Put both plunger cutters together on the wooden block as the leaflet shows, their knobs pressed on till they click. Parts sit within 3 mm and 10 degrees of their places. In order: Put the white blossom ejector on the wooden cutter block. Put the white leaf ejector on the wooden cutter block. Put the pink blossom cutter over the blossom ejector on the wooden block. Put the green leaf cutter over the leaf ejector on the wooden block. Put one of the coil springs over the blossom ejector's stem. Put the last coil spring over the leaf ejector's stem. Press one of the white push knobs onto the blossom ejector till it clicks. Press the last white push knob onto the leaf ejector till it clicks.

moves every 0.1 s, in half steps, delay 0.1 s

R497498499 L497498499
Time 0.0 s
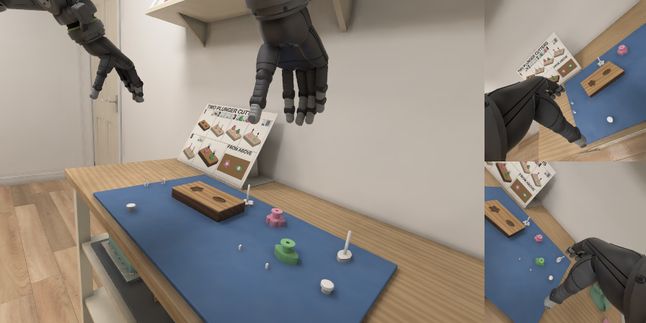C513 R514499333500600500561500579081t513490603i518589604m503589605r489590602l476588586e481439243 L435501394500600500439500421080t513510603i518411604m503410605r489410602l476412586e351455406

B505502500
B516507500
B528513500
B536517500
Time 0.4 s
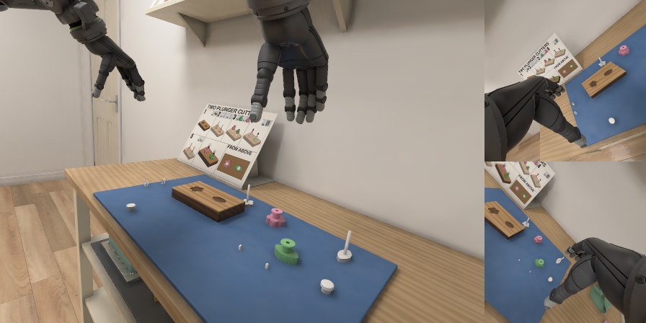C513 R515499337500600501562499579081t513490603i518589604m503589605r489590602l476588586e483439249 L437500398500600501438500421080t513510603i518411604m503410605r489410602l476412586e352455412

B536517500
R498500504 L498502504 B527513500
hold
hold
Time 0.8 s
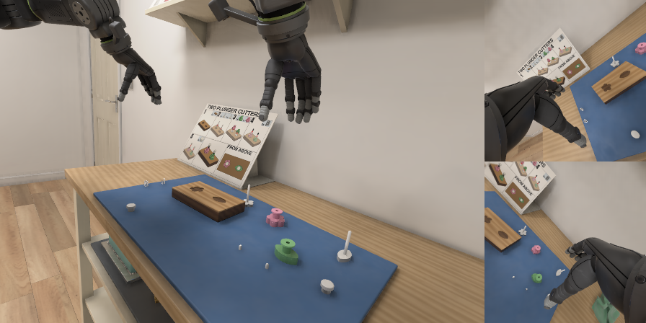C513 R518500354500600499561501579081t513490603i518589604m503589605r489590602l476588586e485439260 L440502415500600499439499421080t513510603i518411604m503410605r489410602l476412586e355454424

hold
hold
hold
hold
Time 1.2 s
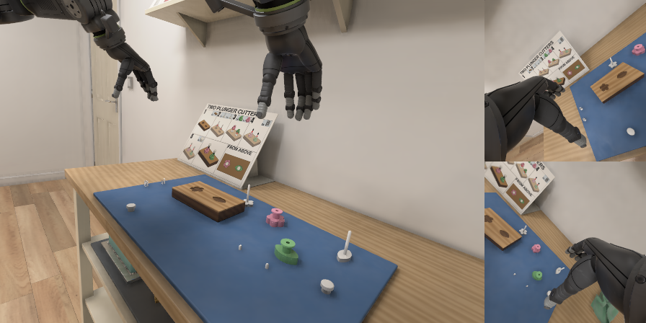C513 R517499349500600500562500579081t513490603i518589604m503589605r489590602l476588586e485439260 L439501411500600500438500421080t513510603i518411604m503410605r489410602l476412586e355455423

hold
hold
hold
hold
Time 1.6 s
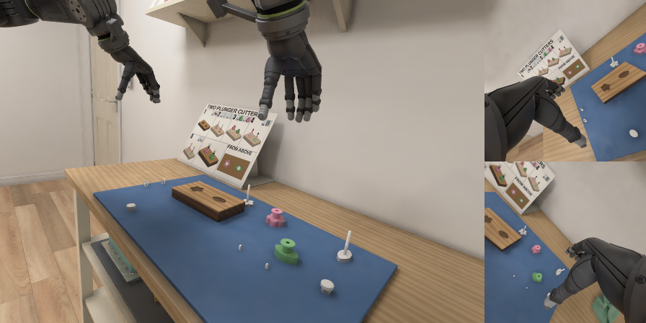C513 R517499350500600500561500579081t513490603i518589604m503589605r489590602l476588586e485439260 L439501411500600500439500421080t513510603i518411604m503410605r489410602l476412586e355455423

hold
hold
hold
Rm500499500
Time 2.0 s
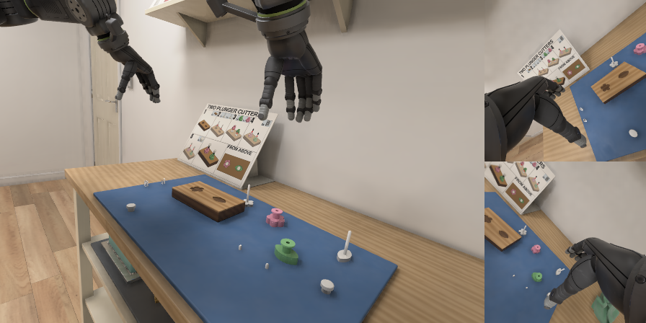C513 R518499351500600500561500579081t513490603i518589604m503589605r489590602l476588586e485439260 L440501412500600500439500421080t513510603i518411604m503410605r489410602l476412586e355455423

Ri498500500m500484499r500491501l500498501
Ri496500500m500463488r500464495l502480506
Ri496500500m501454468r502447472l505455497
Rm502466464r502458456l506449473
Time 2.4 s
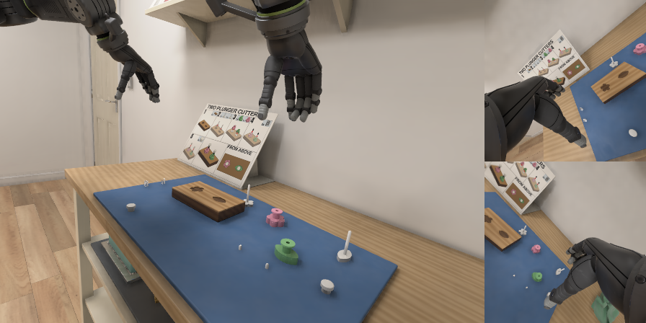C513 R518499350500600500562500579068t513490603i514589604m504551591r490551595l479564591e485439260 L439501412500600500439500421080t513510603i518411604m503410605r489410602l476412586e355455423

Rm501486474r502482464l503470461
Rl501491470
Rm500499495l500500489
Rm500500496r500501496l501500496
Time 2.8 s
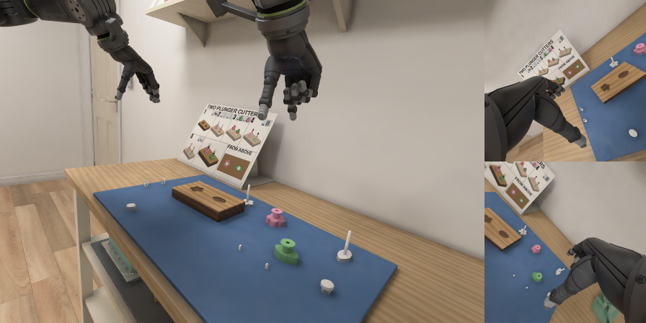C513 R518499350500600500562500579060t513489603i513588604m505537565r491533559l482532553e485439260 L439501412500600500439500421080t513510603i518411604m503410605r489410602l476412586e355455423

R501498497
R510494490503502501500r500500498
R531490478507506500500
R556490461513510501500
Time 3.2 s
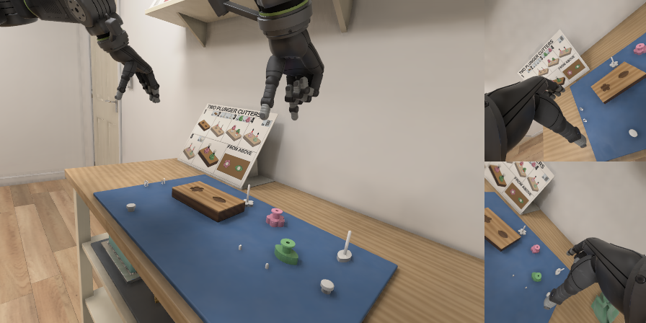C513 R520499349500600502562499578060t513489603i513588604m505537562r492534556l482532551e485440259 L439501412500600500439500421080t513510603i518411604m503410605r489410602l476412586e355455423

R578494444517514503500
R593506431520514508500e525592434
R598526427522512511500e532620434
R597556436522508514500e539642447
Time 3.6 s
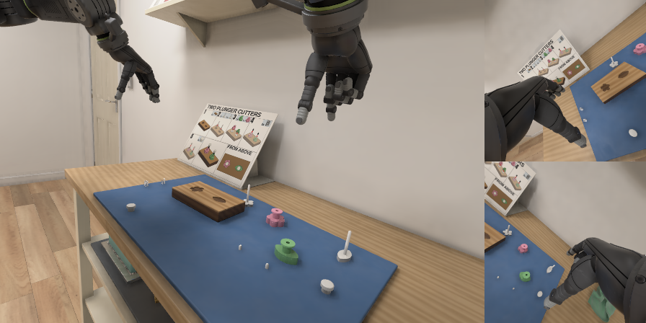C513 R534499339496599513568493573060t513489603i513588604m505537562r492533556l482532551e489454247 L439501412500600500438500421080t513510603i518411604m503410605r489410602l476412586e355455423

R585586458521502517500e546662471
R565614496518492519500e552670505
R539632546515478519500e559676544
R506640598510464518500e561666585
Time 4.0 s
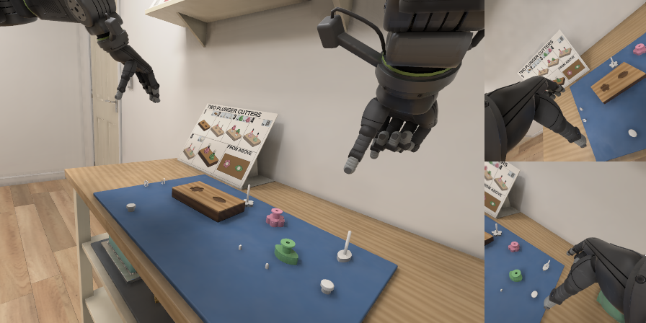C513 R547516336485596525567491574060t513489603i513588604m505537562r492533556l482532551e497482246 L440501411500600500438500421080t513510603i518411604m503410605r489410602l476412586e355455423

R473630645506452513500e558644623
R443604685501442502500e553612658
R416574706499434491500e544576681
R398542711495430482500e531538690
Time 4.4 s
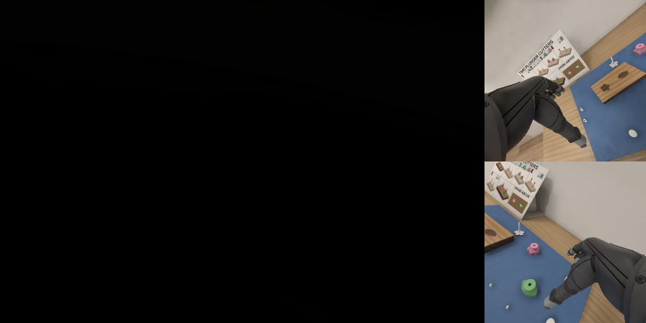C513 R541536363473594520541493591060t513489603i513588604m505537562r492533556l482532551e507504269 L440501412500600500439500421080t513510603i518411604m503410605r489410602l476412586e354454423

R390514700493430473500e517506687
R391492677492434467500e505480676
R399478650492440464500e493466655
R413470621492448464500e485458629
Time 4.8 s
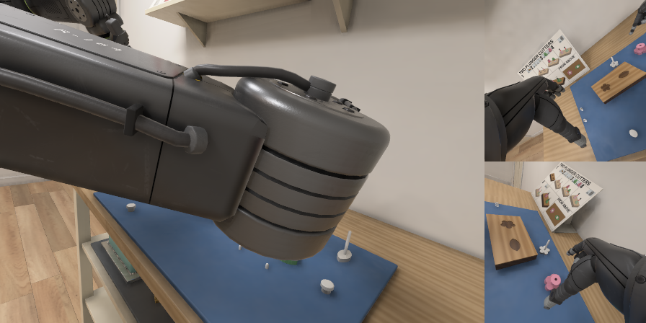C513 R524538395483598505501495600060t513489603i513588604m505537562r492533556l482532551e509503299 L440501412500600500439500421080t513510603i518411604m503410605r489410602l476412586e355454423

R431468591495458467500e482460605
R451472563496470473500e483466575
R469482536498482482500e487480545
R484490516e493486522
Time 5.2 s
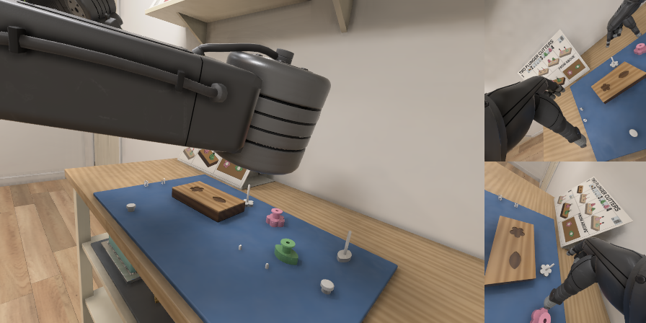C513 R515533408499600500480500598060t513489603i513588604m505537562r492533556l482532551e507497313 L439501412500600500439500421080t513510603i518411604m503410605r489410602l476412586e355454423

Re497496509
hold
hold
hold
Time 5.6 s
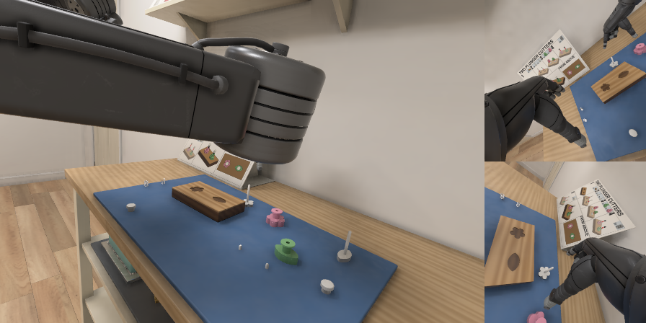C513 R515533409500600500479500598060t513489603i513588604m505537562r492533556l482532551e507496314 L439501412500600500439500421080t513510603i518411604m503410605r489410602l476412586e354455423

hold
hold
R498498497
hold
R496498498
R496498498
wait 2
R498500501i499499500
R498516511t500506501i499494501
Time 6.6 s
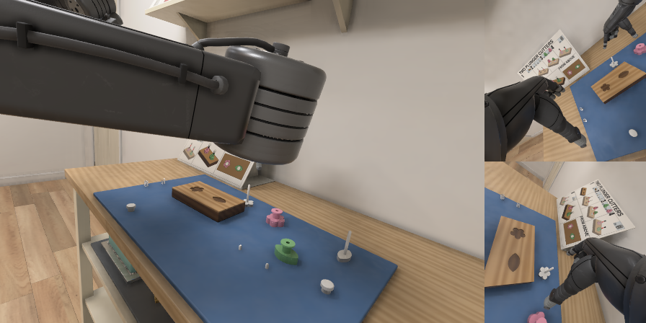C513 R515533409500600500479500598060t513489603i513587605m505537562r492533556l482532551e507496314 L439501412500600500439500421080t513510603i518411604m503410605r489410602l476412586e354455423

R497534524t500511501i500489501
R496550537t500512501i500490500
R495558542t500512500
R496554539502502499500t500512500i500493499
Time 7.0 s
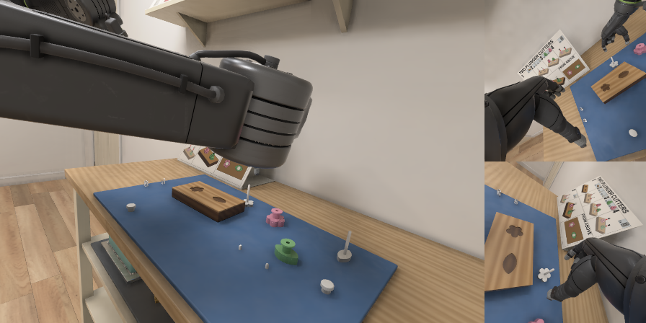C513 R515540414500600499479500598040t513503605i513574606m505537562r492533556l482532551e504499320 L439501412500600500439500421080t513510603i518411604m503410605r489410602l476412586e355455423

R496548532t500512500i500490500
R496536519t500511500i500489500
R497528509t500510500i500489500
R498516501t500508500i500494500
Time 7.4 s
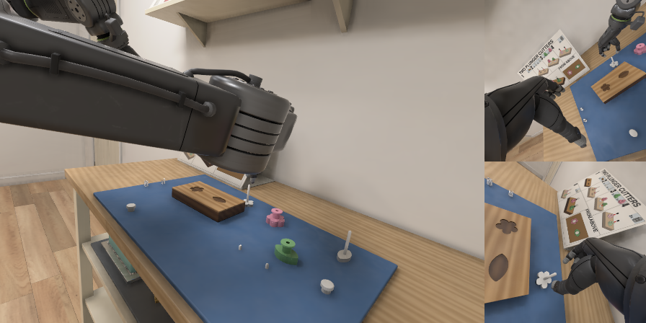C513 R514548419500600500480500598020t513517605i513562606m505537562r492533556l482532551e501503325 L439501412500600500439500421080t513510603i518411604m503410605r489410602l476412586e354455423

Rt500502500i500496500
Ri500497500
Rt500507498i501490497m500500499r500500499l500500499
Rt500502500i500499500m500500501
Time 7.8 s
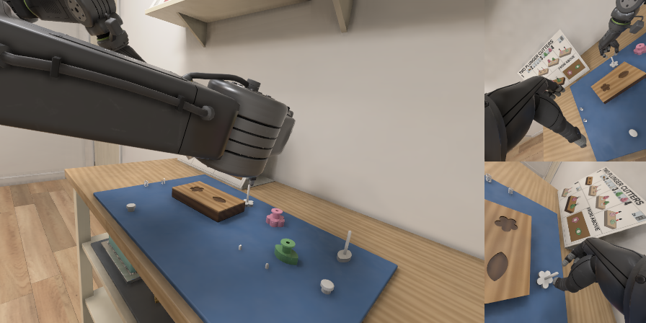C513 R514549419500600500480500598013t513521604i513555605m505537562r492533556l482532550e501503325 L439501412500600500439500421080t513510603i518411604m503410605r489410602l476412586e354455423

Rm500500501
Ri499504501
hold
Rr500500501
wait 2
R499518498
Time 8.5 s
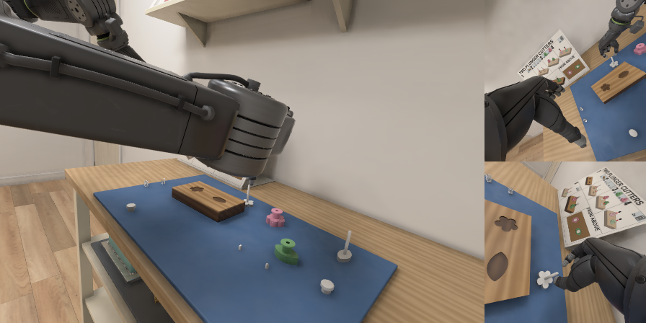C513 R514549419500600500480500598013t513521605i513557605m505537563r492533556l482532550e501503325 L439501412500600500439500421080t513510603i518411604m503410605r489410602l476412586e354455423

R501538497
R501548497
R501542497
R499526498
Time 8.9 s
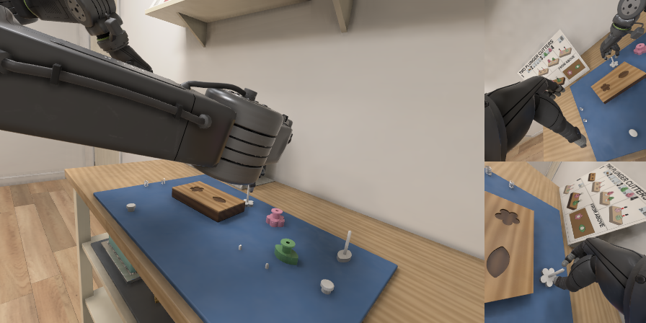C513 R515555419500600500480500598013t513521605i513557605m505537563r492533556l482532550e500506325 L439501412500600500439500421080t513510603i518411604m503410605r489410602l476412586e354455423

R499512498500500500500
R499502498
hold
hold
hold
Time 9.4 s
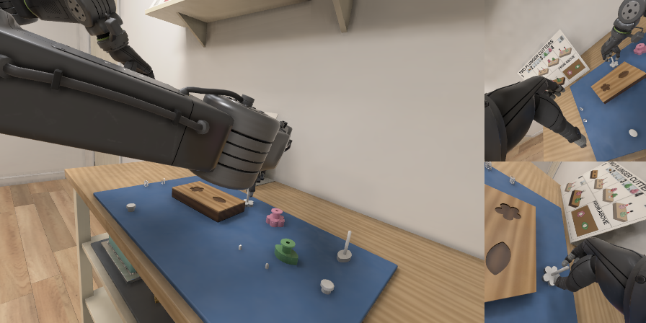C513 R515557419500600500480500598013t513521605i513557605m505537563r492533556l482532550e499507326 L439501412500600500439500421080t513510603i518411604m503410605r489410602l476412586e354455423

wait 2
Rt500506500i500495500
R496498498
Rt500506500i500494500
Rt500505500i501494500
R498498497t500505500i501494500
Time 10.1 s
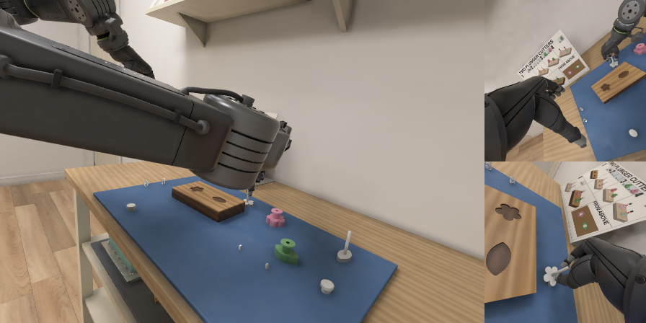C513 R515557419500600500480500598003t513528605i513550606m505537563r492533556l482532550e499507326 L439501412500600500439500421080t513510603i518411604m503410605r489410602l476412586e354455423

Rt500505500i501494500
Rt500505500i501494500
Rt500502499i500497499
Rt500504498i500495498m500500498r500501498
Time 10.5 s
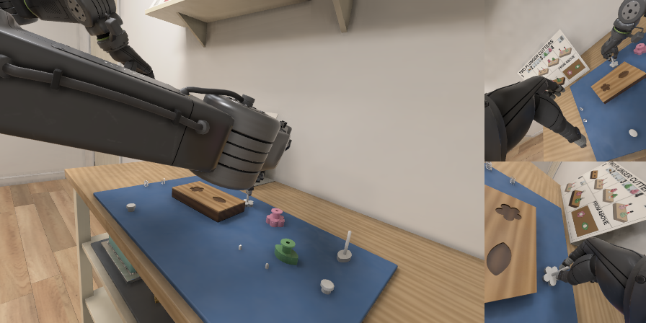C513 R515557419500600500480500598000t513531605i514546606m505537563r492533556l482532550e499507326 L439501412500600500439500421080t513510603i518411604m503410605r489410602l476412586e354455423

Ri500497498m500500497r500500498l500501499
R496490498i500499499r500500498l500501498
R496474498r500500498e503484501
R481454496506500501500e513480486
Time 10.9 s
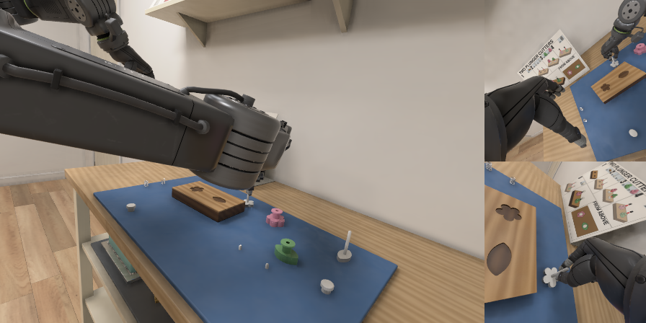C513 R514556419500600500480500598000t512529605i514544606m505537560r492534553l482533548e500507325 L439501412500600500439500421080t513510603i518411604m503410605r489410602l476412586e354455423

R454442493512500504500e522482468
R421442491521500505500e526492450
R394452488527500508500
R379464486531500510500
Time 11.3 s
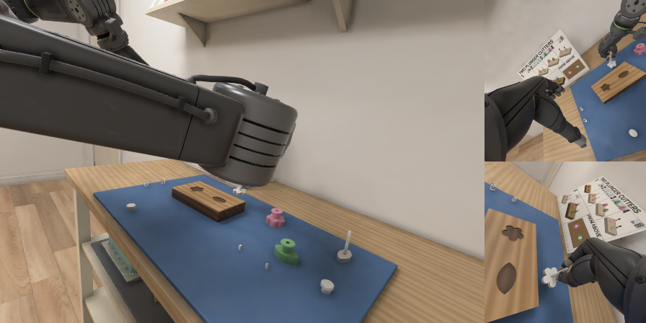C513 R504547418499599510480490597000t512529605i514544606m505537560r492534553l482533548e504504318 L439501412500600500438500421080t513510603i518411604m503410605r489410602l476412586e354455423

R376474486531500510500
R387484488527500508500
R401498490522500507500
R427510492513498505500
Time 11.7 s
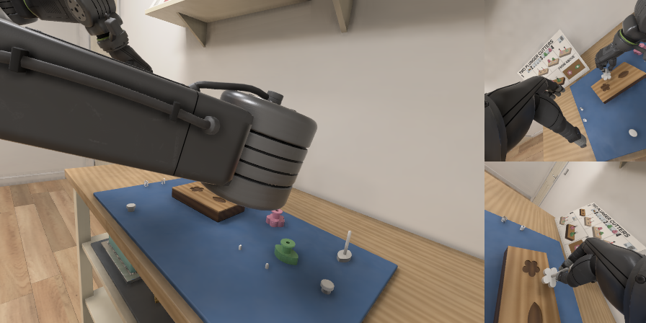C513 R485543417495596527481473594000t512529605i514544606m505537560r492534553l482533548e506507311 L439501412500600500439500421080t513510603i518411604m503410605r489410602l476412586e354455423

R453520496508498504500
R476520497
R491514497t502506499i500500499m500500499
hold
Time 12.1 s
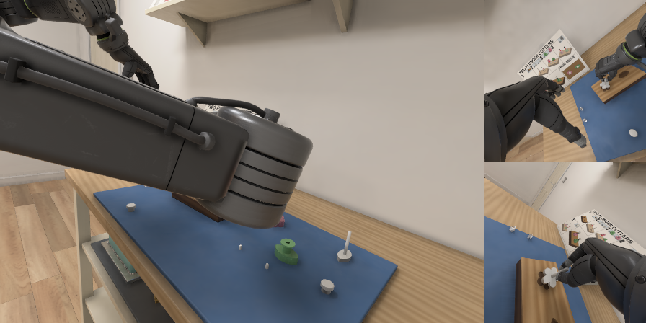C513 R479547417493595530481469593000t512529605i514544606m505537559r492534553l482533548e505511310 L439501412500600500439500421080t513510603i518411604m503410605r489410602l476412586e355455423

hold
hold
hold
hold
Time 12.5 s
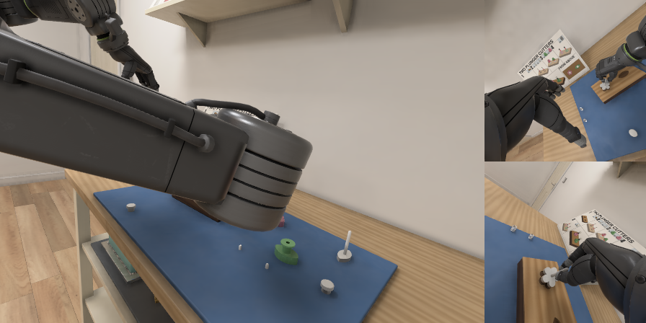C513 R479547417493595530481469593000t513530605i514544606m505537559r492534553l482533548e505511310 L439501412500600500438500421080t513510603i518411604m503410605r489410602l476412586e355455423

hold
R498502501502500499500
R498508504502498496500
R498510504
R498510501
R499506498502500499500
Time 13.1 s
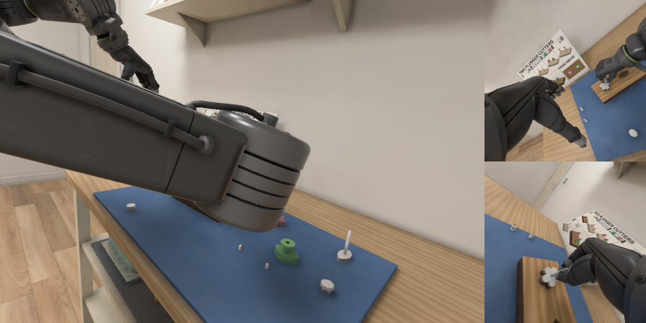C513 R479548418494595531480469593000t513530605i514544606m505537559r492534553l482533548e504511311 L439501412500600500439500421080t513510603i518411604m503410605r489410602l476412586e355455423

R499504496
R499502496
R499500496499500498500
R498500501489500498500
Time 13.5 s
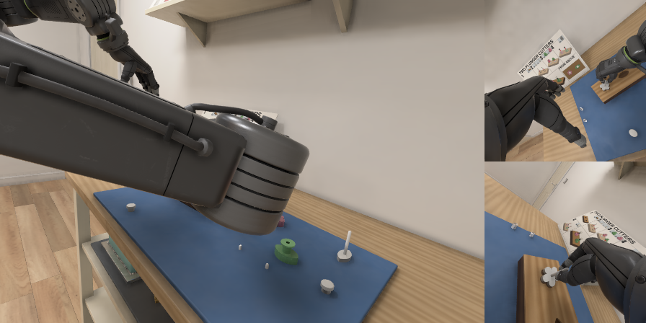C513 R479549418494595531480468593000t513530605i514544606m505537559r492534553l482533548e505512310 L439501412500600500439500421080t513510603i518411604m503410605r489410602l476412586e355455423

R496502508477500494500
R495502513470500492500
R493502515467500491500
R494502516467500491500e482466561
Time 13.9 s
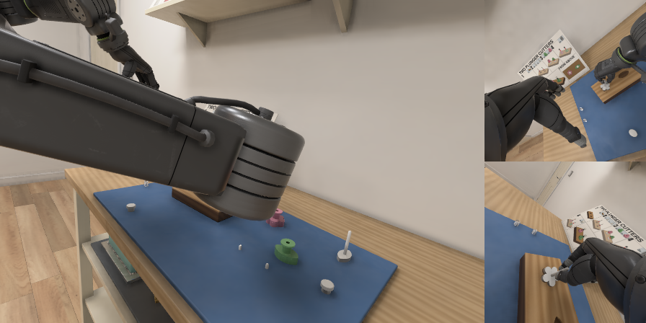C513 R479550419497598519479481596000t513530605i514545606m505537559r492534553l482533548e503509317 L439501412500600500439500421080t513510603i518411604m503410605r489410602l476412586e355455423

R495502513467500491500
R497502509477500494500
R498502504488500496500
hold
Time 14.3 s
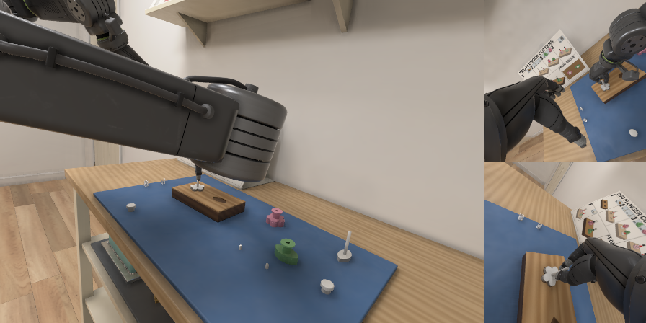C513 R478550421501600502478498598000t513530605i514545606m505537559r492534553l482533548e501504325 L439501412500600500438500421080t513510603i518411604m503410605r489410602l476412586e355454423

hold
Rt500504499
Rt500501500
Rt500499500i500501500
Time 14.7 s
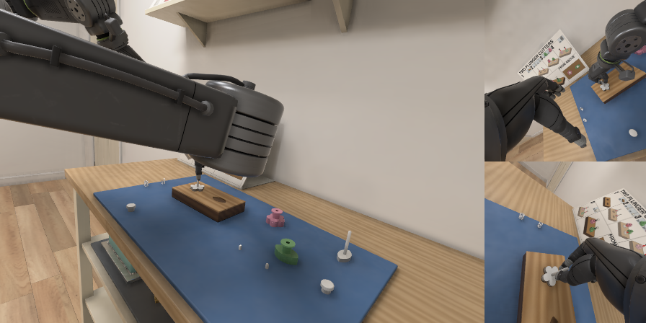C513 R478550421501600501478499598000t513530605i514544606m505537559r492534553l482533548e501504325 L439501412500600500438500421080t513510603i518411604m503410605r489410602l476412586e355454423

Rt500499500i500502501
Rt500499500i499504501
Rt500499500i499504501
Rt500496499i499507500m500500501
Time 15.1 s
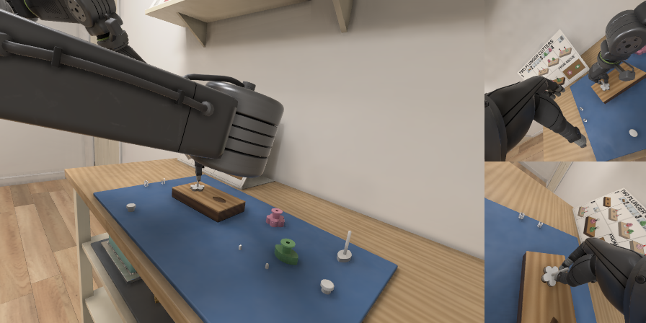C513 R478550421501600501478499598002t513528606i513547606m505537559r492534553l482533548e501504325 L439501412500600500439500421080t513510603i518411604m503410605r489410602l476412586e355454423

Rt500491499i499511499m500500502r500500502l500500501
Rt499494499m500500503
Ri500506498l500500501
Rt499500500r500500501l500500501
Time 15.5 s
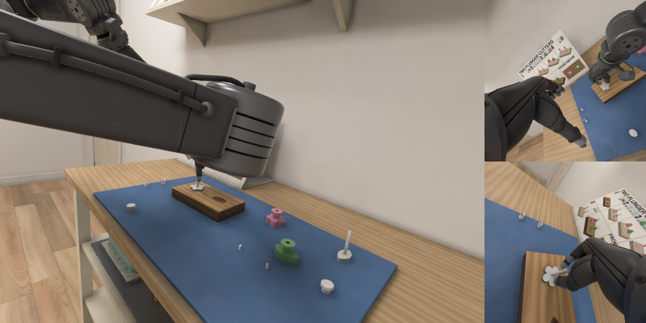C513 R478550421501600501478499598013t513521605i513556606m505537561r492534554l482533549e501504325 L439501412500600500439500421080t513510603i518411604m503410605r489410602l476412586e355454423

Rt500501500r500500501
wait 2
R499498496498500501500
R500496493
R500496493
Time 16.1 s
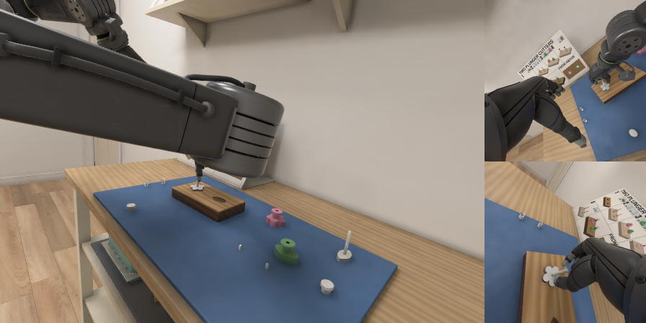C513 R478550420501600501478500598013t513521605i513557605m505537562r492534555l482533549e501504325 L439501412500600500439500421080t513510603i518411604m503410605r489410602l476412586e355454423

R500496493499500503500
R499498496
hold
hold
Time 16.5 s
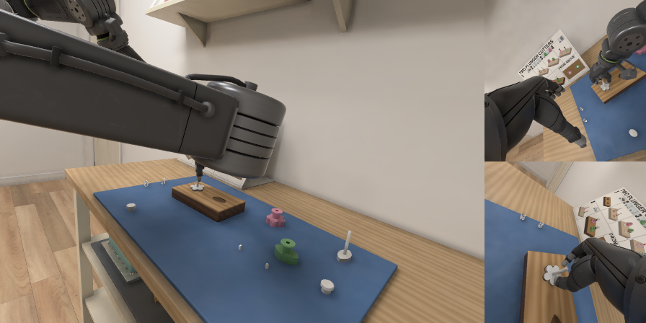C513 R478550420500600500478500598013t513521605i513557605m505537562r492534555l482533549e501504324 L439501412500600500439500421080t513510603i518411604m503410605r489410602l476412586e355454423

Rt500503500i500498500l501499501
Rt500505500i500496500
Rt500505500i500496500
Rt500505500i500495500
Rt500505500i500495500
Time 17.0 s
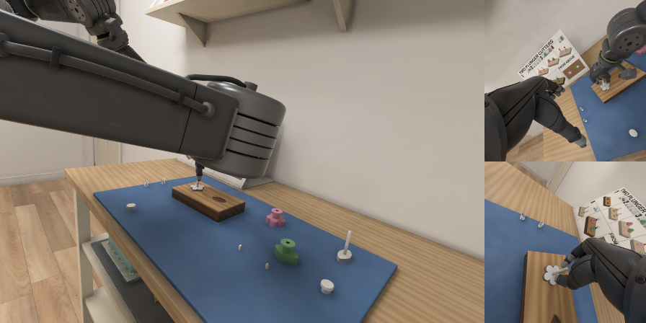C513 R478550420500600500478500598005t513527605i513553605m505537562r492534555l482532550e501504324 L439501412500600500439500421080t513510603i518411604m503410605r489410602l476412586e355454423

Rt500504500i500495500
Rt500505500i501495500
Rt500505500i501495500
Rt500505500i501495500
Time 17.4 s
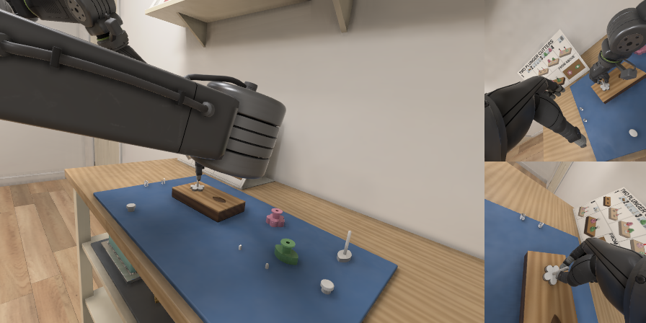C513 R478550420500600500478500598000t513531605i514548606m505537562r492534555l482532550e501504324 L439501412500600500439500421080t513510603i518411604m503410605r489410602l476412586e355454423

Rt500503498i500496498l500500499
R499498498t500503498m500500499r500500498
R501490497506500501500m500500498l500500498
R500480493514498503500r500500498
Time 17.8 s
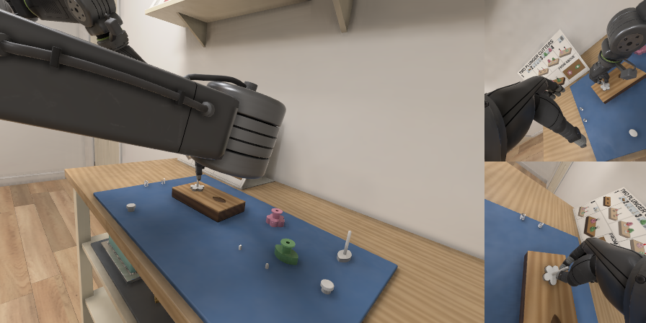C513 R478550420499600501478499598000t513531604i514547605m505537561r492534554l482533549e501504324 L439501412500600500439500421080t513510603i518411604m503410605r489410602l476412586e355454423

R501478484529496507500
R503484476538494510500
R502494479530494508500
R501498487518496505500m500500499r500501499l500501499
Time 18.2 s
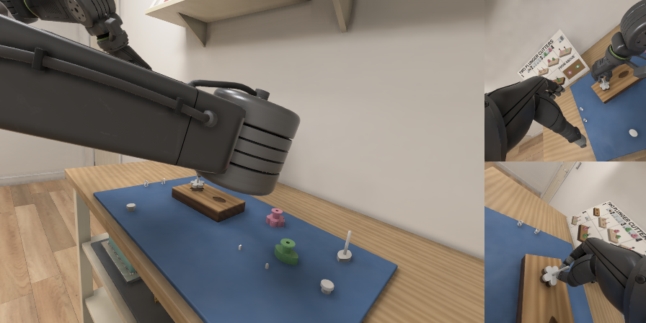C513 R479547418496598519476481595000t512532604i514547605m505537560r492534553l482533548e504507315 L439501412500600500438500421080t513510603i518411604m503410605r489410602l476412586e354454423

hold
hold
hold
hold
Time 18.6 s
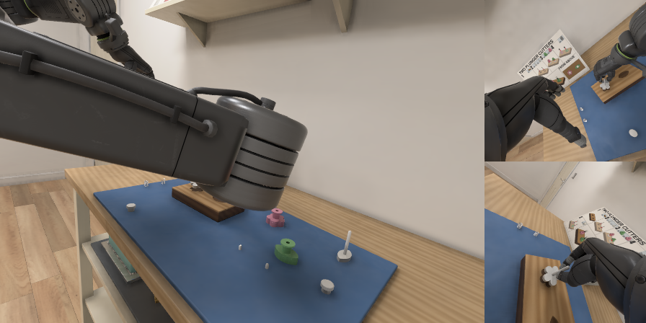C513 R479547418495598521476478594000t512532604i514547605m505537559r492534552l482534547e504508314 L439501412500600500439500421080t513510603i518411604m503410605r489410602l476412586e355454423

hold
hold
R499498498
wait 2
R499502498504504502500
R501504497508506504500
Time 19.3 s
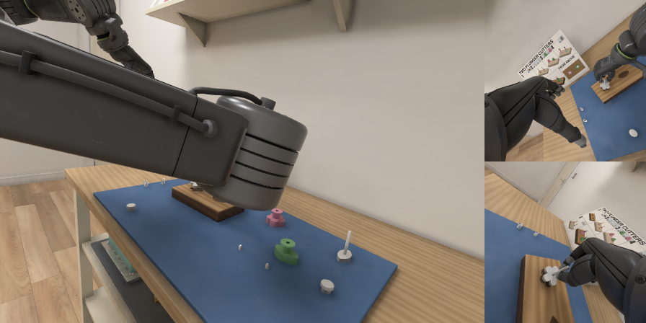C513 R479547418494598521476478594000t512532604i514547605m505537559r492534552l482534547e504508314 L439501412500600500439500421080t513510603i518411604m503410605r489410602l476412586e355454423

R501508497510508508500
R501508497512506506500
R501510497509506506500
R501508497
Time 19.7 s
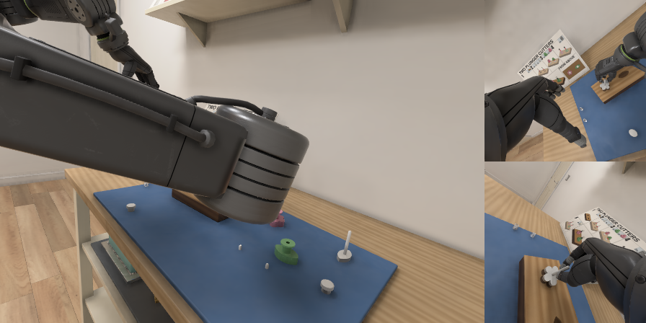C513 R479548418492596528481471594000t512532604i514547605m505537559r492534552l482534547e504511311 L439501412500600500438500421080t513510603i518411604m503410605r489410602l476412586e355454423

R499508498t501504499
R498504497
hold
R499500496499500498500
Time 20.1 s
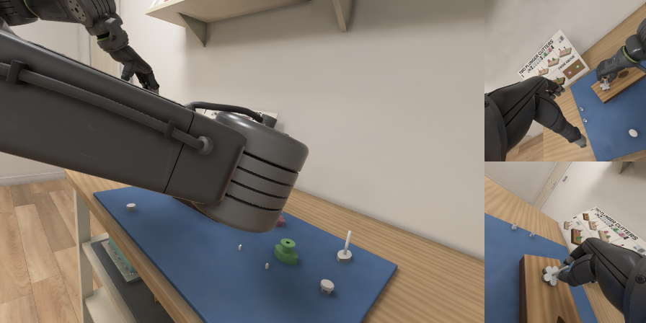C513 R479550417491595528482470594000t513532604i514547605m505537559r492534552l482534547e504512310 L439501412500600500439500421080t513510603i518411604m503410605r489410602l476412586e355454423

R497500499488500496500
R497500507477500494500
R495500513470500492500
R494502516467500491500
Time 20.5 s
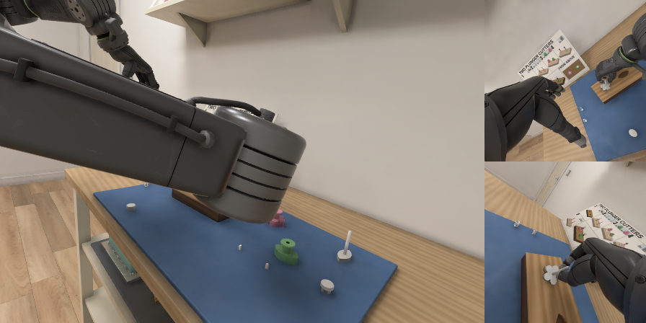C513 R479550418494598518481481596000t513532604i514547605m505537559r492534552l482534547e504509315 L439501412500600500439500421080t513510603i518411604m503410605r489410602l476412586e355454423

R494502516467500491500
R495502513467500491500
R496500508477500494500
hold
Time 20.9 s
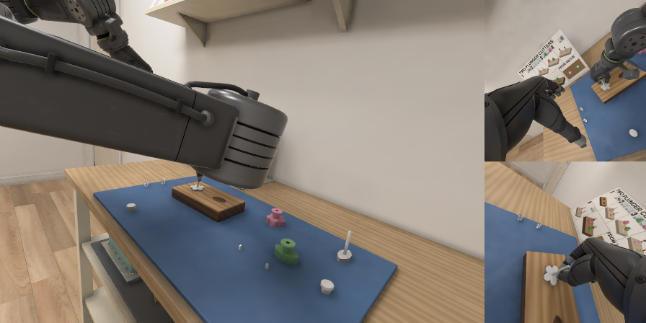C513 R479551420498600500481500598000t513532604i514547605m505537559r492534552l482534547e500505324 L439501412500600500439500421080t513510603i518411604m503410605r489410602l476412586e355454423

hold
hold
Rt501502500i500498500
Rt500501500i500499500
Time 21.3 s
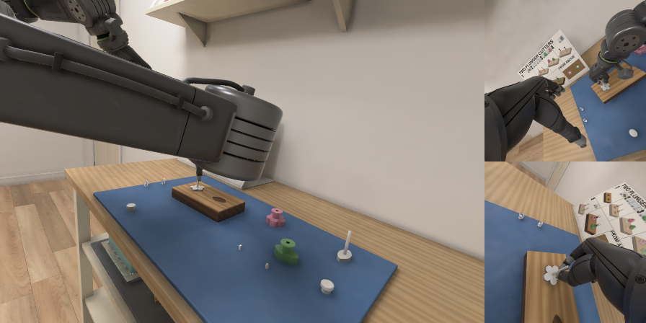C513 R479551420498600498481501598000t513532604i513547605m505537559r492534552l482534547e500505325 L439501412500600500438500421080t513510603i518411604m503410605r489410602l476412586e355454423

Rt500499500i500501500
hold
Rt500498500i500502500
Rt500497500i500503500
Rt500494500i499506500m500500501r500500501
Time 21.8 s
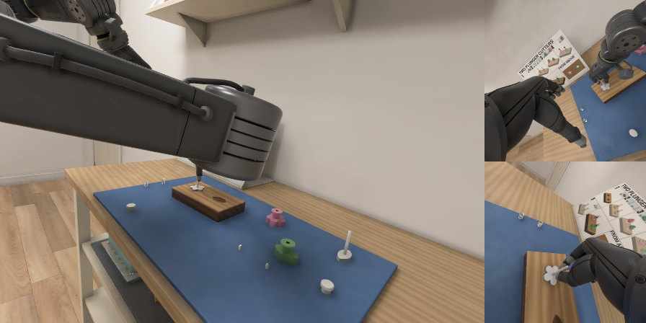C513 R479551420498600498481501598000t513530605i513549605m505537559r492534552l482534547e500505325 L439501412500600500439500421080t513510603i518411604m503410605r489410602l476412586e355454423

Rt500492500i499507500m500500502r500500502l500500501
Ri499506500l500499502
hold
Rm500500501r500500501l500500501
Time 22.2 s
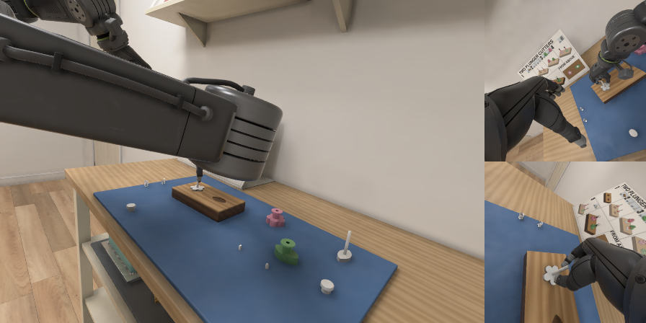C513 R479551420498600498481501598012t513522605i513556605m505537561r492534554l482533549e500505325 L439501412500600500439500421080t513510603i518411604m503410605r489410602l476412586e355454423

Rl500500501
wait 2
R499478498
R501454497
R514428488500504500500e513460494
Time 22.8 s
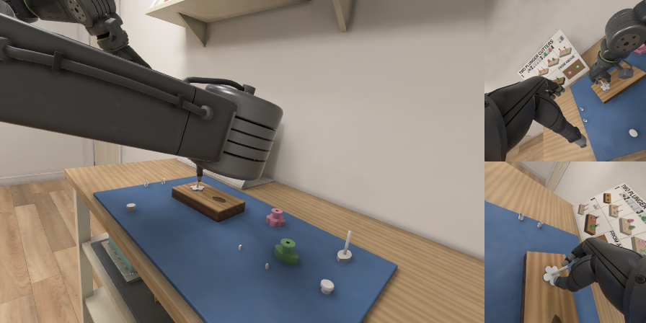C513 R479548420498600498481501598013t513522605i513557605m505537562r492534555l482533550e501504325 L439501412500600500439500421080t513510603i518411604m503410605r489410602l476412586e355454423

R532420476500512500500
R563436457500522500500
R588464441500530500500
R607488429499538498500
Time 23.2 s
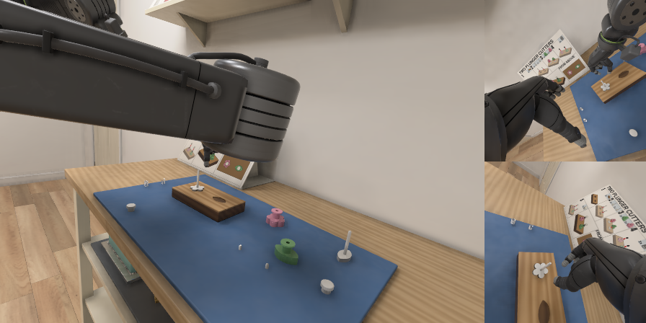C513 R487537414498600499491501600013t513522605i513557605m505537562r492534555l482533550e505498318 L439501412500600500438500421080t513510603i518411604m503410605r489410602l476412586e354455423

R611502426499542498500
R613508424499546498500
R611508426499550498500e519494421
R611508426499552498500e514492429
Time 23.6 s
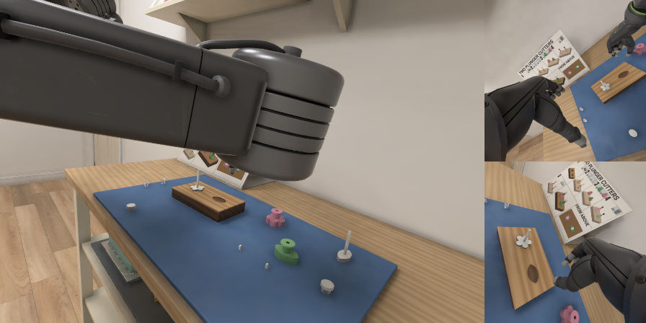C513 R507538401498600499518501598013t513522605i513557605m505537562r492534555l482533550e509498304 L439501412500600500438500421080t513510603i518411604m503410605r489410602l476412586e354455423

R611508426499554498500e511492434
R611508426501554497500e507496444
R611508426501554497500e504500446
R611508426501554497500e503500454
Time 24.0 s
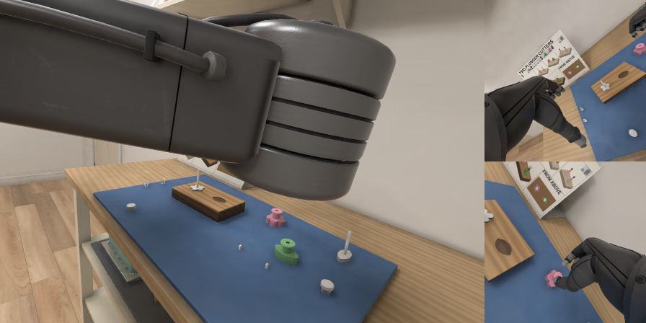C513 R526540389499600500548501588013t513522605i513557605m505537562r492534555l482533550e511496292 L439501412500600500438500421080t513510603i518411604m503410605r489410602l476412586e355454423

R611508426499554498500e500500458
R613506427499550498500e500498468
R611506428499546498500e500496476
R605508430501540497500
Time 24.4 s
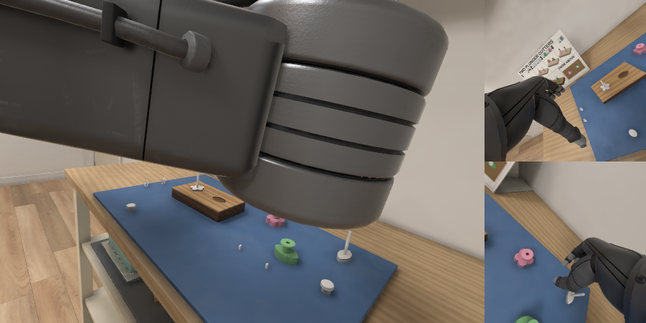C513 R546541376499600500572501569013t513522605i513557605m505537562r492534555l482533550e511496286 L440501412500600500439500421080t513510603i518411604m503410605r489410602l476412586e355454423

R597514436501536497500
R581520444499528498500
R563528457499520498500
R538532474499512498500
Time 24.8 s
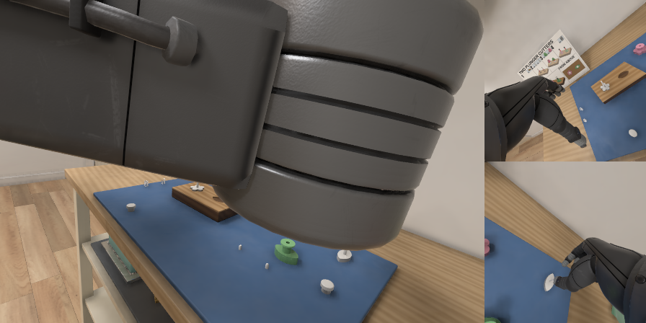C513 R561545365499600500583501555013t513522605i513557605m505537562r492534555l482533550e510497283 L440501412500600500438500421080t513510603i518411604m503410605r489410602l476412586e355454423

R518530488
R504520495
hold
hold
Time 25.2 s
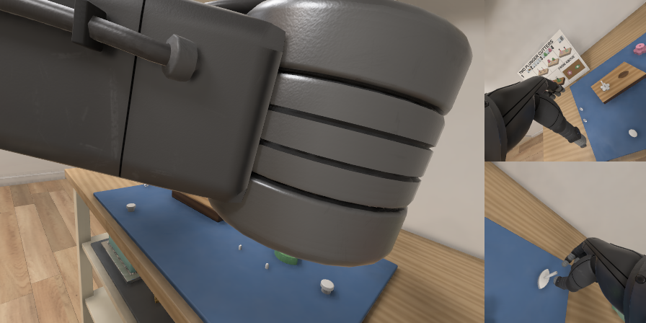C513 R564549364499600500585501553013t513522605i513557605m505537562r492534555l482533550e510498283 L440501412500600500439500421080t513510603i518411604m503410605r489410602l476412586e355454423

hold
hold
hold
R497496502
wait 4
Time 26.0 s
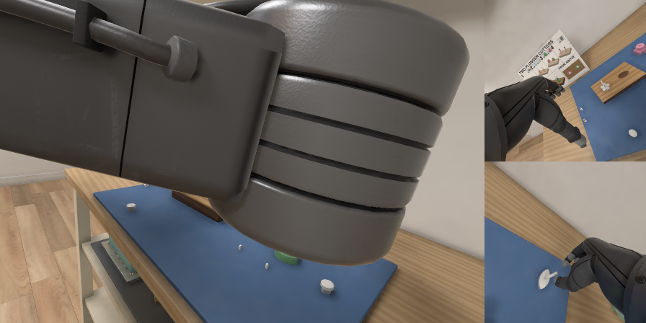C513 R563549364500600500585500553013t513522605i513557605m505537562r492534555l482533550e510498284 L440501412500600500439500421080t513510603i518411604m503410605r489410602l476412586e355454423

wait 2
R497518499
R497536499
R496546498
R496542498
R496526498
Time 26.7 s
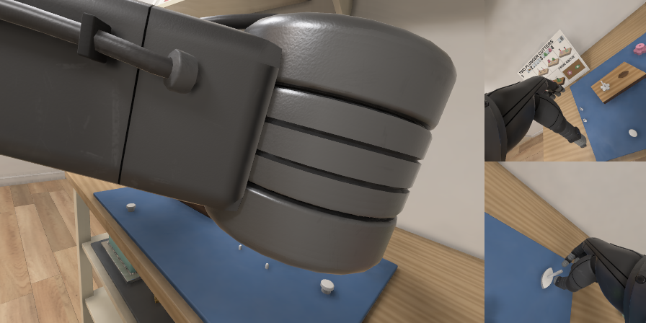C513 R563554364500600500585501553013t513522605i513557605m505537562r492534555l482533550e510501284 L440501412500600500439500421080t513510603i518411604m503410605r489410602l476412586e355454423

hold
hold
R497498499
hold
hold
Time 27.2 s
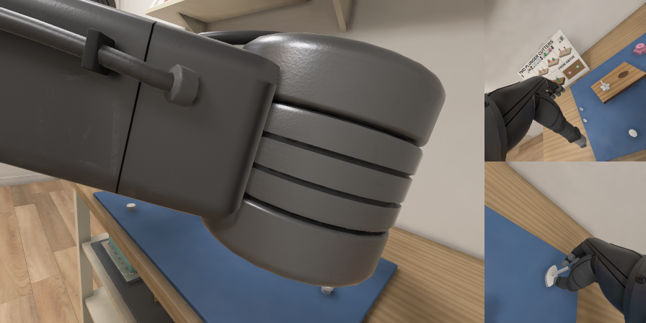C513 R563557364500600500585501553013t513522605i513557605m505537562r492534555l482533550e510501284 L440501412500600500439500421080t513510603i518411604m503410605r489410602l476412586e355454423

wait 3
Rt500506500i500495500
hold
Rt500505500i501495500
Rt500505500i501495500
Rt500505500i501495500
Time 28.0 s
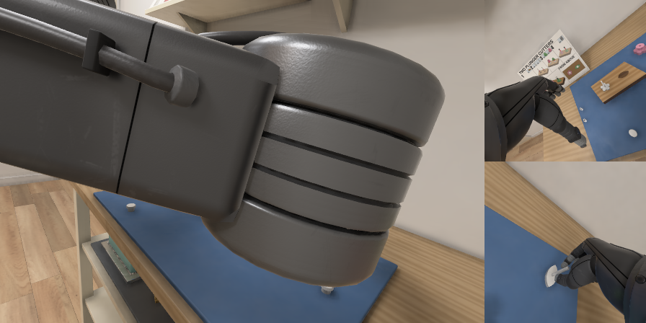C513 R563557364500600500585500553005t513527605i513551605m505537562r492534555l482533550e510501284 L440501412500600500439500421080t513510603i518411604m503410605r489410602l476412586e355454423

Rt500505500i500495500
Rt500505500i500495500
Rt500503500
Rt500504498i501496498m500500499l501500499
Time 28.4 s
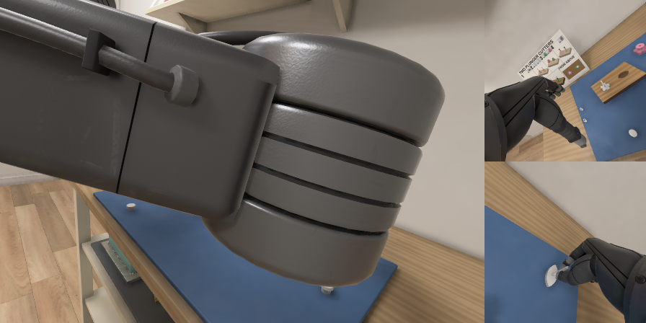C513 R563557364500600500585500553000t513531605i513547606m505537562r492534555l482533550e510501284 L440501412500600500439500421080t513510603i518411604m503410605r489410602l476412586e355454423

Rm500500498r500500499
R496490501r500500498l500501498
R494472502502498499500t500503499m500500498
R481456508503488498500
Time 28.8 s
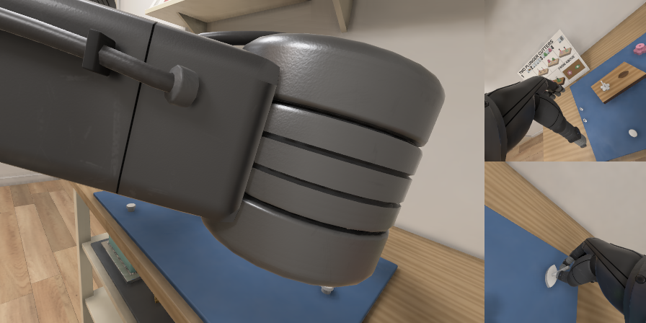C513 R563557364500600500585501553000t513532604i514547605m505537560r492534553l482533548e510501284 L440501412500600500439500421080t513510603i518411604m503410605r489410602l476412586e355454423

R459446521504474499500e503480491
R430450539507458500500e502482489
R407460552508442502500e500488490
R393474559511430502500e501496497
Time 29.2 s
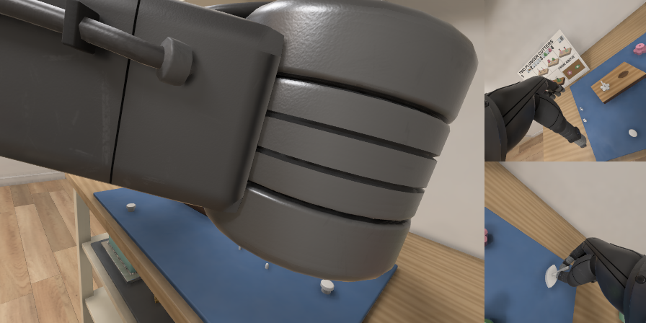C513 R556549369500600503575498566000t512531604i514547605m505537559r492534553l482534548e510498281 L440501411500600500439500421080t513510603i518411604m503410605r489410602l476412586e355454423

R387482561513420501500
R387486561516414501500
R389486562516412501500
R391486560516412501500
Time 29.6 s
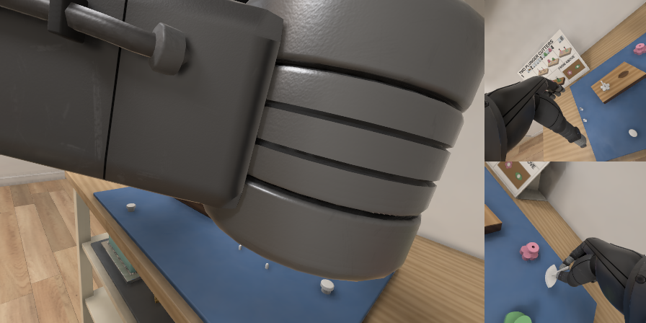C513 R538546379498600509537493592000t512531604i514547605m505537559r492534553l482534548e510499282 L440501412500600500439500421080t513510603i518411604m503410605r489410602l476412586e355454423

R392486562516412501500
R391486563516412501500
R387486566515412504500t502504499i500498499r500500499
R388488563514418503500
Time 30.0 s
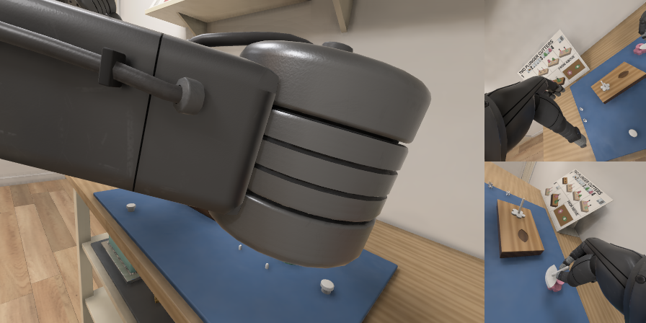C513 R520543390492599514487485598000t512531604i514547605m505537559r492534553l482534548e510503292 L440501412500600500439500421080t513510603i518411604m503410605r489410602l476412586e355454423

R393490559512428504500e485520588
R405498553511442502500
R421506544508458502500
R441518531506472501500
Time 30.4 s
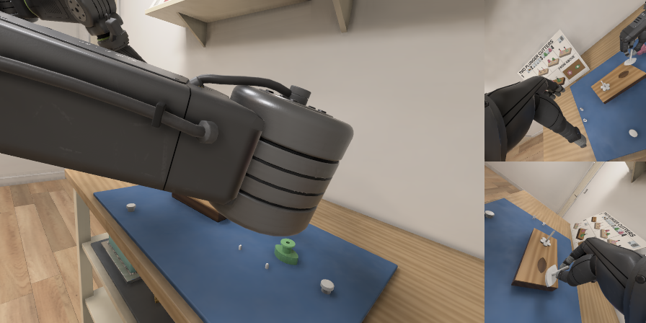C513 R502542401484597516449478583000t514532604i513547605m505537559r492534552l482534548e507506305 L439501412500600500439500421080t513510603i518411604m503410605r489410602l476412586e355454423

R464524518503484501500
R483522507t500503499i501497499
hold
hold
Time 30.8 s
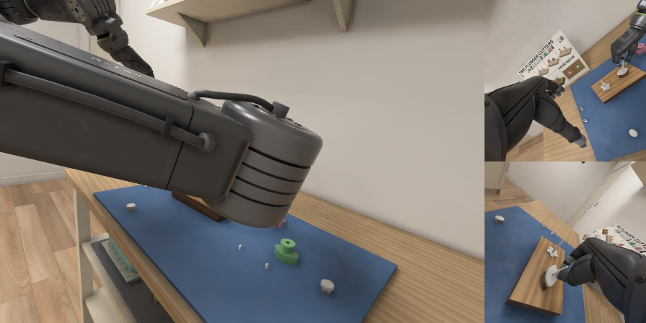C513 R497546405482597516441477577000t513532604i514547605m505537559r492534552l482534548e506509309 L439501412500600500438500421080t513510603i518411604m503410605r489410602l476412586e355454423

hold
hold
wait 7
R499506496501508502500
R501510494502516503500
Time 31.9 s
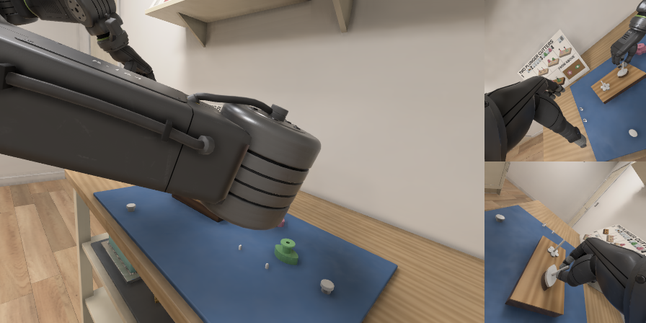C513 R497547404482597516441477578000t513532604i514547605m505537559r492534552l482534548e506509308 L439501412500600500439500421080t513510603i518411604m503410605r489410602l476412586e355454423

R501514494502516503500
R501510497
R499508498
hold
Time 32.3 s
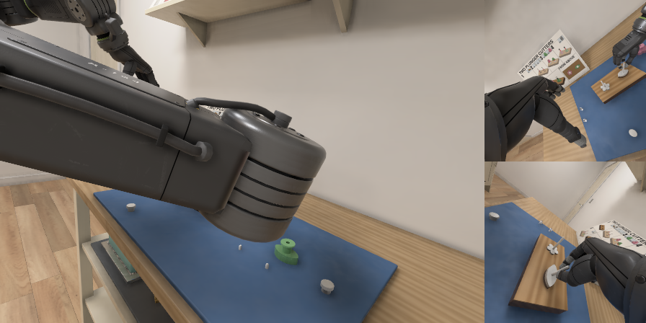C513 R497549404482597518448475582000t513532604i514547605m505537559r492534552l482534548e506511306 L439501412500600500438500421080t513510603i518411604m503410605r489410602l476412586e355454423

R501502497
R502500496
R504500492
hold
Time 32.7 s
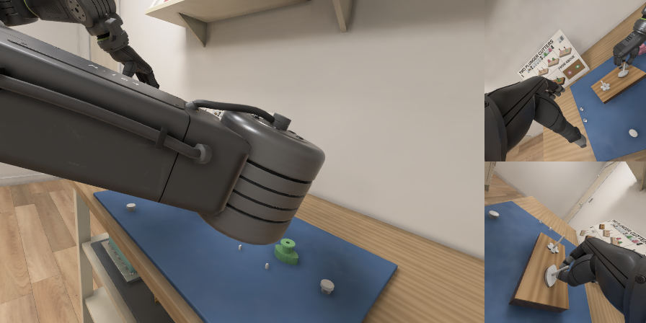C513 R498550404482597518448475582000t513532604i514547605m505537559r492534552l482534548e506511305 L439501412500600500439500421080t513510603i518411604m503410605r489410602l476412586e355454423

hold
R499500498
hold
hold
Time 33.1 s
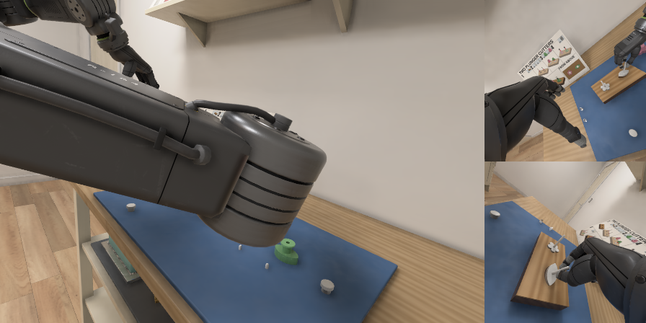C513 R498550403482597518448475582000t513532604i514547605m505537559r492534552l482534548e506511305 L439501412500600500439500421080t513510603i518411604m503410605r489410602l476412586e355454423

R494500502494500492500t500502500i500498500
R489500505489500484500t500501500i500499500
R487500509484500480500t500499500i500500499
R487502509482500478500t500498500i500501500
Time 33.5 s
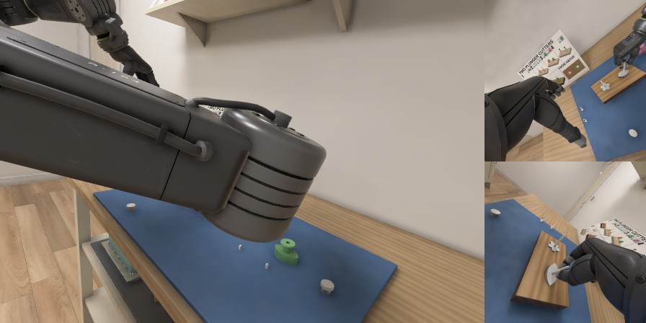C513 R497550404487598514447481582000t513532604i514548606m505537559r492534552l482534548e506509307 L439501412500600500439500421080t513510603i518411604m503410605r489410602l476412586e355454423

R487502509484500480500t500498500i500502500
R487500506484500480500t500497500i500503500
R491500504t500493500i499506500m500500501r500500501l500500501e499478523
Rt500492500i499507500m500500502r500500502e499486513
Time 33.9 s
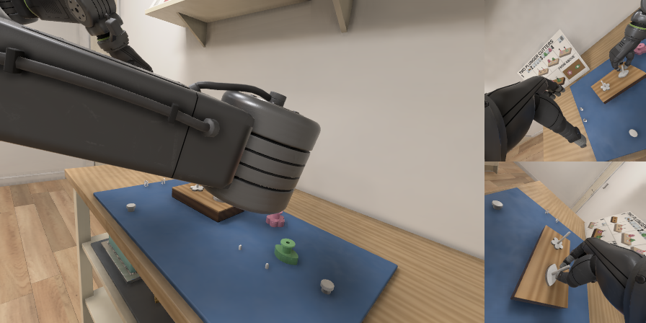C513 R496551405498600504446496584002t513529604i514551605m505537559r492534552l482534548e506505312 L439501412500600500439500421080t513510603i518411604m503410605r489410602l476412586e355454423

hold
Rr500500502l500500501
Rm500500501
Rl501499501
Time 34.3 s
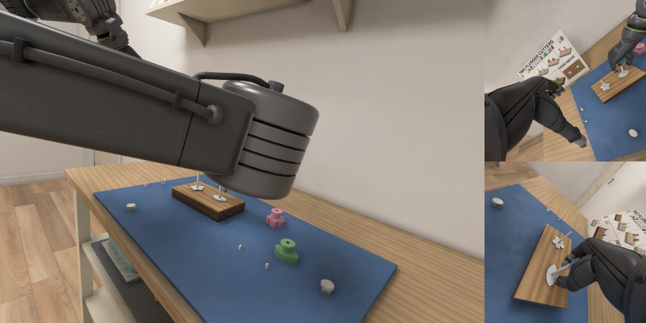C513 R496551405500600503445497584012t513522604i513557605m505537562r492534555l482533550e506504312 L439501412500600500439500421080t513510603i518411604m503410605r489410602l476412586e355454423

hold
R499498498499500498500
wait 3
R496480498t500494500i500506500
R501458497t500490500i500510500m500499501
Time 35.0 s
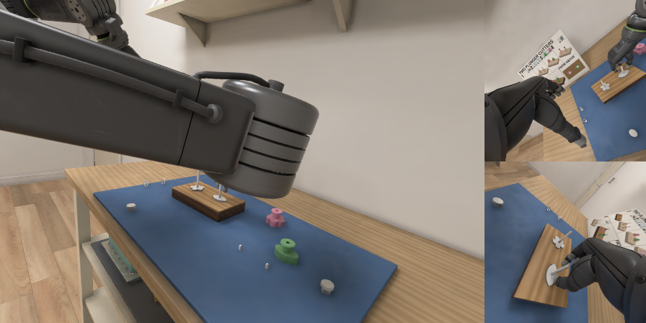C513 R496551405500600502445498584013t513522604i513557605m505537562r492534555l482533550e506504312 L439501412500600500439500421080t513510603i518411604m503410605r489410602l476412586e355454423

R513436494500506500500
R532430490500514500500
R564454480500526500500
R593486472498538501500
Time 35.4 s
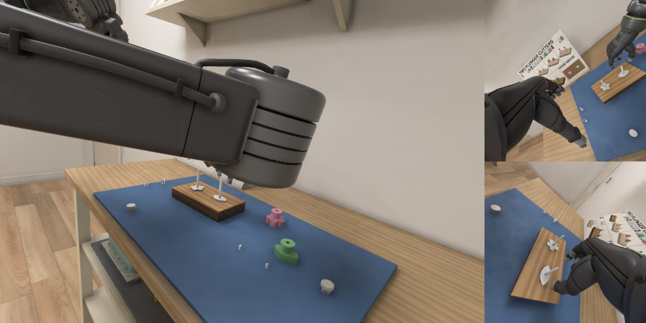C513 R499541404501600502449498586026t513512604i513567605m505536563r492534555l482533550e508499310 L439501412500600500438500421080t513510603i518411604m503410605r489410602l476412586e355454423

R611516467498548501500
R615530467498554501500e509498467
R609538468497550499500
R597540472499544498500
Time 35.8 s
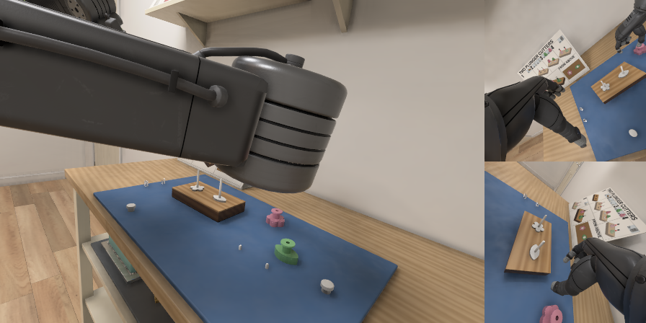C513 R517543399500600501475499597027t513512604i513567605m505536563r492534555l482533550e509499304 L440501412500600500438500421080t513510603i518411604m503410605r489410602l476412586e355455423

R576542477499534498500
R555544481499524498500
R533540487499514498500
R515534494
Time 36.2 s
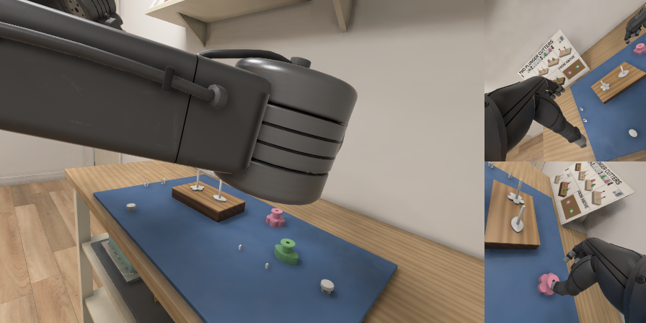C513 R531550395500600500494500600027t513512604i513567605m505536563r492534555l482533550e509502302 L439501412500600500439500421080t513510603i518411604m503410605r489410602l476412586e354454423

hold
hold
R497500499
R497500499500502500500
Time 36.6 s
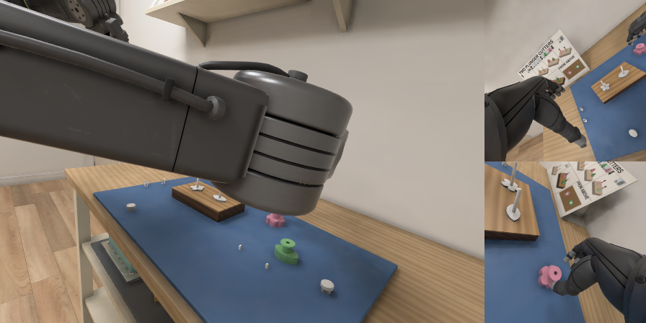C513 R532554395500600500496500600027t513512604i513567605m505536563r492534555l482533550e509503302 L439501412500600500439500421080t513510603i518411604m503410605r489410602l476412586e355454423

hold
hold
hold
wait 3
R496512498
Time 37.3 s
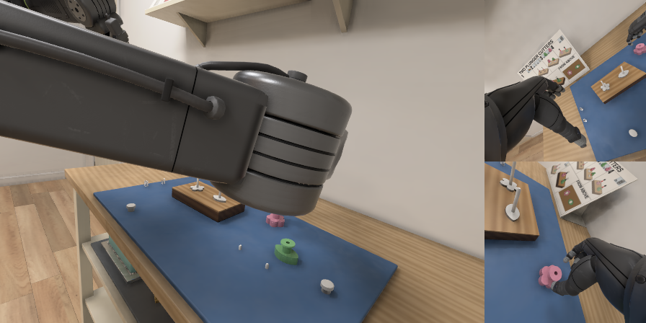C513 R532554395500600500497500600027t513512604i513567605m505536563r492534555l482533550e509503302 L439501412500600500439500421080t513510603i518411604m503410605r489410602l476412586e355454423

R496526498
R496534498
R499530498
R499518498
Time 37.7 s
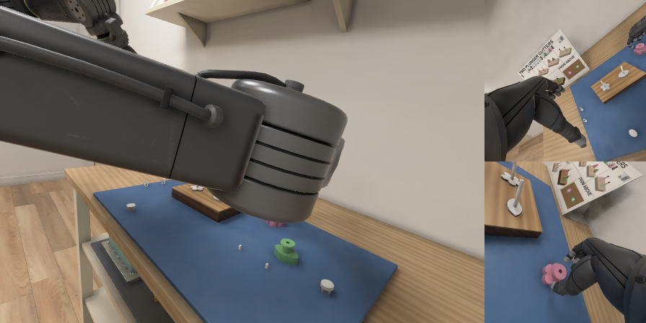C513 R532559395500600500497500600027t513512604i513567605m505536563r492534555l482533550e508505303 L440501412500600500439500421080t513510603i518411604m503410605r489410602l476412586e355454423

hold
hold
hold
R497498499t500503500i500498500
Rt500506500i500495500
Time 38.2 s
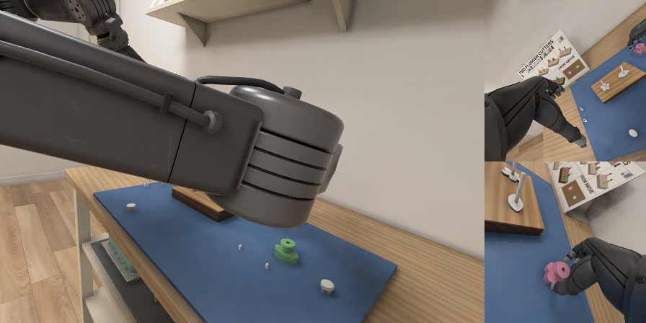C513 R532560395500600500497500600026t513513604i513566605m505536563r492534555l482533550e508506303 L439501412500600500439500421080t513510603i518411604m503410605r489410602l476412586e355454423

hold
R496498498t500504500i500495500
Rt500504500i500496500
Ri500496500
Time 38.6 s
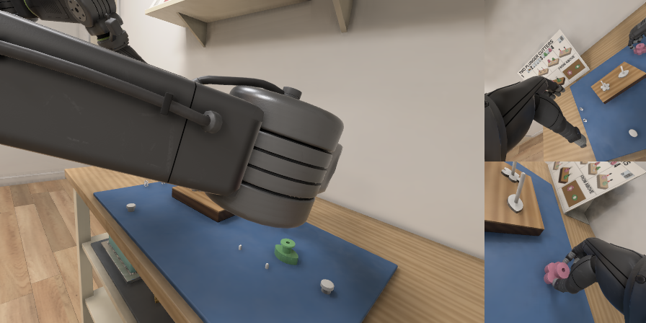C513 R532560395500600500497500600017t513518604i513560605m505536563r492534555l482533550e508506303 L439501412500600500439500421080t513510603i518411604m503410605r489410602l476412586e355454423

Rt499504500i499496500
Rt499504500i499496500
Rt500504500i500495500
R497498499t500504500i500495500
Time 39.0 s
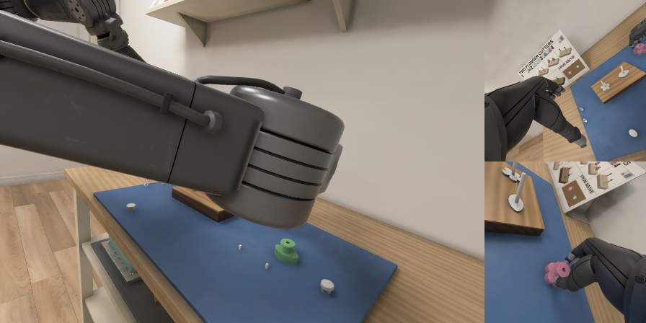C513 R532560394500600500497500600011t512523605i512556605m505536563r492534555l482533550e508506303 L439501412500600500439500421080t513510603i518411604m503410605r489410602l476412586e355454423

R497496499t500501500i500499500
R497482499t501505499i501495499m500500499r500500499l500500499
R496464501t501506498i501494498m500500497r500500497l500500498
R488438504t501507498i501493498
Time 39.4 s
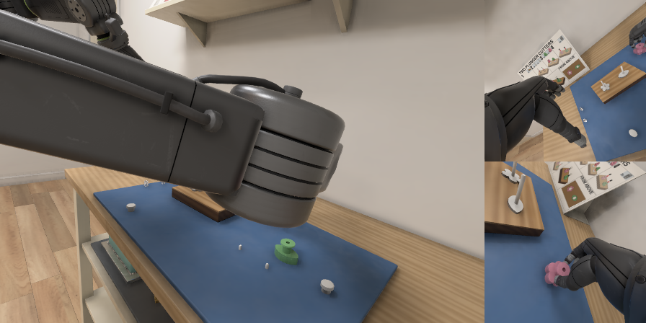C513 R532558395500600500497500600008t513524604i513554605m505536561r492534554l482533549e508505302 L440501412500600500439500421080t513510603i518411604m503410605r489410602l476412586e355454423

R474420508m500500497l500500498e506466498
R449414521m500500497r500500498l500500498e505458504
R425420532t500505499
R403438543m500500498r499501498l500501498
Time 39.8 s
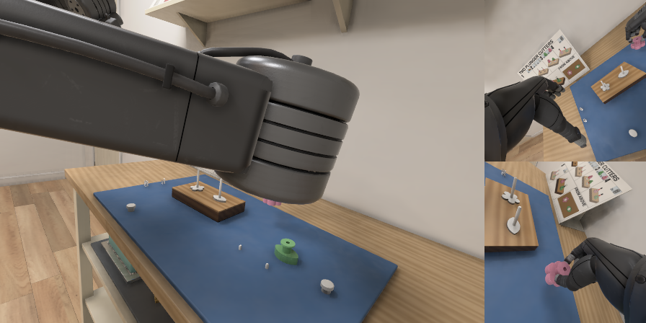C513 R525545398501600500497500600007t513525604i513553605m505536558r492534551l482533546e509498302 L440501412500600500439500421080t513510603i518411604m503410605r489410602l476412586e355454423

R390454549
R384466551
R383470549
R383470549e484486555
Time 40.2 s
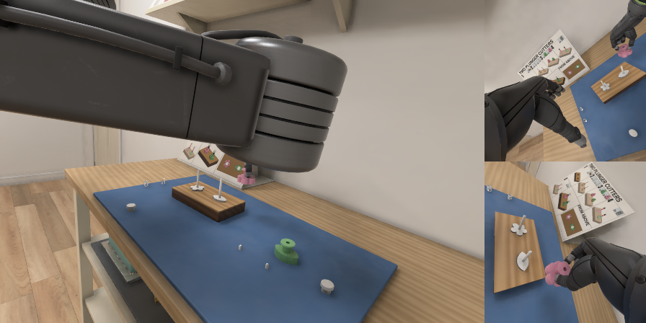C513 R506538407501600500497500600006t513525604i513553605m505536557r491535550l482534545e508496309 L439501412500600500439500421080t513510603i518411604m503410605r489410602l476412586e355454423

R384472551e480484562
R389476547e479484561
R397482544e476488560
R414492537
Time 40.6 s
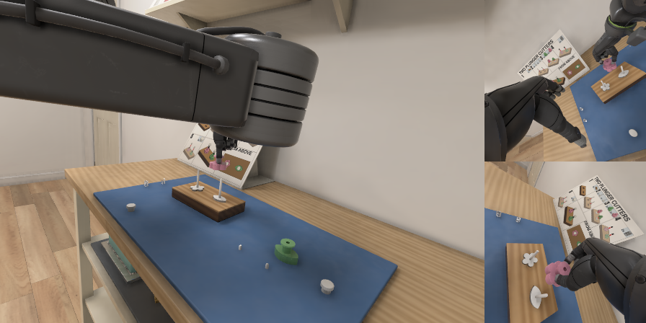C513 R488534415500600500497500600006t513525604i513553605m505536557r491535550l482534545e505493319 L439501412500600500439500421080t513510603i518411604m503410605r489410602l476412586e355455423

R430502529
R454516517
R474520508
R489516502
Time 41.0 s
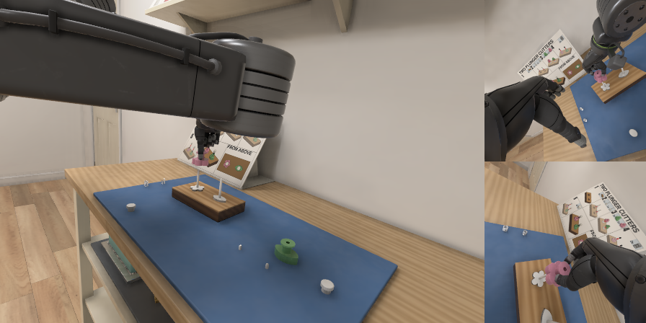C513 R478536420500600500497500600006t513526604i513553605m505536557r491535550l482534545e502494325 L439501412500600500439500421080t513510603i518411604m503410605r489410602l476412586e355454423

hold
hold
hold
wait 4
R501504497503506501500
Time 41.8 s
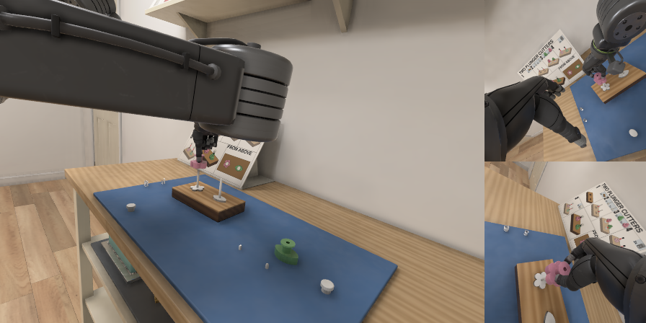C513 R478537420500600500497500600006t513526604i513553605m505536557r491535550l482534545e502494325 L439501412500600500439500421080t513510603i518411604m503410605r489410602l476412586e354454423

R501510497503514501500
R501516497504522502500
R501518497504522502500
R499524498503516501500
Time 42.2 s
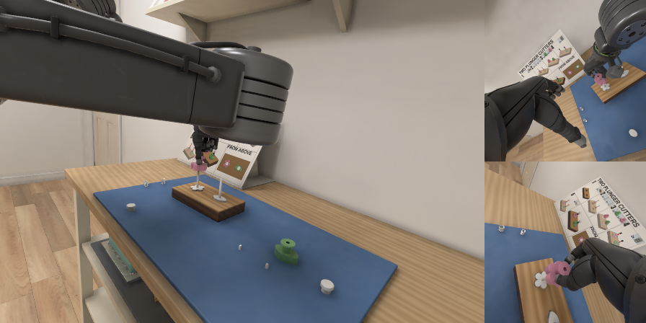C513 R478539420499600502507498600006t513526604i513553605m505536557r491535550l482534545e502496325 L439501412500600500439500421080t513510603i518411604m503410605r489410602l476412586e354454423

R499532498
R499540498
R499544498
R499544498
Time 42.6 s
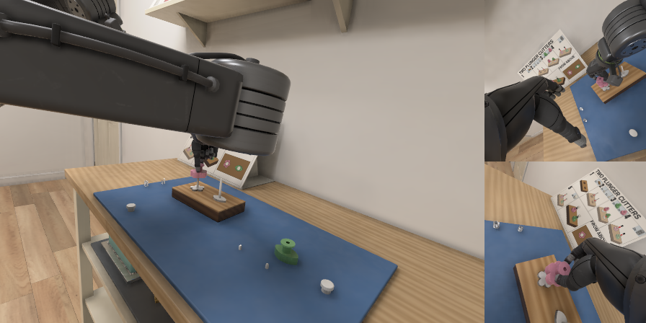C513 R478546420500600502510498599006t513526604i513553605m505536557r491535550l482534545e502499325 L439501412500600500439500421080t513510603i518411604m503410605r489410602l476412586e355454423

R498540497
R501530497t501505499m500501499
R499520498e498502501
R499514498e498502501
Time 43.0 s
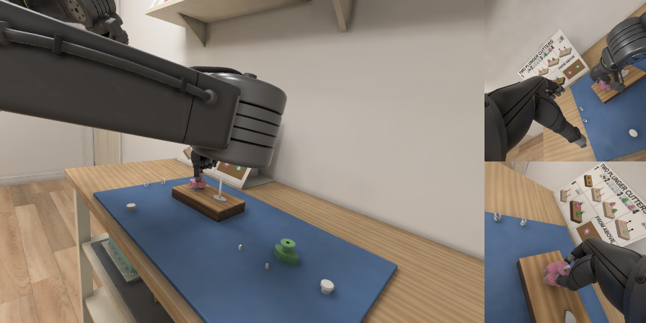C513 R478552420499600502510498599007t513526604i513553605m505537556r491535550l482534545e501502325 L439501412500600500439500421080t513510603i518411604m503410605r489410602l476412586e355454423

R499510498
R499510498
R499510498
hold
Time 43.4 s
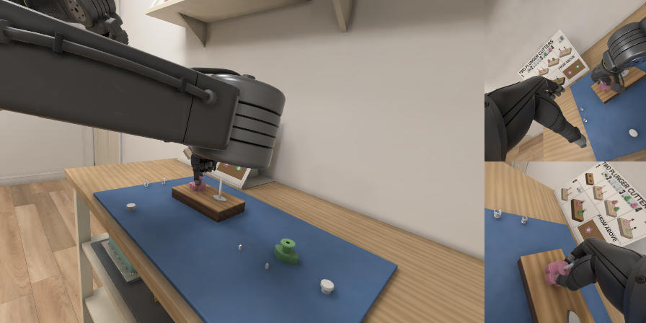C513 R478554420500600502510498599007t513526604i513553605m505537556r491535550l482534545e501502325 L439501412500600500439500421080t513510603i518411604m503410605r489410602l476412586e355454423

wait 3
Rt501502500i500498500
Rt500501500i500500501
Rt500499500i500501500
Rt500498500i500502500
Rt500497500i500503500
Rt500496500i500503500
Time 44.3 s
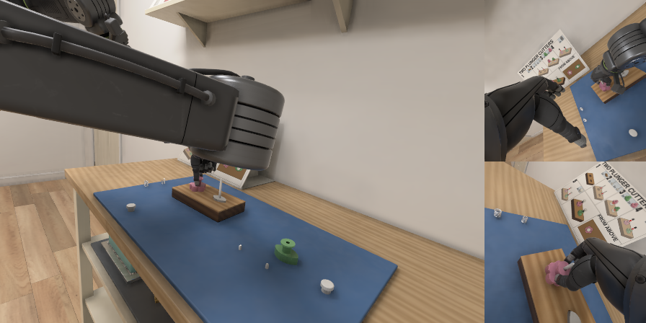C513 R478554420500600502510498599008t513525604i513554605m505537556r491535550l482534545e501503325 L439501412500600500439500421080t513510603i518411604m503410605r489410602l476412586e355454423

Rt500488501i500511500m500500502r500500502l500500501
Rt499484501i499515500
Rt499483501i499515500m500500505l500500501
Rt499486500i499506500r500500502l500500501
Rt500494500i500499500m500499504l500500501
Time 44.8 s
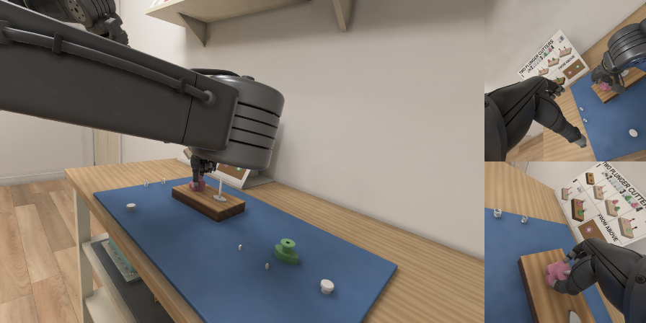C513 R478554420500600502510498599032t512509605i512570605m505537559r491535552l481534546e501503325 L439501412500600500439500421080t513510603i518411604m503410605r489410602l476412586e355454423

Rt500503500r500500502l500500501
R498488497t500505500m500500501l500500501
R498468497t500505500i500499500r500500501l501500501
R501440497r500500501l501500501
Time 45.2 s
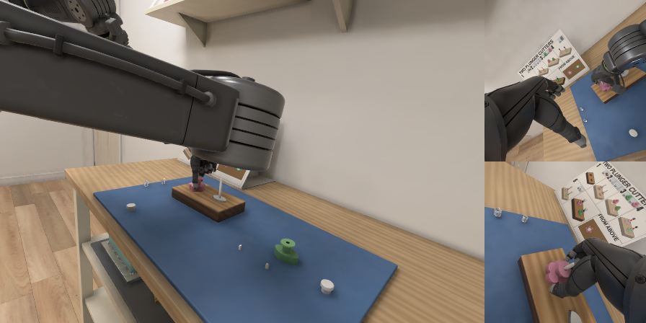C513 R478554420500600502510498599030t512510604i513568605m505536562r491535554l481534548e501502325 L439501412500600500439500421080t513510603i518411604m503410605r489410602l476412586e355454423

R504414495
R519414478r500499501l500500501
R542432449498502501500e528464452
R566464423e536478422
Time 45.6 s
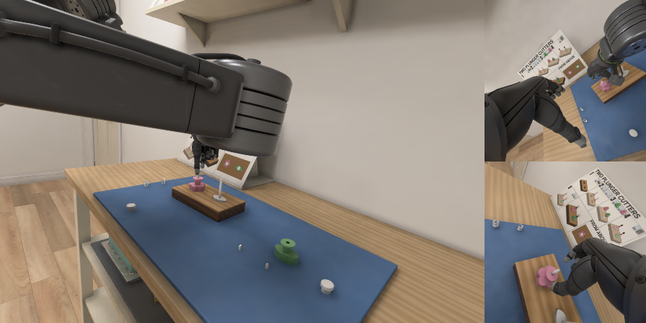C513 R480541418500600503510497599028t512511604i512567605m505537562r491534555l482534549e504496321 L439501412500600500439500421080t513510603i518411604m503410605r489410602l476412586e355454423

R582492407e536492405
R588510403e532498395
R588518403497502499500
R587520404
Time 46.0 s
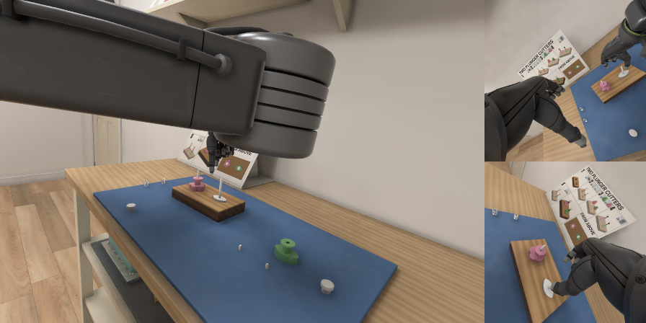C513 R493539403499600502511498599028t512511604i512567605m505537562r491534555l482534549e510495303 L439501412500600500438500421080t513510603i518411604m503410605r489410602l476412586e355454423

R587520404
R587520404
R587518404499502498500
R585518405
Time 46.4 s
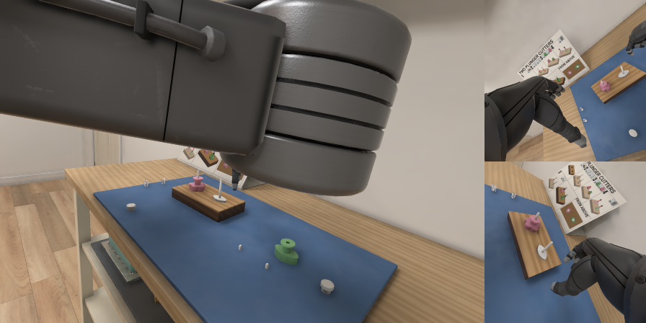C513 R508542387500600502512499599028t512511604i512567605m505537562r491534555l482534549e511495286 L439501412500600500438500421080t513510603i518411604m503410605r489410602l476412586e354454423

R585518405
R582520407497502499500
R576520413
R565526426
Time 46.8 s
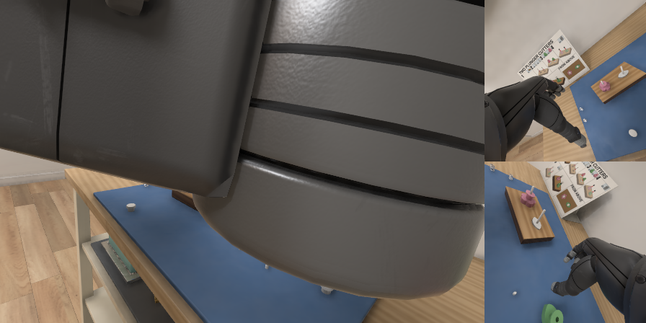C513 R523546370500600501513499599028t512511604i512567605m505537562r491534555l482534549e509495272 L440501412500600500438500421080t513510603i518411604m503410605r489410602l476412586e355454423

R553530439
R535534459
R519532478
R506526491e500500500
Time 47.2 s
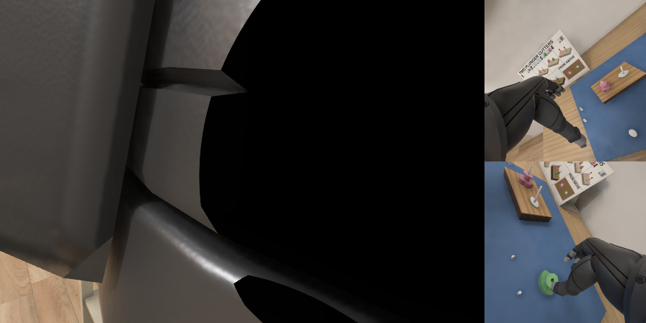C513 R532551360500600501513499599028t512511604i512567605m505537562r491534555l482534549e507496267 L440501412500600500439500421080t513510603i518411604m503410605r489410602l476412586e355454423

hold
hold
hold
hold
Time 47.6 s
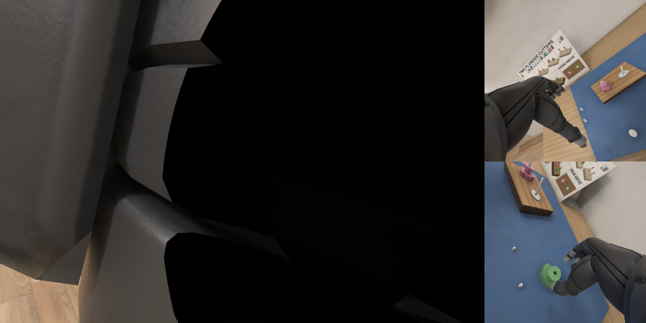C513 R532554360500600500513500599028t512511604i512567605m505537562r491534555l482534549e507496267 L440501412500600500439500421080t513510603i518411604m503410605r489410602l476412586e355455423

hold
hold
R496498501
hold
R496498501
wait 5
R497514499
R497528499
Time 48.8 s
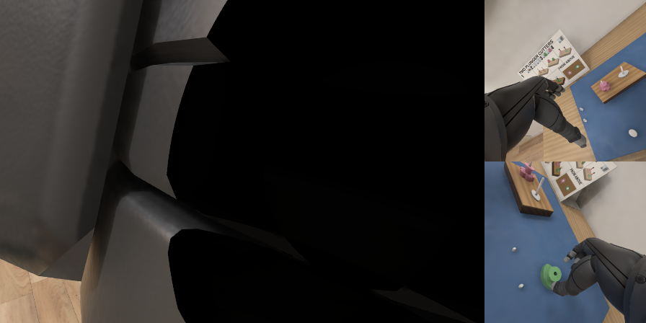C513 R532555360500600500513500599028t512511604i512567605m505537562r491534555l482534549e507496267 L440501412500600500439500421080t513510603i518411604m503410605r489410602l476412586e355455423

R497536499
R497532499
hold
R497508499
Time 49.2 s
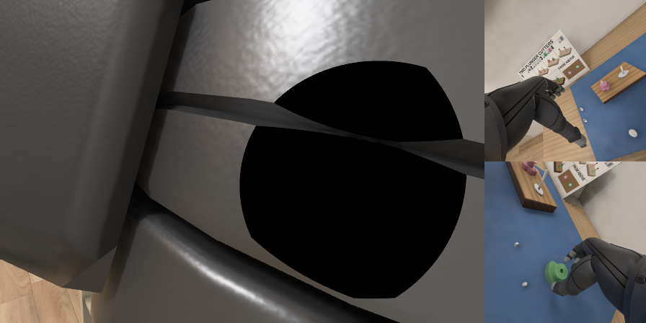C513 R532560360500600500513500599028t512511604i512567605m505537562r491534555l482534549e508497268 L440501412500600500439500421080t513510603i518411604m503410605r489410602l476412586e355455423

hold
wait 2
Rt500503500i500497500l501499501
Rt500505500i500495500
Ri500495500
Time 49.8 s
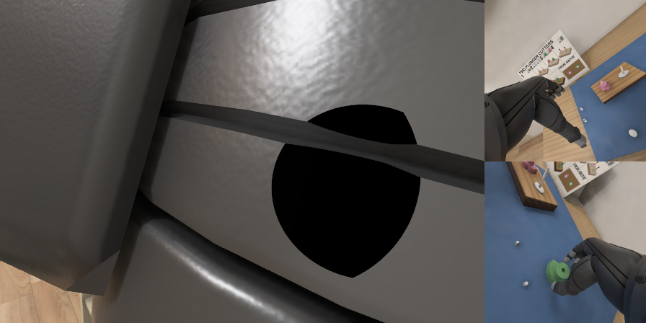C513 R532561360500600500513500599024t512514604i512565605m505537562r491534555l482533550e508498268 L440501412500600500439500421080t513510603i518411604m503410605r489410602l476412586e355455423

R494498499t500504500i500495500
Rt500504500i500495500
Rt500504500i500495500
Rt500504500i500495500
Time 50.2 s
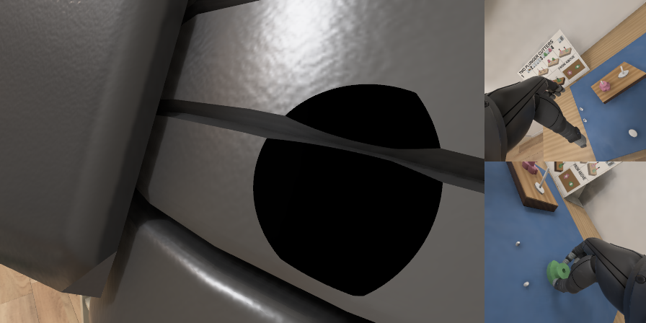C513 R532561360500600500513500599016t513519604i513559605m505537562r491534555l482533550e507498268 L440501412500600500439500421080t513510603i518411604m503410605r489410602l476412586e355455423

Rt500504500i500495500
Rt500504500i500495500
Rt500504500i500495500
R497494499t500500499i500498500
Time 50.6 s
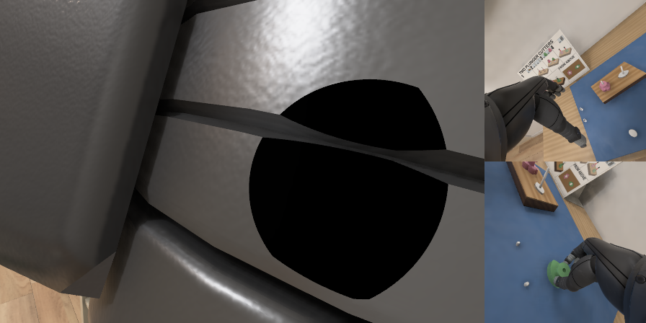C513 R532561360500600500513500599010t513522605i513554606m505537562r491534555l482533550e507498268 L440501412500600500439500421080t513510603i518411604m503410605r489410602l476412586e355455423

R498480501t501504499i501495499m500500499r500500499l500500499
R493460505t501506498i501495498m500500497r500500497l500500498
R478442525t501507499i501494498
R459432546500498500500t500506499m500500497l500500498
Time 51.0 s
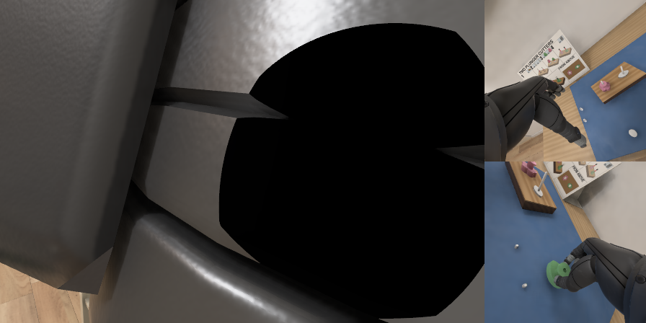C513 R531556361500600500513500599008t513524604i513551605m506537560r491534553l482533548e508496268 L440501412500600500439500421080t513510603i518411604m503410605r489410602l476412586e355455423

R438434572500496500500m500500497r500500498l500500498
R425440588500494500500r500500498
R417448598500494500500m500500498l501501498e513492583
R414452601500494500500e511488590
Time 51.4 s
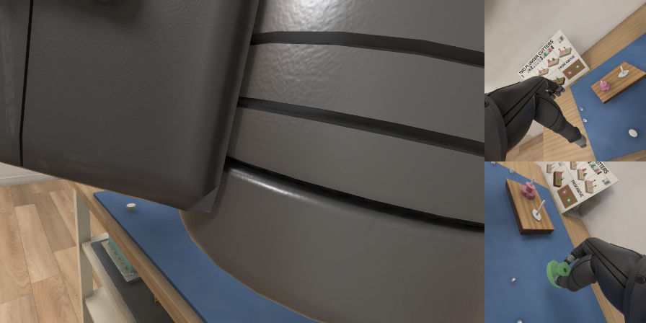C513 R520545375500600500511500599008t512524604i513551605m506537557r492534551l482533546e510495278 L440501412500600500439500421080t513510603i518411604m503410605r489410602l476412586e355454423

R413452599500494500500t501505499r500501499l500501499
R414452598500494500500
R417456594500494500500
R422462591502494499500
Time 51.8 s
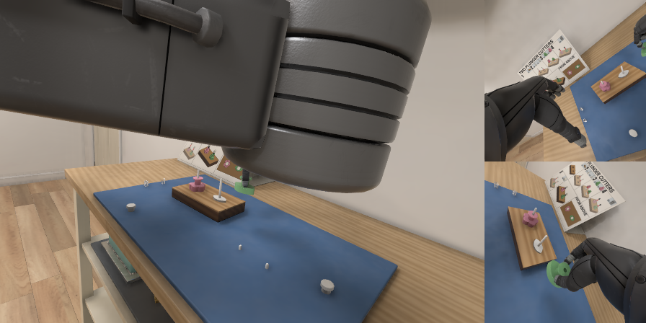C513 R506538392500600499507501600008t513524604i513551605m506537556r492534550l482534545e511493294 L439501412500600500439500421080t513510603i518411604m503410605r489410602l476412586e355454423

R431474579
R442488564
R461506542
R477518523e493502529
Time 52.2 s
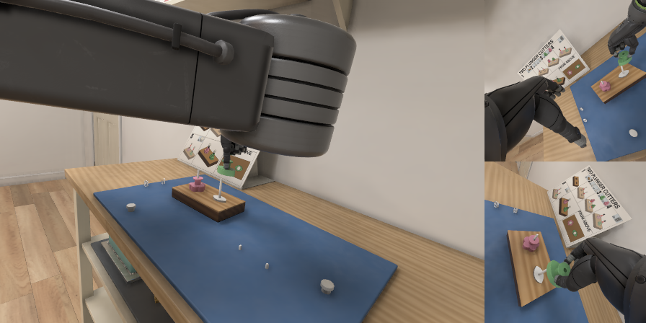C513 R496535405500600500505500600008t513524604i513551605m506537556r492534550l482534545e509493307 L439501412500600500439500421080t513510603i518411604m503410605r489410602l476412586e355454423

Re496504512
R496508501
hold
hold
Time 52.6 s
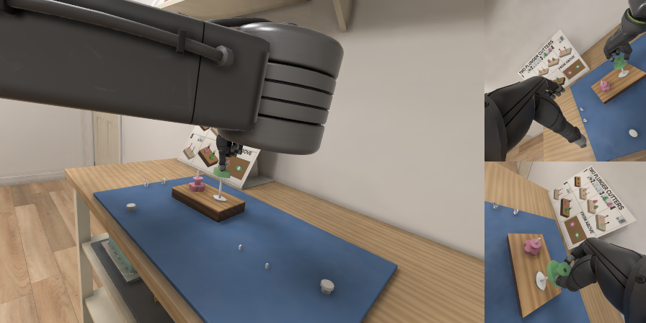C513 R495537406500600500505500600008t513524604i513551605m506537556r492534550l482534545e508493309 L439501412500600500438500421080t513510603i518411604m503410605r489410602l476412586e355454423

hold
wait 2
R501500497
hold
hold
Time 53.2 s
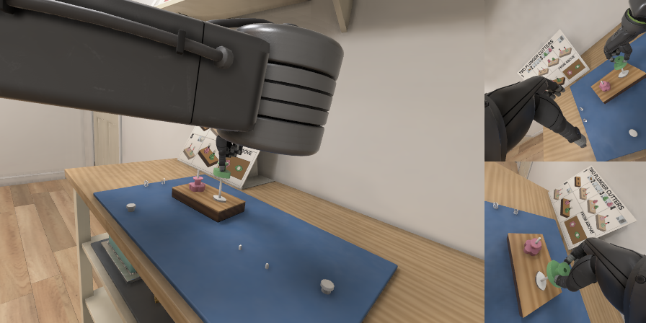C513 R495537406500600500505500600008t513524604i513551605m506537556r492534550l482534545e509494308 L439501412500600500439500421080t513510603i518411604m503410605r489410602l476412586e355454423

hold
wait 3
R498506497502514496500
R495516496504526492500
R495528496503526491500
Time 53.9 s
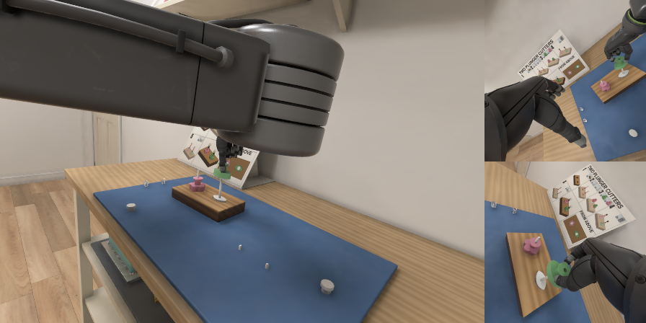C513 R495539405502600501512499599008t513524604i513551605m506537556r492534550l482534545e509494308 L439501412500600500439500421080t513510603i518411604m503410605r489410602l476412586e355454423

R496536498
R499542498
R499546498
R499544498502500499500
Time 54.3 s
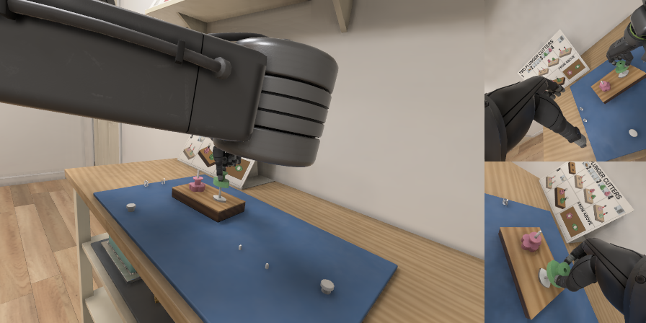C513 R495545405505600501518498598008t513524604i513551605m506537556r492534550l482534545e508497309 L439501412500600500439500421080t513510603i518411604m503410605r489410602l476412586e355454423

R498540497
R498530497
R499520498
R497514499t502506499i500496499r500501499e499500506
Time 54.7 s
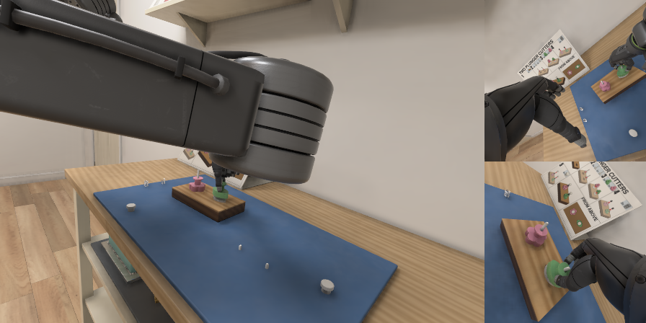C513 R495551405505600502518497598008t513524604i513551605m506537556r492534550l482534545e508500309 L439501412500600500438500421080t513510603i518411604m503410605r489410602l476412586e355454423

R499512498
R499510498
R499510498
hold
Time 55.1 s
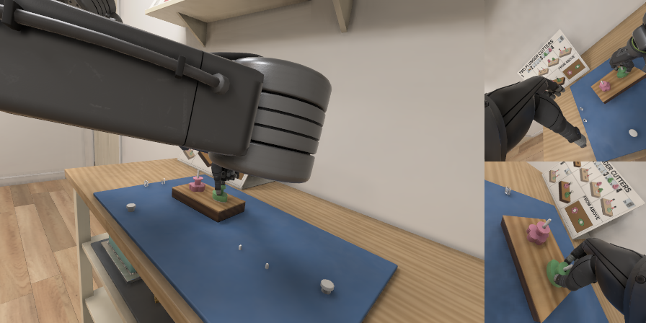C513 R495553405505600502518497598007t514525604i513552605m506537556r492535549l482534545e508500309 L439501412500600500439500421080t513510603i518411604m503410605r489410602l476412586e355454423

Rt499504499i500497499
Ri500496499
hold
hold
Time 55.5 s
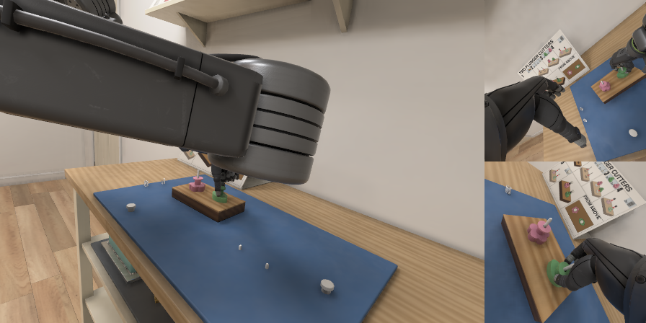C513 R495554405505600502518497598007t514525604i513552605m506537556r492535549l482534545e508500309 L439501412500600500439500421080t513510603i518411604m503410605r489410602l476412586e355454423

Rt500502500i501498500 L480504516500502500500e474494498
R499498498t500501500i500500499 L459510536500504500500e444488493
R499480498t500499500i500501500 L432518559500506500500e409488488
R497456499t500498500i500502500 L415524573500510500500e390506488
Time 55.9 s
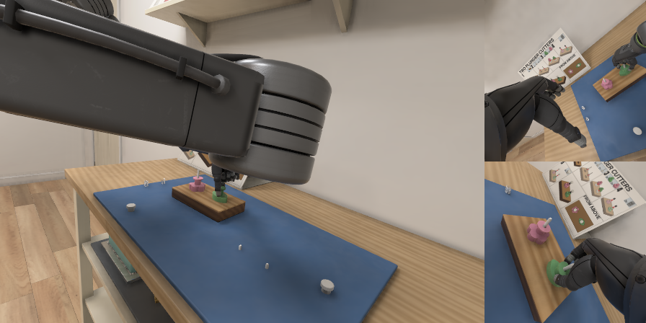C513 R495553405505600502518497598009t514524604i513553605m506537556r492535549l482534545e508500309 L434503417500600500437500422080t513510603i518411604m503410605r489410602l476412586e347453422

R492424503500498500500t500497500i500502500 L403526584500512500500e379534494
R481408511500492500500t500497500i500503500 L399528586500514500500e380558495
R452428533498482501500t499492500i499509500m500500502r500500502l500500501 L404532583500514500500e390574496
R423464558498472501500t499490500i500511500m500501503l500499503 L415536573500512500500
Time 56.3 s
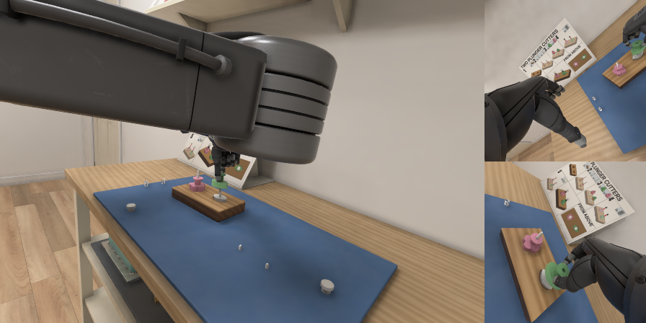C513 R493540407505600502514497599015t514520604i513558605m506537557r492535550l482534545e508494311 L418508432500600500431500428080t513510603i518411604m503410605r489410602l476412586e326461422

R403502574497462502500i500509500m500500505 L435542557500508500500
R396524579498456504500r500500502l501499503 L453544542
R396532579498452504500 L475532520501502502500
R397534576499448503500m500500501r500500502
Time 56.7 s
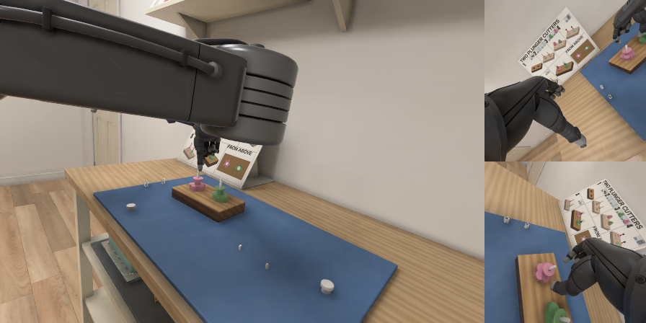C513 R476543421503600500490500600027t513512604i513567605m506537561r492535553l482533549e501496326 L409515441500600499428500430080t513510603i518411604m503410605r489410602l476412586e316470420

R397532576499448503500l500500501 L498502497
R397534576499450503500r500500501e419524594
R400534574499456503500
R408538568501460502500r500499501
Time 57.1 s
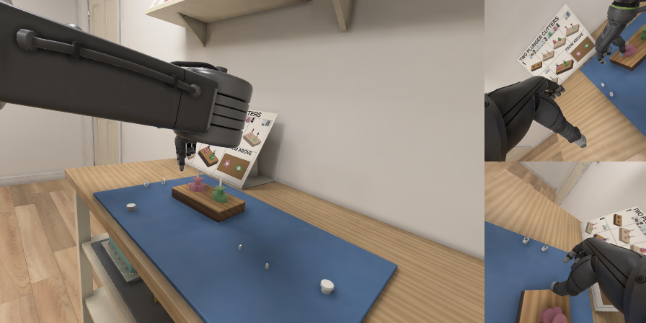C513 R459548435501600499461501592028t513511604i513567605m506537562r492535554l482533550e489500343 L409515441500600500428500431080t513510603i518411604m503410605r489410602l476412586e316470420

R424540555501470502500
R442542540501478502500
R466540521501488502500r500499501
R484534509
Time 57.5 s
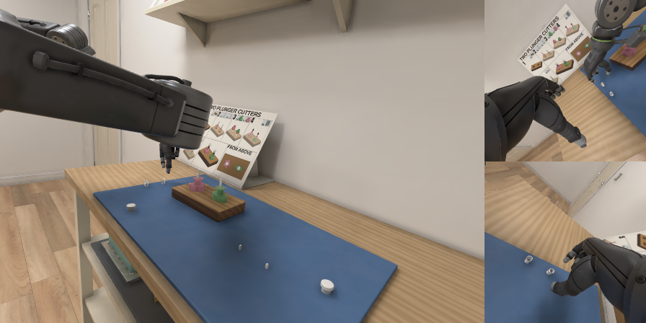C513 R447555444500600499448501585028t513511604i513567605m506537562r492534555l482533550e476505352 L408515441500600500428500430080t513510603i518411604m503410605r489410602l476412586e316470420

R496522501
hold
hold
hold
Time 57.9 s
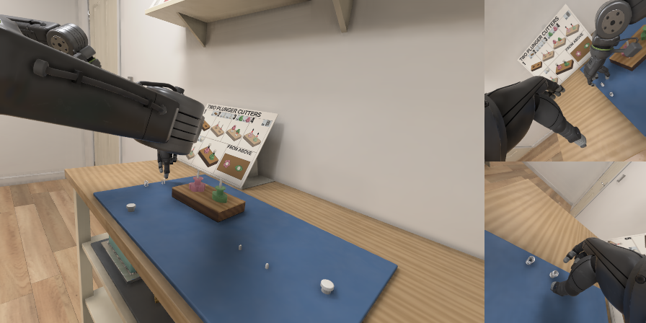C513 R447558444500600499447500585028t513511604i513567605m506537562r492533556l482533550e474507353 L409515441500600500428500431080t513510603i518411604m503410605r489410602l476412586e316470420

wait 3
R502498496 L501498494
L501496494
hold
hold
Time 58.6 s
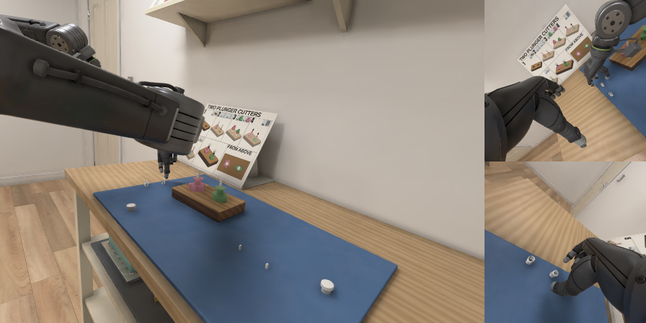C513 R447558444500600500447500585028t513511604i513567605m506537562r492533556l482533550e474507353 L409515440500600500428500431080t513510603i518411604m503410605r489410602l476412586e316470420

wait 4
Rt500505500i500495500
hold
Rt500505500i500495500
Rt500504500i500496500
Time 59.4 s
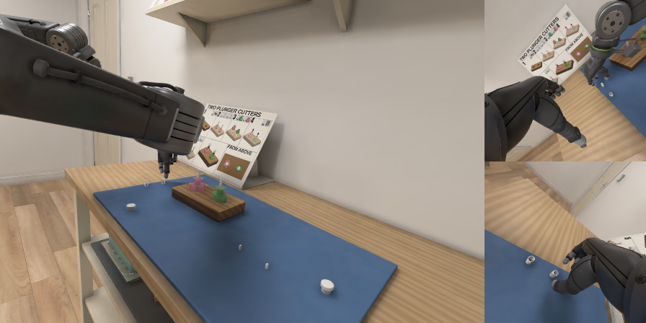C513 R447558444500600500447500585021t513516604i513562605m506537562r492533556l482533550e474507353 L409515440500600500428500431080t513510603i518411604m503410605r489410602l476412586e316470420

Rt500504500i500496500
Rt500501500i500499500
Rt499504499i500496499r500500499
Rt499501500i499499500r500501500
Rt500502500i500498500
Rt500504499i500496499m500500498r500500498l500500498
R499506496t500501500i500499500m500500501r500499500l500500501
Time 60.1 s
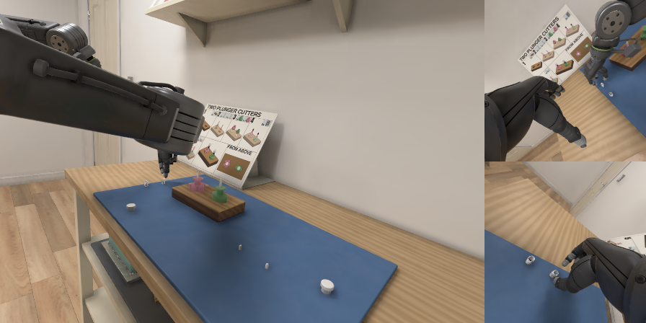C513 R447558444500600500447500585014t513521604i513557605m506537562r492534555l482533550e474507353 L409515440500600500428500430080t513510603i518411604m503410605r489410602l476412586e316470420

R499518496t500499501i500502501r500500501l500500501
R499528496t500498501r500500501
R501530497
R501524497
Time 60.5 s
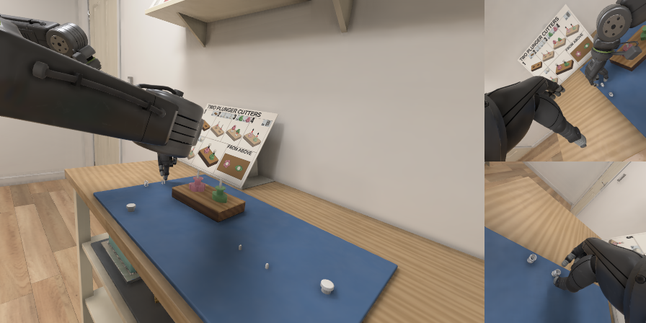C513 R447562444500600499447500585014t513521605i513558606m506537563r492534555l482533550e473509353 L409515440500600500428500430080t513510603i518411604m503410605r489410602l476412586e316470420

R501514497502500499500
hold
hold
hold
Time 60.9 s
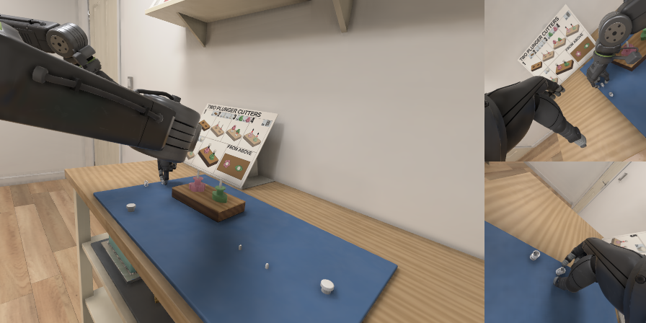C513 R447564444500600500447500585014t513521605i513558606m506537563r492534555l482533550e473510353 L409515440500600500428500430080t513510603i518411604m503410605r489410602l476412586e316470420

Rt500506500i500494500
R499498496
Rt500506500i500493500
Rt500505500i501494500
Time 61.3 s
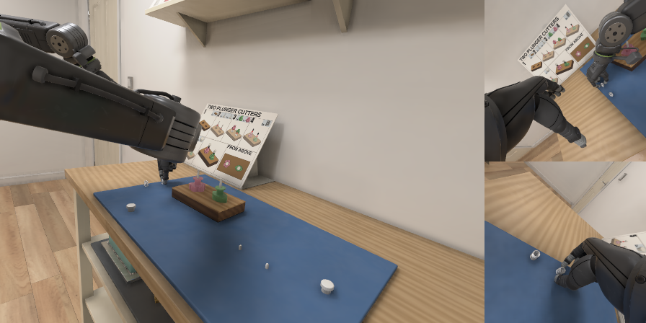C513 R447564444500600500447500585006t513526605i513552606m506537563r492534555l482533550e473510352 L409515440500600500428500430080t513510603i518411604m503410605r489410602l476412586e316470420

Rt500505500i501494500
Rt500505500i501493500
R499488496t500503498i500495498m500500499r500500499l500500499
R501474494m500500498r500500498
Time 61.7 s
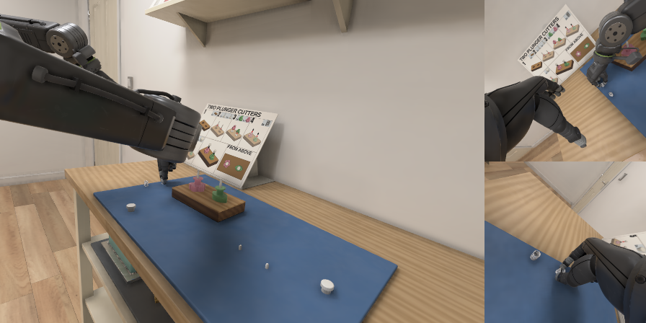C513 R447564444500600500447500585002t513528605i513549607m506537562r492534555l482533550e473510352 L409515440500600500428500430080t513510603i518411604m503410605r489410602l476412586e316470420

R511454488500502500500t500503498m500500497l500500498
R526436477500504500500i500498499e542464483
R547428463500508500500e562462467
R569426448500510500500e577458449
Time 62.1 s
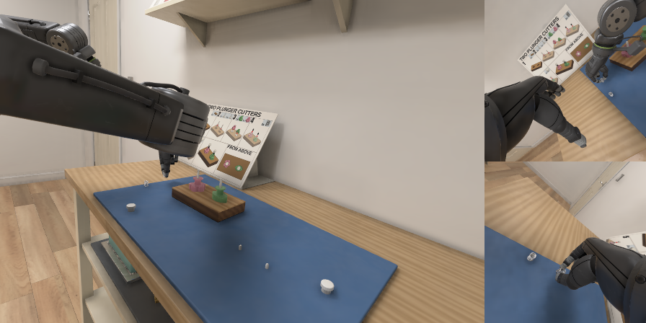C513 R450555441501600500449500586003t512528604i513549605m506537560r492534553l482533548e480505349 L409515440500600500428500431080t513510603i518411604m503410605r489410602l476412586e316470420

R582432436498514501500e581466437
R590434430498516501500e579466431
R589440432499516503500e570470430
R587446435498514501500
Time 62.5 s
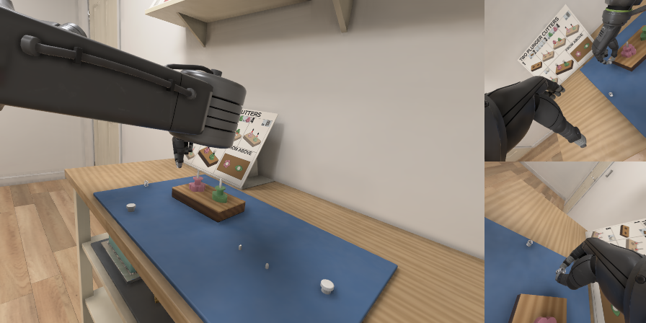C513 R465544431501600501457500590003t512528604i513549606m506537560r492534553l482533548e493499337 L409515440500600500428500431080t513510603i518411604m503410605r489410602l476412586e316470420

R576458441498510501500
R567474449498508501500
R550492460 L501500497
R532510476
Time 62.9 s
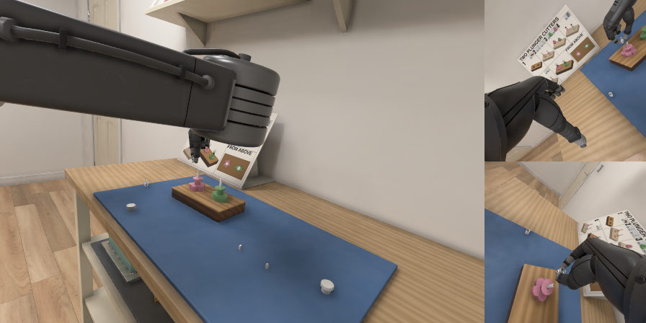C513 R477538422500600501462499592003t512528604i513549606m506537560r492534553l482533548e501497327 L409515440500600500428500430080t513510603i518411604m503410605r489410602l476412586e316470420

R514516485t501503500r500501499
hold
hold
hold
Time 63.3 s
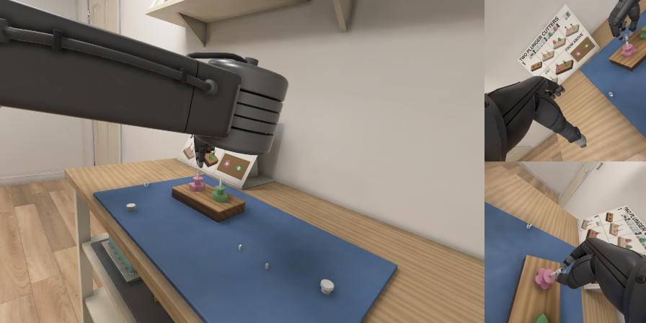C513 R478541420500600500462500592003t513528605i513549606m506537560r492535553l482533548e501498326 L409515440500600500428500431080t513510603i518411604m503410605r489410602l476412586e316470420

hold
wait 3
R500504500
R500510500
R500516500
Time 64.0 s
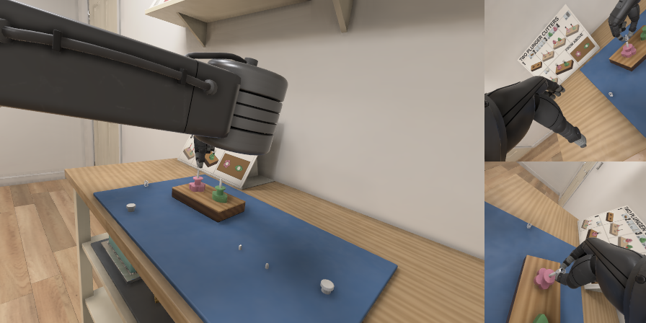C513 R478541420500600500462500592003t513528605i513549606m506537560r492535553l482533548e501498326 L409515440500600500428500430080t513510603i518411604m503410605r489410602l476412586e316470420

R499520498
R499522498
R499524498
R501524497
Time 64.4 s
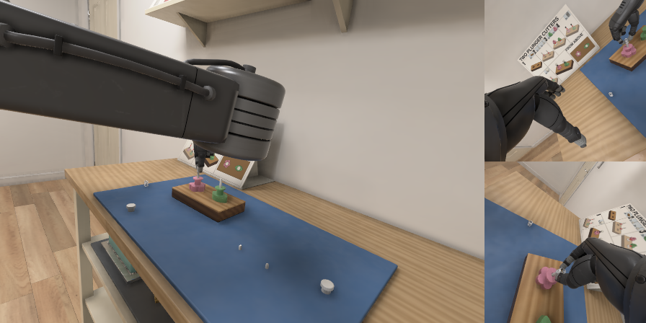C513 R478545421500600500462500592003t513528605i513549606m506537560r492535553l482533548e501500326 L409515440500600500428500431080t513510603i518411604m503410605r489410602l476412586e316470420

R501522497
R501516497
hold
hold
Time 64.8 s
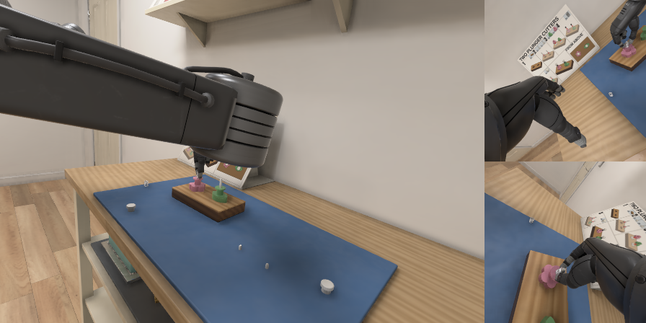C513 R478549421500600500462500592003t513528605i513549606m506537560r492535553l482533548e500502326 L409515440500600500428500430080t513510603i518411604m503410605r489410602l476412586e316470420

hold
Rt501503499
Rt500501500i500499500
Rt500499500i500501500
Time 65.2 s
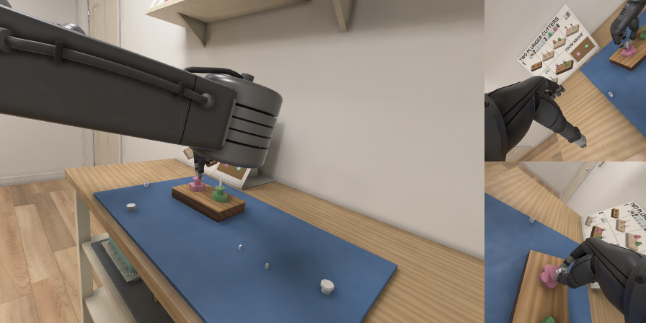C513 R478549421500600500462500592003t513528605i513549606m506537560r492535553l482533548e500502326 L409515440500600500428500430080t513510603i518411604m503410605r489410602l476412586e316470420

Rt500498500i500501500
Rt500498500i500502500
Rt500497500i500503500
Rt500495500i499507500m500500501r500500501
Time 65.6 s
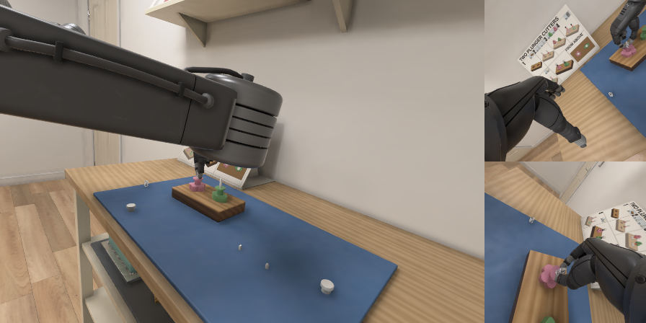C513 R478548421500600500462500592006t513525605i513551606m506537560r492535553l482533548e500502326 L409515440500600500428500430080t513510603i518411604m503410605r489410602l476412586e316470420

Rt500495500i499507500l500500501
R499498496m500500502r500500502
Rl501500501
Rl501500501
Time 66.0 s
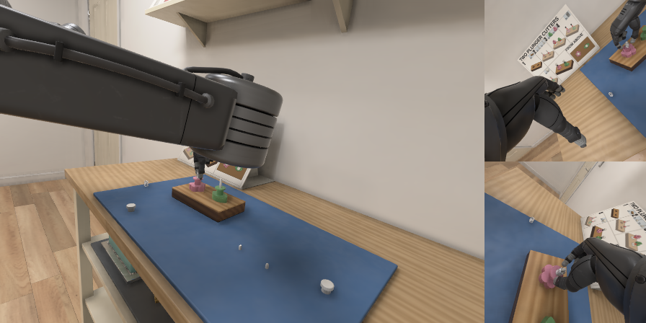C513 R478548421500600500462500592015t513520605i512558606m506537562r492535555l482533549e500502326 L409515440500600500428500431080t513510603i518411604m503410605r489410602l476412586e316470420

Rr500499501
R499494498
R499476498
R494456499
R473448507e495468518
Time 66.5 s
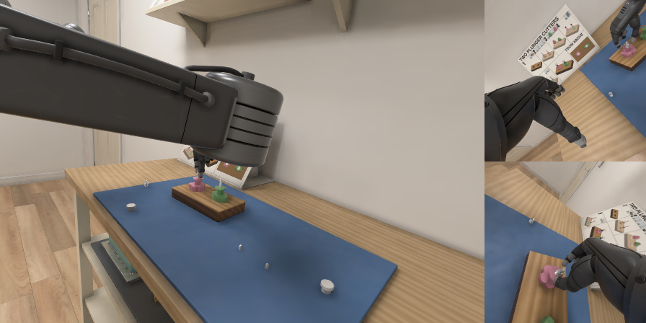C513 R478545421500600500462500593015t513520605i512558606m506537562r492534555l482533550e501501326 L409515440500600500428500430080t513510603i518411604m503410605r489410602l476412586e316470420

R443454515
R410482528
R388512536
R378536538500502500500
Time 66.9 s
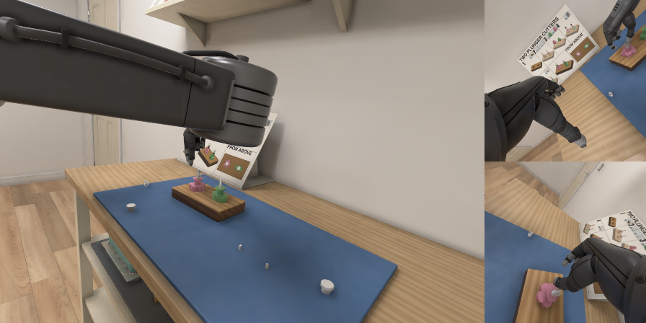C513 R466541425500600500462500592015t513520605i512558606m506537562r492534555l482533550e497497333 L409515440500600500428500430080t513510603i518411604m503410605r489410602l476412586e316470420

R378544538
R386546535
R393548532502500499500e438520558
R412548524e444520549
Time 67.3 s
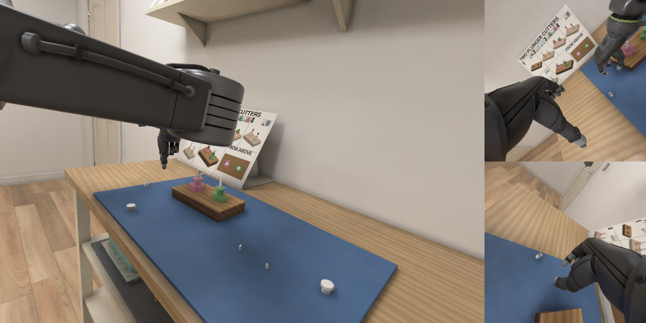C513 R446549432500600499463501593015t513520605i512558606m506537562r492534555l482533550e487501344 L409515440500600500428500430080t513510603i518411604m503410605r489410602l476412586e316470420

R433548519e453520535
R461542510
R481536504
R493522497
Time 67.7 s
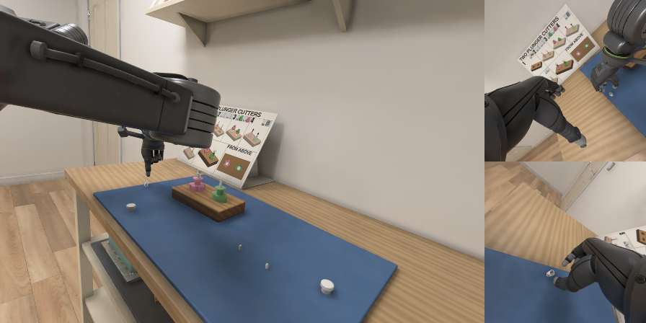C513 R437557435500600500463501593015t513520605i512558606m506537562r492534555l482533550e481504348 L409515440500600500428500430080t513510603i518411604m503410605r489410602l476412586e316470420

hold
hold
hold
R501498497
hold
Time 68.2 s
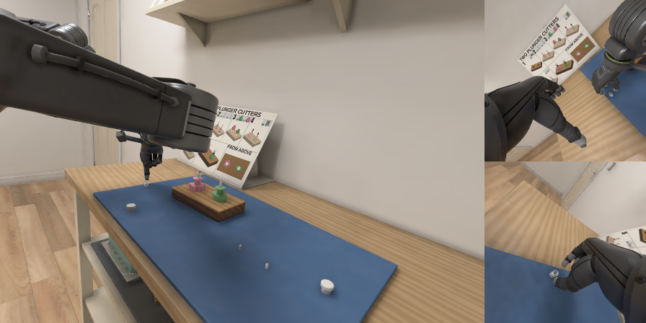C513 R437558435500600500463500593015t513520605i512558606m506537562r492534555l482533550e481505348 L409515440500600500428500430080t513510603i518411604m503410605r489410602l476412586e316470420

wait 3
R501512497
R502526499
R500534500
R500528500
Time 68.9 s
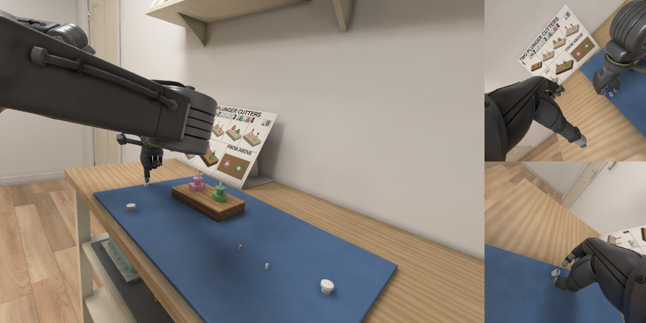C513 R437562436500600500463500593015t513520605i512558606m506537562r492534555l482533550e480507348 L409515440500600500428500430080t513510603i518411604m503410605r489410602l476412586e316470420

R498518497
hold
hold
hold
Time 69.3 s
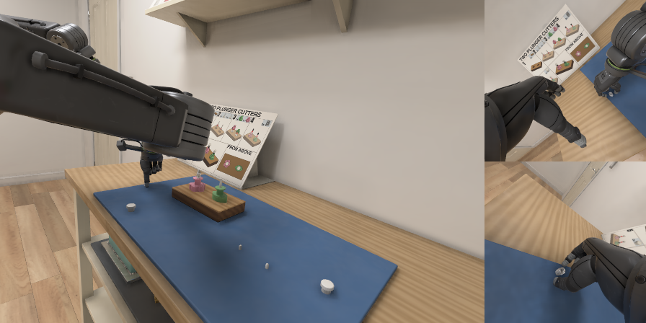C513 R436564436500600500463500593015t513520605i512558606m506537562r492534555l482533550e479509348 L409515440500600500428500431080t513510603i518411604m503410605r489410602l476412586e316470420

Rt500504500i500496500
Rt500506500i501493500
Rt500506500i501493500
Rt500505500i501493500
Rt500505500i501493500
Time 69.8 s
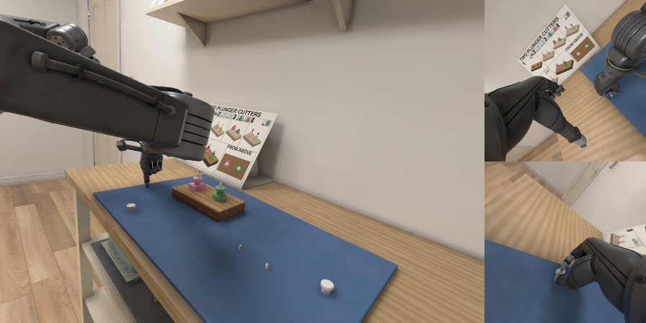C513 R436564436500600500463500593006t513526605i513551606m506537562r492534555l482533550e479509348 L409515440500600500428500430080t513510603i518411604m503410605r489410602l476412586e316470420

Rt500505500i501493500
Rt500504499i500495498
Rm500500499r500500498l500500499
R501496497m500500498l500500498
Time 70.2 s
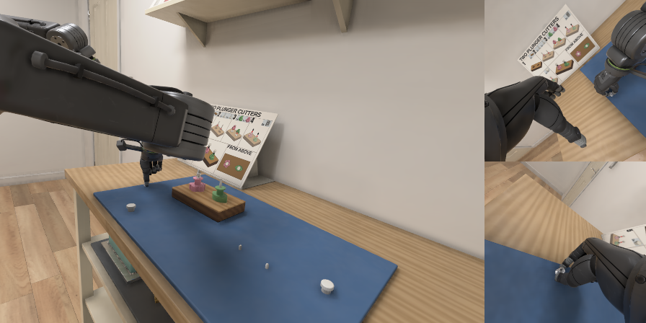C513 R436564436500600500463500593003t513527605i513548606m506537562r492534555l482533550e479508348 L409515440500600500428500430080t513510603i518411604m503410605r489410602l476412586e316470420

R502482496i500497499
R505464494
R525446483500502500500
R548436472500504500500
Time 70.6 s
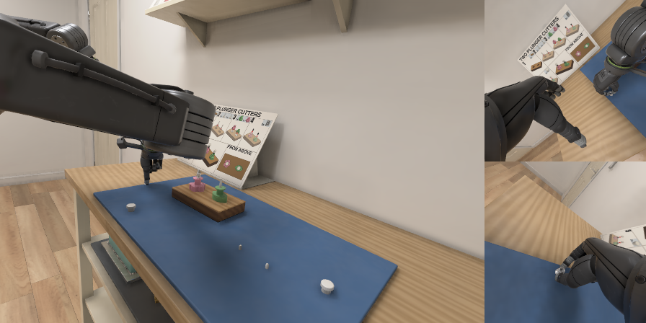C513 R437561435500600500463500593003t513527605i513549606m506537560r492534553l482533548e481506348 L409515440500600500428500431080t513510603i518411604m503410605r489410602l476412586e316470420

R579438460501508502500i501496499m500500499r500501499e563464454
R597444450501508502500
R610454444498510501500
R613458442498510501500
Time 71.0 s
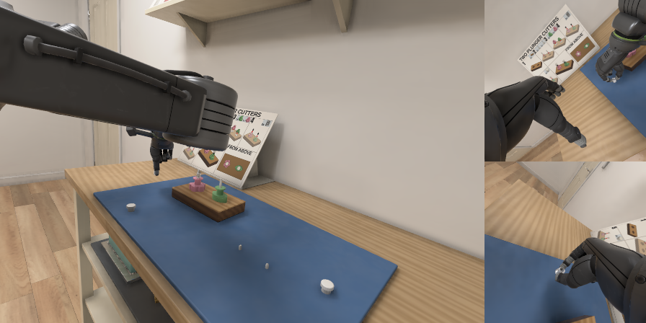C513 R450551429500600501467499594003t513527605i514549606m506537559r492534553l482533548e493501338 L409515440500600500428500431080t513510603i518411604m503410605r489410602l476412586e316470420

R614458441498510501500
R614458441500510500500
R614460441499510498500e547476424
R614460441497510499500e542476423
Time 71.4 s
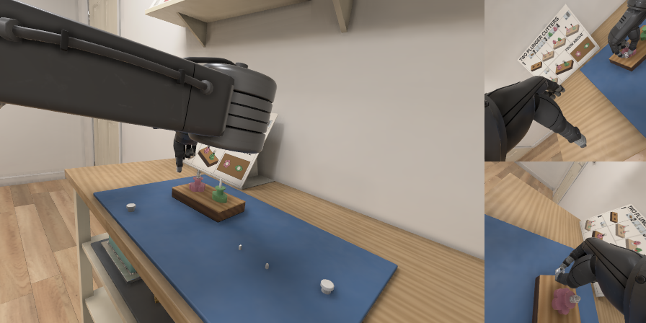C513 R469544419500600501472499596003t513527605i514549606m506537559r492534553l482533548e502498324 L409515440500600500428500431080t513510603i518411604m503410605r489410602l476412586e316470420

R610464444498510501500e534476430
R602470447498508501500e526488436
R588482454500506500500e520492448
R572496463
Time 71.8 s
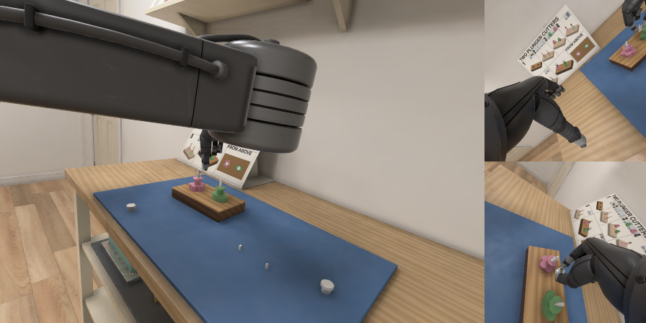C513 R487538409500600500478499597003t513527605i514549606m506537559r492534553l482533548e507495312 L409515440500600500428500431080t513510603i518411604m503410605r489410602l476412586e316470420

R546512475
R525518487500502500500
R510516493
hold
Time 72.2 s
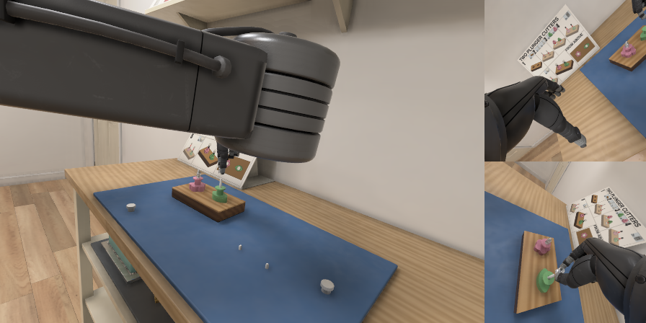C513 R495540406500600501479499598003t513527605i514549606m506537559r492534553l482533548e508496308 L409515440500600500428500430080t513510603i518411604m503410605r489410602l476412586e316470420

R498502497499500498500
hold
R499498498
Rt501503499i500497499
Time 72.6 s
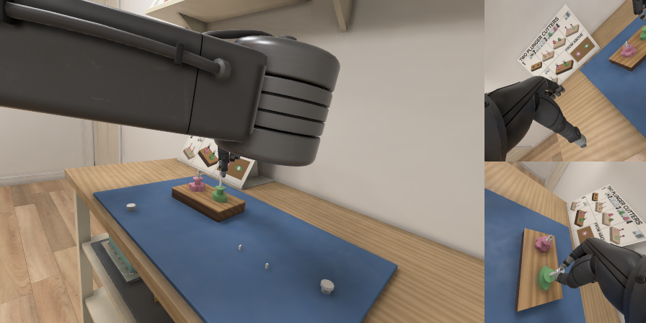C513 R495541405500600500479500598003t513527605i514549606m506537559r492534553l482533548e508496309 L409515440500600500428500431080t513510603i518411604m503410605r489410602l476412586e316470420

hold
hold
hold
hold
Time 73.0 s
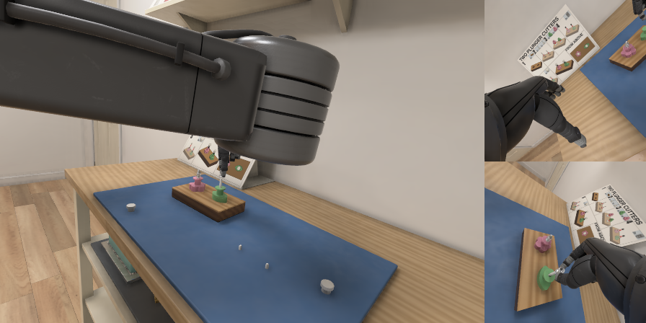C513 R496541405500600500479500598003t513527605i513549606m506537559r492534553l482533548e508496309 L409515440500600500428500430080t513510603i518411604m503410605r489410602l476412586e316470420

hold
R497500499
hold
hold
hold
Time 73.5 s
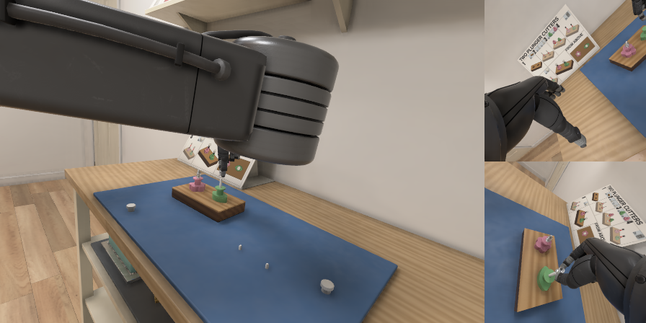C513 R495541406500600500479500598003t513527605i513549606m506537559r492534553l482533548e508496309 L409515440500600500428500430080t513510603i518411604m503410605r489410602l476412586e316470420

R497502499
R496508501
R497516499
R499520498
R499522498
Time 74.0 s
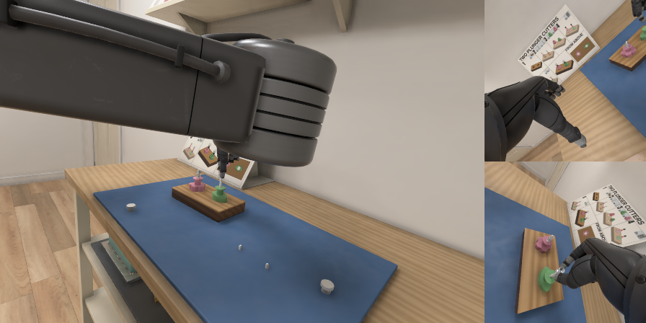C513 R495543406500600500479500598003t513527605i513549606m506537559r492534553l482533548e508497309 L409515440500600500428500430080t513510603i518411604m503410605r489410602l476412586e316470420

R499522498
R499524498
R499522498
R499516498
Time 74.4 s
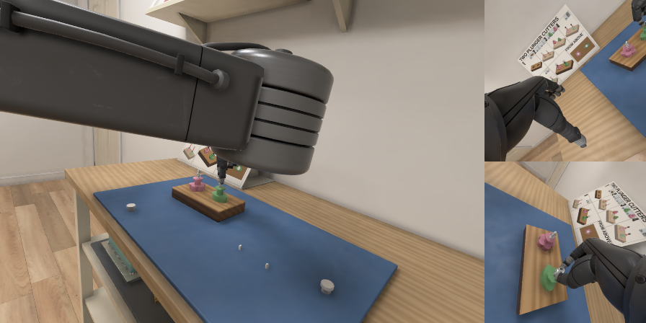C513 R495547406500600500479500598003t513527605i513549606m506537559r492534553l482533548e508499310 L409515440500600500428500431080t513510603i518411604m503410605r489410602l476412586e316470420

hold
hold
hold
Ri500498499
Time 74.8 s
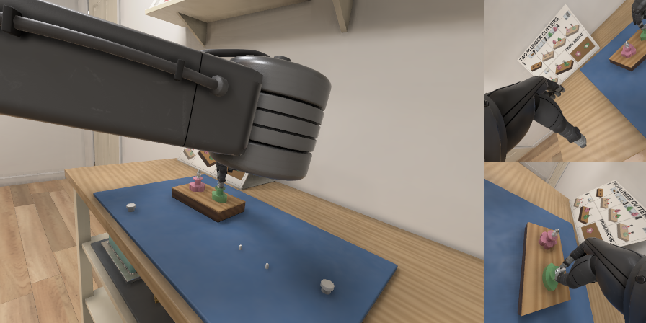C513 R495548406500600500479500598003t513527605i513548606m506537559r492534553l482533548e508499310 L409515440500600500428500430080t513510603i518411604m503410605r489410602l476412586e316470420

R501498497t500501500i500499500
Rt500499500i500501500
Rt500498500i500501500
Rt500498500i500502500
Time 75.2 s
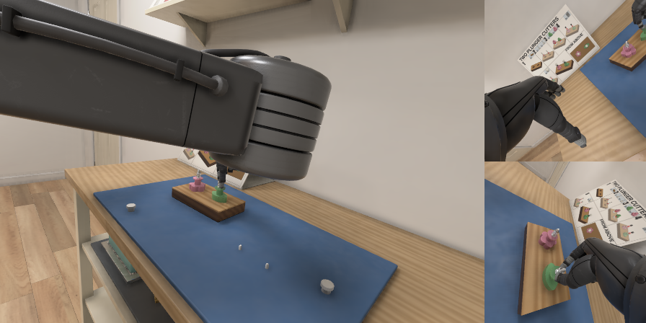C513 R495548406500600500479500598005t513526605i513550606m506537559r492534553l482533548e508499309 L409515440500600500428500430080t513510603i518411604m503410605r489410602l476412586e316470420

Rt500497500i499503500
Rt500495500i499507500m500500501r500500501l500500501
Rt500490500i500511500m500500502
Ri500511500r500500502l500500502
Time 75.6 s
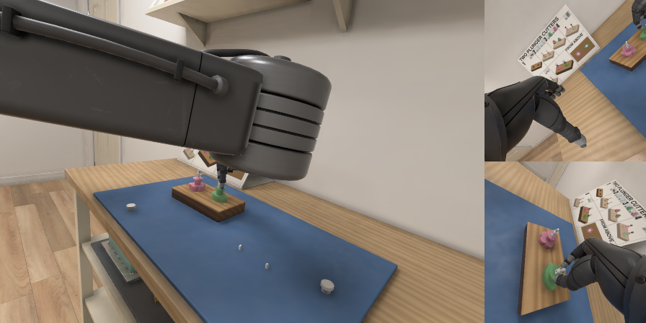C513 R495548406500600500479500598014t513520605i513557606m506537560r492534553l482533548e508499309 L409515440500600500428500430080t513510603i518411604m503410605r489410602l476412586e316470420

hold
Rm499500502
Rr500499501
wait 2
R499496498
R499478498
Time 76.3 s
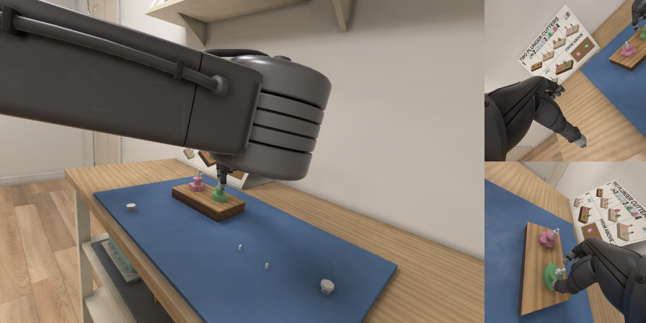C513 R495548406500600500479500598023t513515605i513564606m505537563r492533555l482533550e508499309 L409515440500600500428500430080t513510603i518411604m503410605r489410602l476412586e316470420

R495458496
R472444490500498500500
R444448483500496500500
R413474475500492500500
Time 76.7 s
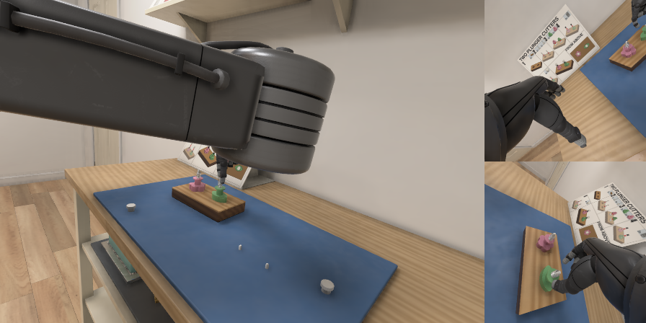C513 R493542406500600500479500598023t513515605i513564606m505537563r492533556l482533550e508496309 L409515440500600500428500431080t513510603i518411604m503410605r489410602l476412586e316470420

R392502470500490500500e499496503
R380526466498488501500
R377534466499486503500
R376538464499486503500
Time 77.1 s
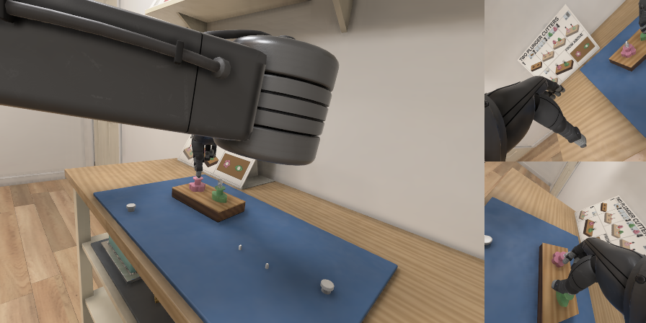C513 R475542401501600500473500596023t513515605i513564606m505537563r492533555l482533550e508497309 L409515440500600500428500430080t513510603i518411604m503410605r489410602l476412586e316470420

R377538466501486502500
R382538467500488500500
R394540469500490500500
R413542475500492500500
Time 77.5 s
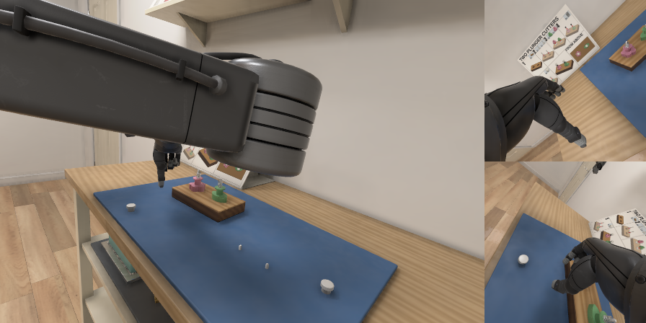C513 R454549396501600500466500594023t513515605i513564606m505537563r492533556l482533550e506502314 L409515440500600500428500430080t513510603i518411604m503410605r489410602l476412586e316470420

R433544481501494502500
R459542487e487524516
R479534490
R494520495
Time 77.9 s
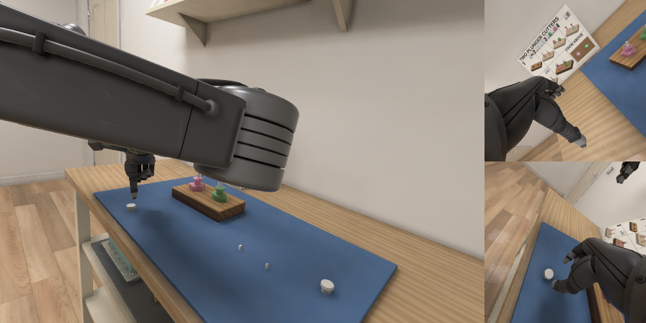C513 R443556394500600500463500593023t513515605i513564606m505537563r492533556l482533550e503507317 L409515440500600500428500430080t513510603i518411604m503410605r489410602l476412586e316470420

hold
hold
hold
hold
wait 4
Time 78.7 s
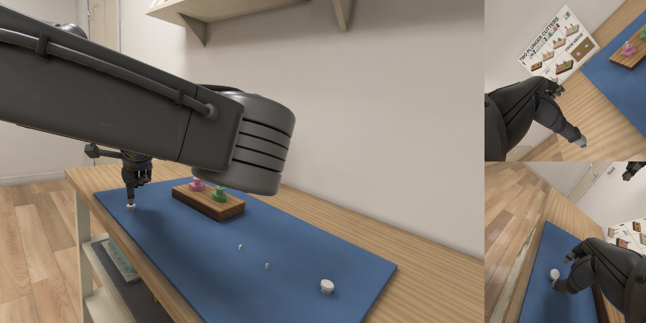C513 R443558393500600500463500593023t513515605i513564606m505537563r492533556l482533550e503507317 L409515440500600500428500430080t513510603i518411604m503410605r489410602l476412586e316470420

R501512497
R502524499
R502532499
R501528497
hold
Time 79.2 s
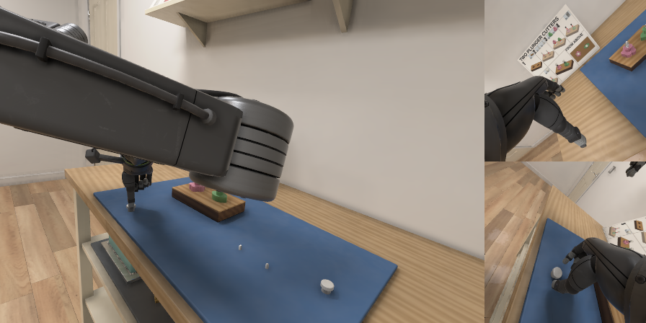C513 R443562393500600500463500593023t513515605i513564606m505537563r492533556l482533550e503510317 L409515440500600500428500430080t513510603i518411604m503410605r489410602l476412586e316470420

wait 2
R499500498
hold
Rt500504500i500495500
Rt500506500i500493500
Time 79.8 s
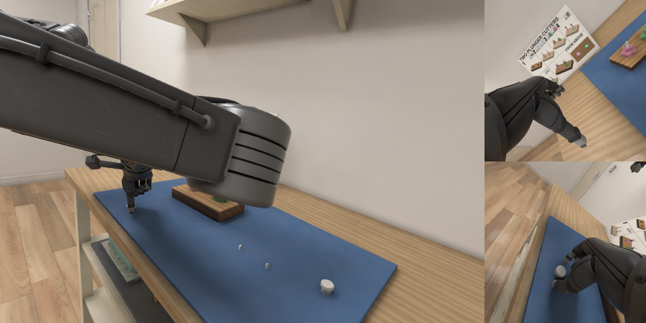C513 R443564393500600500463500593023t513515605i513564606m505537563r492533556l482533550e503510317 L409515440500600500428500430080t513510603i518411604m503410605r489410602l476412586e316470420

Rt500506500i500493500
R498498497t500505500i500492500
Rt500505500i500492500
Rt500505500i501492500
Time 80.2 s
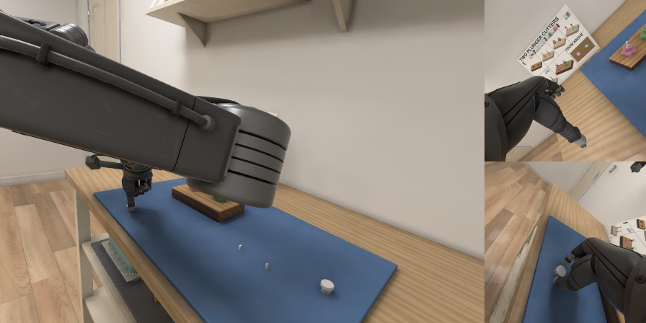C513 R443564393500600500463500593011t513522605i513555606m505537563r492533556l482533550e503510317 L409515440500600500428500430080t513510603i518411604m503410605r489410602l476412586e316470420

Rt500501499
Rt500505498i501493497m500500499
Rt500510497i501489496m500500497r500500498l500500498
Rt501515496i501488495l501500498
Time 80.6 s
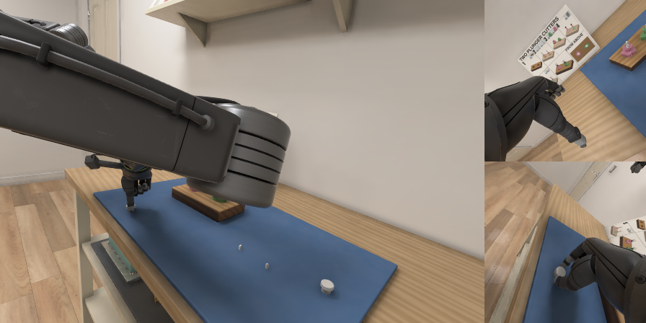C513 R442564393500600500463500593009t513522605i513551606m505537562r492533555l482533550e503510317 L409515440500600500428500430080t513510603i518411604m503410605r489410602l476412586e316470420

R501496497m500500497r500500497l501500498
R502482499i502488496m500500497l501500498
R507462503t502513497r500500498l500500498
R523442516498504501500m500500497r500500498l500500498
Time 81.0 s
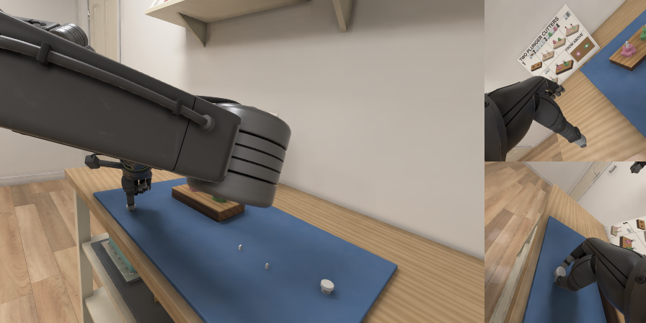C513 R443562393500600500463500593009t512523604i513550606m505537558r492533552l483533547e503509317 L409515440500600500428500430080t513510603i518411604m503410605r489410602l476412586e316470420

R543430531498506501500
R567426551500510500500m500500498r499500498l500500498
R583430564500512500500t501513496m500500498r499500498
R593436572500514500500
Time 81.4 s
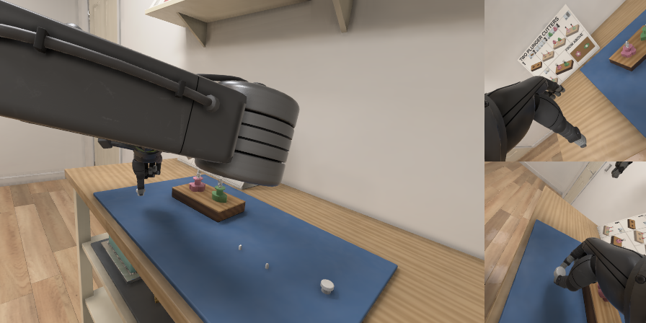C513 R451551399500600500466500594008t513523605i513551606m505538556r492533550l482533545e504502318 L409515440500600500428500430080t513510603i518411604m503410605r489410602l476412586e316470420

R594440573500516500500m500500498r500501498l500501499e496462522
R592444570502514499500e494462523
R588448568502512499500
R577464559502510499500
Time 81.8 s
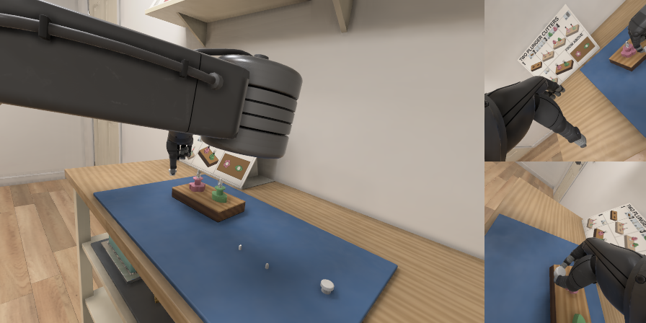C513 R467541412499600499475501597008t513523604i513551606m505538554r492534548l482534544e504495322 L409515440500600500428500430080t513510603i518411604m503410605r489410602l476412586e316470420

R565480548502508499500
R543502531
R524514517
R511516505
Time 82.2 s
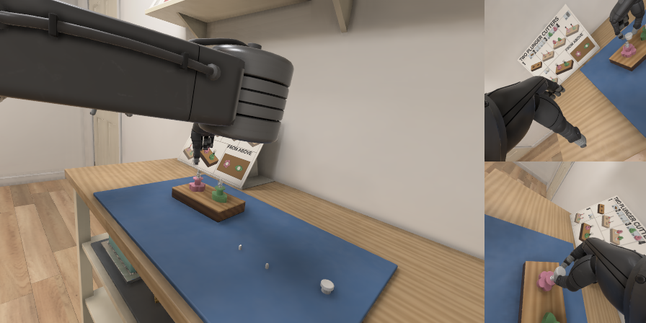C513 R477538420499600499478500598008t513523604i513551606m505538553r492534548l482534544e502495325 L409515440500600500428500430080t513510603i518411604m503410605r489410602l476412586e316470420

hold
R501502497
hold
hold
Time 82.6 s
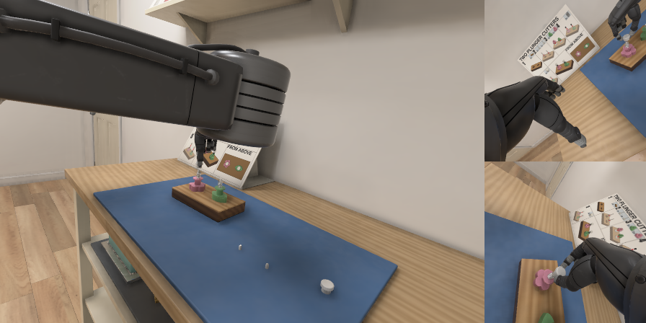C513 R478540421500600500479500598008t513524604i513551606m505538553r492534548l482534544e502496325 L409515440500600500428500430080t513510603i518411604m503410605r489410602l476412586e316470420

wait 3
R501504497
R500508500
R500512500
R499512498
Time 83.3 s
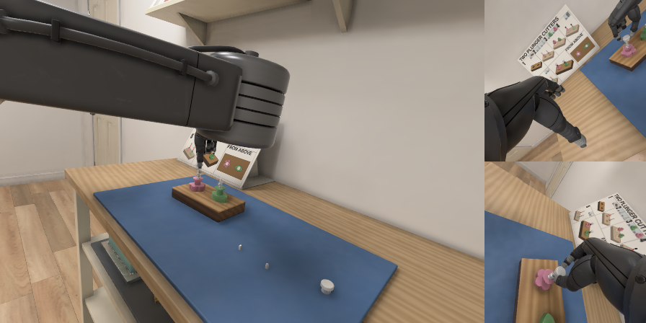C513 R478541421500600500479500598008t513524604i513551606m505538553r492534548l482534544e502497326 L409515440500600500428500430080t513510603i518411604m503410605r489410602l476412586e316470420

R498512497
R499512496
R501512497
R501512497
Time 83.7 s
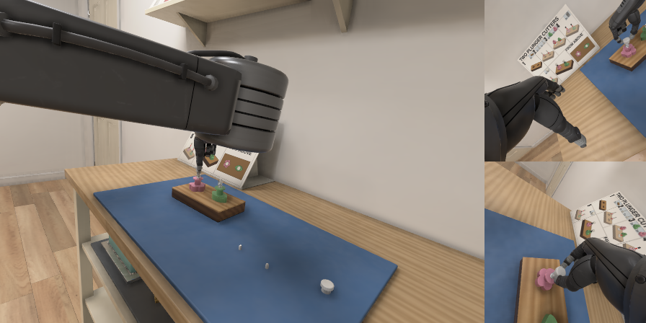C513 R478544421500600500479500598008t513523604i513551606m505538553r492534548l482534544e502498325 L409515440500600500428500431080t513510603i518411604m503410605r489410602l476412586e316470420

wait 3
R501504497
R501500497
hold
hold
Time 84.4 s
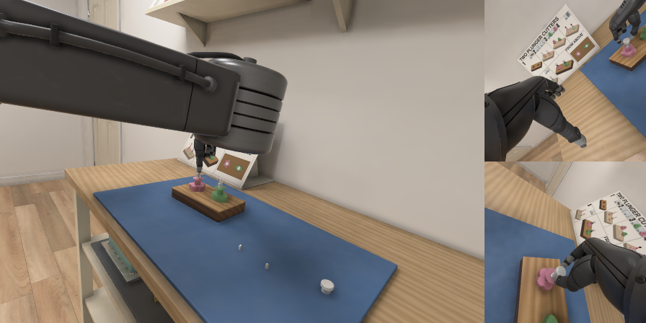C513 R478544421500600500479500598008t513523604i513551606m505538553r492534548l482534544e501498326 L409515440500600500428500430080t513510603i518411604m503410605r489410602l476412586e316470420

hold
Rt500510497i502489496m500500499r500501500l500501499
Rt500504499i501495499
Rt500499500i500501500m500500501r500499500l500499500
Rm500500501r500499500l500499501
Rt500499500i499502500
Rt500498500i499502500
Rt500495500i499505500
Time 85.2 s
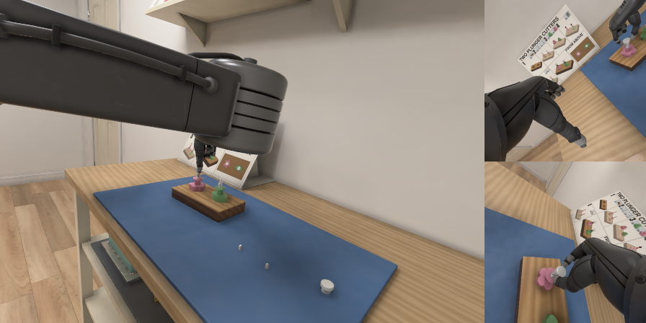C513 R478544421500600500479500598012t513521604i513554606m505538554r492534548l482534544e501498326 L409515440500600500428500431080t513510603i518411604m503410605r489410602l476412586e316470420

Rt500491500i500511499m500499504r500500502l501499503
Rt500494500i500509499m500500504r500501504
Rt499498500m500500504r500500504
Rt500501500m500500505l500501503
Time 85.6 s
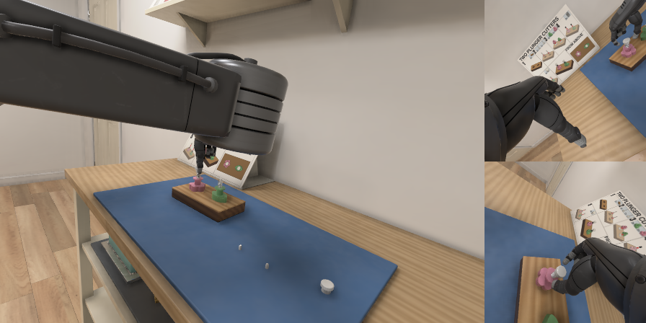C513 R478544421500600500479500598024t513514604i512563605m505537558r492534551l482533547e501498325 L409515440500600500428500431080t513510603i518411604m503410605r489410602l476412586e316470420

R501482497r500500502l500500503
R501462494500502500500t500501500r500500502l500500502
R519450475500504500500m500500501l500500501
R543454446500508500500m500500501r500500502l500500501
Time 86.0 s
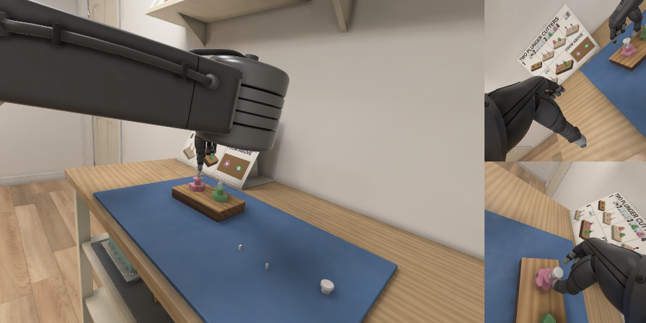C513 R479539420500600500480500598023t513515604i512564605m505537562r492534554l482533549e502496325 L409515440500600500428500430080t513510603i518411604m503410605r489410602l476412586e316470420

R568476419500512500500e538484418
R581496403500514500500
R587512397500516500500
R587520394498518501500
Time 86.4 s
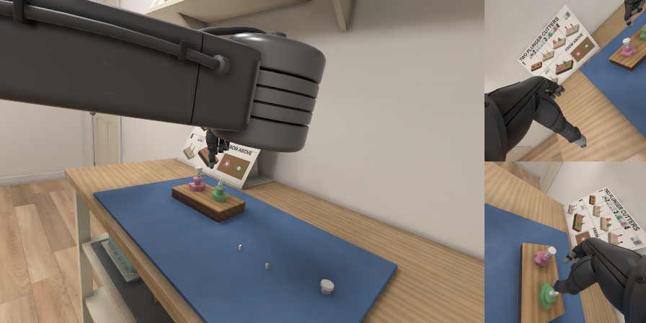C513 R491537405500600501487499599022t513515604i512564605m505537562r492534555l482533550e508494309 L409515440500600500428500431080t513510603i518411604m503410605r489410602l476412586e316470420

R587524394498520501500
R585524395498522501500
R585524395497522499500e506498399
R587522397499522498500e500496401
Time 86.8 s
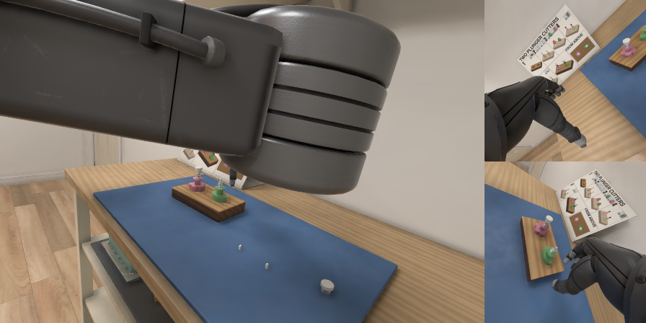C513 R506541387500600500500500600022t513515604i512564605m505537562r492534555l482533550e511496289 L409515440500600500428500431080t513510603i518411604m503410605r489410602l476412586e316470420

R587522397499522498500e495492404
R587522397500524500500
R585522395498522501500
R585522395498522501500
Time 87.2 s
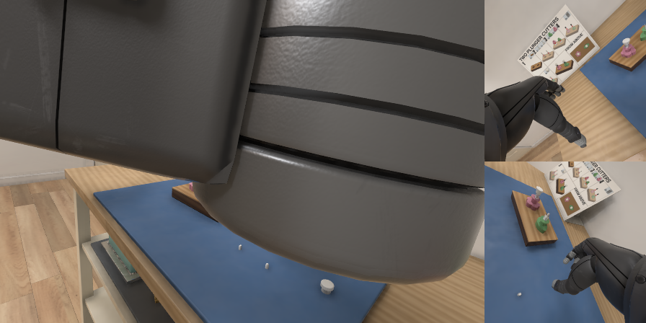C513 R520545370500600500513500599022t513515604i512564605m505537562r492534555l482533550e509494272 L409515440500600500428500431080t513510603i518411604m503410605r489410602l476412586e316470420

R585522395499520498500
R585524398499520498500
R583524402499518498500
R577526408500516500500
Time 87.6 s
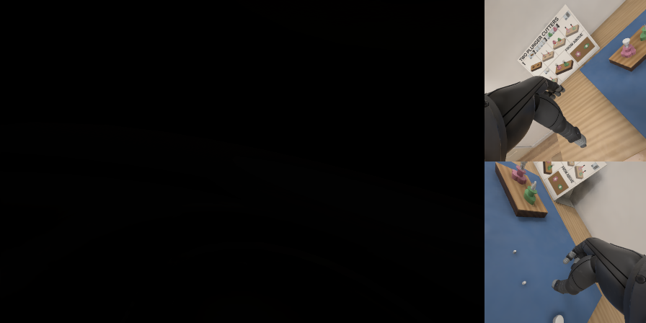C513 R535549352500600500525500597022t513515604i512564605m505537562r492534555l482533550e505493260 L409515440500600500428500431080t513510603i518411604m503410605r489410602l476412586e316470420

R565530421500512500500
R550534439500508500500
R530536460499506498500
R517532479
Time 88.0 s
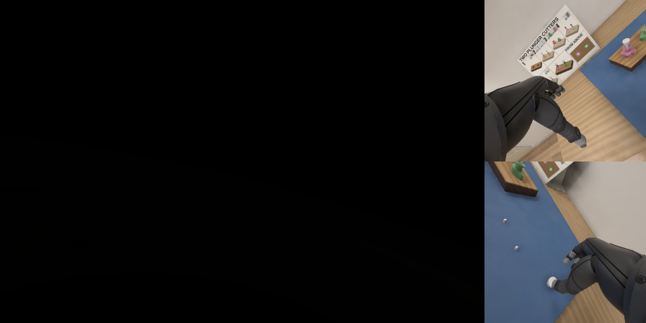C513 R545555340500600500530500595022t513515604i512564605m505537562r492534555l482533550e503493255 L409515440500600500428500430080t513510603i518411604m503410605r489410602l476412586e316470420

R506522491
R501512497
hold
hold
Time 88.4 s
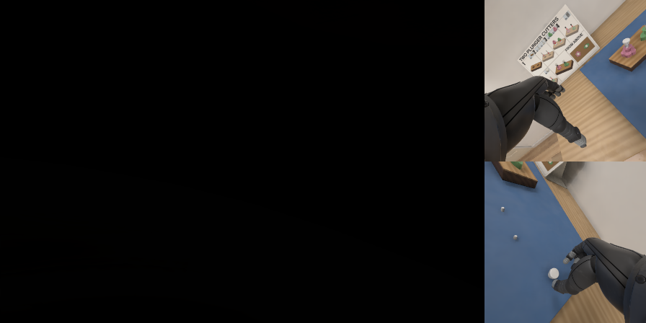C513 R546558339500600500531500595022t513515604i512564605m505537562r492534555l482533550e503494255 L409515440500600500428500431080t513510603i518411604m503410605r489410602l476412586e316470420

hold
hold
hold
R497498499
R496498501
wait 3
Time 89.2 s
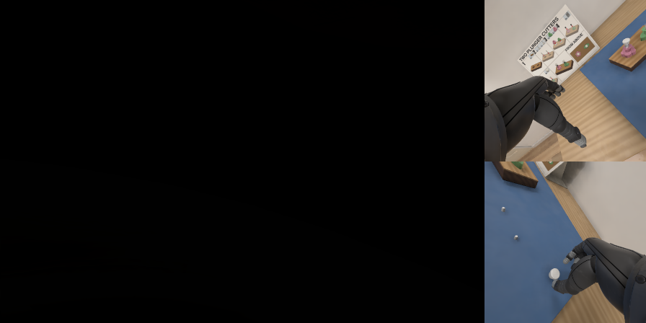C513 R545558339500600500531500595022t513515604i512564605m505537562r492534555l482533550e503494255 L409515440500600500428500430080t513510603i518411604m503410605r489410602l476412586e316470420

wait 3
R500510500
R500522500
R499528498501500502500
R497526499
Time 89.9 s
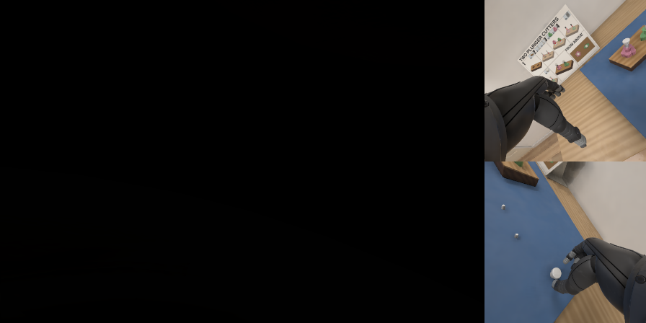C513 R545562340500600500531500595022t513515604i512564605m505537562r492534555l482533550e503495256 L409515440500600500428500430080t513510603i518411604m503410605r489410602l476412586e316470420

hold
hold
R499500498
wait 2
Rt500502500i500498500
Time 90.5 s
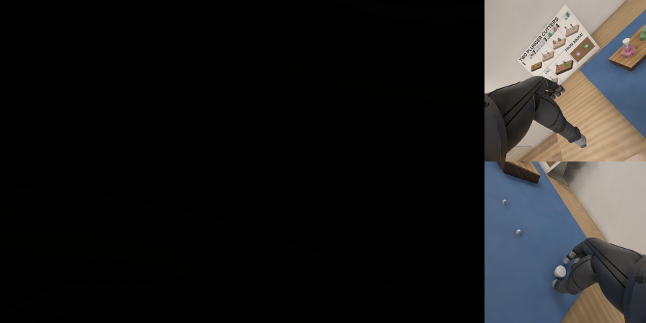C513 R545564339500600500531500595022t513516604i512564605m505537562r492534555l482533550e503495257 L409515440500600500428500430080t513510603i518411604m503410605r489410602l476412586e316470420

R497498499t500505500i500496500
R496498501i500496500
Rt500504500i500496500
Rt500504500i500496500
Ri500496500
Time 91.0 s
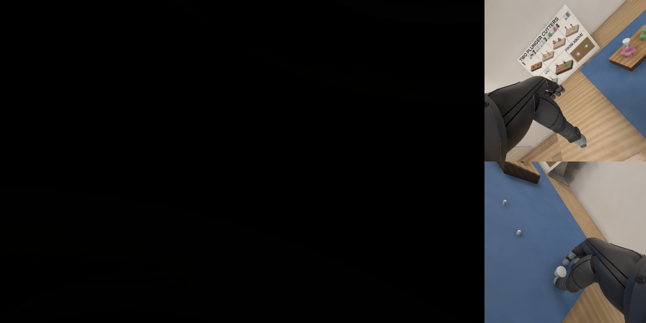C513 R545564340500600500531500595014t513521604i513559605m505537562r492534555l482533550e503495257 L409515440500600500428500430080t513510603i518411604m503410605r489410602l476412586e316470420

Rt500504500i500496500
Rt500504500i500496500
Rt500504500i500496500
Rt499504500i500496500
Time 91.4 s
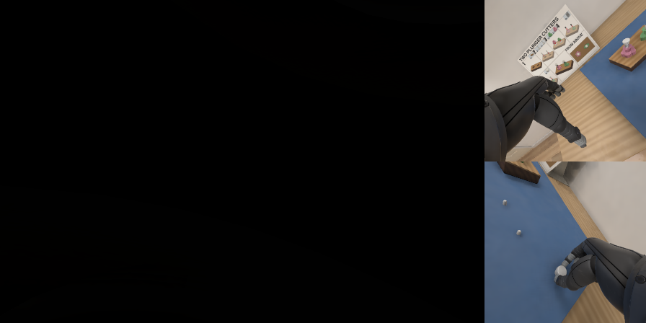C513 R545564340500600500531500595009t513525605i513555605m505537562r492534555l482533550e503495257 L409515440500600500428500430080t513510603i518411604m503410605r489410602l476412586e316470420

Rt500503499i501497499
Rt500507498i501492498m500500498r500500498l500500498
R499496498t502511496i502489496m500500497l501500498
R497480499r500500497
R493462505500498500500t501512497i501489497m500500497l501500498
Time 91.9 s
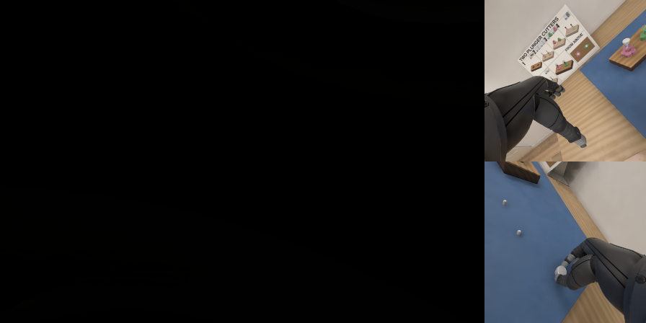C513 R545564340500600500531500595007t513526604i513553605m505537560r492534553l482533548e503495257 L409515440500600500428500430080t513510603i518411604m503410605r489410602l476412586e316470420

R478444525500496500500i501489497r500500498
R458438548500492500500m500500497r500500498l500500498
R438442576500490500500
R425452593500486500500m500500497r500500498l500500498e520498547
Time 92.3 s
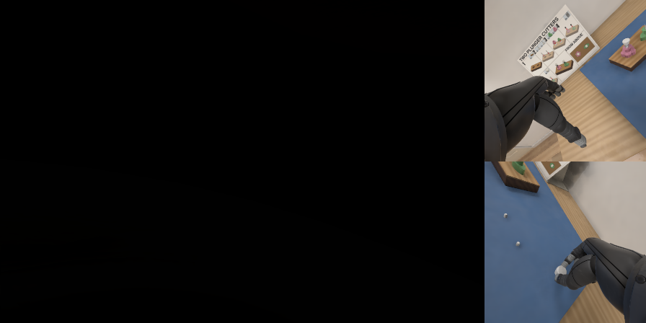C513 R541555345500600500528500596007t513526604i513554605m505537557r492534551l483533546e504494258 L409515440500600500428500430080t513510603i518411604m503410605r489410602l476412586e316470420

R418460603500484500500
R416462604500482500500m500500498r500500498l500501498
R415464602500482500500
R415464602500482500500m500501498r499501499
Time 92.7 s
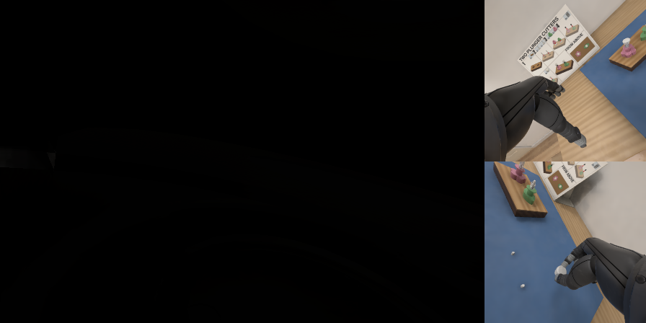C513 R528548362500600500519500598006t513526604i513554605m505537554r492533549l482534544e508494269 L409515440500600500428500430080t513510603i518411604m503410605r489410602l476412586e316470420

R415464602500482500500
R416464604500482500500
R416466604500482500500e507498602
R416466604502482499500r500501499l500501499e502492608
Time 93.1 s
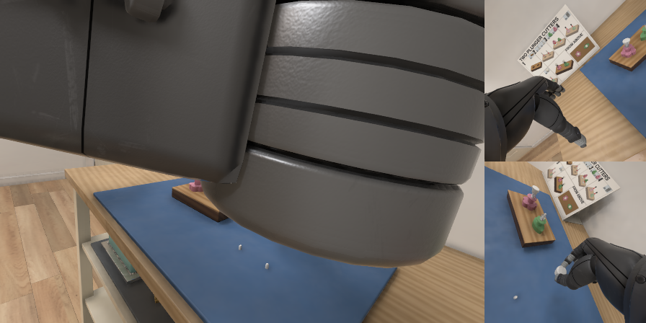C513 R514542380500600499509501600007t513526604i513554605m505538552r491534548l482534544e511495285 L409515440500600500428500430080t513510603i518411604m503410605r489410602l476412586e316470420

R418468600503484501500e496490607
R423474592503486501500
R434486580501490502500
R445496565502492499500
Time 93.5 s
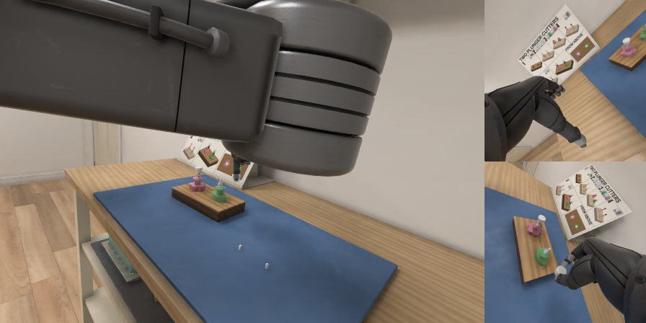C513 R501537398500600500499500600007t513526604i513554605m505538552r491535547l482535543e510494302 L409515440500600500428500430080t513510603i518411604m503410605r489410602l476412586e316471420

R463512542
R479520522
R492518506
hold
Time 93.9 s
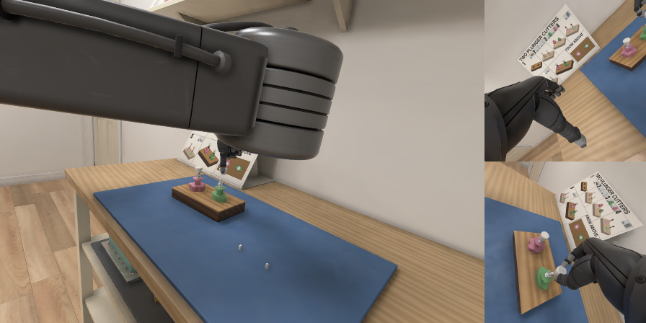C513 R495539406500600500497500600007t513526604i513554605m505538552r491535547l482535543e508495308 L409515440500600500428500430080t513510603i518411604m503410605r489410602l476412586e316471420

hold
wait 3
R501498497
R502498496
hold
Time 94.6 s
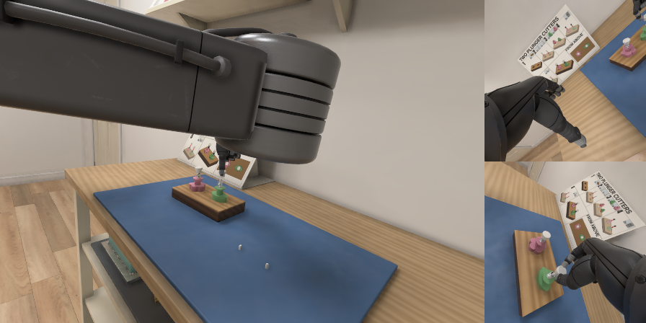C513 R495540406500600500497500600007t513526604i513554605m505538552r491535547l482535543e508495308 L409515440500600500428500430080t513510603i518411604m503410605r489410602l476412586e316471420

hold
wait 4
R498504497499500503500
R498508497498500504500
R498512497498500504500
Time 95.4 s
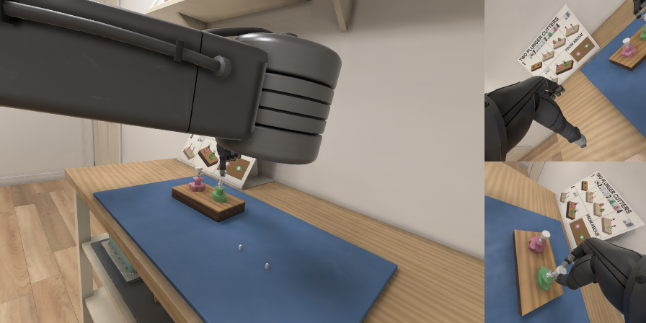C513 R495540405500600500497500600007t513526604i513554605m505538552r491535547l482535543e508496308 L409515440500600500428500430080t513510603i518411604m503410605r489410602l476412586e316471420

R499514498
R499514498
R499512498
R501512497
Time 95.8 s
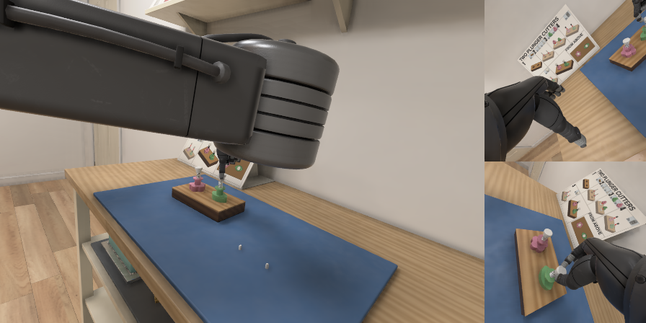C513 R495543405498600499497501600007t513526604i513554605m505538552r491535547l482535543e508497308 L409515440500600500428500430080t513510603i518411604m503410605r489410602l476412586e316471420

R501512497
hold
hold
R501506497
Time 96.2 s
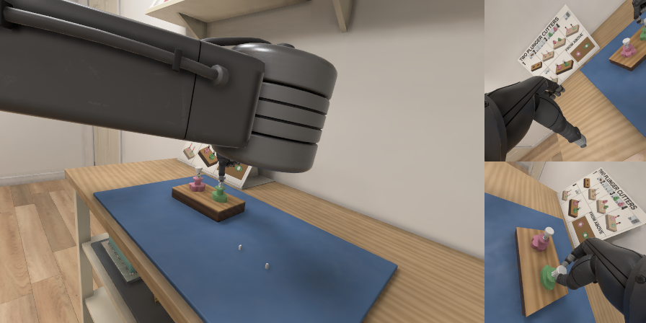C513 R495544405498600499497501600007t513526604i513554605m505538552r491535547l482535543e508497308 L409515440500600500428500430080t513510603i518411604m503410605r489410602l476412586e316471420

hold
hold
R501502497
R501500497
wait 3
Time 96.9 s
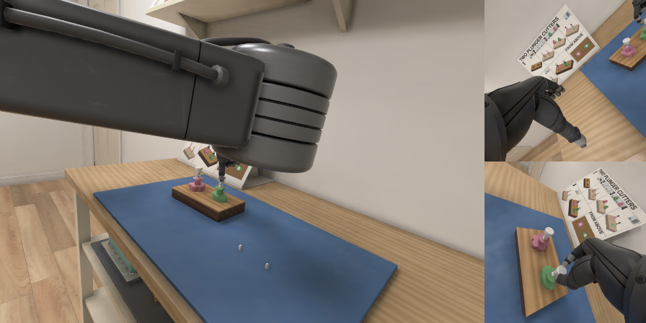C513 R495544405498600499497501600007t513526604i513554605m505538552r491535547l482535543e508497308 L409515440500600500428500431080t513510603i518411604m503410605r489410602l476412586e316471420

hold
Rt500506498i501494498r500501500
Rt500501500i500499500r500501500
Rt500499500i500501500r500499500
Rt500499500i500501500r500499500
Rt500498500i500502500
Rt500498500i500503500
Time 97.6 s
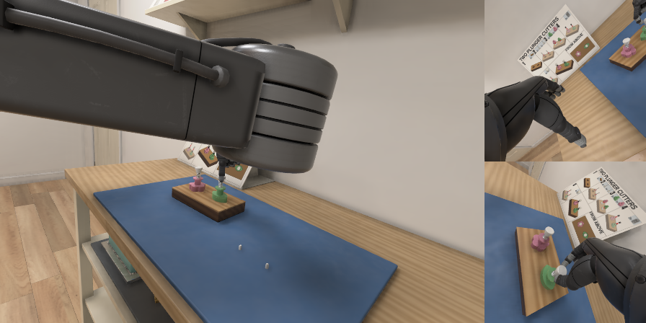C513 R495544405498600499497501600010t513524605i513556605m505538552r492535547l482535543e508497308 L409515440500600500428500430080t513510603i518411604m503410605r489410602l476412586e316471420

Rt500491500i500508500m500499503r500500502l500499501
Rt500487500i500512500m500500505r500499503l500498505
Ri500509500m500500505r500501504l500499504
Rm500500505r500499505
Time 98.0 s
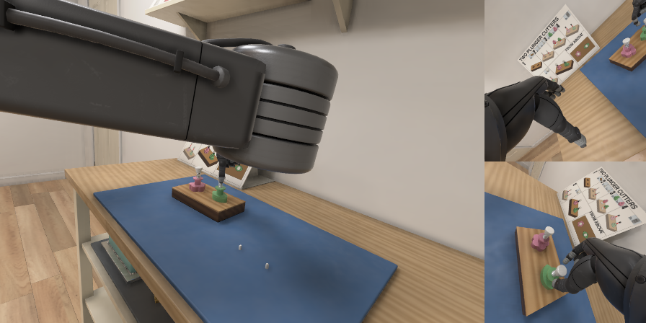C513 R495544405498600499497501600027t513513605i513567605m505538557r492534550l482533546e508497308 L409515440500600500428500431080t513510603i518411604m503410605r489410602l476412586e316471420

Rm500499504l500500501
Rm500499504r500499503l500500501
Rl500500501
Rr500500501l501500501
R499492498l501499502
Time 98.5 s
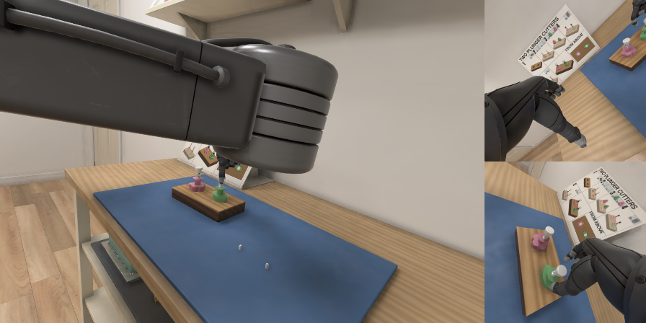C513 R495544405498600499497501600029t513510605i513568605m505536562r492533555l482533548e508497308 L409515440500600500428500430080t513510603i518411604m503410605r489410602l476412586e316471420

R499478498r500500501l500500501
R498458494l500500501
R498440487l500500501e504470495
R498432482
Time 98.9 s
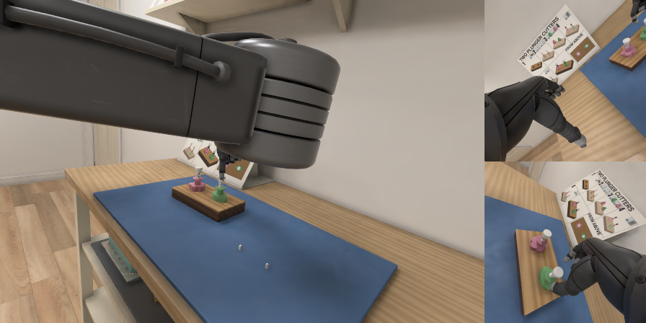C513 R495538405498600499497501600029t513510605i513568605m505536562r492533556l482533550e509495308 L409515440500600500428500431080t513510603i518411604m503410605r489410602l476412586e316470420

R497432478
R497440478
R498448480
R499462484
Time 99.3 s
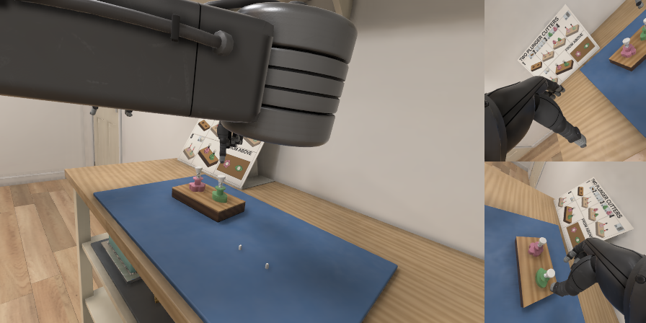C513 R495528402498600499497501600029t513510605i513568605m505536562r492533556l482533550e509490305 L409515440500600500428500430080t513510603i518411604m503410605r489410602l476412586e316470420

hold
hold
hold
hold
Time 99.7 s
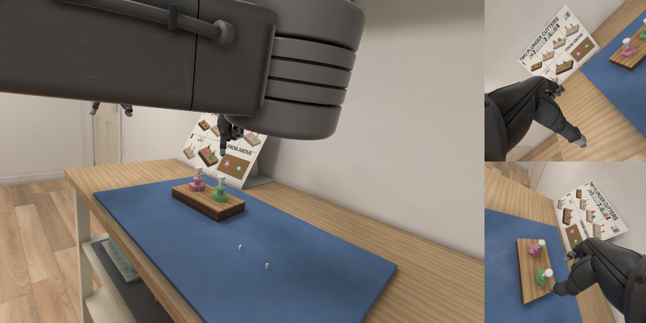C513 R495525401498600499497501600029t513510605i513568605m505536562r492533556l482533550e510489304 L409515440500600500428500430080t513510603i518411604m503410605r489410602l476412586e316470420

hold
hold
hold
hold
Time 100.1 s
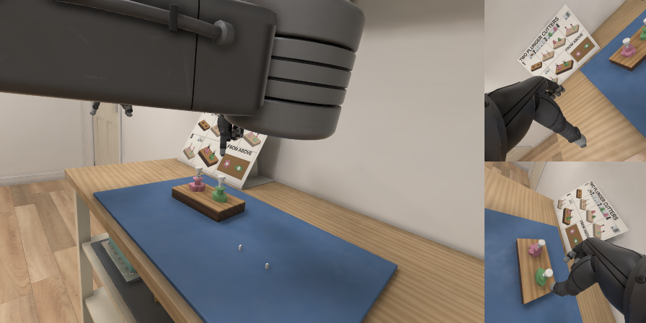C513 R495525401498600499497501600029t513510605i513568605m505536562r492533556l482533550e510489304 L409515440500600500428500431080t513510603i518411604m503410605r489410602l476412586e316470420

hold
hold
hold
hold
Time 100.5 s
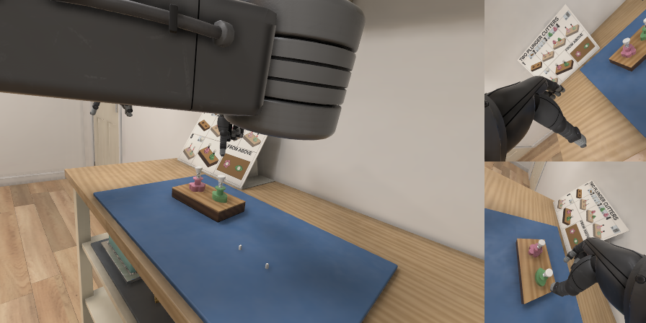C513 R495525401498600499497501600029t513510605i513568605m505536562r492533556l482533550e510489304 L409515440500600500428500431080t513510603i518411604m503410605r489410602l476412586e316470420

done
